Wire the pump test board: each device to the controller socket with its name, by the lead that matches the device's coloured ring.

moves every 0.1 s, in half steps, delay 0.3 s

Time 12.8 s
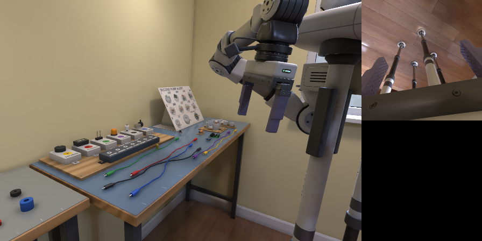C513 R538530359489599506481491598110e536492443

hold
R500494500
R500480500e500482500
R500464500e500464500
R500454500e500454500
R500454500e500454500
R500460500e500456500
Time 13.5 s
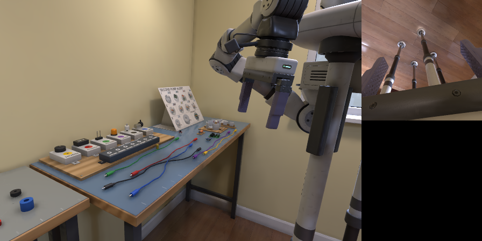C513 R538527359489599506481492598110e536491443

R500474500e499468502
hold
hold
hold
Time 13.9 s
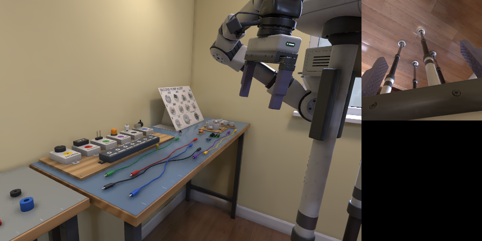C513 R538519359489599506481491598110e536481443

hold
hold
B500499502
B502497510
B504494522
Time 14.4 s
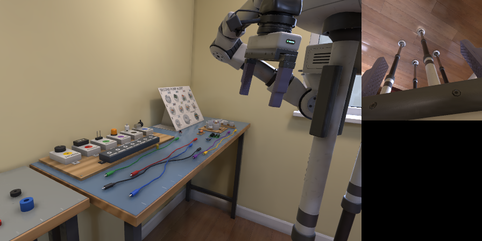C513 R538518359489599506481491598110e536479443

B506491536
B507487548
B509485558
B511483566
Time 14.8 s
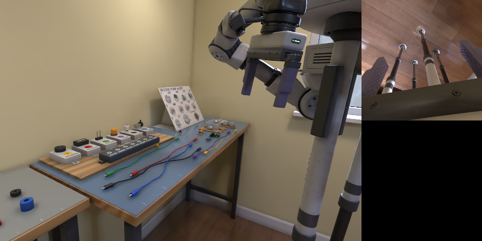C513 R539518358489599506478491597110e535479441

B513481571
B513480574
B513481575
B512482572
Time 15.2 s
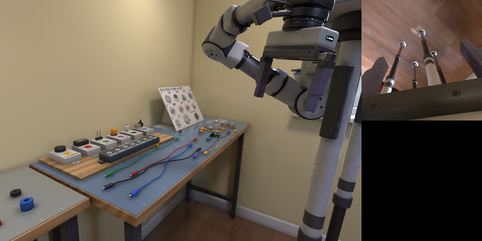C513 R546518346488599504460491591110e527479429

B511483567
R500500500 B510484560
B508486551
B506489539
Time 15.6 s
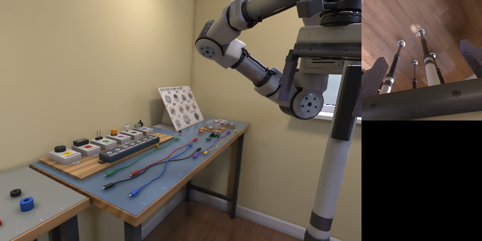C513 R557518336487599501441491580110e520479412

B504493526
B502497513
hold
hold
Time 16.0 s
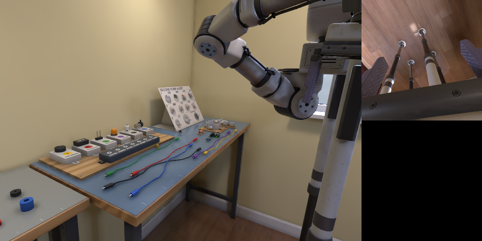C513 R565518330487599500430491571110e518479400

hold
hold
hold
R491502498
R475504495501500498500e495502512
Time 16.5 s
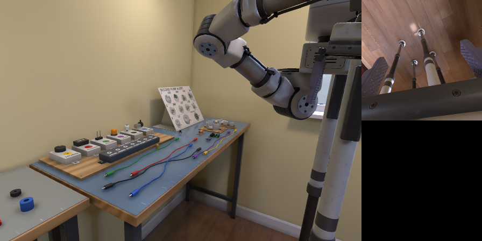C513 R566518330487599499430491570110e518479398

R453506494504500495500e491504524
R429510495504498493500e488508537
R402516496504498493500e484512547
R378522503502498491500e484512557
R356526513502498491500e485512568
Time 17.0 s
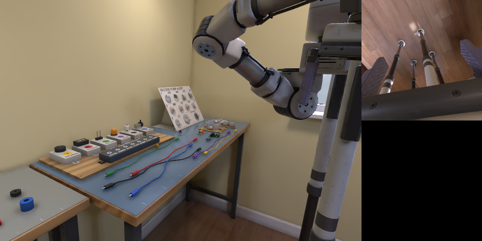C513 R562518329488599500429492570110e517480400

R335532532502498491500e487516578
R319538555500498490500e489518585
R309544580499500492500e493520593
R306550609499500494500e500520597
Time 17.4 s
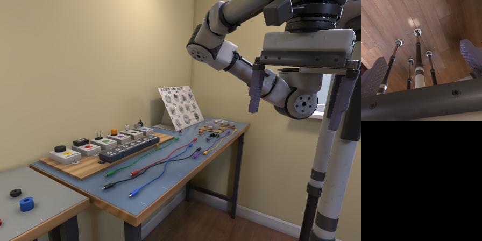C513 R540522329495600503428494569110e513483412

R310554638498498496500e508520600
R321556666500498497500e515520601
R337556687500498497500e520520598
R361556702e527516593
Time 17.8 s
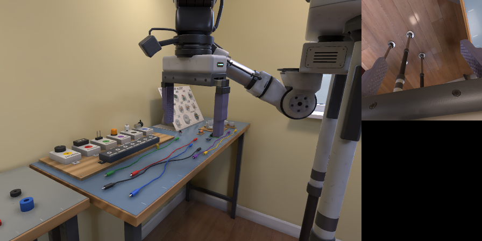C513 R501530342502600503427499568110e511487431

R387554708502498501500e531516588
R414550704504498501500e531518578
R438544690504498501500e530514567
R459538669503498500500e531510557
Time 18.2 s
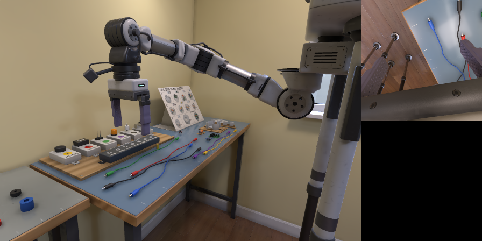C513 R461544383505600503426502567110e515491451

R476530641503498500500e527508546
R486522608504498501500e520506532
R492514569
R499506533
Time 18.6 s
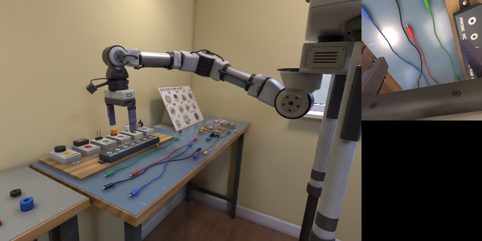C513 R447554424506600505425501566110e522495466

R501502508
hold
hold
hold
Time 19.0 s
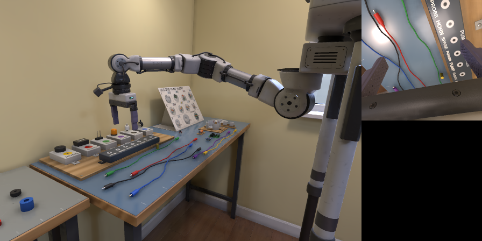C513 R445557440505600506424500565110e525496471

R508502515503498497460
R520506532504498495460
R533510554509498492460
R545512568513496490500
R555514587517492486460
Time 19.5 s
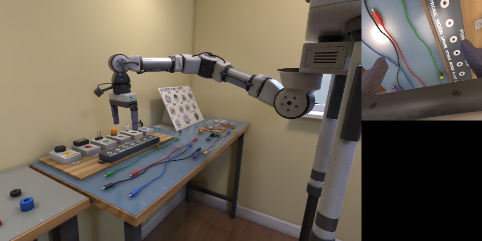C513 R446557441506600507424500565110e525496472

R563516602518492484460
R567516607520492483460
R567516607521492484463
R567518605521492484500
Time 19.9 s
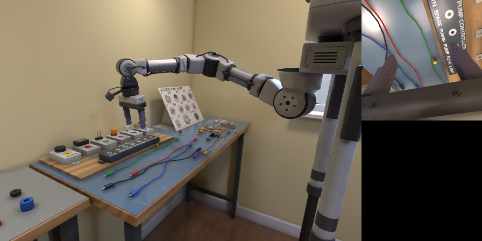C513 R455560455513598516422500562070e531494478

R567518605521492484500
R567520605523492485500
R565526603523492485500
R560538594521492487500
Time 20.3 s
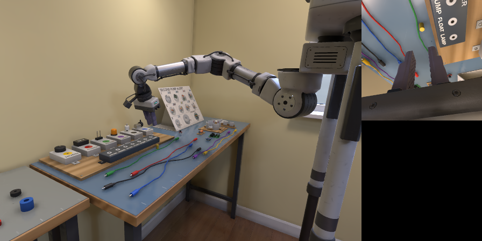C513 R469564478522592532418500557019e540492485

R552550582519492487500e523518522
R537556562516494490500e515540526
R525554542512496492500
R515544526508498496500
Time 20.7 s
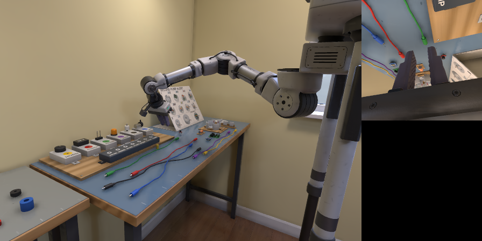C513 R482569500529583547415500552019e548491490

R510532516
R506518508
hold
hold
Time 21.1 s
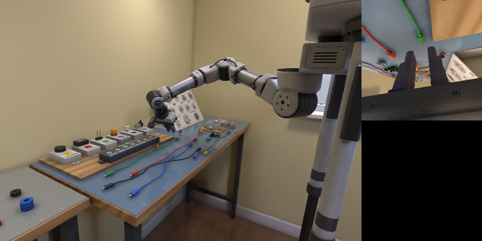C513 R488580510532577556413500549019e550498494

hold
hold
R500500503500508500500
R503500505500518500500
R506502505500530500500
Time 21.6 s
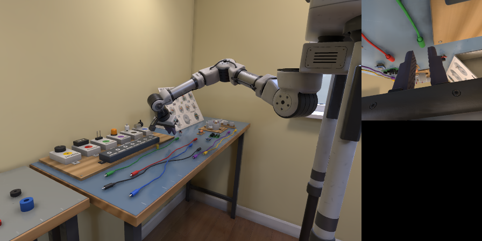C513 R489583511532576556413500549019e550499495

R506502505500540500500
R505502504500550500500
R505500504500558500500
R506500502500562500500
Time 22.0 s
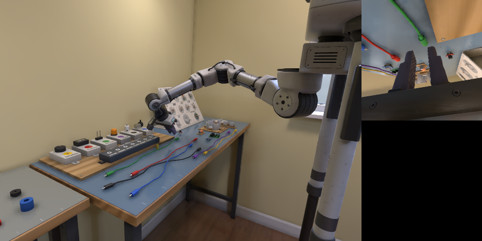C513 R490583512538577552420500560019e549501494

R506500502500562500500e473526488
R505502504500562500500e473522485
R503500505500562500500
R505502504500562500500
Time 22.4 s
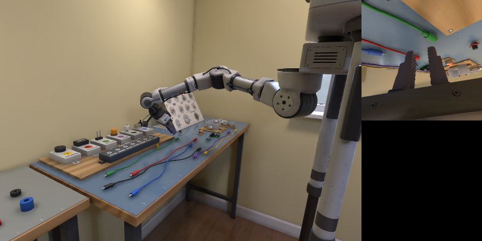C513 R491583513556576532450500587019e543507493

R505500504500562500500
R505502504500562500500
R503502503499562502500
R502502504500560500500e497516497
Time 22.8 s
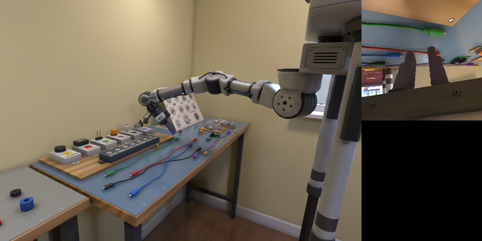C513 R492583514564576504494500600019e538513491

R503500505500560500500
R502502504500562500500
R503506505500562500500
R502502507500562500500
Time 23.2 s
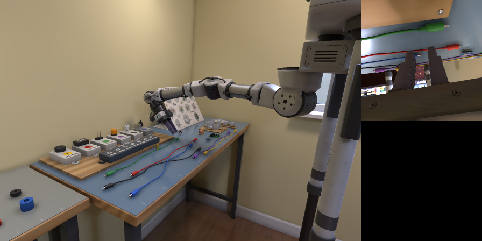C513 R493583515558576471544500590019e537520490

R503500505500562500500
R502500504500562500500
R501502506500562500500
R502504507500562500500
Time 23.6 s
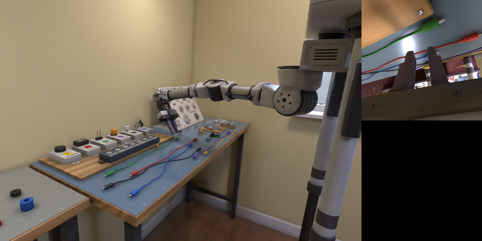C513 R493584515542576451576500565019e542522494

R502504507500564500500
R502502507500564500500e585470529
R502502507500562500500
R502504507500560500500
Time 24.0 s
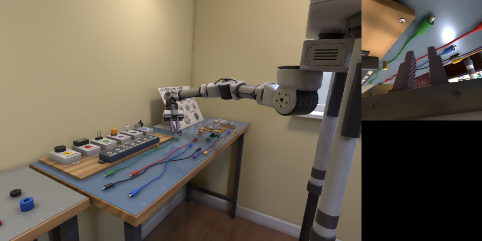C513 R494585517512577437598500519019e556521502

R501502508499556502500
R502504507499546502500
R502506507500538500500
R504514511500522500500
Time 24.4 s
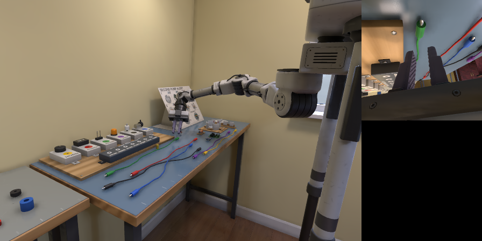C513 R494585518483577438597500474019e574516507

R508522515500510500500
R507530511
R503532505
R502524501
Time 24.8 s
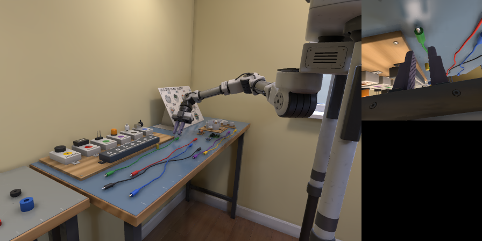C513 R494587520469576443588500453019e585513509

R500514500
hold
hold
R500500500
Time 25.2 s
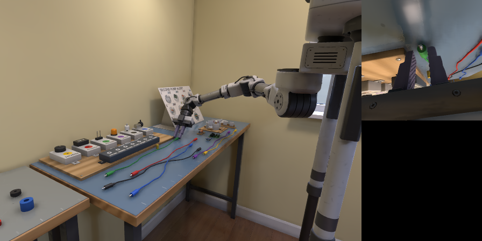C513 R495593521469576443588500452019e585517509

hold
R500500500500500500480
hold
hold
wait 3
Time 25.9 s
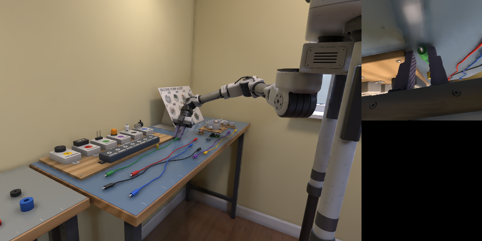C513 R495593521469576443588500452016e585517509

R501498498
R501484493
R502464486503496500500
R503444474509490495500
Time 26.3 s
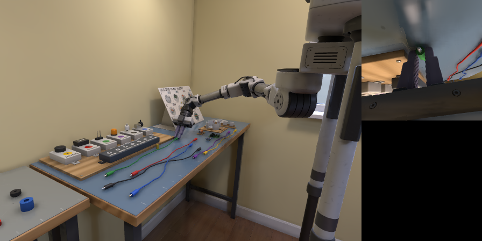C513 R495593521469576443588500452012e585517509

R505428463515482492500
R506416445525474489500
R509414427531468487500e504412477
R509422411534464487500e513442482
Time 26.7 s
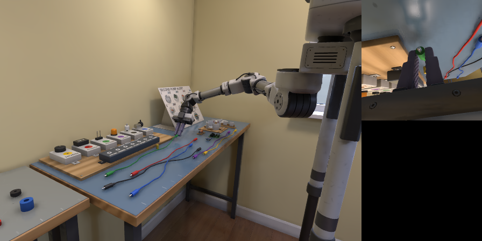C513 R496586518472579445589500455012e587511509

R505434403535464490500e509474492
R485444402535464493500e486496498
R461454403535464495500e450512500
R435466409535464498500e417518496
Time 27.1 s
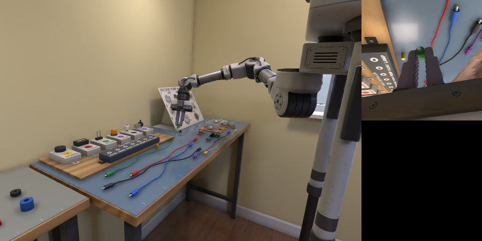C513 R497569503489591459597500476012e588494504

R417474418536464501500e395506483
R408480423536464504500e382506473
R402482427536464507500e383496460
R397486430536464509500e386492450
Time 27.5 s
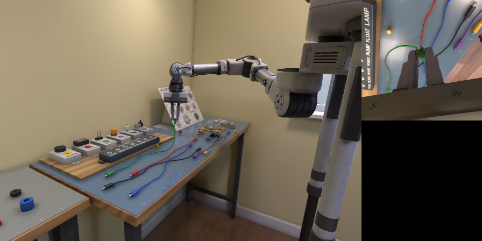C513 R490559483500599484600500502012e579495504

R393484435537462512500e390502445
R386488447537462515500e401504441
R377490463537462518500e412498437
R370492488535462521500
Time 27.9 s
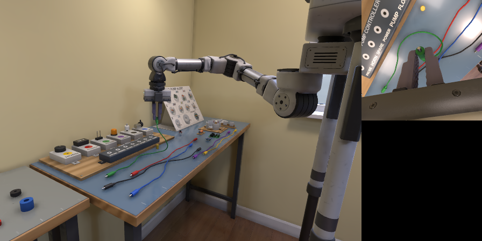C513 R472555469498600507597500525012e554494495

R366496511535460524500
R365504534532460527500
R371514543531460528500
R388536545527462530500
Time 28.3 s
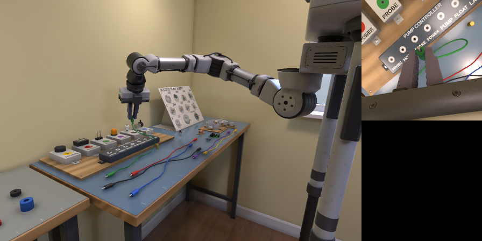C513 R444552459480592533584500554012e535495482

R410558537524464528500
R442570530519472524500
R468570520513480519500
R487558513505486512500
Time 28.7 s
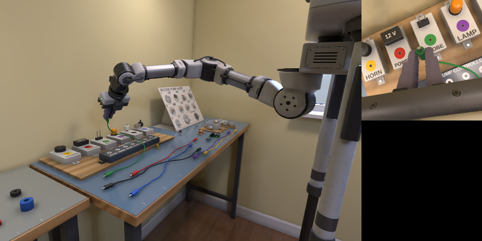C513 R417555465452577542566500575012e527501476

R495542509
R499524504502498501500
hold
R502502501
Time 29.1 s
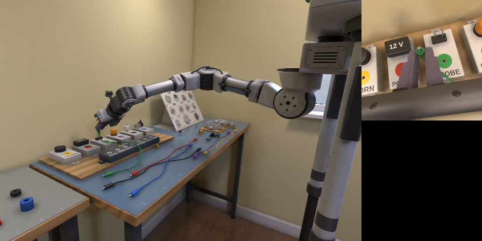C513 R408569469436565540553500585012e527510479

hold
hold
hold
R508486496
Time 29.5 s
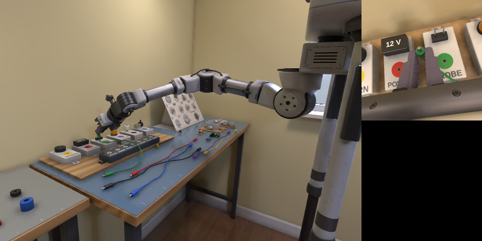C513 R408572469435565540552499586012e527511479

R519468490498502499500
R534450481495508493500
R546438476492516488500
R567430472485528480500e510442491
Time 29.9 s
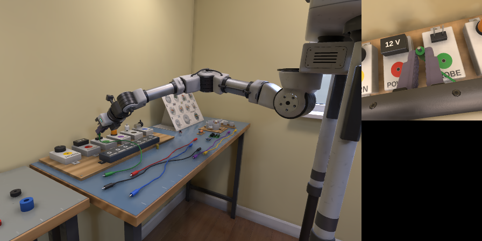C513 R409571469435565540552499586012e527511480

R588430469478536474500e513440490
R606438466472540471500
R618452468469542472500e524482515
R625466471468542473500e531498528
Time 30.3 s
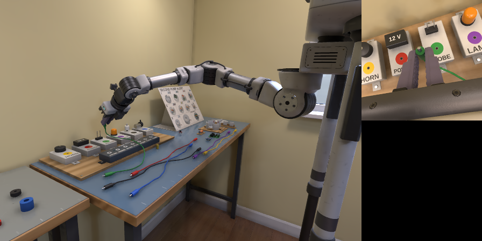C513 R416560465442570542559500581012e530501480

R630478475466542475500
R632480479464542478500
R631484484463542479500
R627494504462542484500
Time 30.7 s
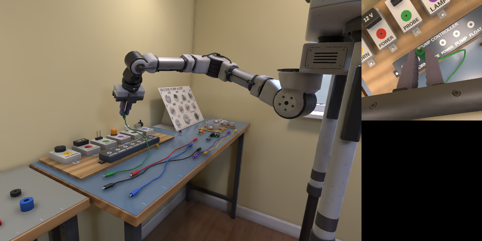C513 R442548458472589537582501558012e536495483

R620506524462542487500e599512559
R607520550462540489500
R593530567462540492500
R579538581461540496500
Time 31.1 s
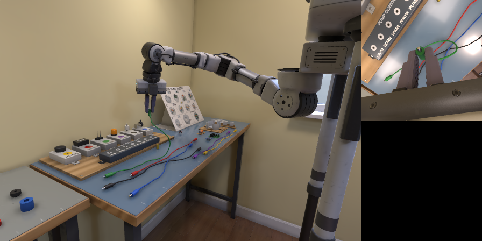C513 R469545456493598518595501531012e549495493

R569540586462538499500
R566542586465538502500
R565542588466538503500
R561546587465538507500
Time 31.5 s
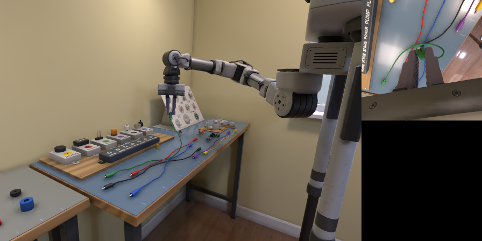C513 R489550469500600491600501502012e573503505

R552550587465536510500e595584501
R535560586467536512500e576590493
R516572581469536513500
R492584566470536514500
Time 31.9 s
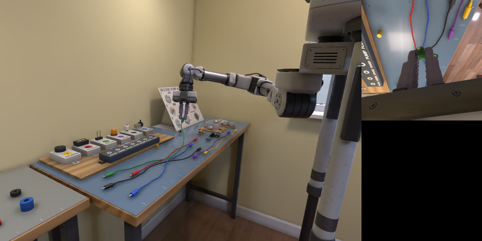C513 R503559487491594466597500474012e597518509

R473586551474532515500
R472580534485522511500
R481570520493512505500
R490554509
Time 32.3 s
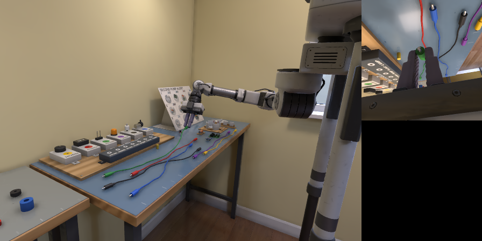C513 R507574504471581450586500449012e609537507

R497540503
R500524500
R500512500
R500506500
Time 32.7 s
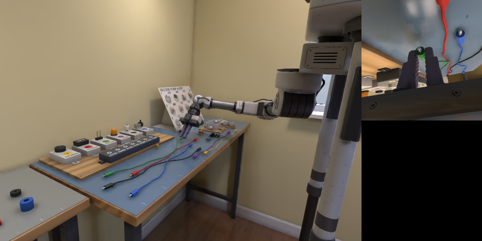C513 R502589509461575447580499441012e608547506

R500504500
hold
hold
R498500499500500500513
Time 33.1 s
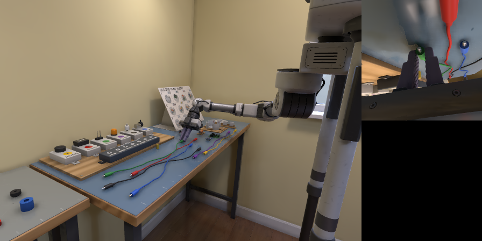C513 R502592509462576447580500441012e608549505

hold
hold
hold
hold
hold
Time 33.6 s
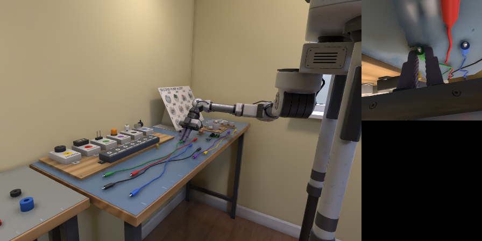C513 R502593509462576447580500441015e608549505

R500498500
R500486500
R500474500
R502462501
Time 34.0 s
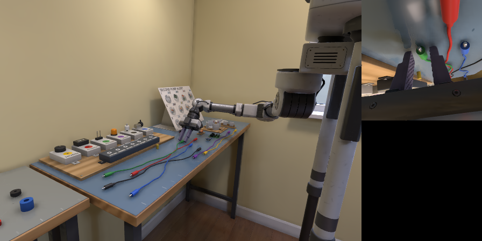C513 R502593509462576447580500441025e608549505

R502458501500498500500
R500468500507486498500
R500484497514472493500
R501494498522458489500
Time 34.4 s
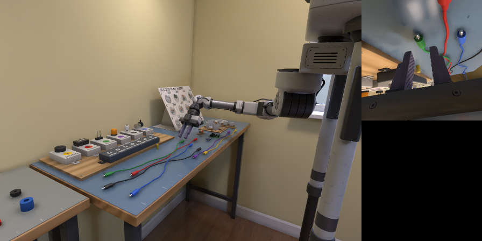C513 R502587509461576447580500441025e608546506

R501494498526450488500
R500492500530446489500
R500490500530442491500
R503492500529442496500
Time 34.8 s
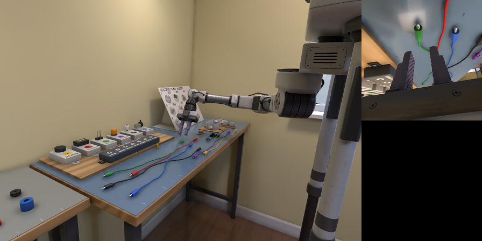C513 R503583509478584450592501461025e602539508

R503492500528442500500e473472501
R500492500529440503500e479476501
R499492502525438505500
R498494499520438507500
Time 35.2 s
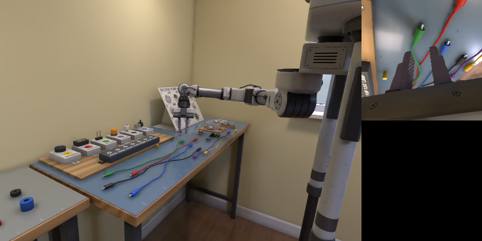C513 R503581509500594465600501502025e591530510

R498494499516438508500
R500496500514438509500
R500498500509436508500
R498498499505436504500
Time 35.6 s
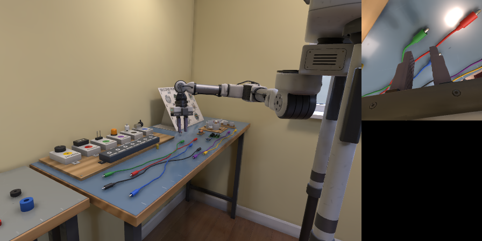C513 R503580509508598484589501546025e588525510

R498500499502434501500
R498500499498434499500
R500502497498434496500
R500502497496436492500
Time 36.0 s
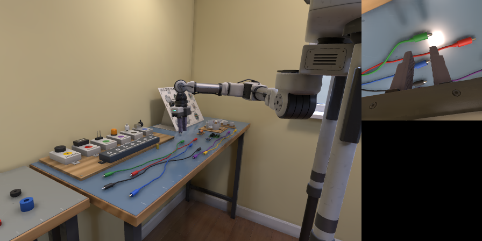C513 R502579509508599494558500582025e587523510

R500502497497436487500
R500504500498438483500e461462494
R500504500502438478500
R500504500504438477500e455454489
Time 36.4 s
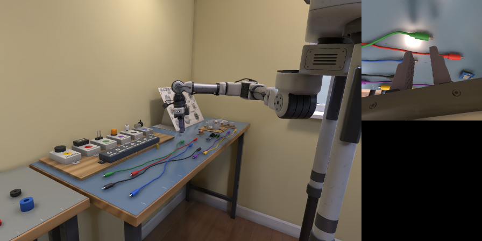C513 R502580508515599498513500599025e584522509

R500508500508440475500e455454486
R499506502510442475500e453462484
R500506500513442475500
R500506500518444476500
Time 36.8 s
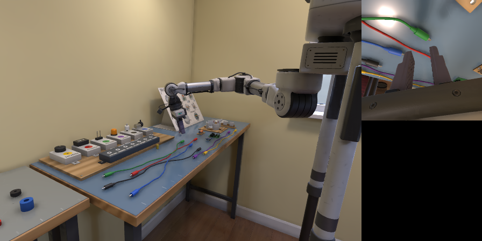C513 R502581508529595510468500595025e576514507

R499506502519446477500
R499506502519452480500
R499506502517460486500
R499504502513470490500
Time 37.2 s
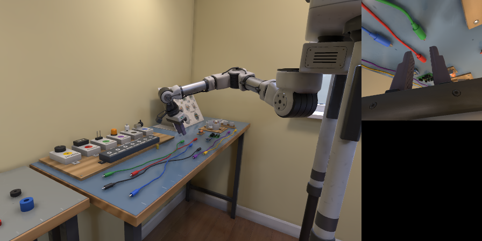C513 R502582509537586534432500573025e567508504

R500502500511478493500
hold
R500500500503496500500
hold
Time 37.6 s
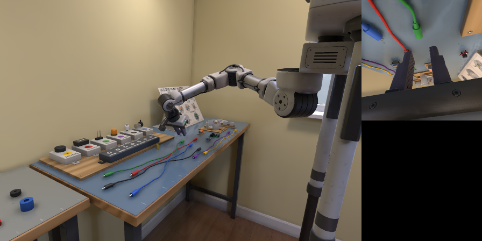C513 R502583509533578553415501552025e563505502

R500500500
R498504499500502500500
R500518497500508500500
R498536496498514499500
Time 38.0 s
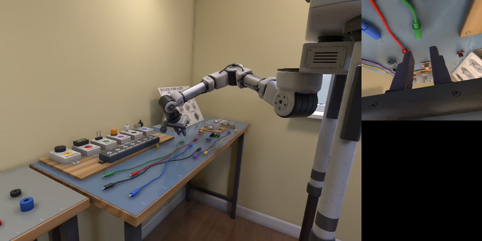C513 R502583509532576556413500549025e562504502

R498542499497514500500
R500536500499508502500
R501524498
R498514499
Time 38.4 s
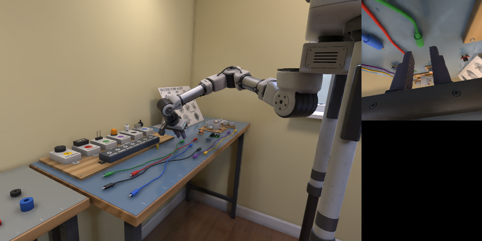C513 R502588508536577554416501555025e560507502

hold
R500502500
R502500501500502500500
hold
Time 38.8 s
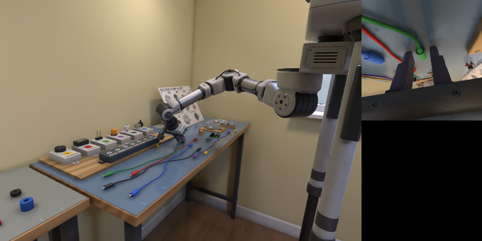C513 R502593508536577553417500556025e559510502

R500500500
R501500498500500500475
hold
R500500500
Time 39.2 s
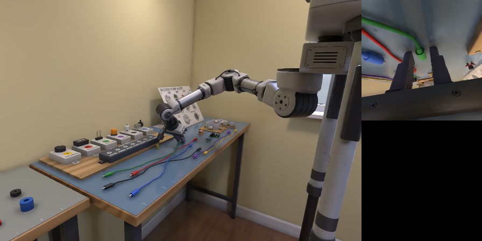C513 R502593508537577552418500557025e559511502

hold
hold
hold
R498498499
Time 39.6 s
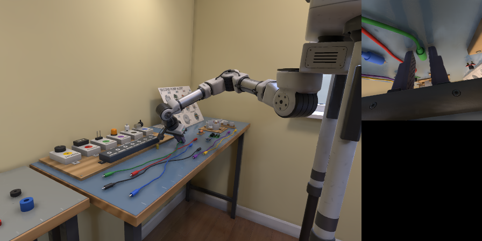C513 R502593508537577552418500557014e559511502

R498484493
R497466487499502502500e498470493
R498444477492508506500e509448492
R497428469485518511500e519448495
R495410459476530519500
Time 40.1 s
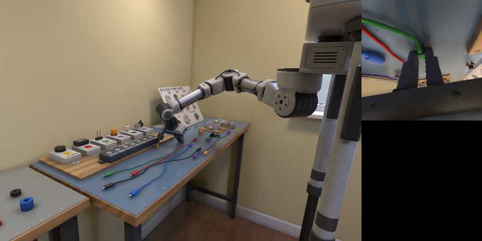C513 R502592508537577552418500557012e559510502

R489400454471538525500
R465402455472540531500
R439410460472540534500
R417420468475540536500
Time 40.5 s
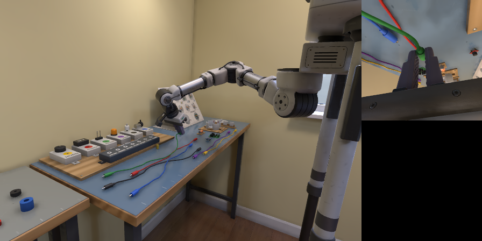C513 R501577501535585540426500567012e563500501

R404428475479542537500
R397432477482542540500e471512494
R394436477484540541500e475514495
R393448479488540542500
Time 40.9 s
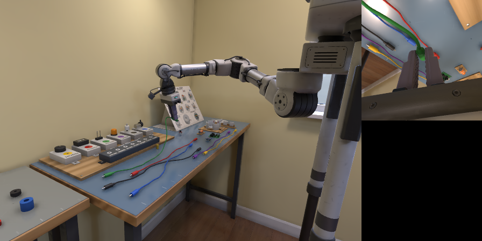C513 R489558493521597513449500586012e566496501

R386462478491540542500
R380482476495542543500
R378500474500542544500
R380518473504542545500
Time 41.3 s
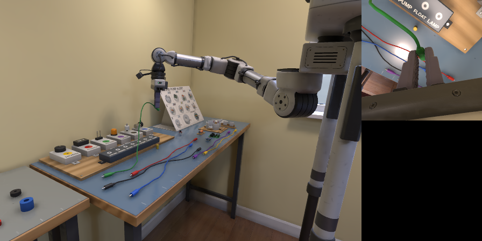C513 R467544488493600498477500597012e560497499

R384534474507540545500
R388550475510540545500
R396560478511540543500
R413572485514538540500e450536476
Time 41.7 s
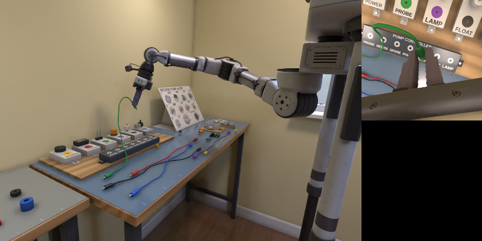C513 R445542483467594502504500600012e552499496

R434578492516534537500
R459578497514528530500
R477570499513520521500
R489556504508512512500
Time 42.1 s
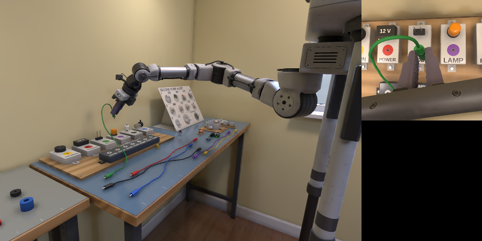C513 R422552478443579520534500594012e541504490

R495540503503506505500
R499520502502502501500
R500506500
hold
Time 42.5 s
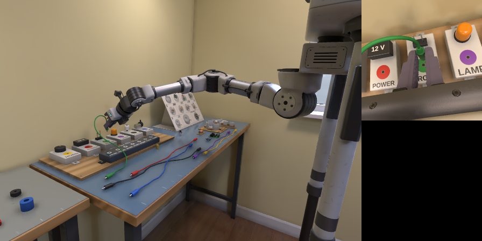C513 R414569478434564539551500586012e535513487

hold
hold
hold
hold
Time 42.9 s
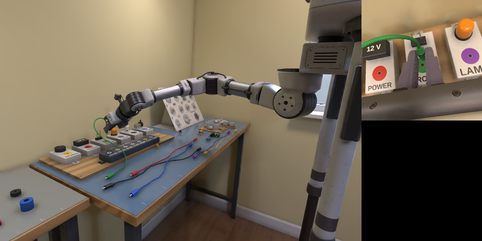C513 R414571478434564540552500585012e534515487

hold
hold
hold
R498510496
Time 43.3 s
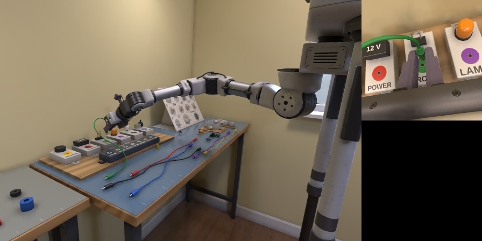C513 R414571478434564540552500586012e534515487

R498520490
R496528489
R498528493
R498522496
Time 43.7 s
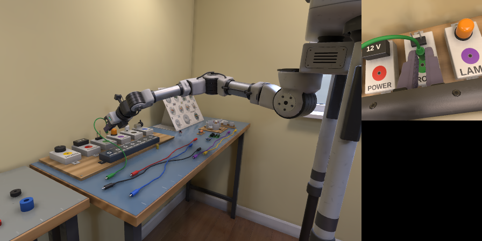C513 R414572478434564540552500586012e534515487

R498516499
R500516500
R500518500
R500520500
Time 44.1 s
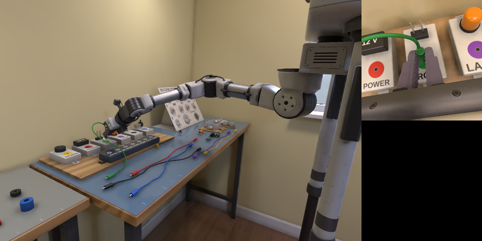C513 R413577476434564540552500585012e532518486

R500526500500500500500
R500528500
R502532501
R502532501
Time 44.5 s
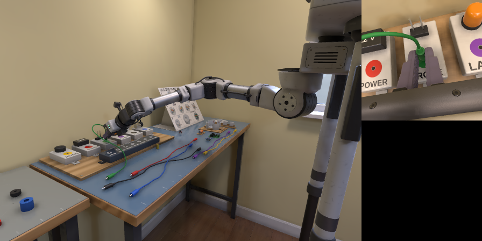C513 R413580476434563540552500586012e532520486

R502522501
R500510500
R500498500
R500496500
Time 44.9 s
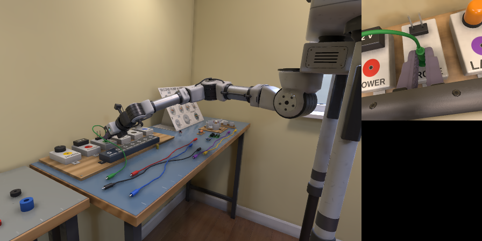C513 R413581476432561541552500586012e532522486

hold
R500494500
hold
hold
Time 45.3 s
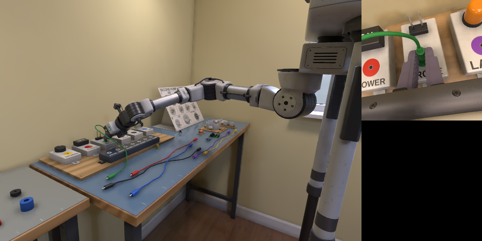C513 R413581476434563540552500586012e532521486

hold
hold
hold
hold
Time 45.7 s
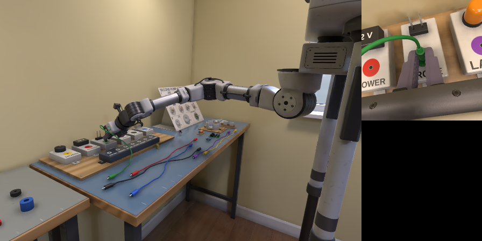C513 R413581476434564540552500586012e532521486

hold
hold
hold
hold
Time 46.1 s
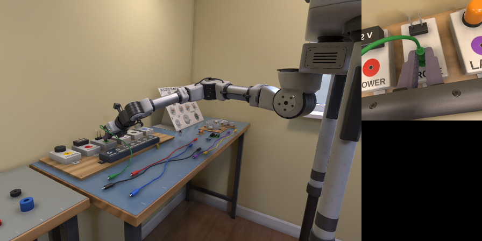C513 R413581476434564540552500586012e532521486

hold
R500498500500500500500
hold
hold
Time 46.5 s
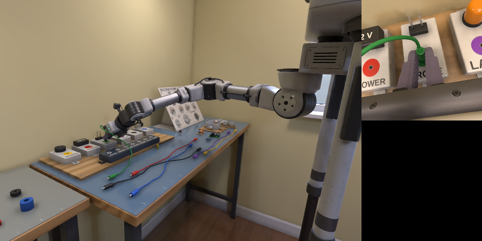C513 R413581476434564540552500586012e532521486

hold
R500500500500500500500
hold
hold
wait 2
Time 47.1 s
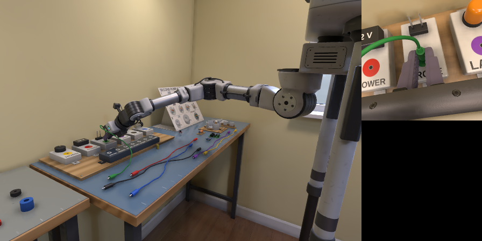C513 R413581476435565540552500586012e532521486

hold
hold
hold
hold
R500500500500500500513
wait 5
R505494497
R516480490500500503500
R528464482500504500500
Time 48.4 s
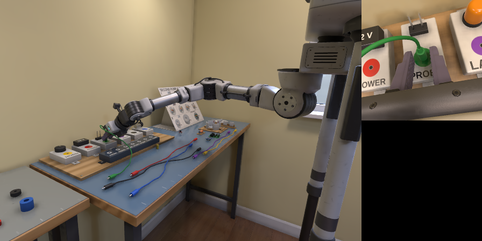C513 R413581476435564540552500586025e532521486

R537456474495512491500
R542458465487524481500
R543464455478534474500
R542472444470540467500
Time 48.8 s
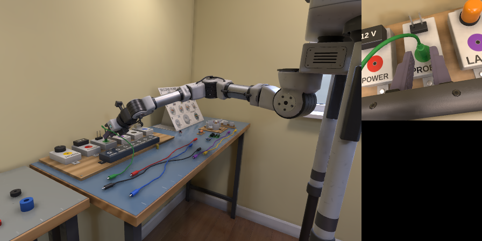C513 R416577474435564540553500585025e534518487

R538478435466544466500
R533486429463544469500
R527494426462544474500
R524500427462544477500
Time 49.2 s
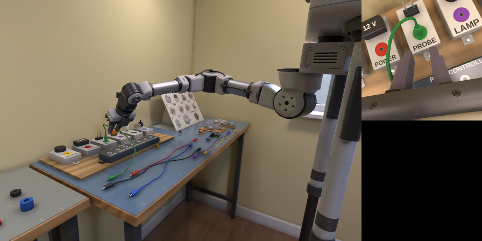C513 R425569466457580542570501571025e530512483

R521504424460544480500
R520508426457544483500
R519508427456544487500
R517508426456544490500
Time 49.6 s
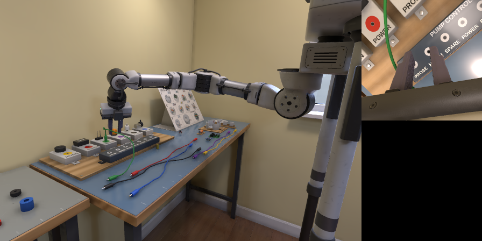C513 R431567451486595527589501545025e521513473

R516510425455542494500
R516516427454542499500
R516522430455544501500
R514530433456542505500
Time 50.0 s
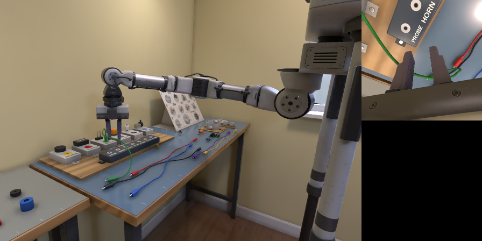C513 R435569435500600498599500514025e518519470

R512536442460540508500
R508540452464536509500
R507540464468532510500
R506538471477524509500
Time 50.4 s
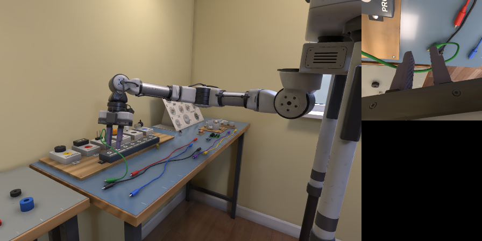C513 R439573420494594467598500482025e523531477

R505534478488512505500
R503526487496504502500
R501514496
hold
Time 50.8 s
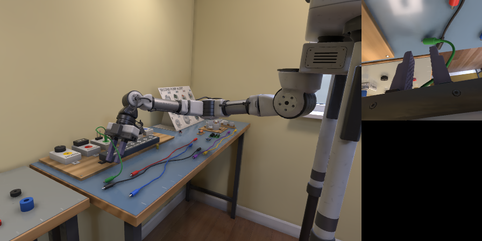C513 R440581411478583449591500459025e532545483

R500500500
hold
R500500497501498498494
R501498496505492497500
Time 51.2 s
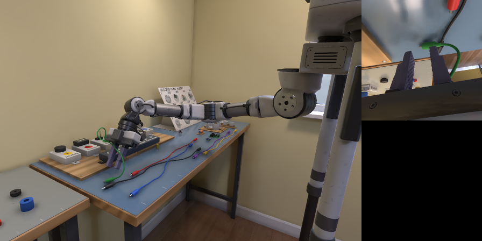C513 R441585410476582448591500458025e533548483

R501498493514484496500
R501498493521476494500
R502498494528468492500
R502498494533462491500
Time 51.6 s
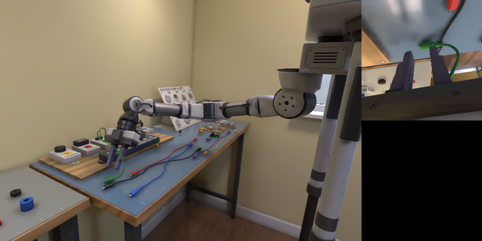C513 R441585409479584450592500461025e532547482

R501498496539458494500
R499498494542456496500
R501498493543456499500
R501498493540458502500
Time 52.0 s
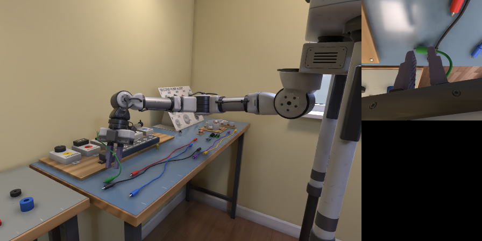C513 R441585408495594466599500485019e523538475

R499496494539458506500
R498496496539456509500
R499498494539456512500
R499500494538456516500
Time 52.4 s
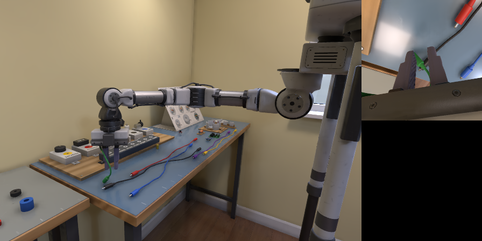C513 R441584406501600491599500513019e514528463

R499500494536456519500
R497498495535458521500
R496498492533458522500
R498498493529460524500
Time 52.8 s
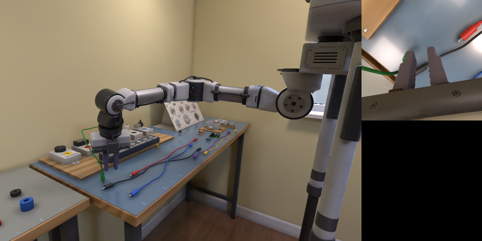C513 R441584405488597522588500548019e511520457

R497500495523464522500
R498500496519470521500
R499504489513478516500
R500512482506488508500
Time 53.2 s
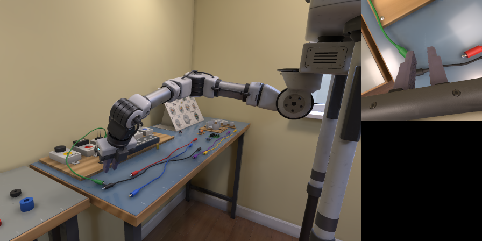C513 R441584404463586535569500572019e511515456

R500514482
R499508489
hold
hold
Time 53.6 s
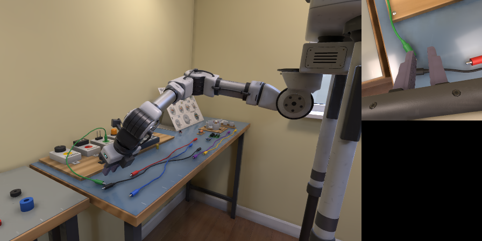C513 R440585401451579536559500581019e511513456

R497500500500508500500
R494500501500518500500
R494500501498530499500
R496500502498542499500
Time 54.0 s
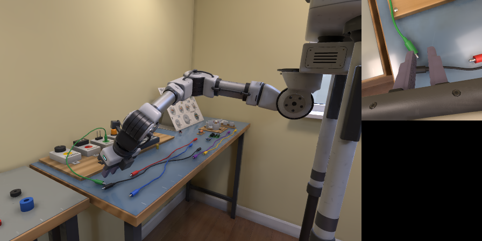C513 R440586400451579536559500581019e510514455

R499500502498552499500
R500500500498560499500
R497498500498564499500
R498500499497564500500e484514435
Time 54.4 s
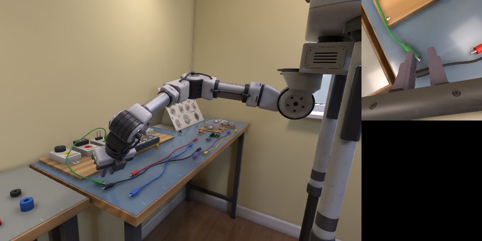C513 R439586400462580547577500563019e508516449

R500500500497564500500e488504436
R498498499497562500500e489492429
R497498500497562500500
R496498499497564500500
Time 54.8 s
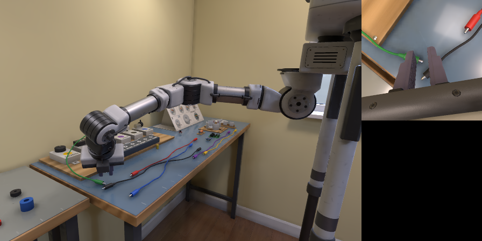C513 R439586401487581557598500522019e504520435

R498502499497564500500
R498500499499560502500
R497498500499546502500
R497500500499532502500
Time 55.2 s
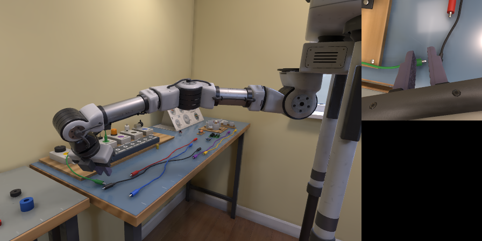C513 R438586400515582555597499475019e503522421

R497500500499526502500
R500500500499522502500e516526418
hold
R502500501502504501500e506508477
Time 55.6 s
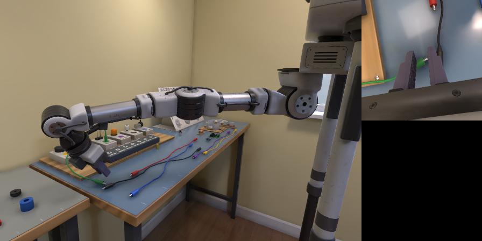C513 R438586400531583547584500446019e503527407

hold
hold
R497500500499494502509e484482557
R497498500496488502500e480468593
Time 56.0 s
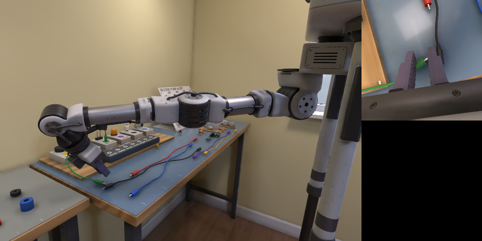C513 R438586400534583544579500439019e506531396

R497496503493484505500
R497500500489476507500
R494496501484466507500
R494498501480454509500
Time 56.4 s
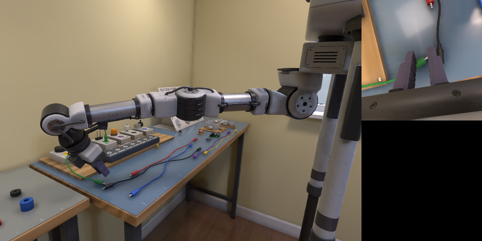C513 R438585400531584545582500442019e504527405

R494498501475448508500
R494498498474446507500
R493498499473444504500
R493500499473444501500
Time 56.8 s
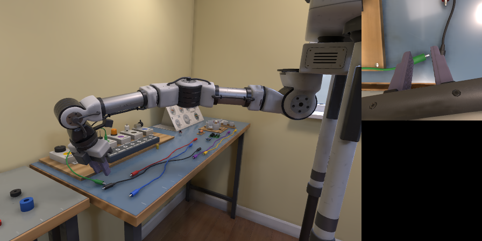C513 R437585400513591540595500469028e503521424

R494500498471444497500
R494502498473444495500
R494504498474446494500
R494504498475446490500
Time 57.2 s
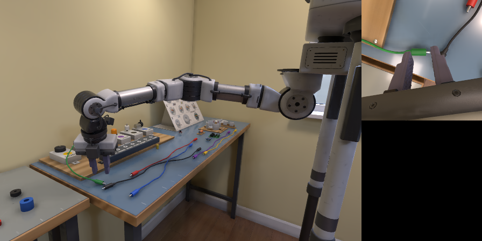C513 R435585400499597526600500504028e506517441

R496504499475444487500
R497504497476444485500
R497504497480444483500
R500504497481446482500
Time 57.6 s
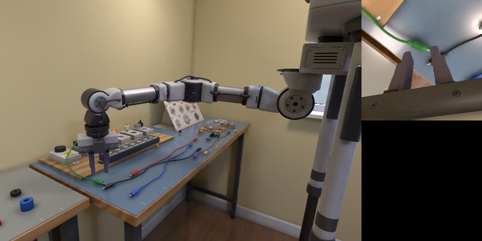C513 R434585399499600503588500548028e508520450

R500502497483452483500
R498502499487458484500
R498502499492466488500
R498502499495474491500
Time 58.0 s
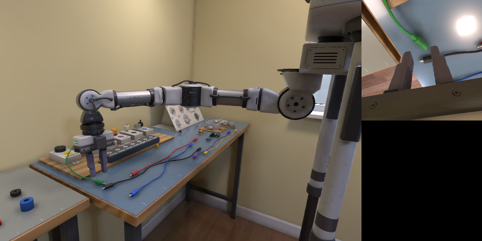C513 R434586399513599490562500579028e507525447

R497502500498482493500
hold
hold
R502500501500500500500
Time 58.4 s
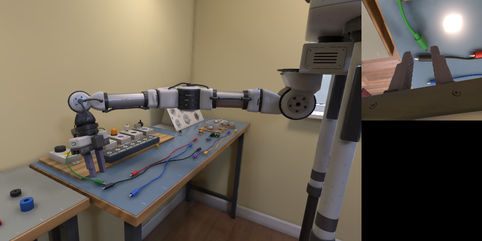C513 R433586399523597488544500590028e504527437

hold
R499504502
R497516503
R497528503500498500500
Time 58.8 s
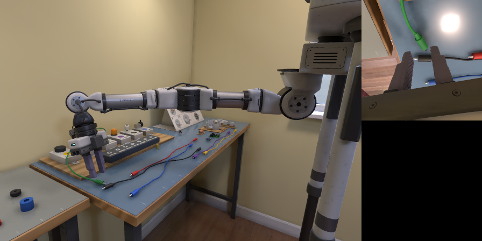C513 R433586399525596489540500592028e504527434

R499532504
R500530503
R499520502
R500510500
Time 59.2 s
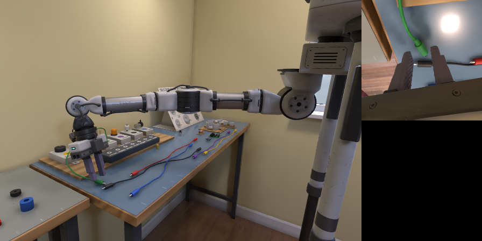C513 R433590400525596489539500592028e504528434

hold
hold
R500500500500500500472
hold
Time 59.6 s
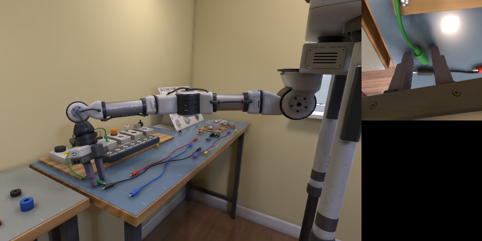C513 R433594400525596489539500592028e504531433

hold
hold
hold
hold
hold
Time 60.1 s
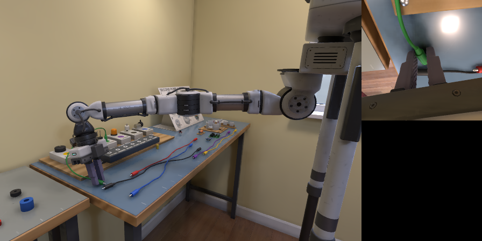C513 R433594400525596489539500592012e504531433

R499490504
R498472512
R497456519502502510500
R497446526509502523500
R498440537518504538500
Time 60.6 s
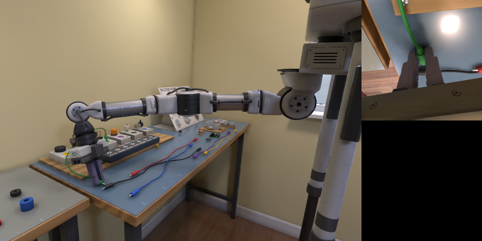C513 R433594400525596489539500592012e504530434

R499438546524506549500
R499440554525506554500
R500444557526506556500
R502450564528506554500e551448573
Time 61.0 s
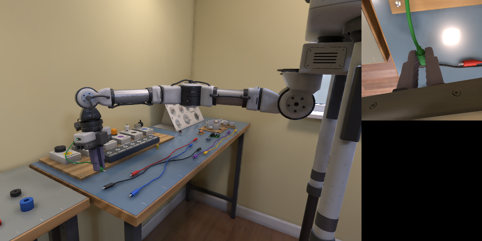C513 R432584404514599494540500591012e507522448

R501456568528506554500e551454563
R498462574531506554500e549460554
R500468578531506554500e547468547
R499478577532506552500e539484540
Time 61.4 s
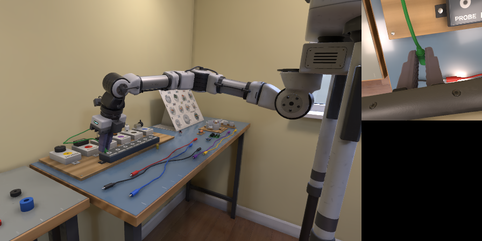C513 R432571418469594515545500589012e518510468

R496492574529506550500e528500531
R493510559527504543500e512514517
R490528541523504538500e496528505
R491536521517502527500e488534498
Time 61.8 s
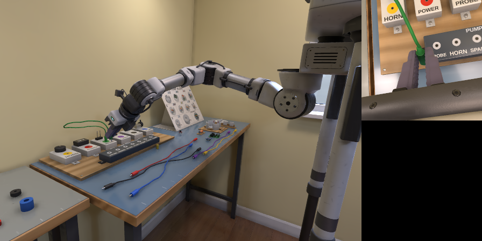C513 R432564434437569535549500587012e528503478

R492536509e488530495
R495524503502502504500e491516495
R497510500e494506495
R500502500e498502499
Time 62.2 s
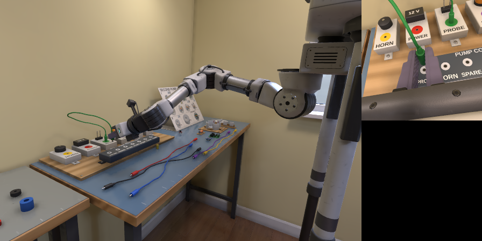C513 R430568443423544546551500586012e528508480

hold
hold
R500502500
R494510498502500501500
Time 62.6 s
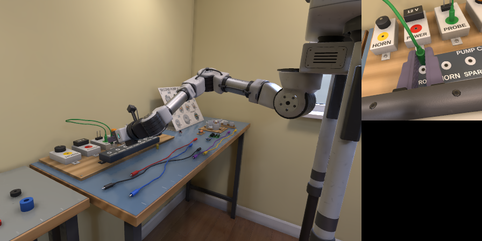C513 R430572443422542547552500585012e527510480

R487520497503500503500
R485524496
R493524496500498503500
R497520497
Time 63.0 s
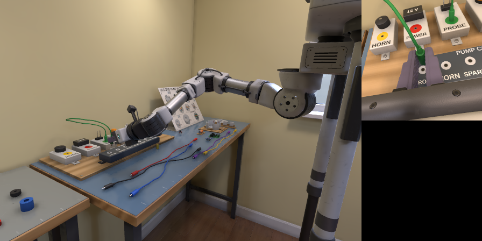C513 R429572443422542547552500585012e527511479

R500516500
R498516499
R500518500
R500518500
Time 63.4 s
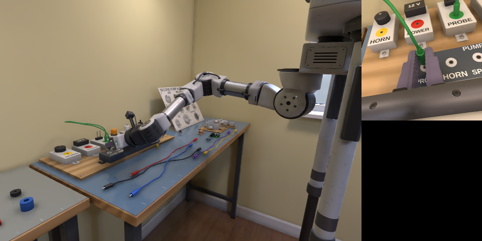C513 R427577443421540547551500586012e525515478

R500522500
R500526500
R500526500500500497500
R500522500
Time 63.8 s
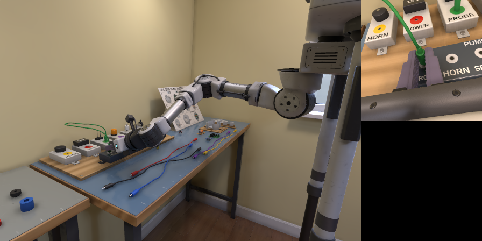C513 R427580443421539547551501586012e524517478

R499520502
R499508502
R500496500e500482497
R500494500e500482497
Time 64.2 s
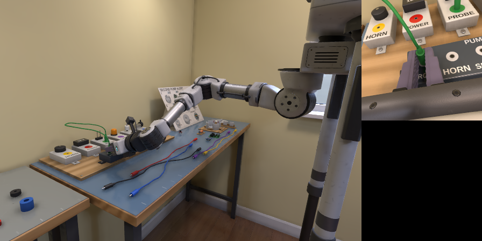C513 R427581443421538548552500586012e524519477

R500492500e502494501
hold
hold
hold
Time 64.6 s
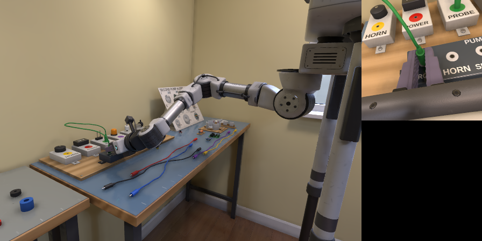C513 R427581443421540547551500586012e524517477

R500504500
R500514500
R500522500
R500526500
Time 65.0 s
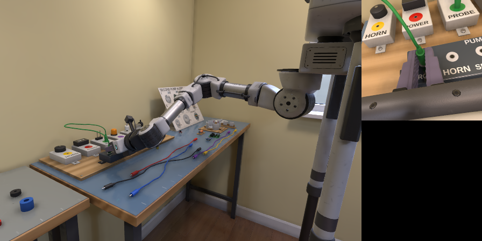C513 R427581443422541547551500586012e524517478

hold
hold
R500516500
R500508500
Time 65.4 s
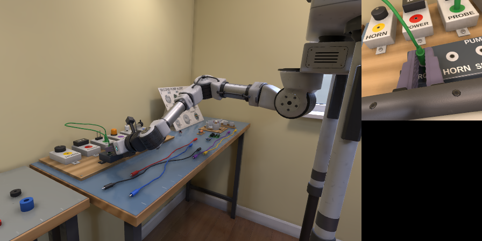C513 R427581443421538548552500586012e524519477

R500506500
hold
hold
hold
hold
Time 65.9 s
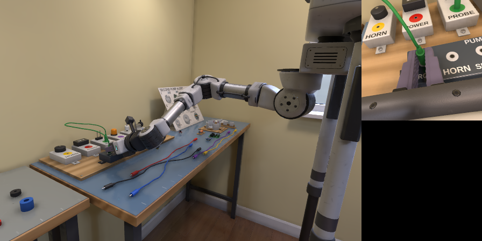C513 R427581443421539547552500586012e524518477

R500504500500500500513
hold
hold
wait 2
R502502501
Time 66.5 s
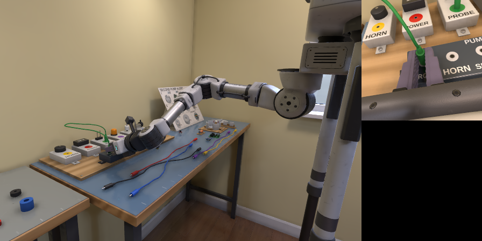C513 R427581443421539547552500586012e524518477

R503500500
R514492493
R527482483500500497500
R548472477496494492500e518464515
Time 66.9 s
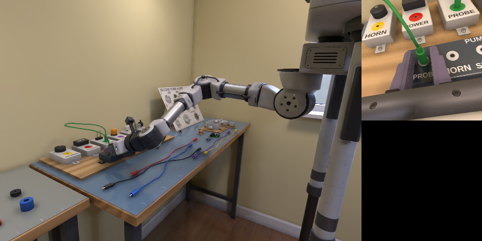C513 R427582443421539547552500586025e524518477

R566466480492484485500e543446536
R582466501486474473500e583428563
R596472525482464459500e621414577
R597484552483460452500e647428580
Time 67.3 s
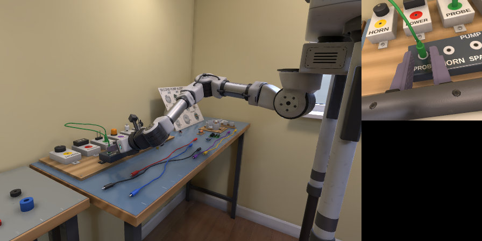C513 R431579440421541547551500586025e526515479

R592494568486458452500e655468577
R584498577488456451500e638472552
R579498581493458452500
R576496581496460455500e585462511
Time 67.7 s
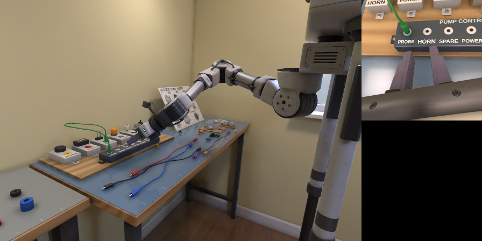C513 R452573444428565522529499596025e548499494

R576498581499460455500e566508518
R578500585501458452500e547524518
R580502585507456451500e526512509
R582500586511456452500e516518508
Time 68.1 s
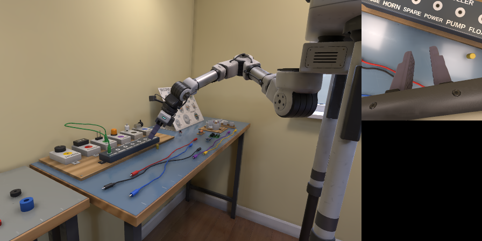C513 R469572461451587501499498600025e573492501

R583498587514458452500e505518507
R582500589518458453500e500500500
R581498590524458455500e500500500
R581500590527458458500e503500500
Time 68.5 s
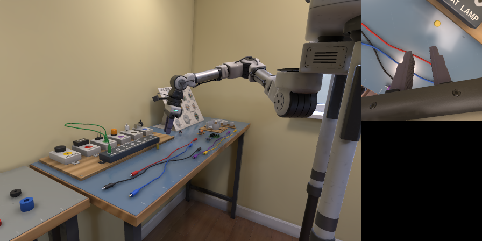C513 R485572479483598496468499595025e580496504

R581506593530458460500e504486495
R576518589533460463500e502482494
R569530580534462466500e501486496
R554542566530466473500
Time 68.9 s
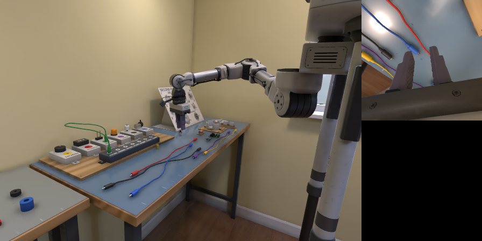C513 R502572498514598511440500580025e581497505

R539550550527472480500
R526548532519482487500
R516538518511490493500
R508524509
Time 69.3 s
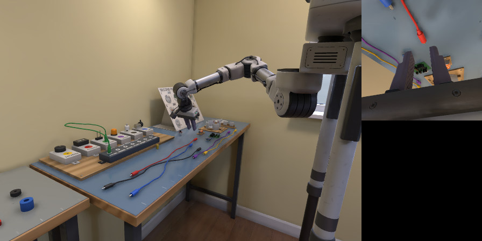C513 R516578514529587539420500561025e582494504

hold
hold
hold
R500512500
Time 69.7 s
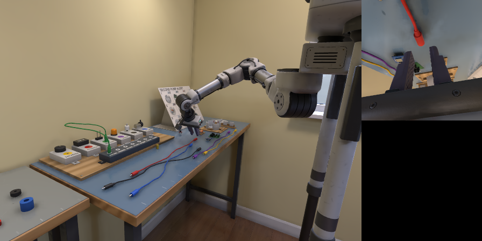C513 R520586519531581549415500553025e581496504

R500526500497498500500
R500530500
R500524500
R500516500500498500500
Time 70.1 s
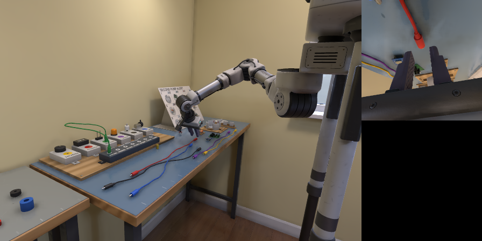C513 R521588519530582549415500553025e581497505

R500510500
hold
hold
hold
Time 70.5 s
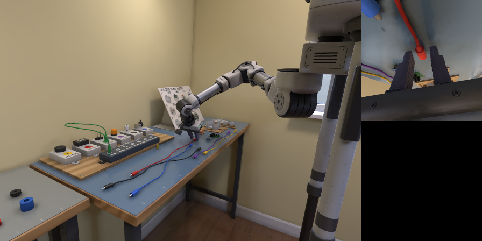C513 R520593519530582549414500552025e580500505

R500500500500500500475
hold
hold
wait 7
R497492497
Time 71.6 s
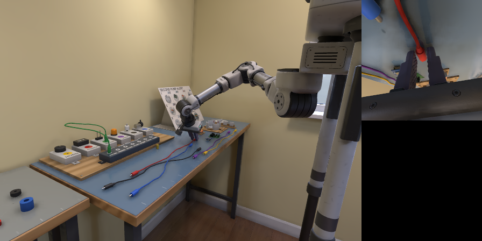C513 R520593519530582549414500551012e580500505

R494476492500502500500
R489454485495506503500
R483434480488514508500
R476416475480526515500e525482498
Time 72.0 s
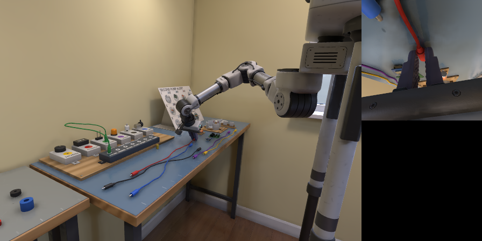C513 R520592519530582549414500552011e580500505

R473402470474536522500e537504505
R472392469469540528500e543502505
R472388469469542531500e538488498
R469384469472544534500e534480494
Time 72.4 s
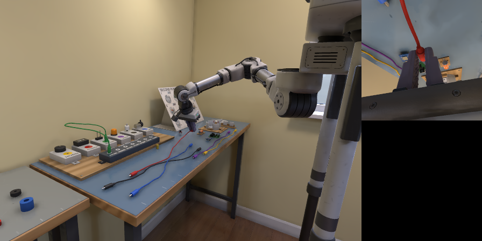C513 R516577514529589536422500563011e583495504

R467386468476544535500
R458394463479542537500
R442408454481542539500
R424440445485542540500e495524509
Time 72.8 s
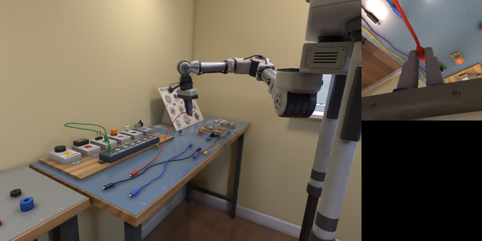C513 R510552508513599509446500584011e591494504

R408482442487544541500e484542516
R399520440491544542500e481538513
R398540441495542543500e482528509
R400550443500542544500e476522506
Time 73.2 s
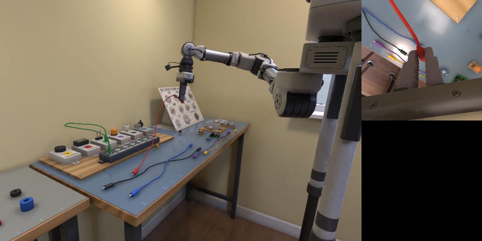C513 R496536497485599497474499597011e594492504

R400554445503544544500e466514503
R403554445507544545500e449508499
R404556446511542543500e426514496
R410560452512540541500e407530493
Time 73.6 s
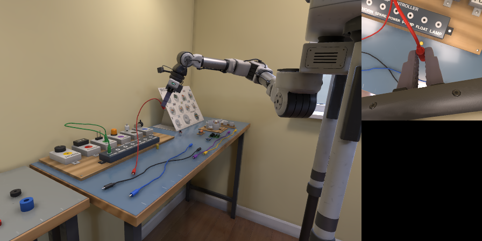C513 R475544485455589503506500600011e589499506

R420566459515538538500e397542487
R436566470514532533500e402544481
R456564484515526526500e425546484
R474558497512518517500e449546489
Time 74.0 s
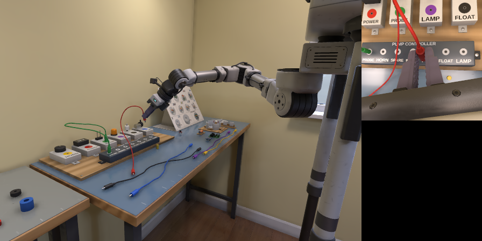C513 R456556474435572525536500593011e574502505

R487546503505510509500
R495528503
R499514502502500501500
hold
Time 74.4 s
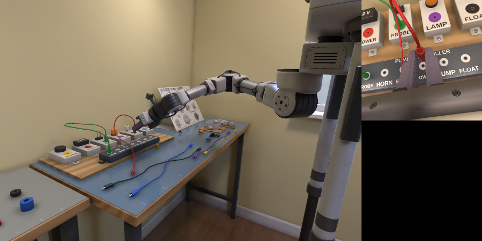C513 R447568471430558542551500586011e557512501

hold
hold
hold
hold
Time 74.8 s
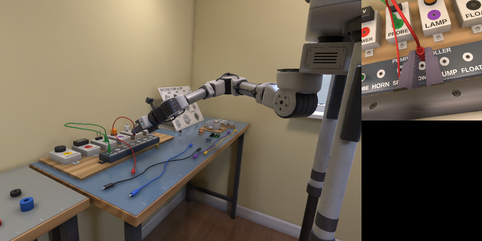C513 R447571472430557543552500585011e556515501

hold
hold
hold
R495510496
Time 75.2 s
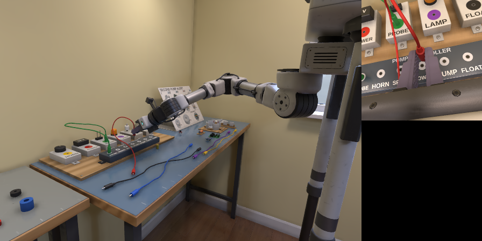C513 R447571472430557543552500585011e556515501

R492520491
R492526491502500501500
R494526495
R497522497
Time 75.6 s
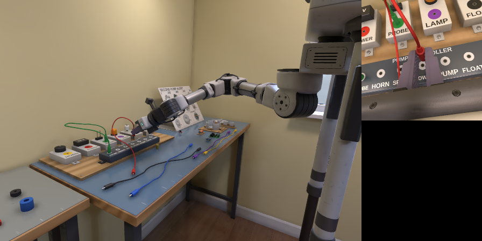C513 R446572471430557543552500585011e556516501

R500518497
R500516500
R500518500
R500520500e493504496
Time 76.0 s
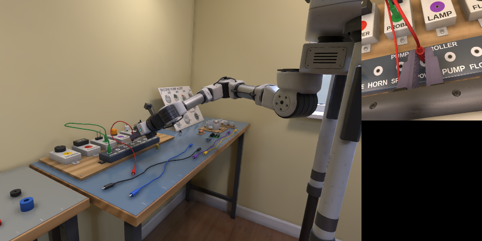C513 R445577470429556543552500585011e553520500

R500524500e495506496
R500528500
R500532500
R500526500
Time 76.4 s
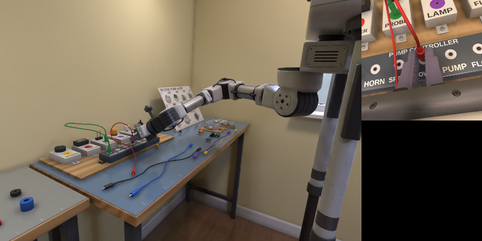C513 R445579470429555543552500585011e553521500

R500522500
R500510500
R500498500
R500496500
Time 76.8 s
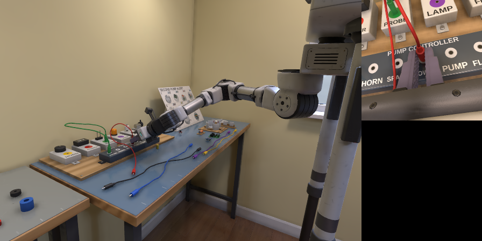C513 R445581470428554544552500585011e552523500

hold
hold
R500496500500500500510
R500496500500500500509
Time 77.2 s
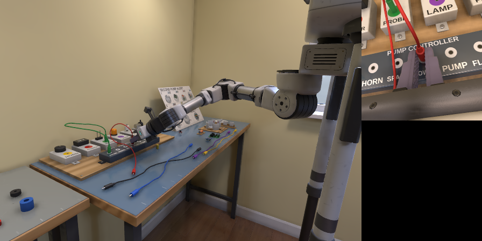C513 R445581470429556543552500585011e553522500

hold
hold
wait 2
R507494495
R520482488
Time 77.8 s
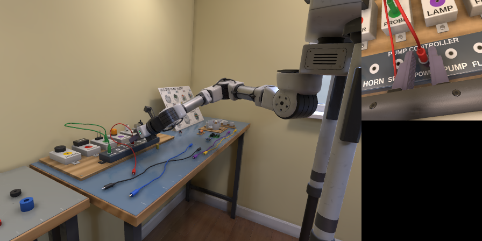C513 R445580470429556543552500585020e553521500

R529472480497504495500
R537466474492510485500
R538466464482518475500e482458487
R534470458473526464500
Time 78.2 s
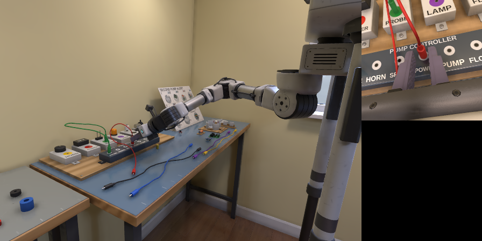C513 R447579469429556543552500585020e554520501

R530478452466530459500
R523486447462530458500
R517490442458530460500
R513496438457530461500
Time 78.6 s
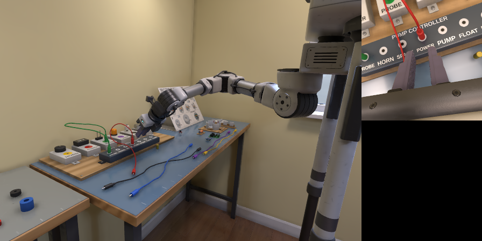C513 R455571461450576542564500577020e551513498

R506502437454530464500
R500506438454530467500
R499510439452530470500
R496514439449530473500
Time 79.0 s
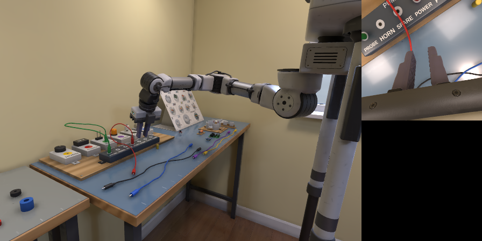C513 R459569449482596523580500560020e541514492

R496520442450530476500
R496524442450530479500
R495526446449530483500
R496530452449530486500
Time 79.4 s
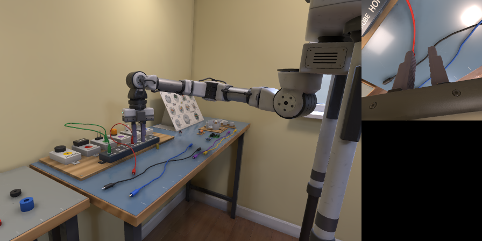C513 R458572436505599488591500541020e533523487

R495532462454526490500
R496532471461522494500
R496530476473516495500
R498530480486508498500
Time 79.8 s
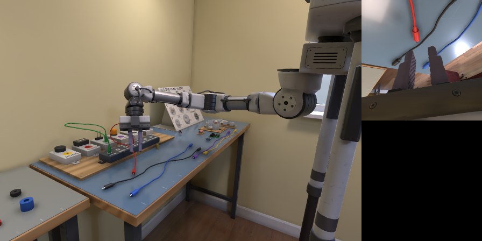C513 R458577426511589456597500523020e533537486

R499524486494502501500
R501512493
hold
R500500500
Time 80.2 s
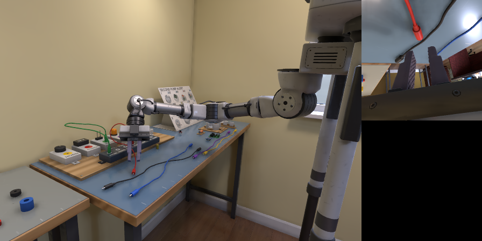C513 R457584420507577437599500511020e537549486

hold
R499508502
R499522504
R499534504
R500534503
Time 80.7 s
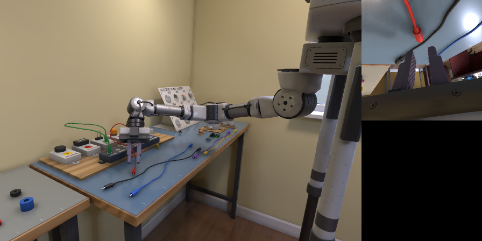C513 R457585420507577436599500511020e537550486

R500526500
R500516500
R500508500
hold
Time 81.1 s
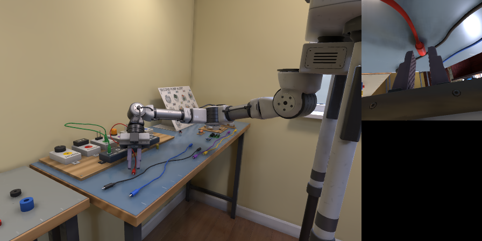C513 R457591420507577436599500511020e538552485

hold
R500500500498500499480
hold
hold
hold
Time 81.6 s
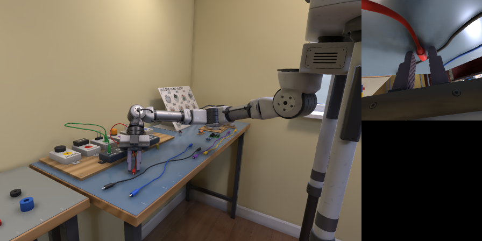C513 R457593420507577436599500511020e538553485

hold
hold
R501498498
R505484497
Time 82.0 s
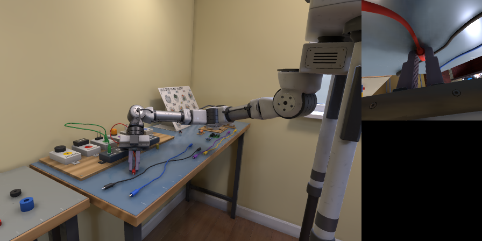C513 R457593420508576436599499511011e538554485

R511466493503500503500e502490507
R516444490513494503500e494468508
R519426487525486505500
R513408490536476507500
R502396501546472510500
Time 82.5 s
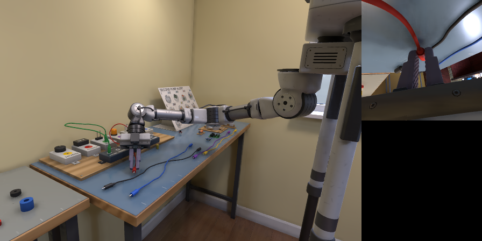C513 R458589419507577437599500511011e538553486

R472402521551470514500
R444420542551470517500
R422444557549470520500
R409464565548470524500
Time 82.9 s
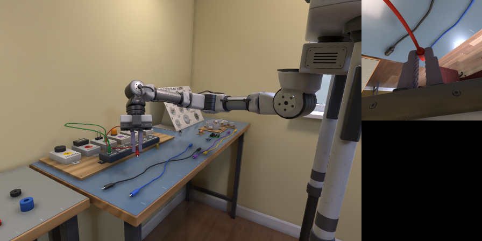C513 R460574418510588454597501523011e531534485

R406478570546470526500
R402484572547470528500
R400488573544468531500
R399490572543468536500
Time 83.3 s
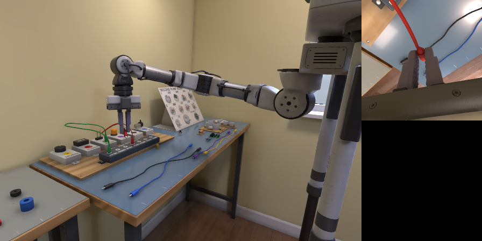C513 R448559427504600491590500545011e522514474

R400496573541470539500
R403506570538470539500
R412528562535470539500
R425552552531472538500
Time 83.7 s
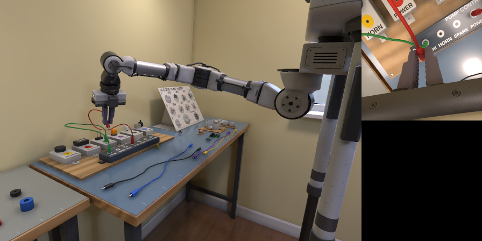C513 R425554444478594525575500566011e518507467

R449566536523476532500
R472568521518482525500
R488560508510488516500
R495544503504494508500
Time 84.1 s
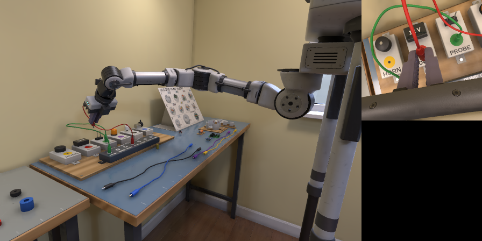C513 R406559456447576539560500580011e519511470

R499524502
hold
hold
hold
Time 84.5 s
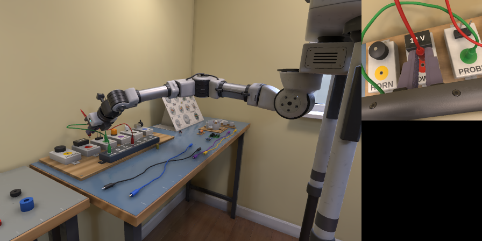C513 R402570459435565540552500585011e521518473

hold
hold
hold
R497512495500500497500
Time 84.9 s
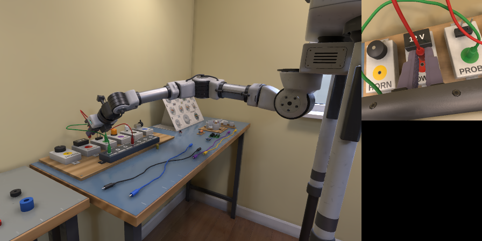C513 R402571459434564539552500586011e521518473

R495522491498500496500
R493528489498500496500
R497526495
R498522496500500497500
R498518499
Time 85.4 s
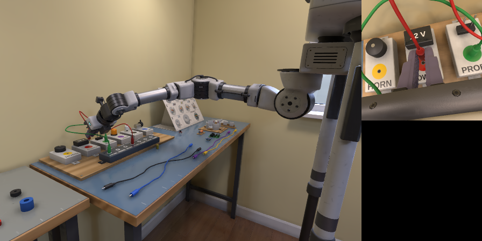C513 R402573458435565539552500586011e520519472

R500518500
R502518501
R500520500
R500526500
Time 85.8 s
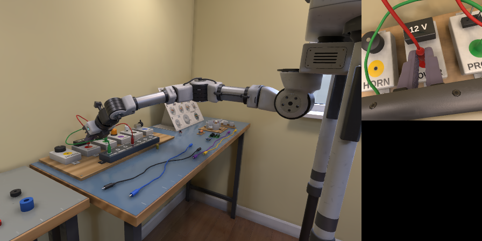C513 R401578457437567539552499585011e518522470

R500530500498500499500
R500534500
hold
R500524500
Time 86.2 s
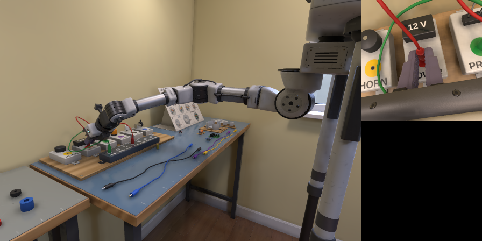C513 R401580457436566539552499585011e518523470

R500512500
R500500500
R500496500
hold
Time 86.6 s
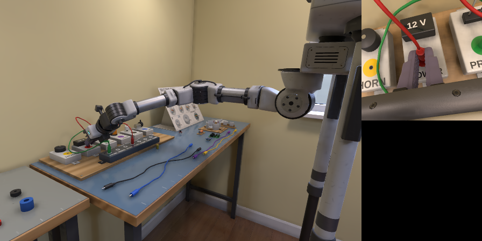C513 R401581457435565539552500585011e518524471

hold
R500496500500500500514
hold
hold
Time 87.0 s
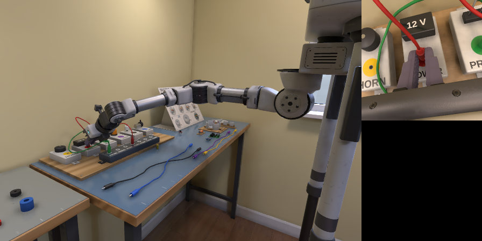C513 R401581457437567539552500585011e518524471

hold
hold
hold
R504494498
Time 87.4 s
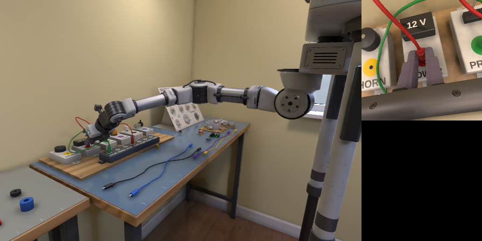C513 R401581457437567538552500585019e518523471

R511478493
R520456488498496499500
R528436482496488492500
R542422480491478482500
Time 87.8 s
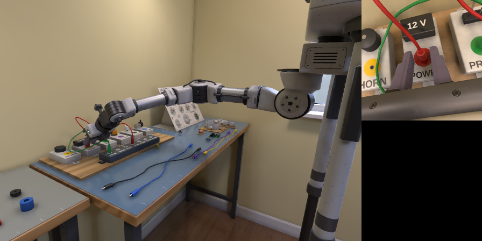C513 R401580457437567539552500585025e519523471

R562412481486466473500
R583418494487458466500
R602438512488454461500
R616466529489454460500
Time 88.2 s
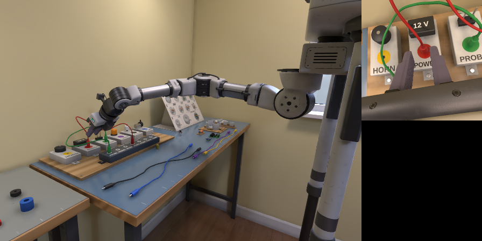C513 R407568453438572531545499590025e523515476

R622488544493454458500
R624502551498452459500
R624508554500452459500
R626510555505452457500
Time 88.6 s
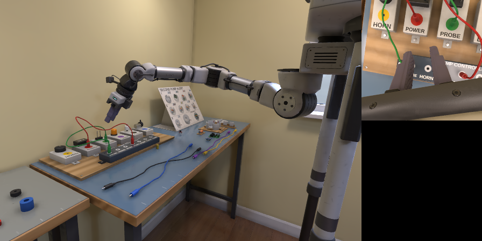C513 R428554455453588508515499599025e537507488

R626508558507452457500
R626508558512452458500
R628510559515454460500
R628510559518454460500
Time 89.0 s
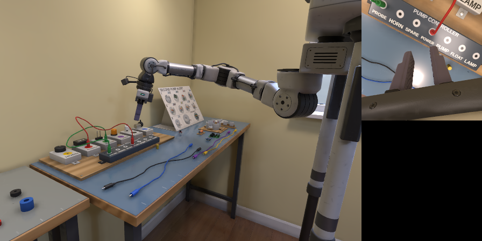C513 R454555467480598497480499598025e550506497

R626512561522452461500
R620524558525452464500
R615542556527454468500
R597564549529456472500e542502512
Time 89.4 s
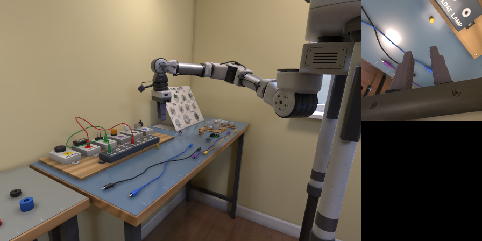C513 R477557477505600504452499588025e562502501

R573582537529458475500e521514509
R549586525527464480500
R530580517521472487500
R518564510515482492500
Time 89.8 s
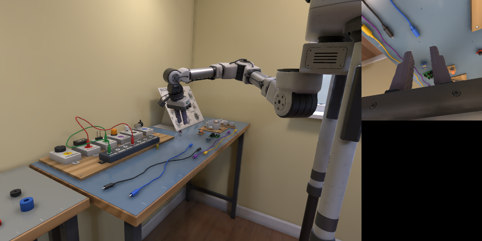C513 R502563489523593527425499566025e573499504

R512546505507490495500
R507528504
R503512503500498500500
hold
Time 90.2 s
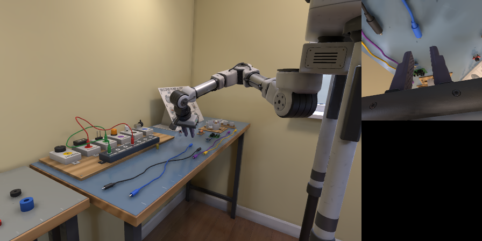C513 R512582495525583550411500545025e572503505

hold
R498514499
R498528499503498500500
R500534500
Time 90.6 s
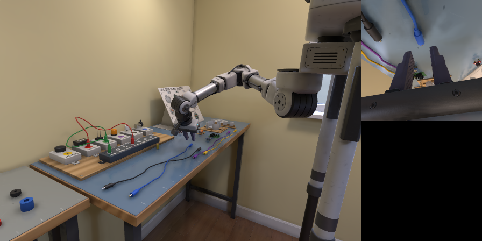C513 R513586495524582551410500543025e572504505

R501530498
R500520500
R500510500
R500504500
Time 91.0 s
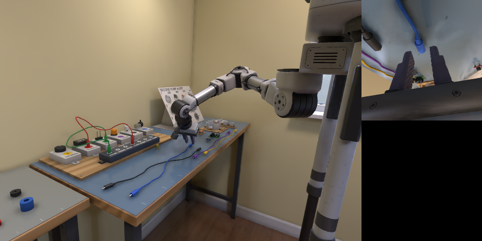C513 R512590495524582553409500542025e570507505

hold
hold
hold
R500500500500500500475
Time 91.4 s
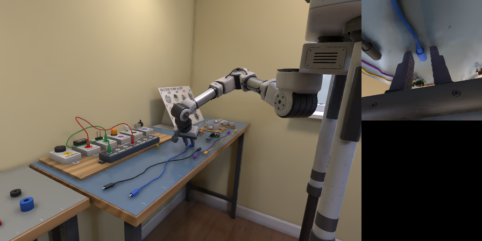C513 R513593495524582553409500542025e570508505

hold
hold
hold
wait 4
R496490499
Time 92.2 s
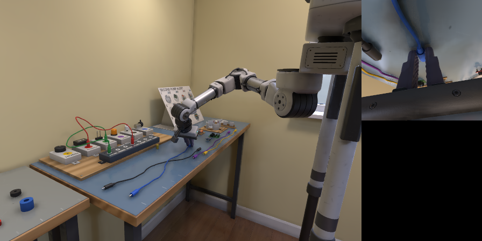C513 R513593495524582553409500542012e570508505

R491474495
R485456490493506502500
R480440486484518507500
R477424486477530515500e526486503
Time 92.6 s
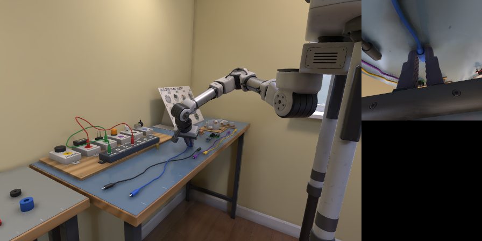C513 R512592495524582553409500542012e569508505

R477412486471538520500
R479406488467542524500
R479402488469544528500
R482400487472544531500
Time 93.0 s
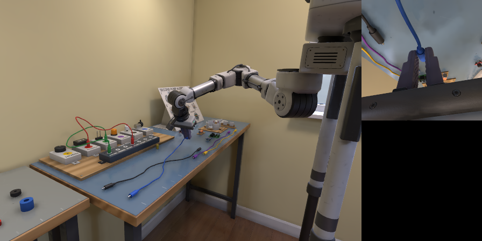C513 R508580492525588541415499552012e572504505

R483400489473546532500
R481402492476546535500
R474404491479544535500
R455422486482544537500
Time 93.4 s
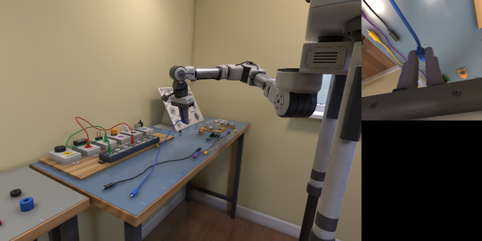C513 R504559490514598513436499577012e582501506

R429454482485544540500
R413492483490544541500
R406524485494544542500e488534508
R408546486498546543500
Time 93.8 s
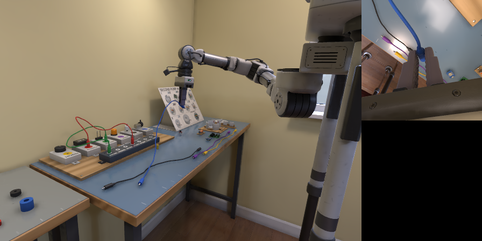C513 R499541488494600498461500592012e590499506

R411556486501546543500
R414558488505544544500
R416562488508544543500e461534504
R422566490511542540500e446544502
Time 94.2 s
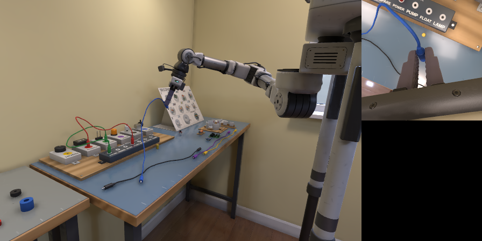C513 R479542484460592499498500600012e588504507

R431568492515540538500e438558500
R447566495516536534500
R463562498514530527500
R476556501510522519500
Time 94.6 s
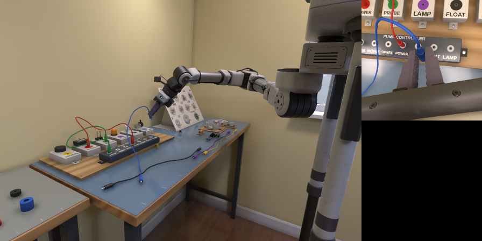C513 R461554482437575520530500595012e580511508

R487546503507512511500
R495530503
hold
R500502500
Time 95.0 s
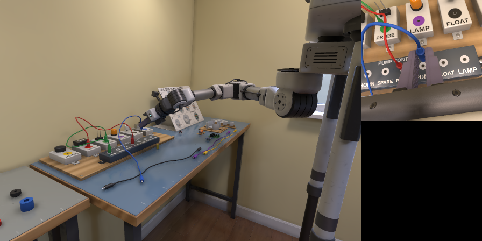C513 R453567481430559540550500587012e569524506

hold
hold
hold
R498502499
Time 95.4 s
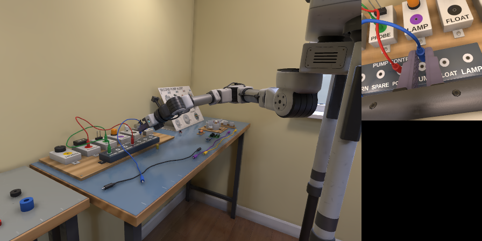C513 R452571482430558542552500586012e567527506

R497510495502500501500
R495520491
R495524491500500503500
R495524493e494514498
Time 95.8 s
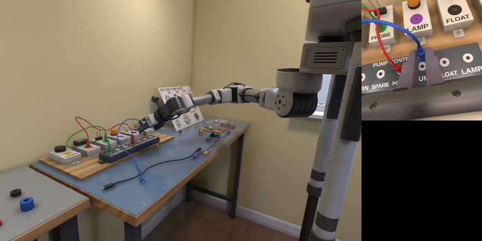C513 R452571481430558542552500586012e567527506

R498520496e494506498
R501516498
R500516500
R500518500
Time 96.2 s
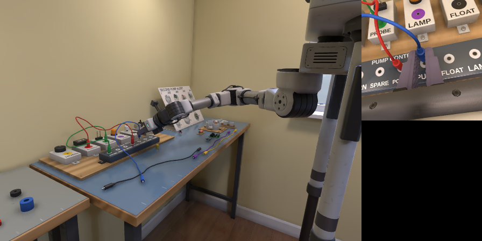C513 R451575480429556543552500586012e566530505

R500520500
R502524501500500500500
R500528500
R500530500
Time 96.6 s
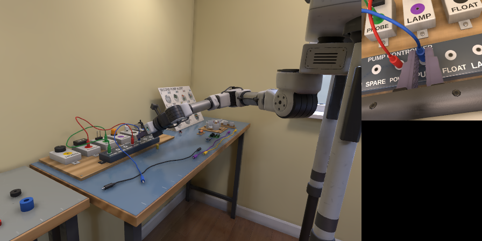C513 R451579480429556543552500586012e565532505

R500526500
R500522500
R500508500
R500496500
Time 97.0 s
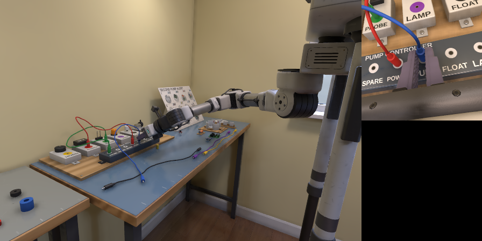C513 R451580480428554543552500586012e566534505

R500494500
hold
hold
R501498498
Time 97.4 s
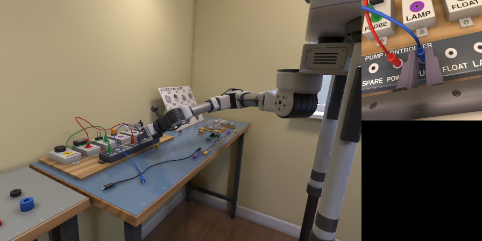C513 R451580480429556543552500586012e566534505

hold
hold
hold
R500498500500500500513
hold
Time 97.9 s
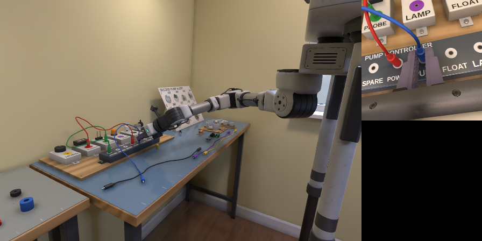C513 R451580480429556543552500586012e565533505

hold
hold
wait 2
R505496497
R518482491
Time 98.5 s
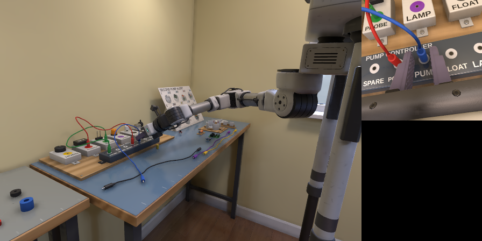C513 R451580480429556543552500586025e565533505

R528468482497502497500
R538460469493506489500
R544460456485512477500
R543464442477520465500
R537470430468524458500
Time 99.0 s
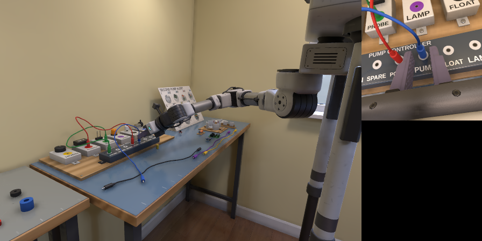C513 R453578478429556543552500586025e567532506

R528480419463524457500
R520490413460526457500
R513496409460526457500
R507502410458524460500
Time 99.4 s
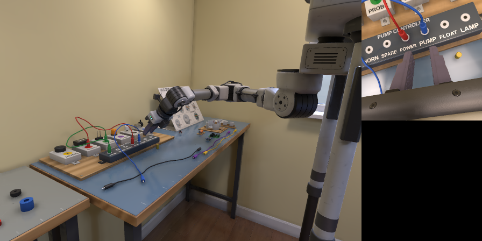C513 R463569467450577540563501578025e559525503

R504504410455524463500
R504506410454526464500
R502508410454526467500
R502510410452524470500e477472484
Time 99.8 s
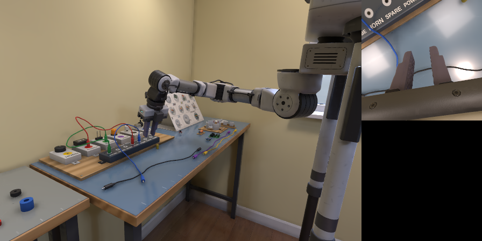C513 R466568448482596520576500565025e543526495

R502516413449524473500e489488491
R501522420450526476500e491538490
R500536425451524478500e496576489
R500542438456522481500e505582491
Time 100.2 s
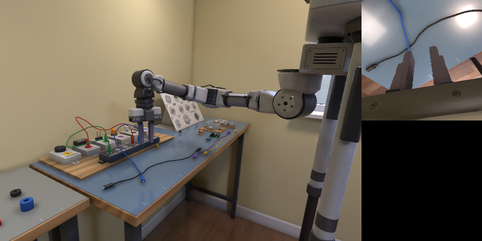C513 R467570429508599487586500550025e534529488

R500540453462518487500
R501542467471514491500
R499538476483508496500
R500530484493504499500
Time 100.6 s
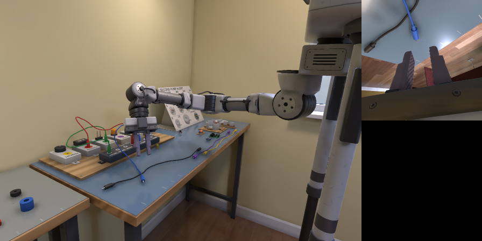C513 R467576413518586452594499534025e533540486

hold
hold
hold
R500500500
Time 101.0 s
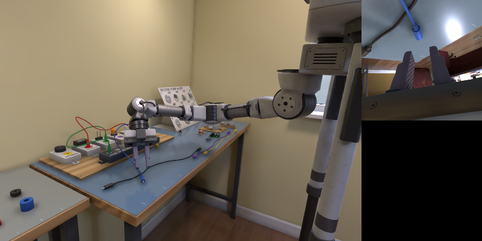C513 R467584407518577439596499528025e536550485

R500506500
R497522500
R497534500
R500536500
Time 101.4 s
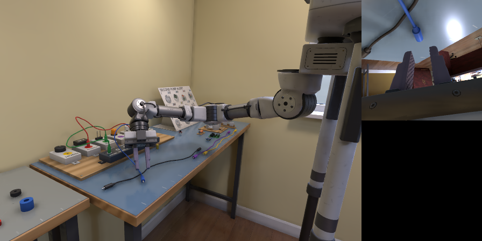C513 R467584407518577439596500528025e536551485

R500530500
R499518502
R499510502
hold
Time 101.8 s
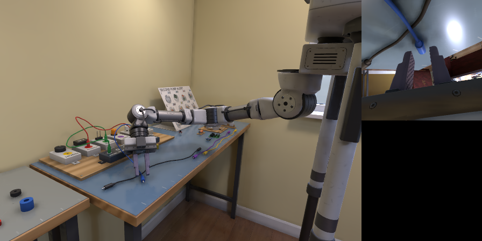C513 R467590407518577439596500528025e536553484

hold
hold
R500500500500500500475
hold
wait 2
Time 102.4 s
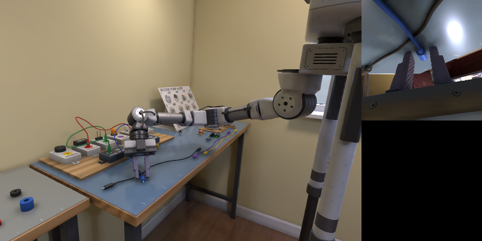C513 R467593408518577439596500528025e536554484

hold
hold
R502494501
R504478508
R507456516503498503500
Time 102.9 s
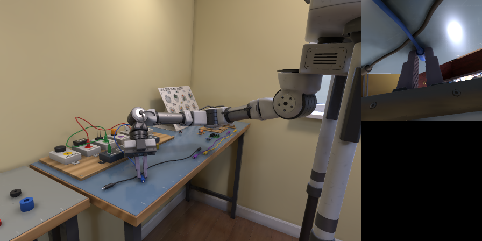C513 R467593408518577439596500528012e536554484

R511436525510494503500
R514418533517490504500e493440515
R517402545525486508500e496424517
R521392553529484511500
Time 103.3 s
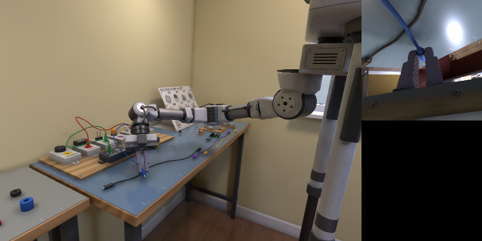C513 R468588409517578439596500528012e537552485

R523390560532484511500
R523396569531484513500
R520404582533482514500e535376521
R518418598531482516500e550366521
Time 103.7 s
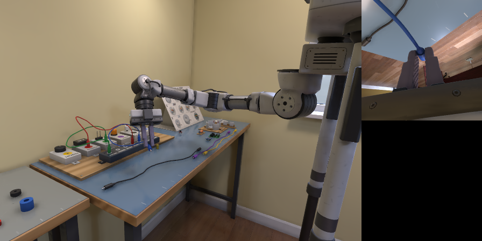C513 R472566420517589458593501538012e537536489

R510436613531484516500e559398520
R504456623530484517500
R500472632532482518500
R497480635530482520500
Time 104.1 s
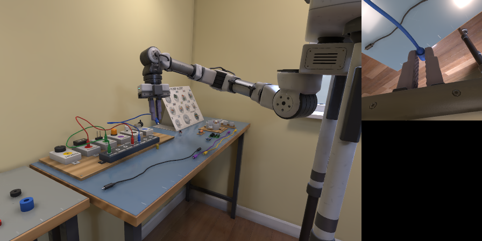C513 R476546439510598482587500549012e543511494

R495484634531484523500
R490488634529484524500
R483496634528484523500
R474506632528484523500
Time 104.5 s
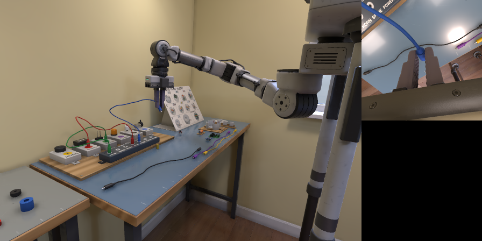C513 R476541463499600501581500559012e556502498

R464514628528484526500
R456522625527482527500
R449530621525482526500
R445538616524484528500
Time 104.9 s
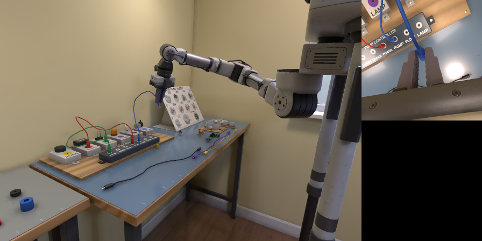C513 R472540491481596520573500568012e568501503

R444544612523484529500
R448554603523484529500
R454570584521484528500
R463580560518486525500
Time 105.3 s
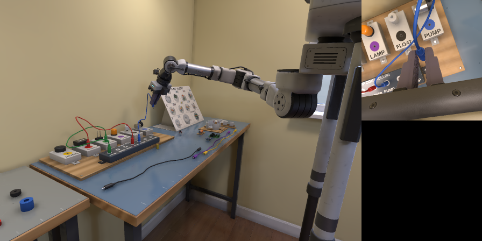C513 R460546520458584535563500578012e573509506

R473580535512490520500
R483570514507492516500
R489554504
R494536501502498504500
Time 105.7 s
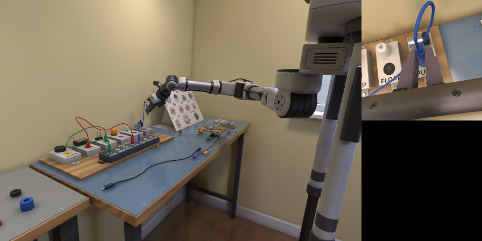C513 R452559535441571540555499584012e576523508

R497518500
hold
hold
hold
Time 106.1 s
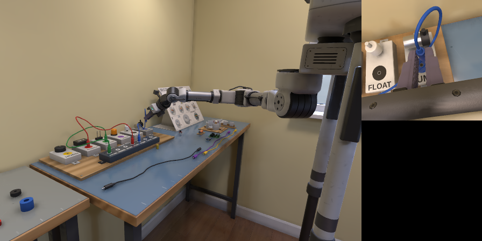C513 R450571538435564540552499586012e578532508

hold
hold
R498500499500510500500
R501500498500520500500
R500500497502530501500
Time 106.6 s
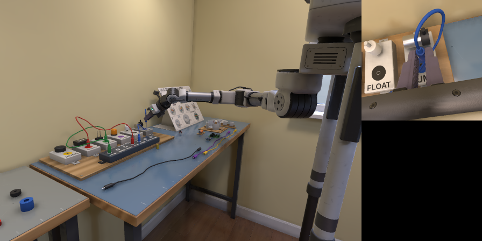C513 R450571538435564540552500586012e578532508

R501498498502538501500
R501498496500544500500
R504500495500548500500
R504500495502546501500
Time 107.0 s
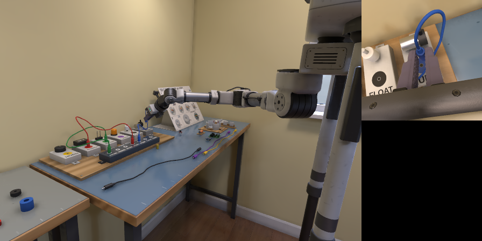C513 R450571538442564550565500576012e575533508

R503500497502538501500
R501500498500528500500
R501500498500520500500
R501500498500510500500
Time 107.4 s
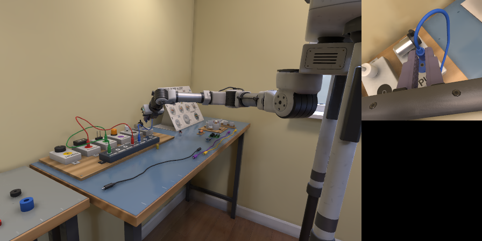C513 R450570537460563567586500551012e565533505

R500500500501504498500
hold
R500500500500500500500
hold
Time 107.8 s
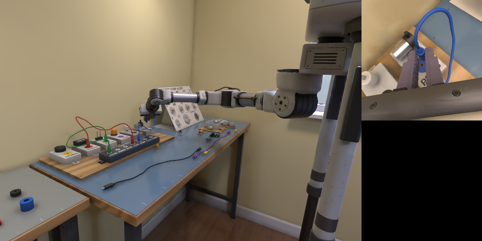C513 R451571536469563571592500540012e559533503

R498502499
R493510496
R488522495
R490530497
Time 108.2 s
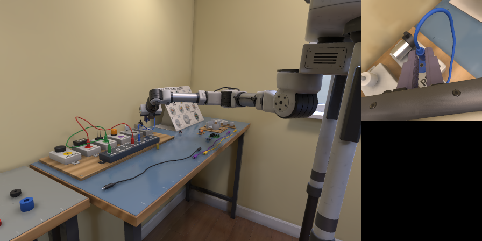C513 R451571537469563571592500540012e558533502

R494530498
R497522497
R498514499
hold
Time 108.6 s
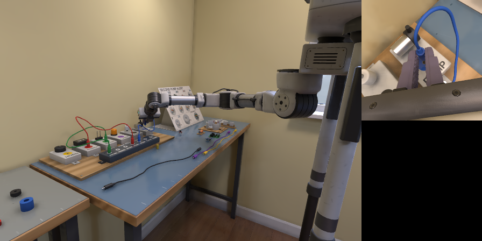C513 R449575536469563571592500540012e556535501

hold
hold
R500502500
R500506500
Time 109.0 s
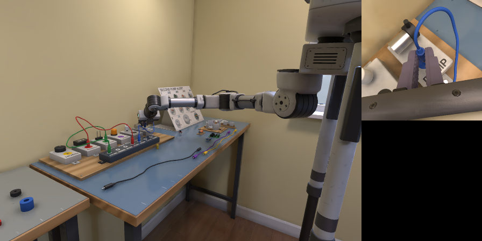C513 R448578536469563571592500540012e556537501

R500508500
R500508500
R500508500
R500508500
hold
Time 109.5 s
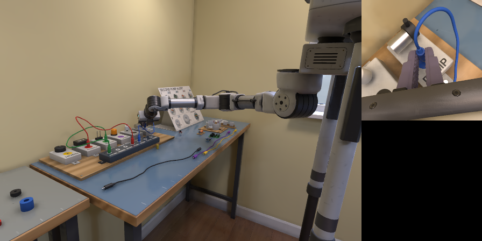C513 R448579536469563571592500540012e556537501

R500510500
hold
hold
R502508501
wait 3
R500508500
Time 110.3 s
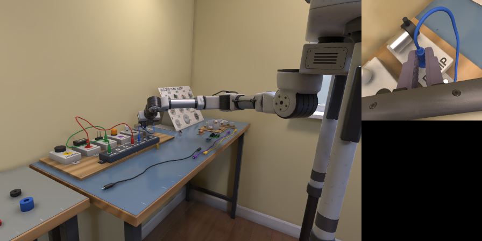C513 R448579535469563571592501540012e556537501

R500510500
R499510502498498499500
R500510503
R500512503500500500500
hold
R500514503500500500500
R500516503
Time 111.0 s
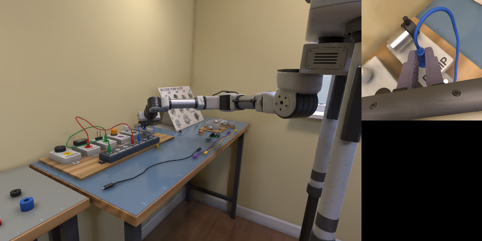C513 R448579535468563571591500541012e556537501

R500520503500500500500
R500522503
R500522503
R500524503498500499500
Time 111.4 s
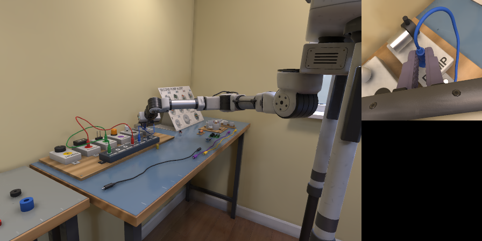C513 R448579535467561572591501541012e557538501

R500526503501500498500
hold
R500526503498500499500
R500520503500500500500
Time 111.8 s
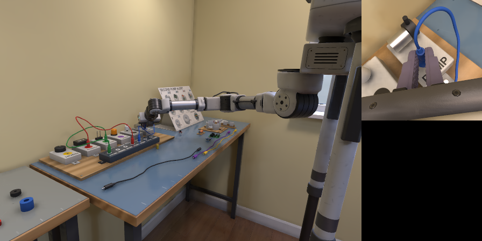C513 R448580535467560573591501541012e557539501

R500522503
R500524503501500498500
R500526503
R500526503498502499500
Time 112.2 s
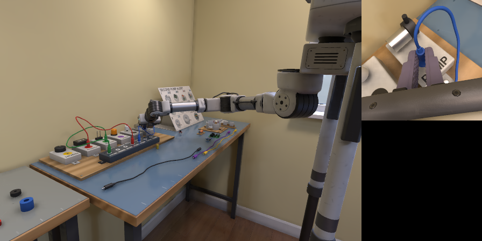C513 R448581535466557575591501541012e557539501

R502526501498502499500
R500528503501500498500
R500528503501500498500
R500526503498500499500
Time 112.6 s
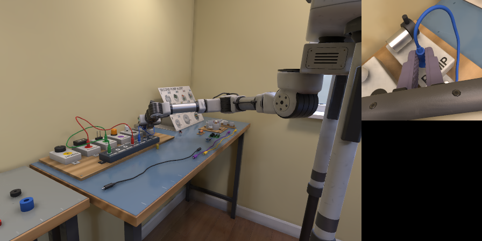C513 R448581535465555576591501541012e557540501

R500526503497500497500
R500528503497500497500
hold
hold
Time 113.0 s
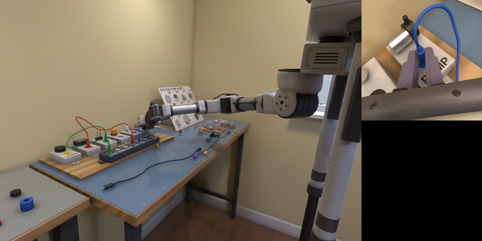C513 R448581535464551579591501541012e557541501

R502530501
R497506503500500500500
hold
hold
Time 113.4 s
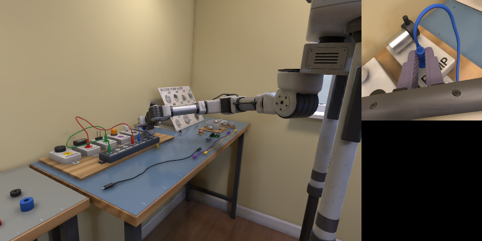C513 R448581535464549579591501541012e558541501

hold
hold
R499502502
R499498502e500482503
R499496502e497476503
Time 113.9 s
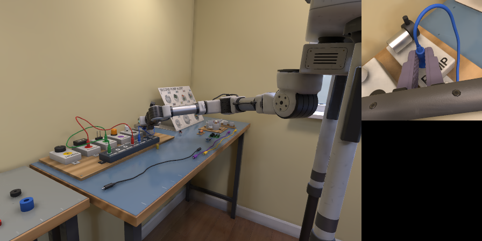C513 R448581536464549579591501541012e558541501

R499494502e496478502
Re499484502
hold
hold
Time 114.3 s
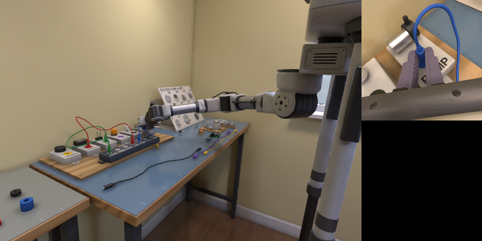C513 R448581536464550579591501541012e557538501

hold
R500500500500500500500
hold
hold
hold
R500500500500500500510
R500500500500500500508
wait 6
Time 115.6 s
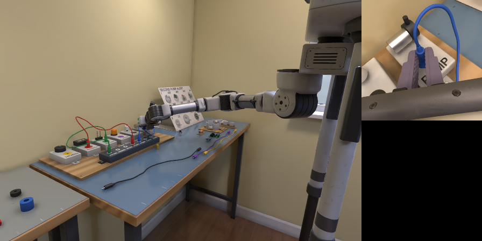C513 R448581536464550579591501541012e557536501

R502494494
R506482484502500501500e502472504
R513472472500496500500e511454509
R522466458493488496500e531452516
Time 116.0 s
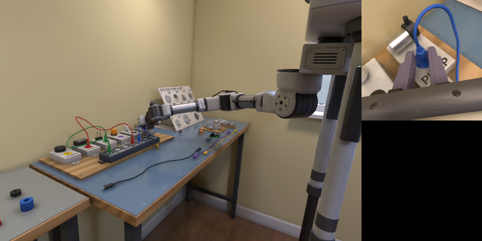C513 R448581535464550579591501541020e557536501

R529466449482476490500
R533472447474464484500
R539476449471456479500
R544482450471452476500
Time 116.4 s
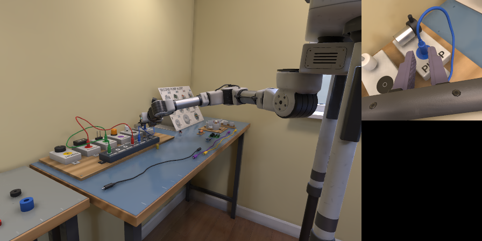C513 R452575528460553575589501546020e560529503

R547486450472452474500
R552490453473452473500
R555494455476450470500
R557498459478450466500
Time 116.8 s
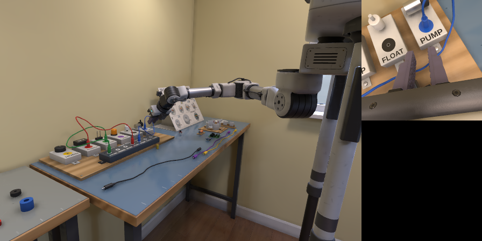C513 R461570518451573548570500571020e575521508

R557500459481450466500
R559502460485450464500
R560502462489452463500
R562502463492452462500
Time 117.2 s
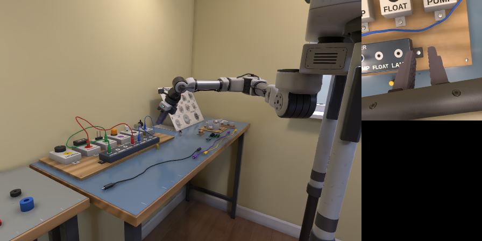C513 R473569509458589519541500591020e586516509

R562502463495452462500
R562502463498452462500
R562502463502452460500
R561502465506450461500
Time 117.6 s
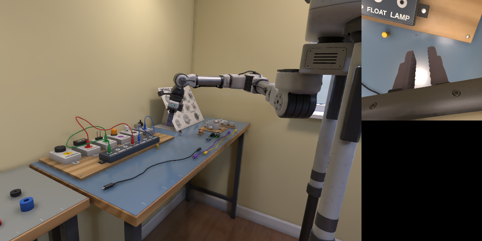C513 R486570501479598502507500600020e587513509

R561502465508452462500
R562506466512452463500
R561512467515452466500
R558518468520452467500
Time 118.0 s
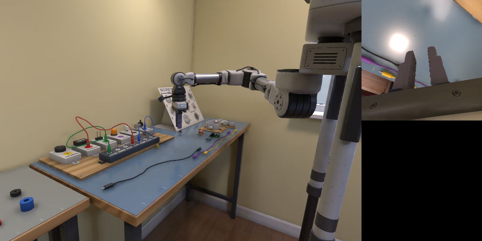C513 R499570493507600503471499596020e584507508

R553524471520454470500
R547530474521456471500
R541534479522460477500
R531536484520466483500
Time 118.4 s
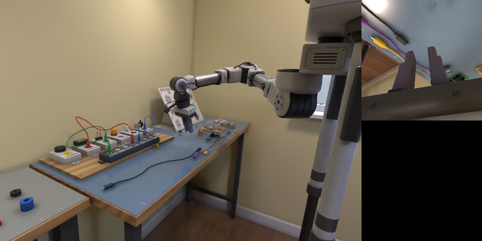C513 R511573486527594521439499579020e579502506

R523536488516476487500
R516536490509486492500
R511528493503494497500
R505514497500498500500
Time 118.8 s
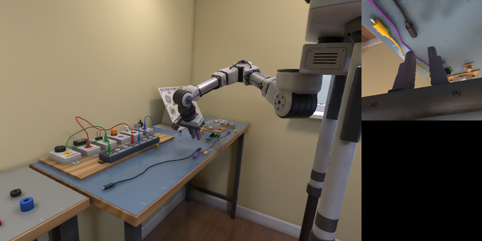C513 R520581482532584543420500560020e572500503

hold
hold
R500514500501498498500
R502530501501496498500
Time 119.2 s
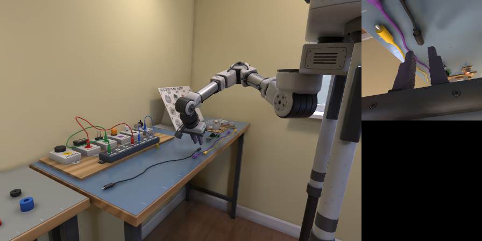C513 R521585481532582547417500556020e569501503

R500534500501496498500e489526504
R500530500
R501520498500498500500
R500512500
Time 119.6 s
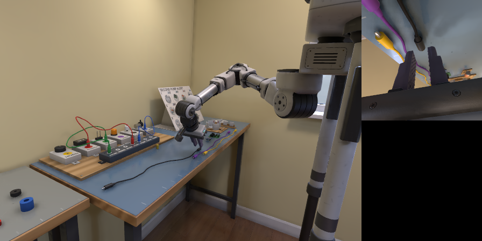C513 R522589481532582548416500554020e568503503

R500504500
hold
hold
hold
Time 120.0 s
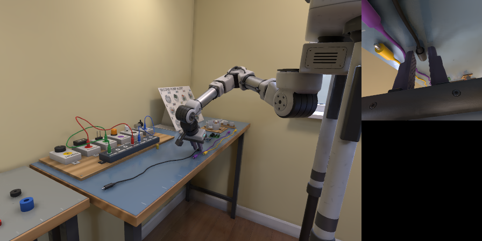C513 R522593481531582549415500553020e566507504

R500500500500500500480
hold
hold
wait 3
R496492502
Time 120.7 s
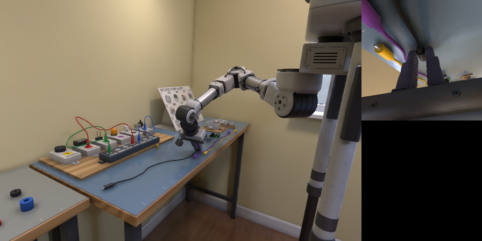C513 R522593481531582549415500553012e567507504

R492476504
R486458507495506503500
R483444512487516510500
R480432512479526516500
R477424512472536524500
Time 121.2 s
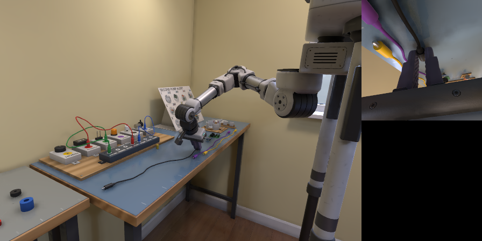C513 R521591481531582549415500553011e567505504

R475418511471540528500
R477416512472542531500
R477416509475540534500e569502505
R477416509478542536500
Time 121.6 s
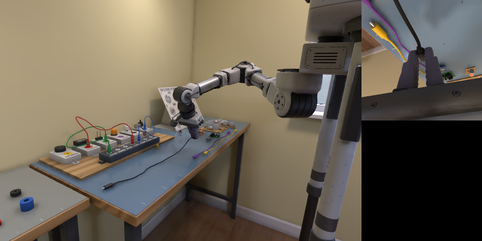C513 R517577484528591531426500568011e577500505

R468420510479542537500
R455428510482542537500
R438448509487540538500
R421472507490540541500
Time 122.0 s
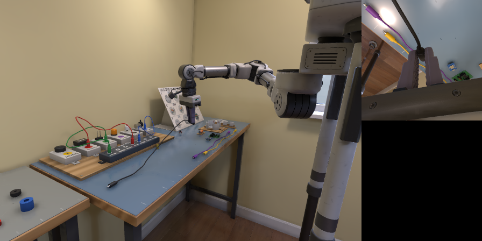C513 R511559486510599506450499587011e592500506

R411494507493540543500
R411512504495542543500
R412524502500542541500
R412530502504542542500
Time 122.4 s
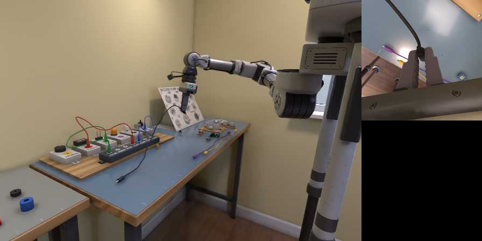C513 R501547487486599497475500597011e597501506

R414534504507542542500e478530508
R417536503508540543500
R422542506512540541500
R431548505515538538500
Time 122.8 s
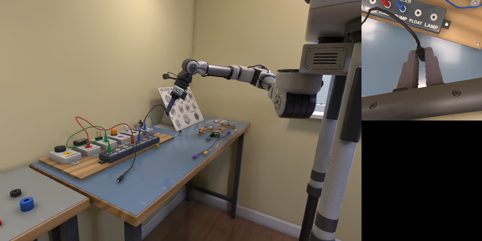C513 R480551489453588505510500600011e594506508

R446552505514534533500
R463554503514528527500
R477550502513520519500
R487542503508510509500
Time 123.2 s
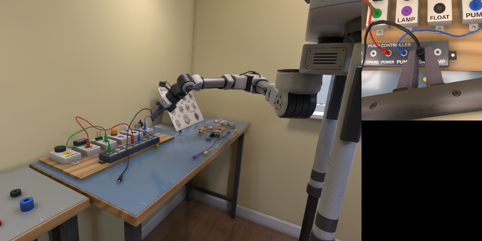C513 R464559490434570527538500592011e585514509

R495528503503504503500
hold
hold
hold
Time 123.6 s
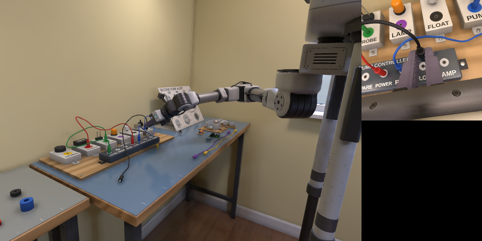C513 R458569491430558542552500586011e578526508

hold
R497510495500500503500
R493520489
R493526489500500503500
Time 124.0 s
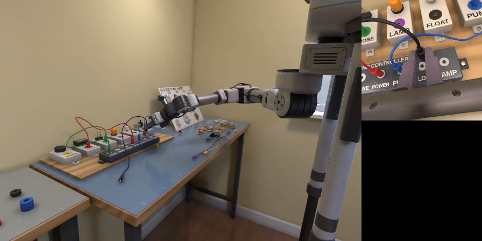C513 R458570491430558543552500585011e577527508

R498526493500500503500
R500520497502500501500
R500516500
R500518500
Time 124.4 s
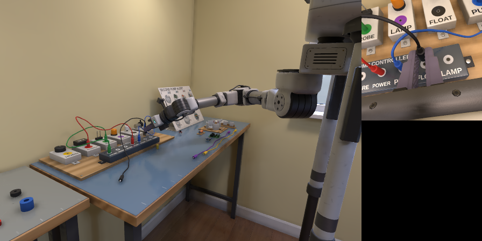C513 R457574489429557543552501585011e576531508

R500518500
R500518500
R500522500
R500528500e498510499
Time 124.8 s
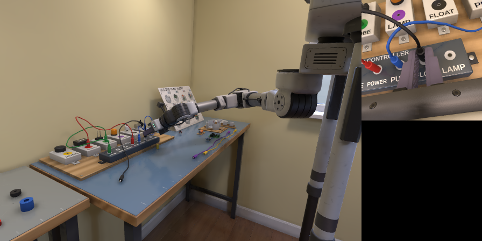C513 R457577489429556543552500585011e576534508

R500530500e500506500
R500530500e496502499
R500526500
R500508500
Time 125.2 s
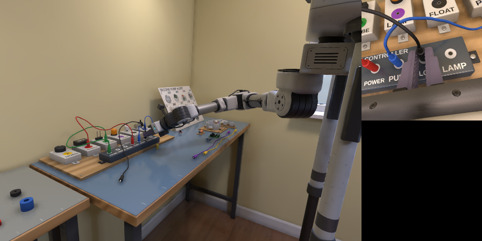C513 R457579489428554544552500585011e576536507

R500494500
R500492500
hold
hold
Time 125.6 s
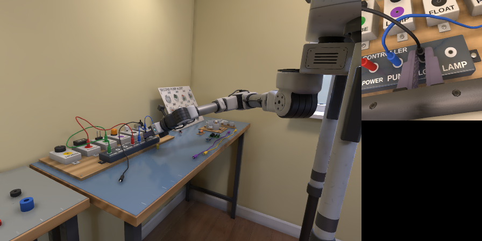C513 R457580489428554544552500585011e576535508

R501498498500500500500
hold
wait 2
R500500500
hold
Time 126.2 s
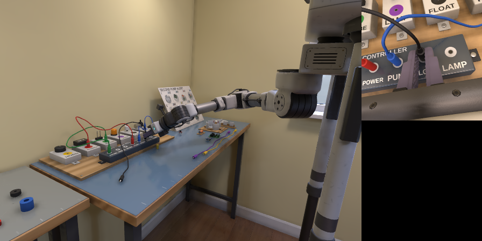C513 R457580489430557543552500585011e575534508

hold
hold
R500500500500500500514
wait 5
R504496498
R512484492500500503500
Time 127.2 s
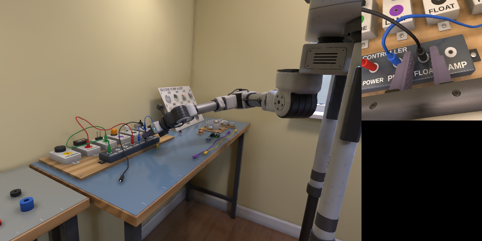C513 R457580489430557543552500585025e575534508

R524470484
R536458473495506493500
R540456461488512483500
R534460443479520472500e450450492
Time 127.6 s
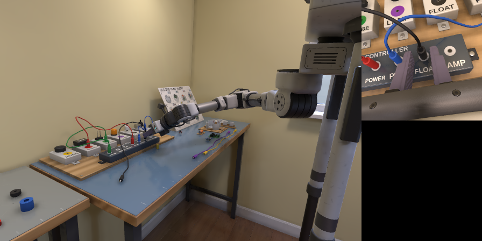C513 R458578488429556543552501585025e576534508

R526466428473528464500
R511476415468530460500
R496488411465530461500
R484496409463530464500
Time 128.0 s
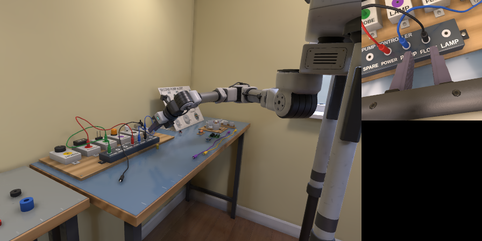C513 R466569478443570543561501579025e574527508

R479502410461530465500
R478504411459530468500
R475506411458530473500
R473506413456528474500
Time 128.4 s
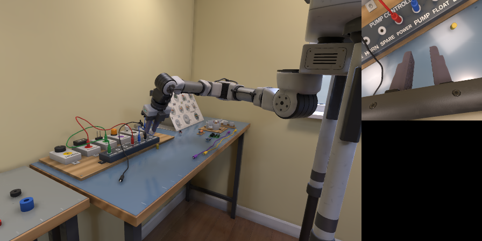C513 R465567460474591531577501563025e552523500

R473504413454528477500
R473506413454530480500e465476471
R472510415454530483500
R472512417452530486500
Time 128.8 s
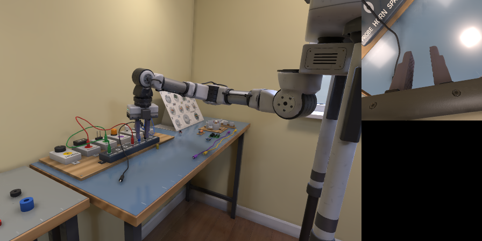C513 R460568441498600504589500545025e535528489

R475524417451530488500
R475532427454528490500
R480538437455526494500
R484544453463522498500
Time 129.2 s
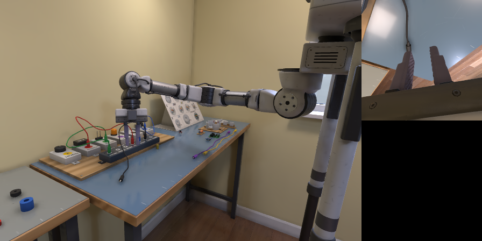C513 R455570425508596473596500527025e529529483

R487544466472518500500
R492538475483510499500
R496530483493504499500
R498516493
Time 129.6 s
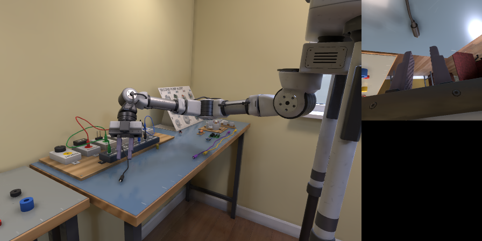C513 R450579411504581441600500507025e529544480

R498506499
hold
hold
R500516500497500500500
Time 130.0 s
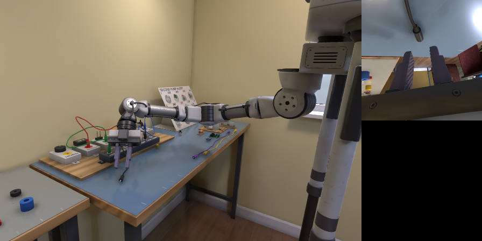C513 R449584408502577437600500503025e530550479

R502532501
R502538501
R500532500
R500522500
R500512500
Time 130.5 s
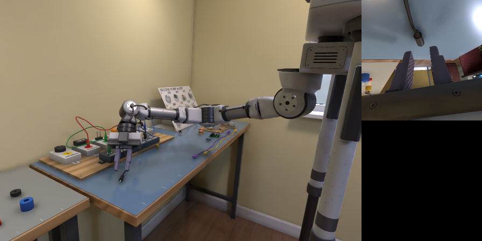C513 R449588408502577436600500503025e531552479

hold
hold
R500500500
hold
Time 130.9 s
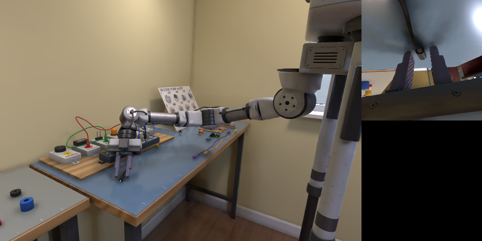C513 R449593408502577436600500503025e531554478

R500500500500500500475
hold
hold
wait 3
R502498501
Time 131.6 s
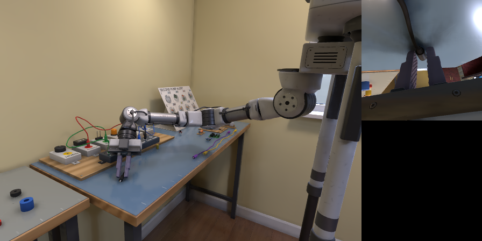C513 R449593408502577436600500503012e531554478

R505484504
R511464509502500501500
R520444517507496501500e503472518
R529428524516490500500e499454520
R538412532524484502500e499434523
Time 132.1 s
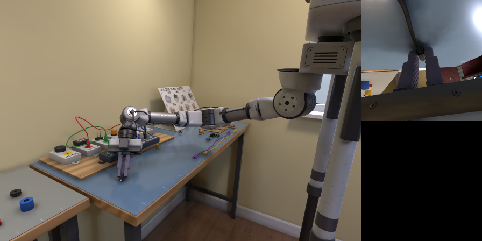C513 R450592408502577436600500503011e532554479

R549400541532480503500
R557398550533478504500
R562404554535476505500
R562408560533476507500
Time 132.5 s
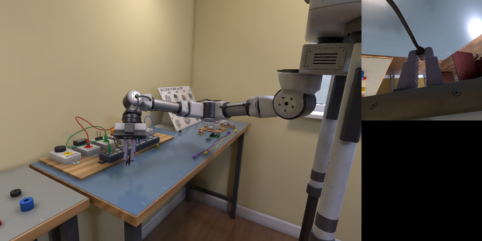C513 R456577413505583445600501510011e532545484

R556408567535478508500e539390528
R539416584534478510500e549370522
R518426601534476510500e547386513
R488446615534476512500e535426505
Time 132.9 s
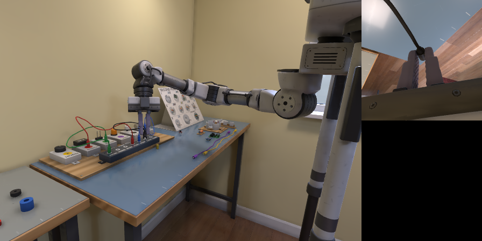C513 R466559423508593465597501524011e536526490

R463466620534478515500
R449478621533478517500
R443482622532478518500
R440482622532478521500
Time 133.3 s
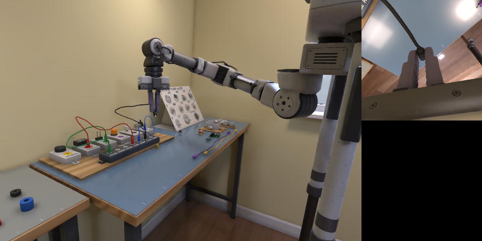C513 R473542442504599490592501540011e545504493

R438484622531476523500
R438490622529476524500
R440500622529478524500
R446520619528478526500
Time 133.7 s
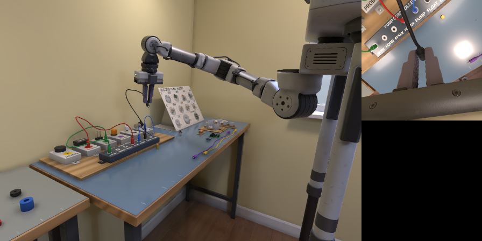C513 R460536470489598516583500556011e548498493

R451540613527478527500
R460566602525478529500
R467584587524478528500
R472596565521478528500
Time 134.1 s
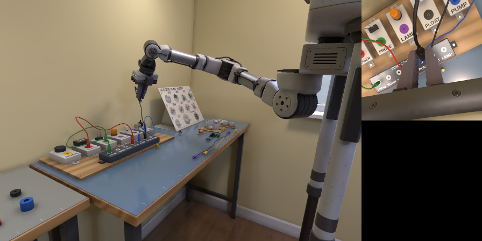C513 R448536496469590532572500570011e552500496

R476600545518480525500
R482592524513484521500
R487578510509488518500
R492558504507492511500
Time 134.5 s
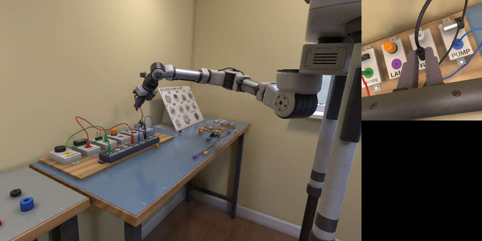C513 R442549513450578539562500579011e561512503

R494542501503496505500
R497522500
hold
hold
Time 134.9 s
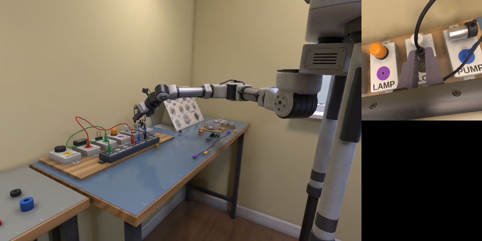C513 R438568518435565540552500585011e565525505

hold
R497510495502500501500
R495522491
R496528489502500504500
R498528493502500504500
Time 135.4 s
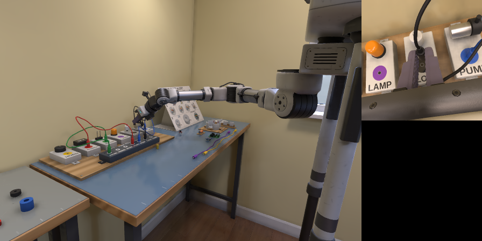C513 R438571518435564539552500586011e565527505

R500524497
R498518499
R500516500
R500518500
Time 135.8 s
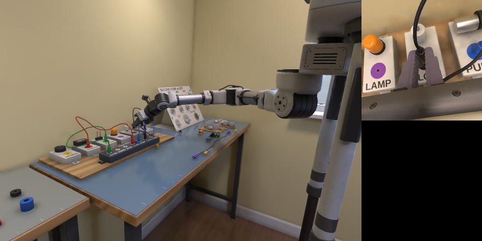C513 R437576516433563540552500586011e565531505

R500520500
R500524500
R500528500
R502530501
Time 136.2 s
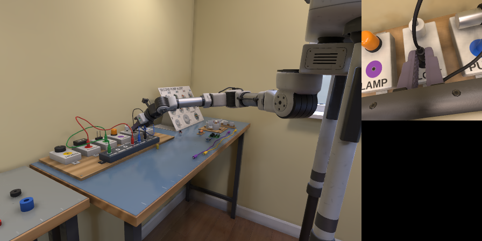C513 R437579516433562540552500586011e565533505

R502524501
R502522501
R502510501
R500498500
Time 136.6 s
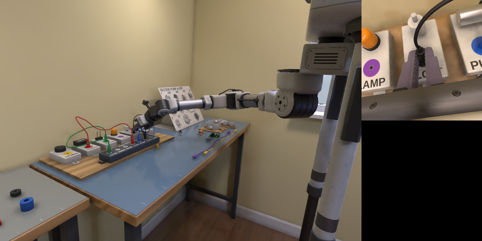C513 R437581516432560541552501586011e565535505

R500494500
hold
hold
R500500500500500500500
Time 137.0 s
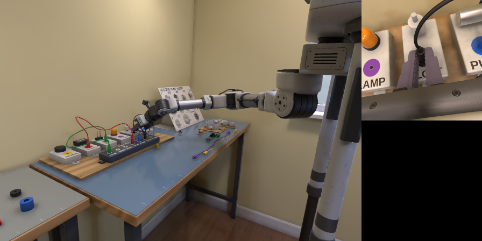C513 R437581516432562540552501586011e565535505

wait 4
R500500500500500500514
hold
hold
hold
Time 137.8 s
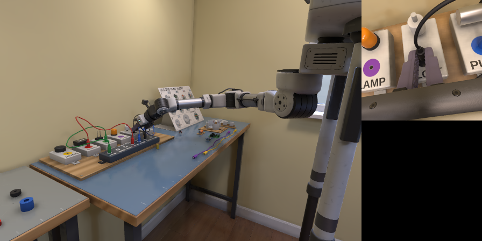C513 R437581516433563540552500586011e564534505

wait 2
R504492498
R511476493502500501500
R520456488500504497500
R531438484495510491500
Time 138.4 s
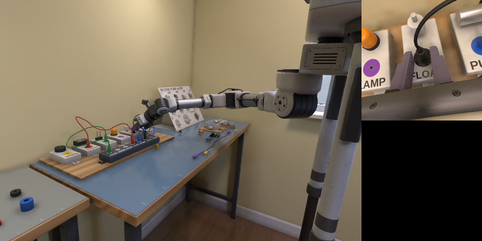C513 R437581516433563540552500586025e564534505

R539428478487520484500
R548424470479532475500
R560428459473540470500
R572438451469542469500
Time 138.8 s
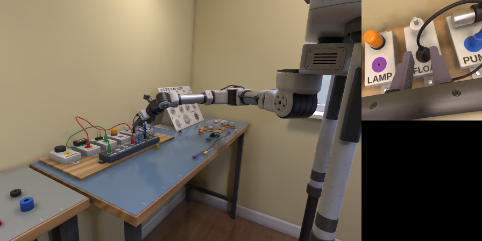C513 R441572513436565541555500584025e567529506

R580456444466542469500
R584476440463544472500
R586492437462544474500
R588502435461542478500e515496504
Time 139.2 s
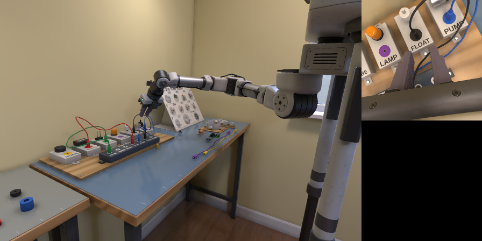C513 R453558506461582542574501567025e563516504

R588506435458542481500e530482507
R588506435457544485500e546476510
R588506435455544489500e559482513
R588508435455544491500
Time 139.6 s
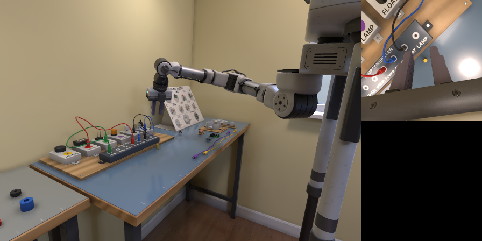C513 R469554495486595528590501544025e563513504

R588512435454544496500
R585518435454542499500
R580530439453542503500
R572548445454544506500
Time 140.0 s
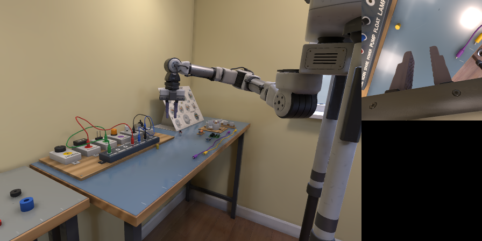C513 R490556479500600496599501510025e576510507

R560566453455542507500
R546578463460540511500
R533578473464536512500
R521570481471530513500e580600460
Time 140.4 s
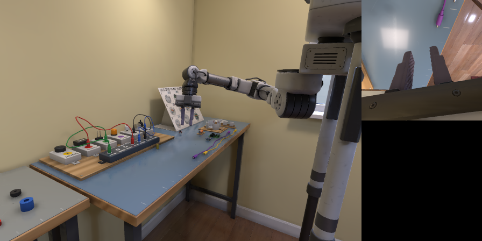C513 R507562467492594466598501479025e597524510

R512558489481520510500
R509546492491510505500
R507530495496504502500
R504514498
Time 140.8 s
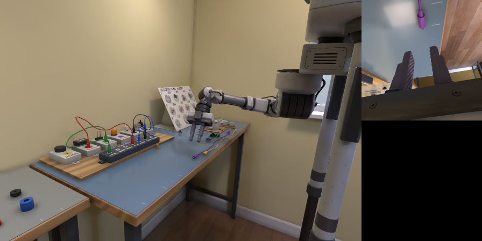C513 R514576461475582448590500456025e618546504

hold
hold
R500516500500502500500
R499530502
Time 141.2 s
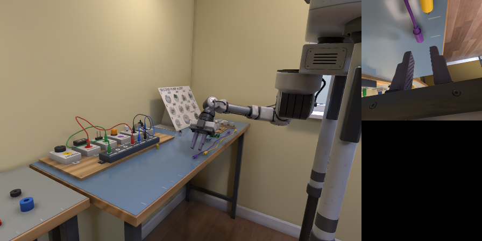C513 R516584459468577445586500450025e623553500

R499534502498502499500
R500530500
R500522500500502500500
R500512500
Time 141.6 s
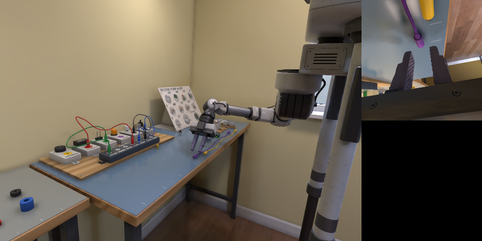C513 R516587459467577445586500449025e624554499

hold
hold
hold
R500500500500500500475
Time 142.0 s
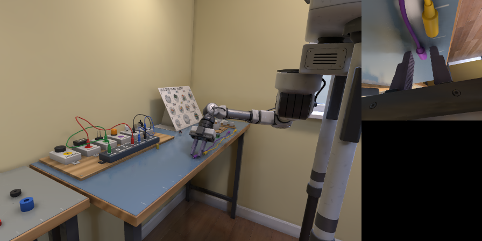C513 R516592459467577445585500448025e625556498

hold
hold
hold
hold
hold
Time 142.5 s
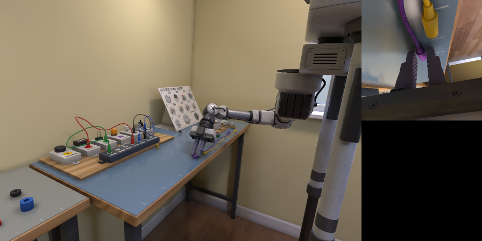C513 R516592459467577445585500448012e625556498

R498492499
R496476492501498498500
R490456481504494498500e475478518
R484440469508490496500e453464529
R472438449514484493500e423446540
R459444427519478490500e382430545
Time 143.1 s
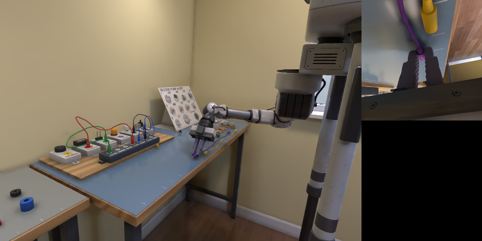C513 R515590459467577445586499448011e624555499

R450460409523474491500e353426536
R447480401526474490500e336434520
R445494397525474492500
R442500397524474494500
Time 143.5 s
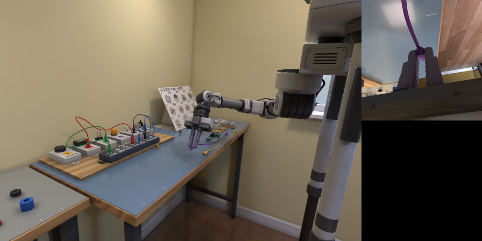C513 R510578448477583450591500458011e607544507

R438492402525474495500
R431474414527474496500
R426450442527472499500
R430424481527472499500
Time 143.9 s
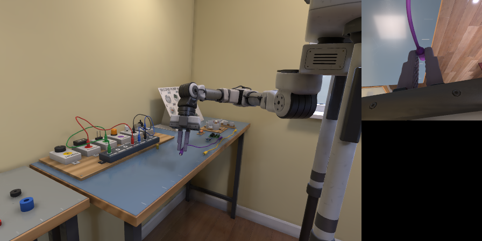C513 R499576427492593463597499477011e571530507

R441410527527472499500
R456412565527472502500e482438475
R472426594529470503500
R486444613530470504500
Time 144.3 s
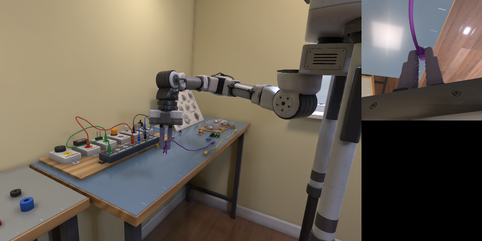C513 R486568414499598479600500494011e542514493

R497456622529472506500
R502462626529472506500
R502464626529470509500
R499466627528470510500
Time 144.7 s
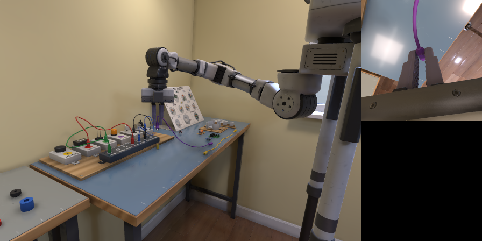C513 R477550433500600503598500518011e543502491

R486472623527472512500
R463482620528472513500
R436498605527470515500
R410514586526470516500
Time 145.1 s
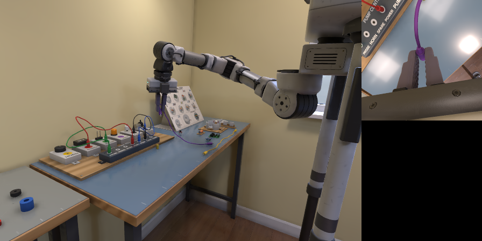C513 R477542459491597522592500539011e556496497

R394526568524470518500
R386532553525470520500
R384540546523470522500
R385548542521470522500
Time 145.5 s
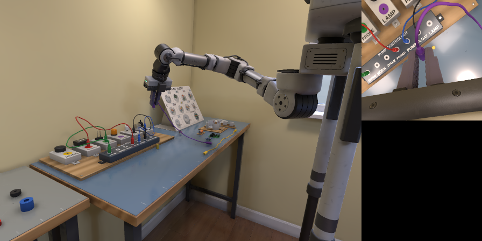C513 R464541482475590536582499557011e560497498

R397560537518472522500
R416574529516474524500
R439580520515476520500
R463576511510480516500
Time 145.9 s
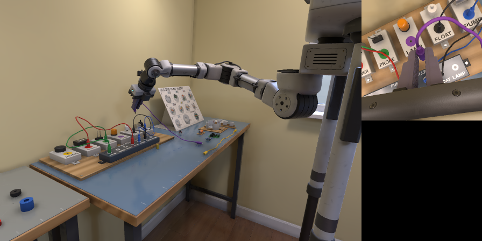C513 R444547492458580542570499572011e552504497

R481566505505488512500
R490552502502494507500
R494532501
hold
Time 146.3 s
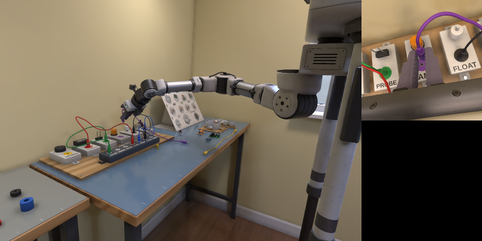C513 R428562498439568542556499583011e550516498

R500504497
hold
hold
R498512493
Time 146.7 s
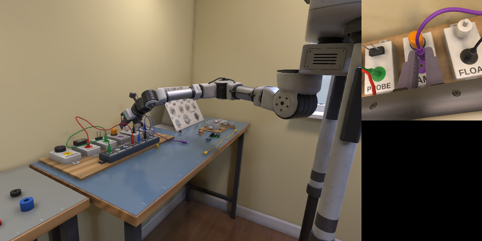C513 R426571499435564540552500585011e550521499

R496522489502500501500
R496528489
R496528492
R497524495
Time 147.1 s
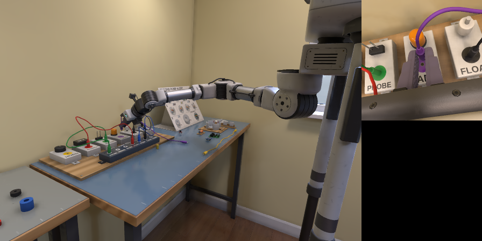C513 R425573497435564540552500585011e550522499

R500518497
R500516500
R500518500
R500522500
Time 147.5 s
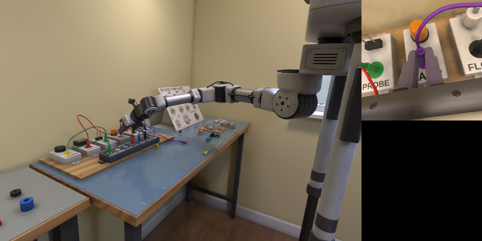C513 R425578496434564541552500585011e548526498

R500526500
R500530500
R500530500498500499500
R500530500
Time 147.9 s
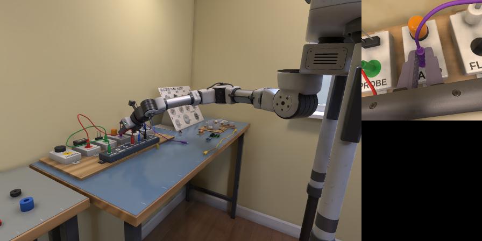C513 R425580496434563541552500585011e548527498

R500528500
R500514500
R500502500
R500500500
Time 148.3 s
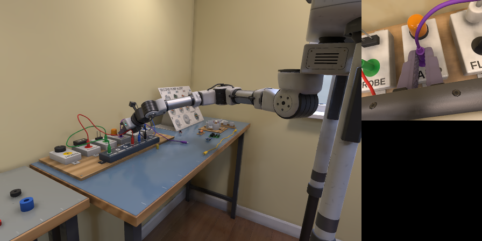C513 R425581496433562540552500586011e549529498

hold
hold
R500496500
R500494500
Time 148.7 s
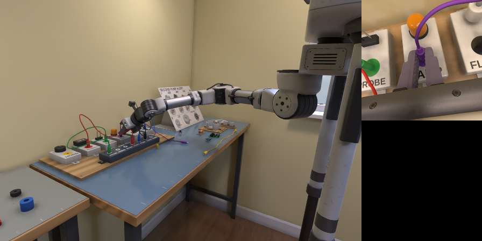C513 R425581496434564540552500585011e549528498

R500492500
hold
hold
R500498500500500500500
hold
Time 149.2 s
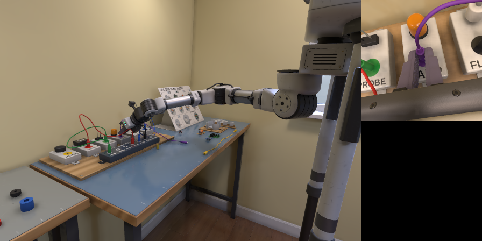C513 R425581496435565540552500585011e548528498

hold
hold
R500500500500500500500
hold
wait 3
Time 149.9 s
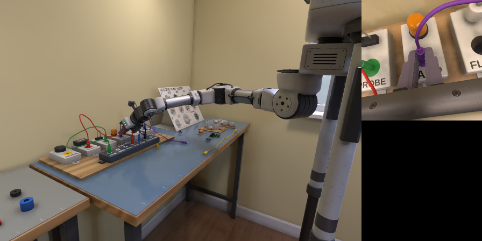C513 R425581496435565540552500585011e548527498

hold
hold
hold
R500500500500500500514
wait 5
R501498498
R507482495502500504500
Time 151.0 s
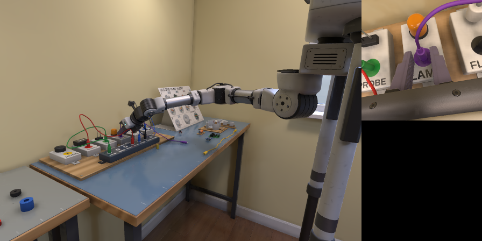C513 R425581496435565540552500585025e548527498

R515462492
R526442485497498495500
R535426480492496485500
R553414479485492472500
R573410480476488460500
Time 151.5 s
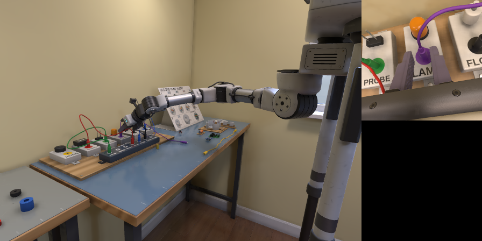C513 R427576495434564540552500585025e550526499

R599428491474486453500
R618456505474486450500
R631484520474486447500
R637502533474486447500
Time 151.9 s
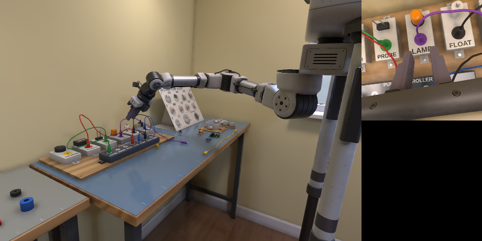C513 R440558491449581527546500589025e555512500

R638512537477484447500
R638516537478484445500
R633532537479486444500
R622552534482486443500e510502503
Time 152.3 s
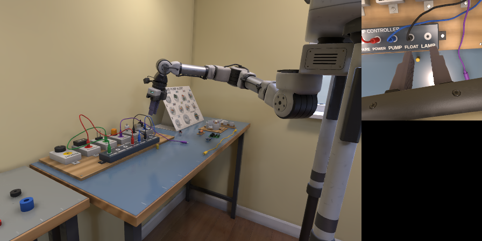C513 R468555496481598508537500593025e566506503

R598576529485488446500e488504498
R571590520487488450500e464500491
R547590513489490460500e452508489
R529576509494492469500e453508487
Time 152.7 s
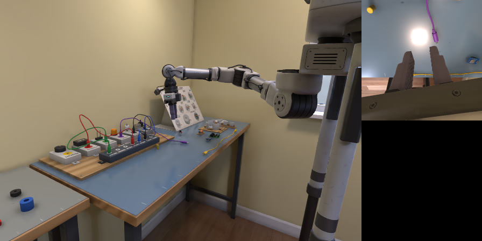C513 R494563503520598494527500596025e572506505

R518558507497496482500e468510492
R512540505499498492500
R507522504
R503510500
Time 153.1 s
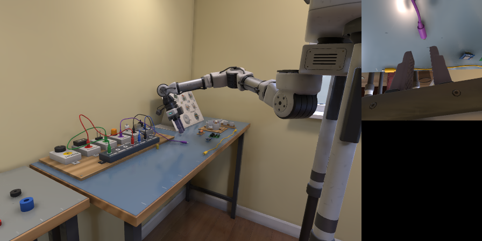C513 R503579506544589490521500598025e564507503

R500502500500500500500
hold
R498502499
R500516500
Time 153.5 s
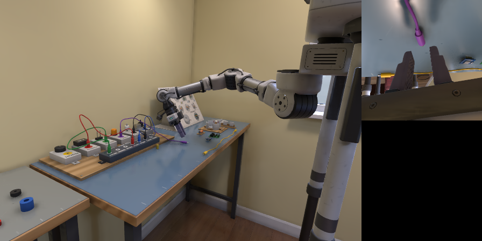C513 R504585506548587490520500598025e563509503

R502530501500500497500
R502536501
R500532500
R502522501
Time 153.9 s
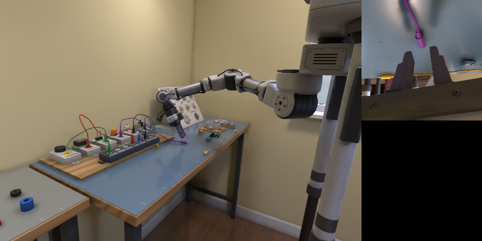C513 R505587506548587490520500598025e562510503

R502512501
R499506502500498500500
hold
R500500500
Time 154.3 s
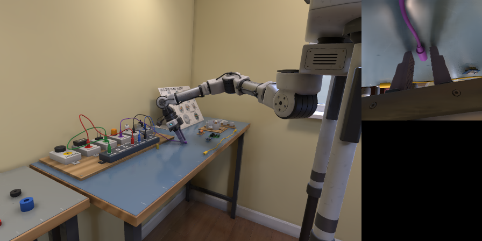C513 R505593506549587490520500598025e561514503

hold
R500500500500500500475
hold
hold
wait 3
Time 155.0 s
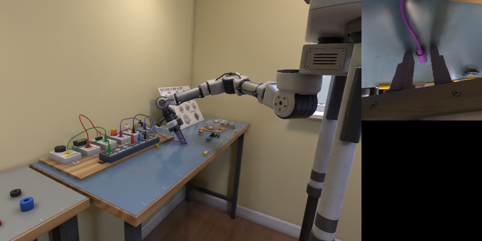C513 R505594506549587490519500598025e561514503

R500498500
R495484496
R491468492
R485452487503502513500
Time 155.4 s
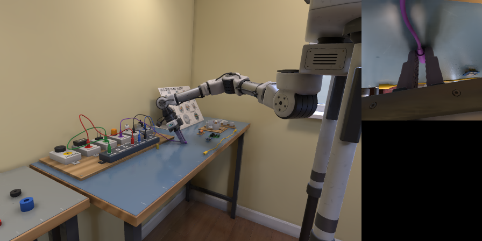C513 R505594506549587490519500598012e561514503

R482444485505502528500
R477436481508502543500
R471432479511504553500
R467430478512504557500
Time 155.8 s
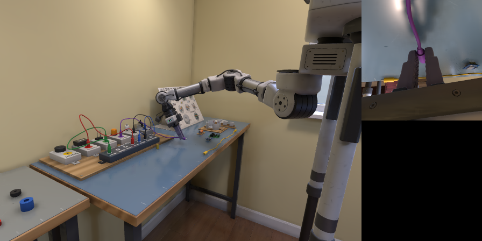C513 R502586505544590491520500598012e562510503

R464432475512504557500
R459434474514504558500
R454438474513504560500
R443448481514504558500
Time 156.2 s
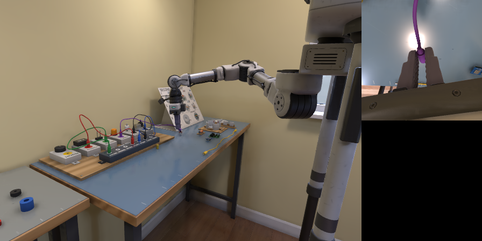C513 R496572500506600499522500598012e578499505

R433458493514504558500
R423476509515502557500e525530510
R421494520515502557500
R430518525515504557500
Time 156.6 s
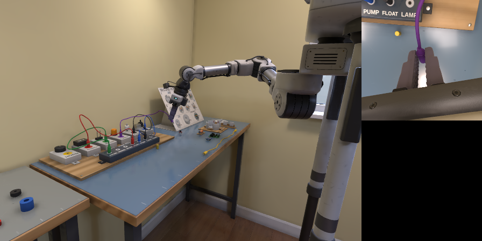C513 R487560495469595508525500597012e593494504

R442536522513504553500
R459546515513502544500
R473550511512502536500
R485546506508502522500
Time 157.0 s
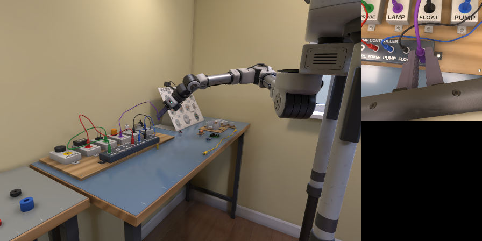C513 R470559499431569519527500596012e597503507

R492538504504502511500
R496522502
R499510502
hold
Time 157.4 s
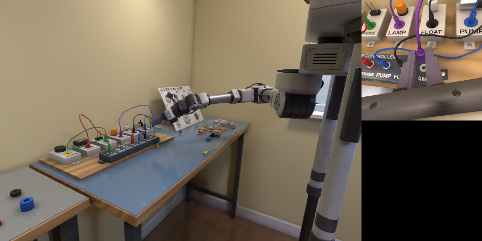C513 R464567500418552523528501596012e599527510

hold
hold
hold
hold
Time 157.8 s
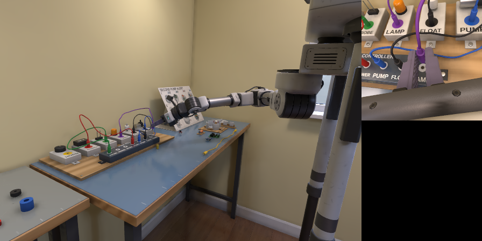C513 R464570500417550524528501596012e599531509

hold
R494512495
R489522491
R489530491e487518500
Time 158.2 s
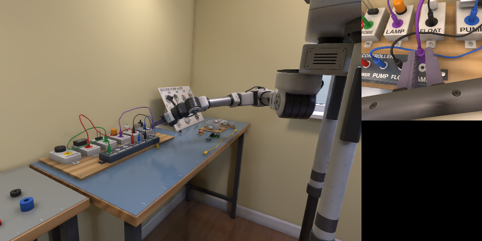C513 R464570500417550524528500596012e599531509

R494528492e488518498
R498522496
R500518500
R499518502
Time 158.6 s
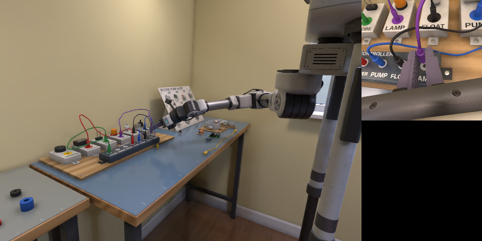C513 R462575499417550524528500596012e597534509

R500518500
R500518500
R500522500
R500526500
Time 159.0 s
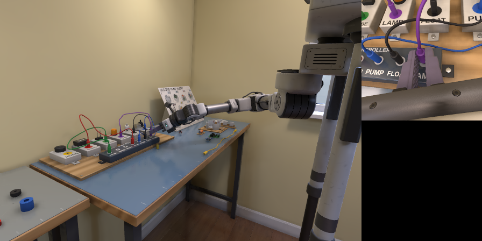C513 R462578499417550524528500596012e596538509

R500526500500500497500
R500524500
R500522500
R500510500
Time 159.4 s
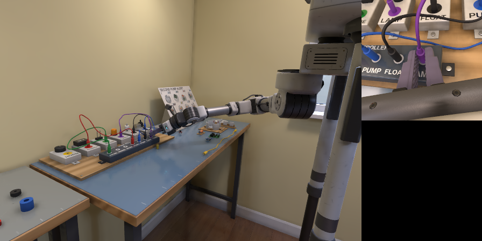C513 R462580499416549524528500596012e597541508

R500496500e493474505
R500494500e493474505
hold
hold
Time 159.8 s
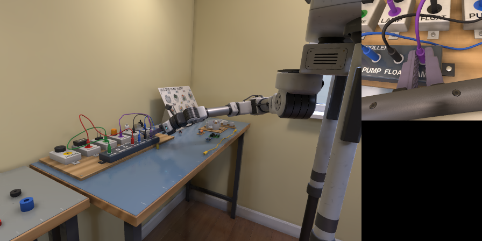C513 R462580499416549524528500596012e597542508

hold
R500500500500500500500
hold
hold
hold
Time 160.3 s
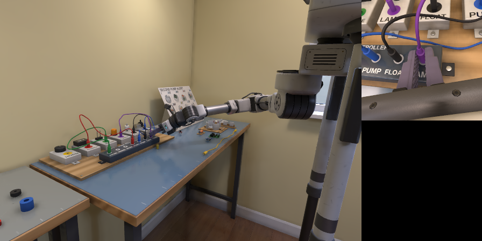C513 R462580499417551524528500596012e596538509

hold
hold
hold
hold
R500500500500500500513
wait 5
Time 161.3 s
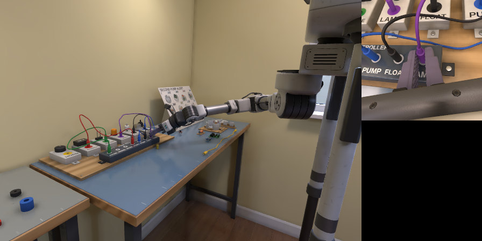C513 R462580499418551524528500596012e596538509

R503498500
R517486496502500501500
R532472490500502500500
R544464487496510492500
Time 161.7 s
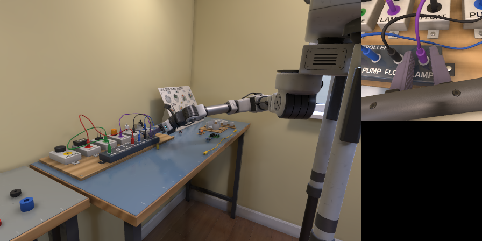C513 R462580499417551524528500596025e596539509

R551466485494520482500e506442505
R552472484489532473500e479428506
R551476482483540465500
R552482481478544464500
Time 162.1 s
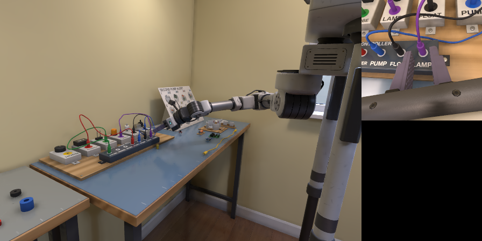C513 R468575497419553526531500595025e600535509

R553486479475544464500
R555488478473544464500
R556490476470546467500
R556494476467546470500
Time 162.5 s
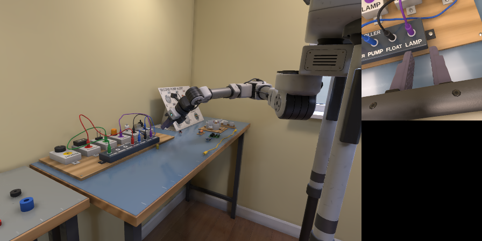C513 R479570494442572538555501584025e594521510

R554498475465546473500
R554500475462546477500
R554502472463544479500
R554502475460544482500
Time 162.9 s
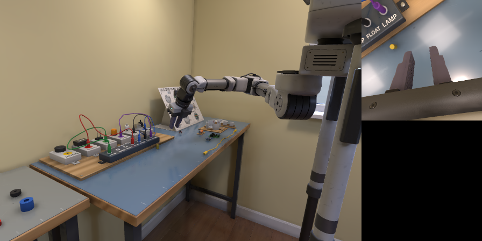C513 R491568489473590534579501561025e587515509

R554504475459544487500
R553506474458544488500
R551508472457544493500
R550512474457544498500
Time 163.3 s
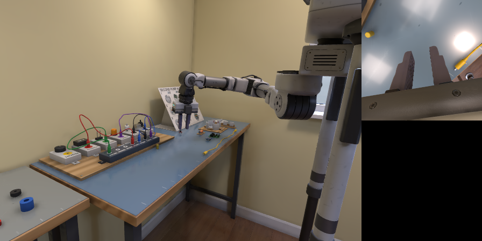C513 R502569484495599512595501532025e589518509

R550514477457544501500
R548518477458544504500
R545524477458544507500
R541532479461542509500
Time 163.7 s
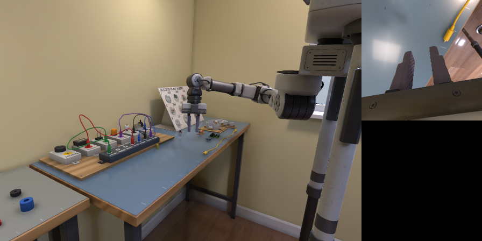C513 R515571478498598478600501496025e600527509

R534534484464538512500
R524532486470532511500e573578449
R519532490477526509500e556568451
R515532492486516507500
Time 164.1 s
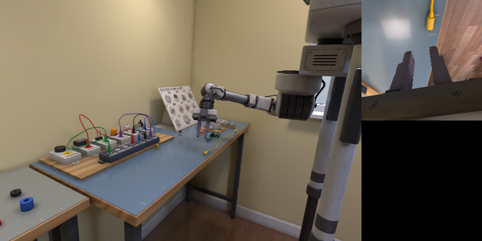C513 R524576473482586453594501465025e620542504

R512530495
R508518496
R503506500500500500500
R500500500
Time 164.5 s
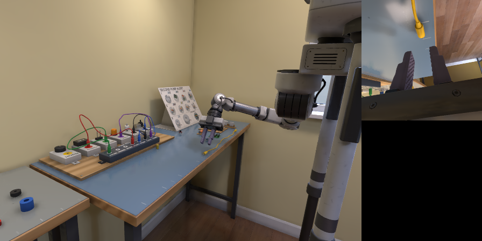C513 R528583471468577445586500450025e633556494

hold
R500502500
R500516500500502500500
R498530499500504500500
R498534499
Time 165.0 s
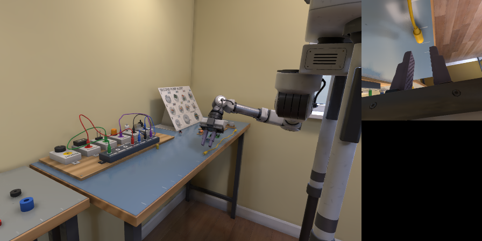C513 R529584471468577445586500450025e635557493

R500530500501502498500
R500520500
R500512500
hold
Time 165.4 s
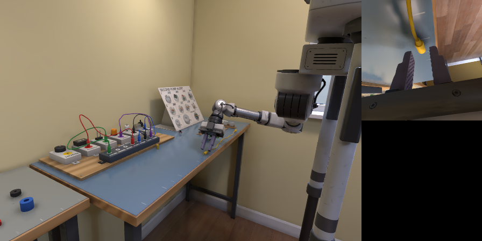C513 R528589470467577445586500448025e636559491

hold
R500500500500500500475
hold
hold
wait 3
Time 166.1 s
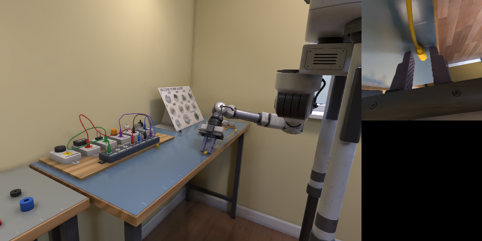C513 R528592470467577446585500448025e636560491

hold
R498490496
R495472491
R488452480504496498500
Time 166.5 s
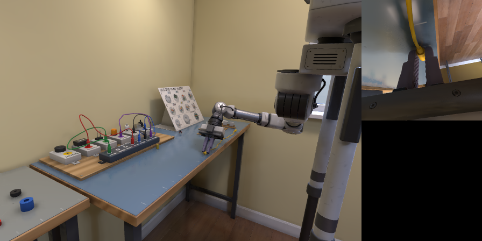C513 R528592470467577446585500448011e636560491

R479438469509490495500e457462540
R466434451515482492500
R452440426519476490500
R442454410522474489500
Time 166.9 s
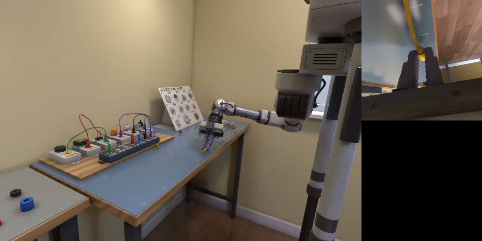C513 R528588469467578446585500448011e634557493

R437472404525474492500
R434484401526472493500e331438529
R432490400526472493500
R427488403525474495500
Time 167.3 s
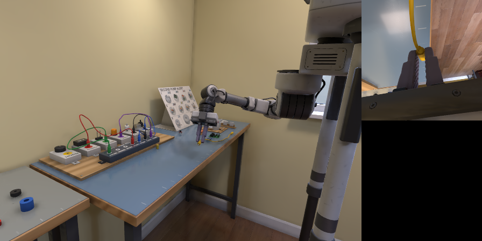C513 R518575454482587454593499463011e613543506

R423484405527474496500
R418476411527472499500
R413472417527472499500e338438423
R409466422526472500500e355446411
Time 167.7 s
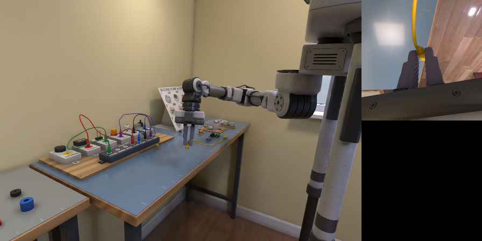C513 R504572433495595469598500482011e575529508

R408462426527472502500e371444398
R405460429527472505500e389446392
R405460429527472505500
R403460432526472506500
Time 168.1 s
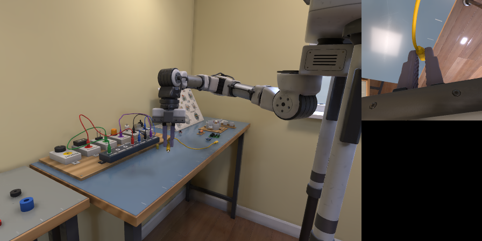C513 R485566416501599489600499502011e541515492

R400460433526472509500
R393464447528472510500
R384468471527470512500
R379476508528470513500
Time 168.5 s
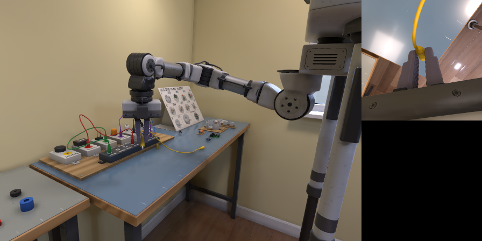C513 R465558400499600509597499523011e519505468

R379488545527470515500
R385498576526470516500
R392504592526470519500
R397506599525470520500
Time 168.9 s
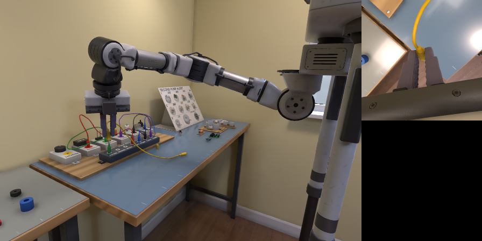C513 R442551393488596527590500543011e510499444

R397506599525470520500
R399512600525470520500
R400518599523470522500
R409536591521470522500
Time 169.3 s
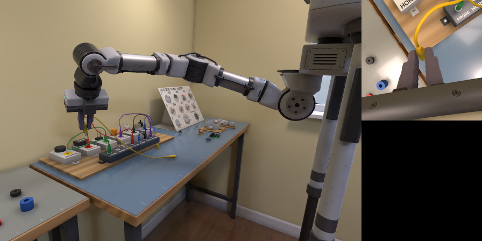C513 R419550410469587539579501561011e509500441

R422556575518472522500
R444570555513476519500
R466574534511482515500
R482566519507488511500
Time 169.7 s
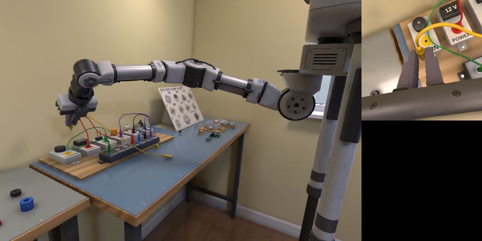C513 R398554428449574543564500577011e508506444

R491554511503492505500
R498532506
hold
hold
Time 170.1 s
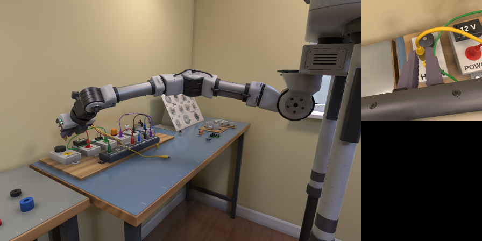C513 R389568435435564541553500585011e508514448

R500500500
hold
hold
R500508503502500501500
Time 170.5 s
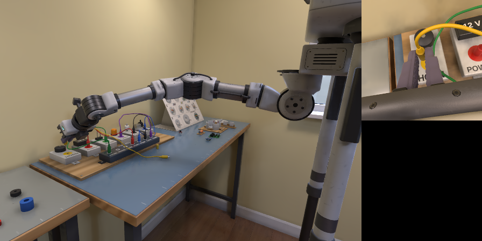C513 R389572436434564540552500586011e508516449

R502518507502500504500
R502524507502500504500
R502524507502500504500
R502522504
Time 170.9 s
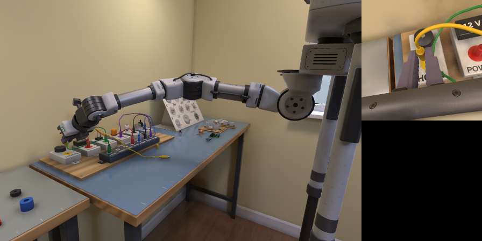C513 R389573436433563540552500586011e508516449

R500520503
R500516500
R500516500
R500518500
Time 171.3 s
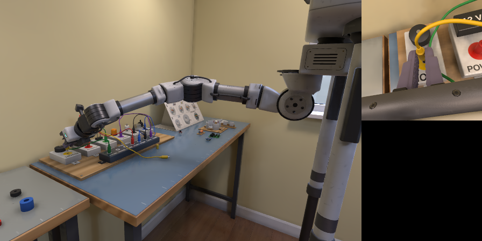C513 R389578438432561541552501586011e508519450

R500522500
R500530500
R500536500
R500530503
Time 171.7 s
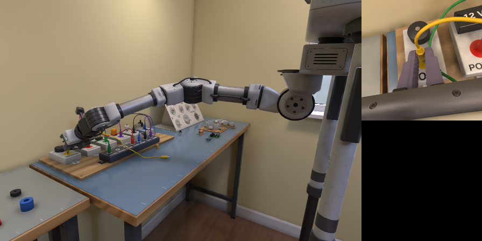C513 R389579437431560541552501586011e508520450

hold
R500512503
R500498503
R500494503
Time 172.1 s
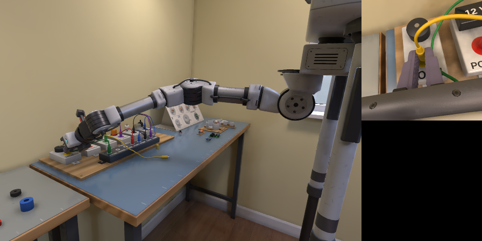C513 R389582437431559541552501586011e508522450

hold
hold
R500498500500500500500
hold
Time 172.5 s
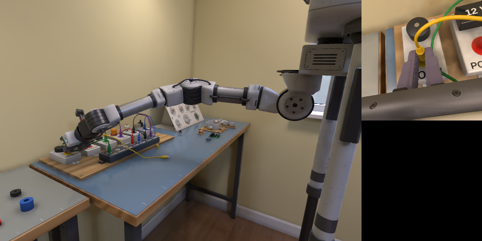C513 R389581437432561540552501586011e508521450

hold
hold
R500500500
hold
hold
hold
R500500500500500500514
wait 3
R501500498
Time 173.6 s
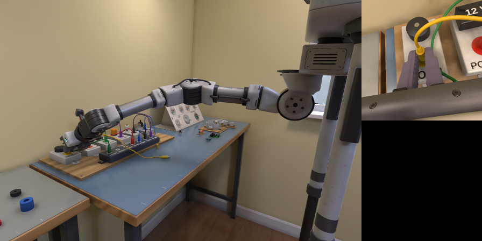C513 R389581437432562540552501586011e508521450

R508484496502500501500
R515464494
R524446486498498493500
R535434480493494486500
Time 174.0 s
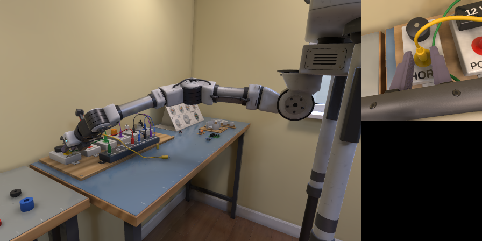C513 R389581437432562540552501586025e508521450

R553422477486488473500
R575416482481482461500
R599428494479476454500
R616450508478476451500
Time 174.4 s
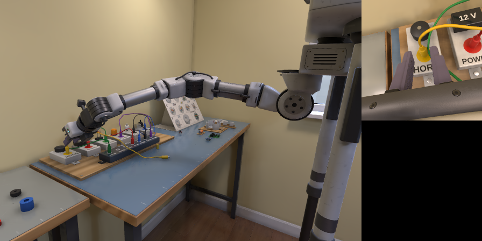C513 R394571434434565538550500587025e510514454

R626478524480476449500
R632496535481476448500
R635508541485474446500
R635510541486474444500
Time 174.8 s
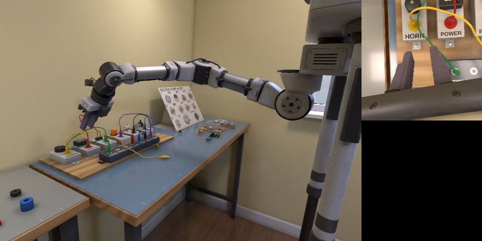C513 R414556433453586519536499593025e520502466

R636510543489476444500
R636512543490476443500
R632528542493474442500
R623550540498474443500
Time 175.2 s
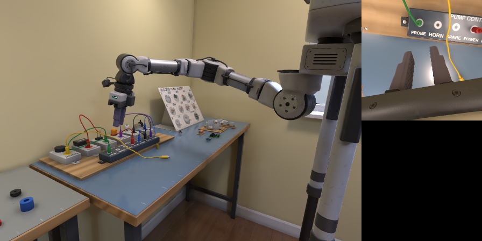C513 R441556441486599504519499598025e530501479

R600572533501476446500e497516503
R573588524502480450500e477512484
R548586517503484459500e465512473
R531576510503486468500e463518472
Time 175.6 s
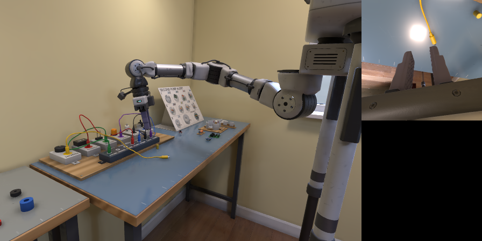C513 R469562450525597501500499600025e536503486

R518558507501490480500e472506474
R512544505500496490500e486504486
R505524504
hold
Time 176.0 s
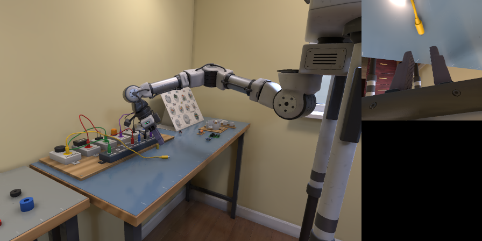C513 R480579454552585508487499599025e531506482

hold
hold
R500516500
R500530500
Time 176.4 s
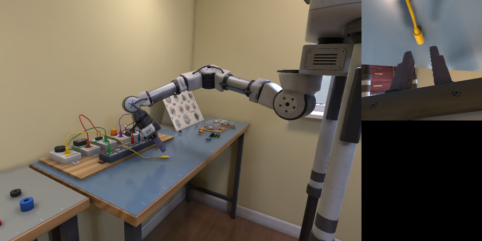C513 R482585455556582509485500599025e529507480

R500536500
R500530500500500500500
R501522498
R500512500
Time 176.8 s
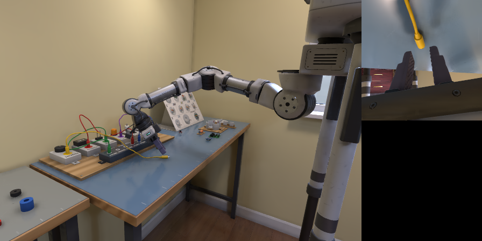C513 R482588455556582509485500599025e528509480

hold
R500502500
hold
hold
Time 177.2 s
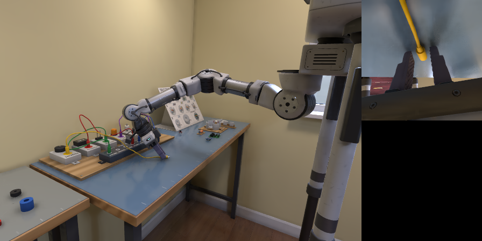C513 R482593455556582509485500599025e527512480

R500500500500500500475
hold
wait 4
R500496500
R495482496
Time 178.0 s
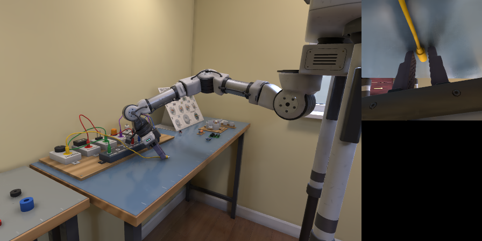C513 R482593455556582509485500599013e527512480

R489464491500502503500
R482446487498508514500
R477434486496514530500
R476422485496520546500
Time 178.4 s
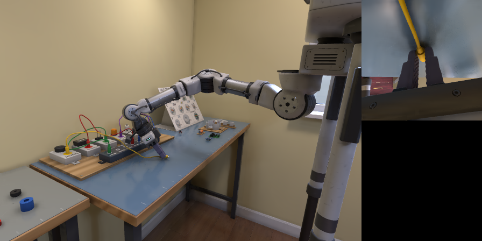C513 R482592455556582509485500599012e527511480

R477416484497524554500e579438545
R479412485500526557500e587468554
R476412488503526559500e582490552
R461420494505526559500e562502538
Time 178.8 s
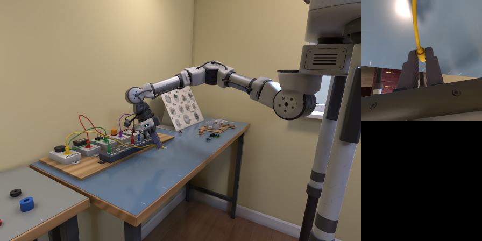C513 R477579452539592503494499600012e535501484

R443432497508526559500e540496520
R423460501512526557500e516494506
R410486506515526557500e493514502
R404510509518526557500e476528498
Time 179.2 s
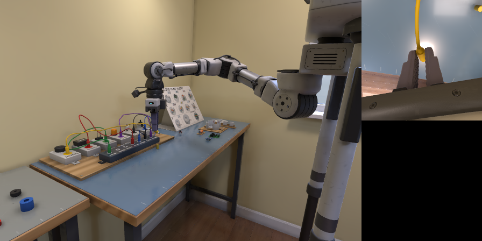C513 R471560449496600501514500599012e551496494

R403522510521526556500e465524489
R413534511523524553500
R429542511523522548500
R447550511521520541500
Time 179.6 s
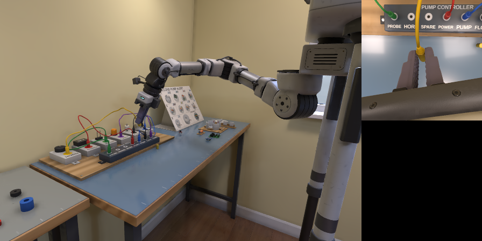C513 R453555450458589515533500594012e551498494

R465554510519516534500e458534481
R481548507513510521500e470524486
R492540504e481516489
R497522503e491510495
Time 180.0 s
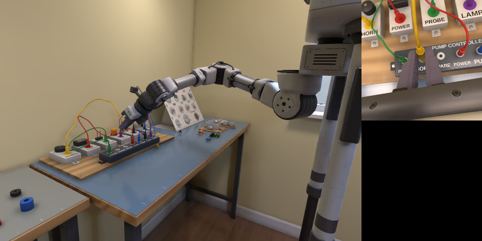C513 R439561452436569534547500588012e541504490

hold
hold
R500502500
R500502500502500501500
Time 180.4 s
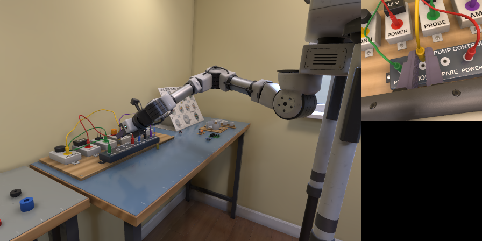C513 R435571453430558542552500585012e537508488

hold
hold
hold
R497512497
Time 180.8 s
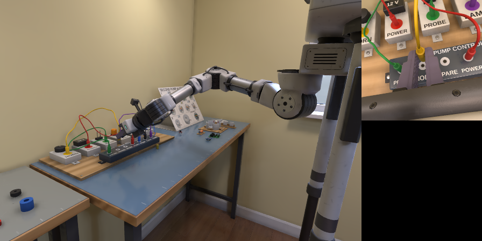C513 R435571453430558542552500585012e537508488

R492522494
R492528494
R493526496
R497522497
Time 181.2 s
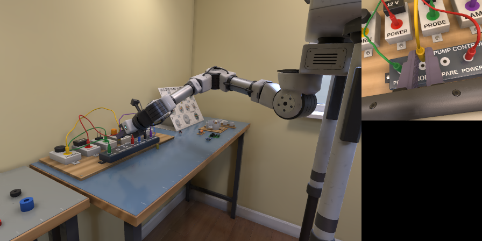C513 R435572453430557543552500585012e536509488

R498518499
R500516500
R500518500
R500520500
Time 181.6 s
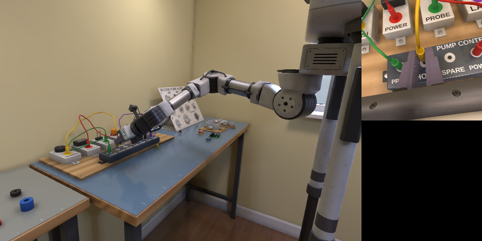C513 R434577452430557543552500585012e534513487

R500526500
R500528503
R500530503
R500526503
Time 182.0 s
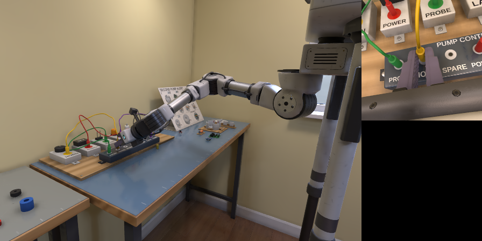C513 R434580451429556543552500586012e534515487

R499524502
R500510500e498490496
R500498500
R502494501
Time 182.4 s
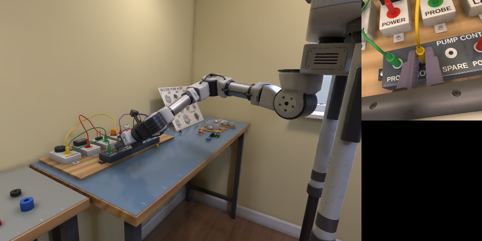C513 R434581451428555543552501586012e533517487

hold
hold
hold
R500498500500500500500
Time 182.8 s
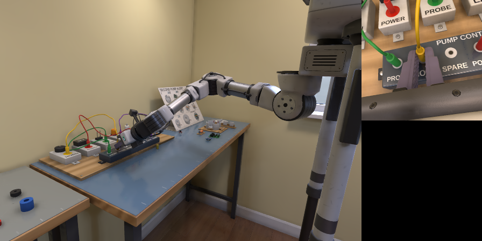C513 R434581451430557542552500586012e534515487

hold
hold
hold
R500500500
hold
hold
hold
R500500500500500500513
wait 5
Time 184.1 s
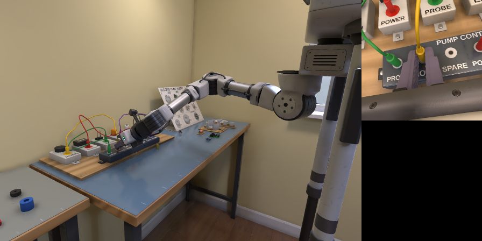C513 R434581452430558542552500586012e534515487

R504498498
R514486493502500501500
R524470486
R538456477497500497500
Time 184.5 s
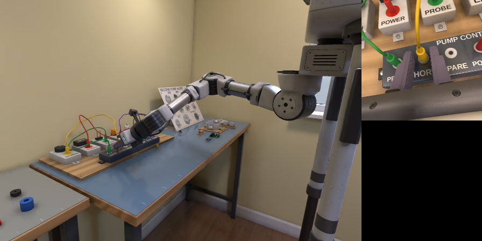C513 R434581452430558542552500586025e534515487

R550446468495500491500
R560434462490500481500
R569422458485502474500e529436503
R570414457482502472500e530438501
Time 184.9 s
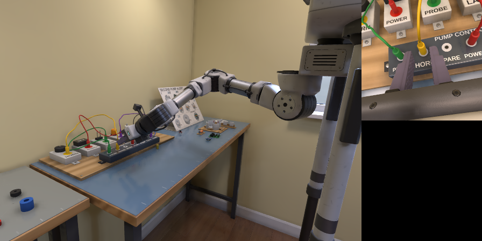C513 R439575449430558542552501586025e536511488

R567412457483500470500e524476509
R562414460483498470500e516492508
R555422465482500472500e511480499
R547430469485500477500e508470494
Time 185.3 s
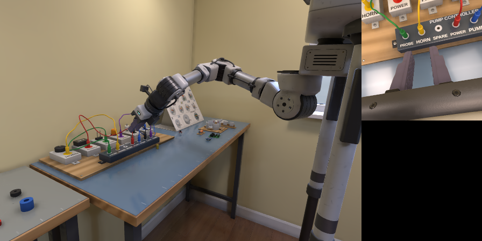C513 R454557439442574535552500585025e541499489

R540442474490500481500e504476493
R528458482493500486500
R519472487495500491500
R508484494
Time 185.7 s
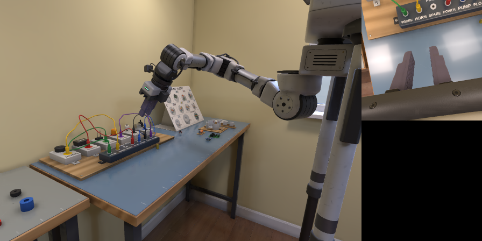C513 R465541432456586526552500586025e544495489

hold
R500500500
hold
hold
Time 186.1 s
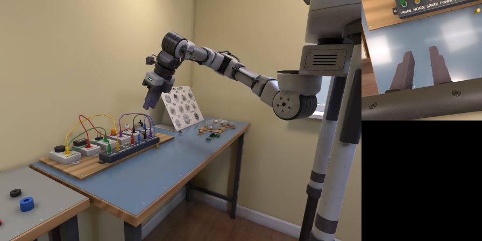C513 R469536430461589524552500586025e545493488

hold
hold
hold
hold
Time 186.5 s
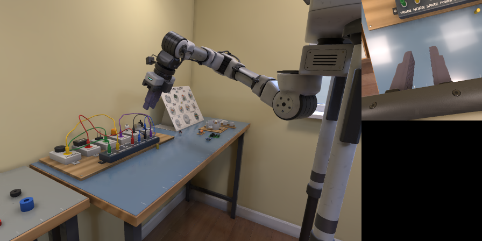C513 R469536430461589524552500585025e545493488

hold
hold
hold
hold
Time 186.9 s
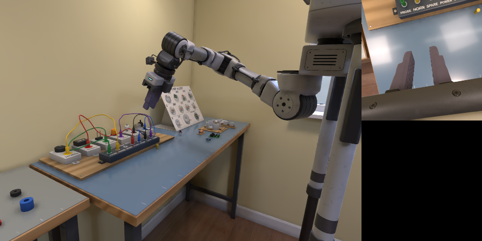C513 R469536430461589524552500585025e545493488

done
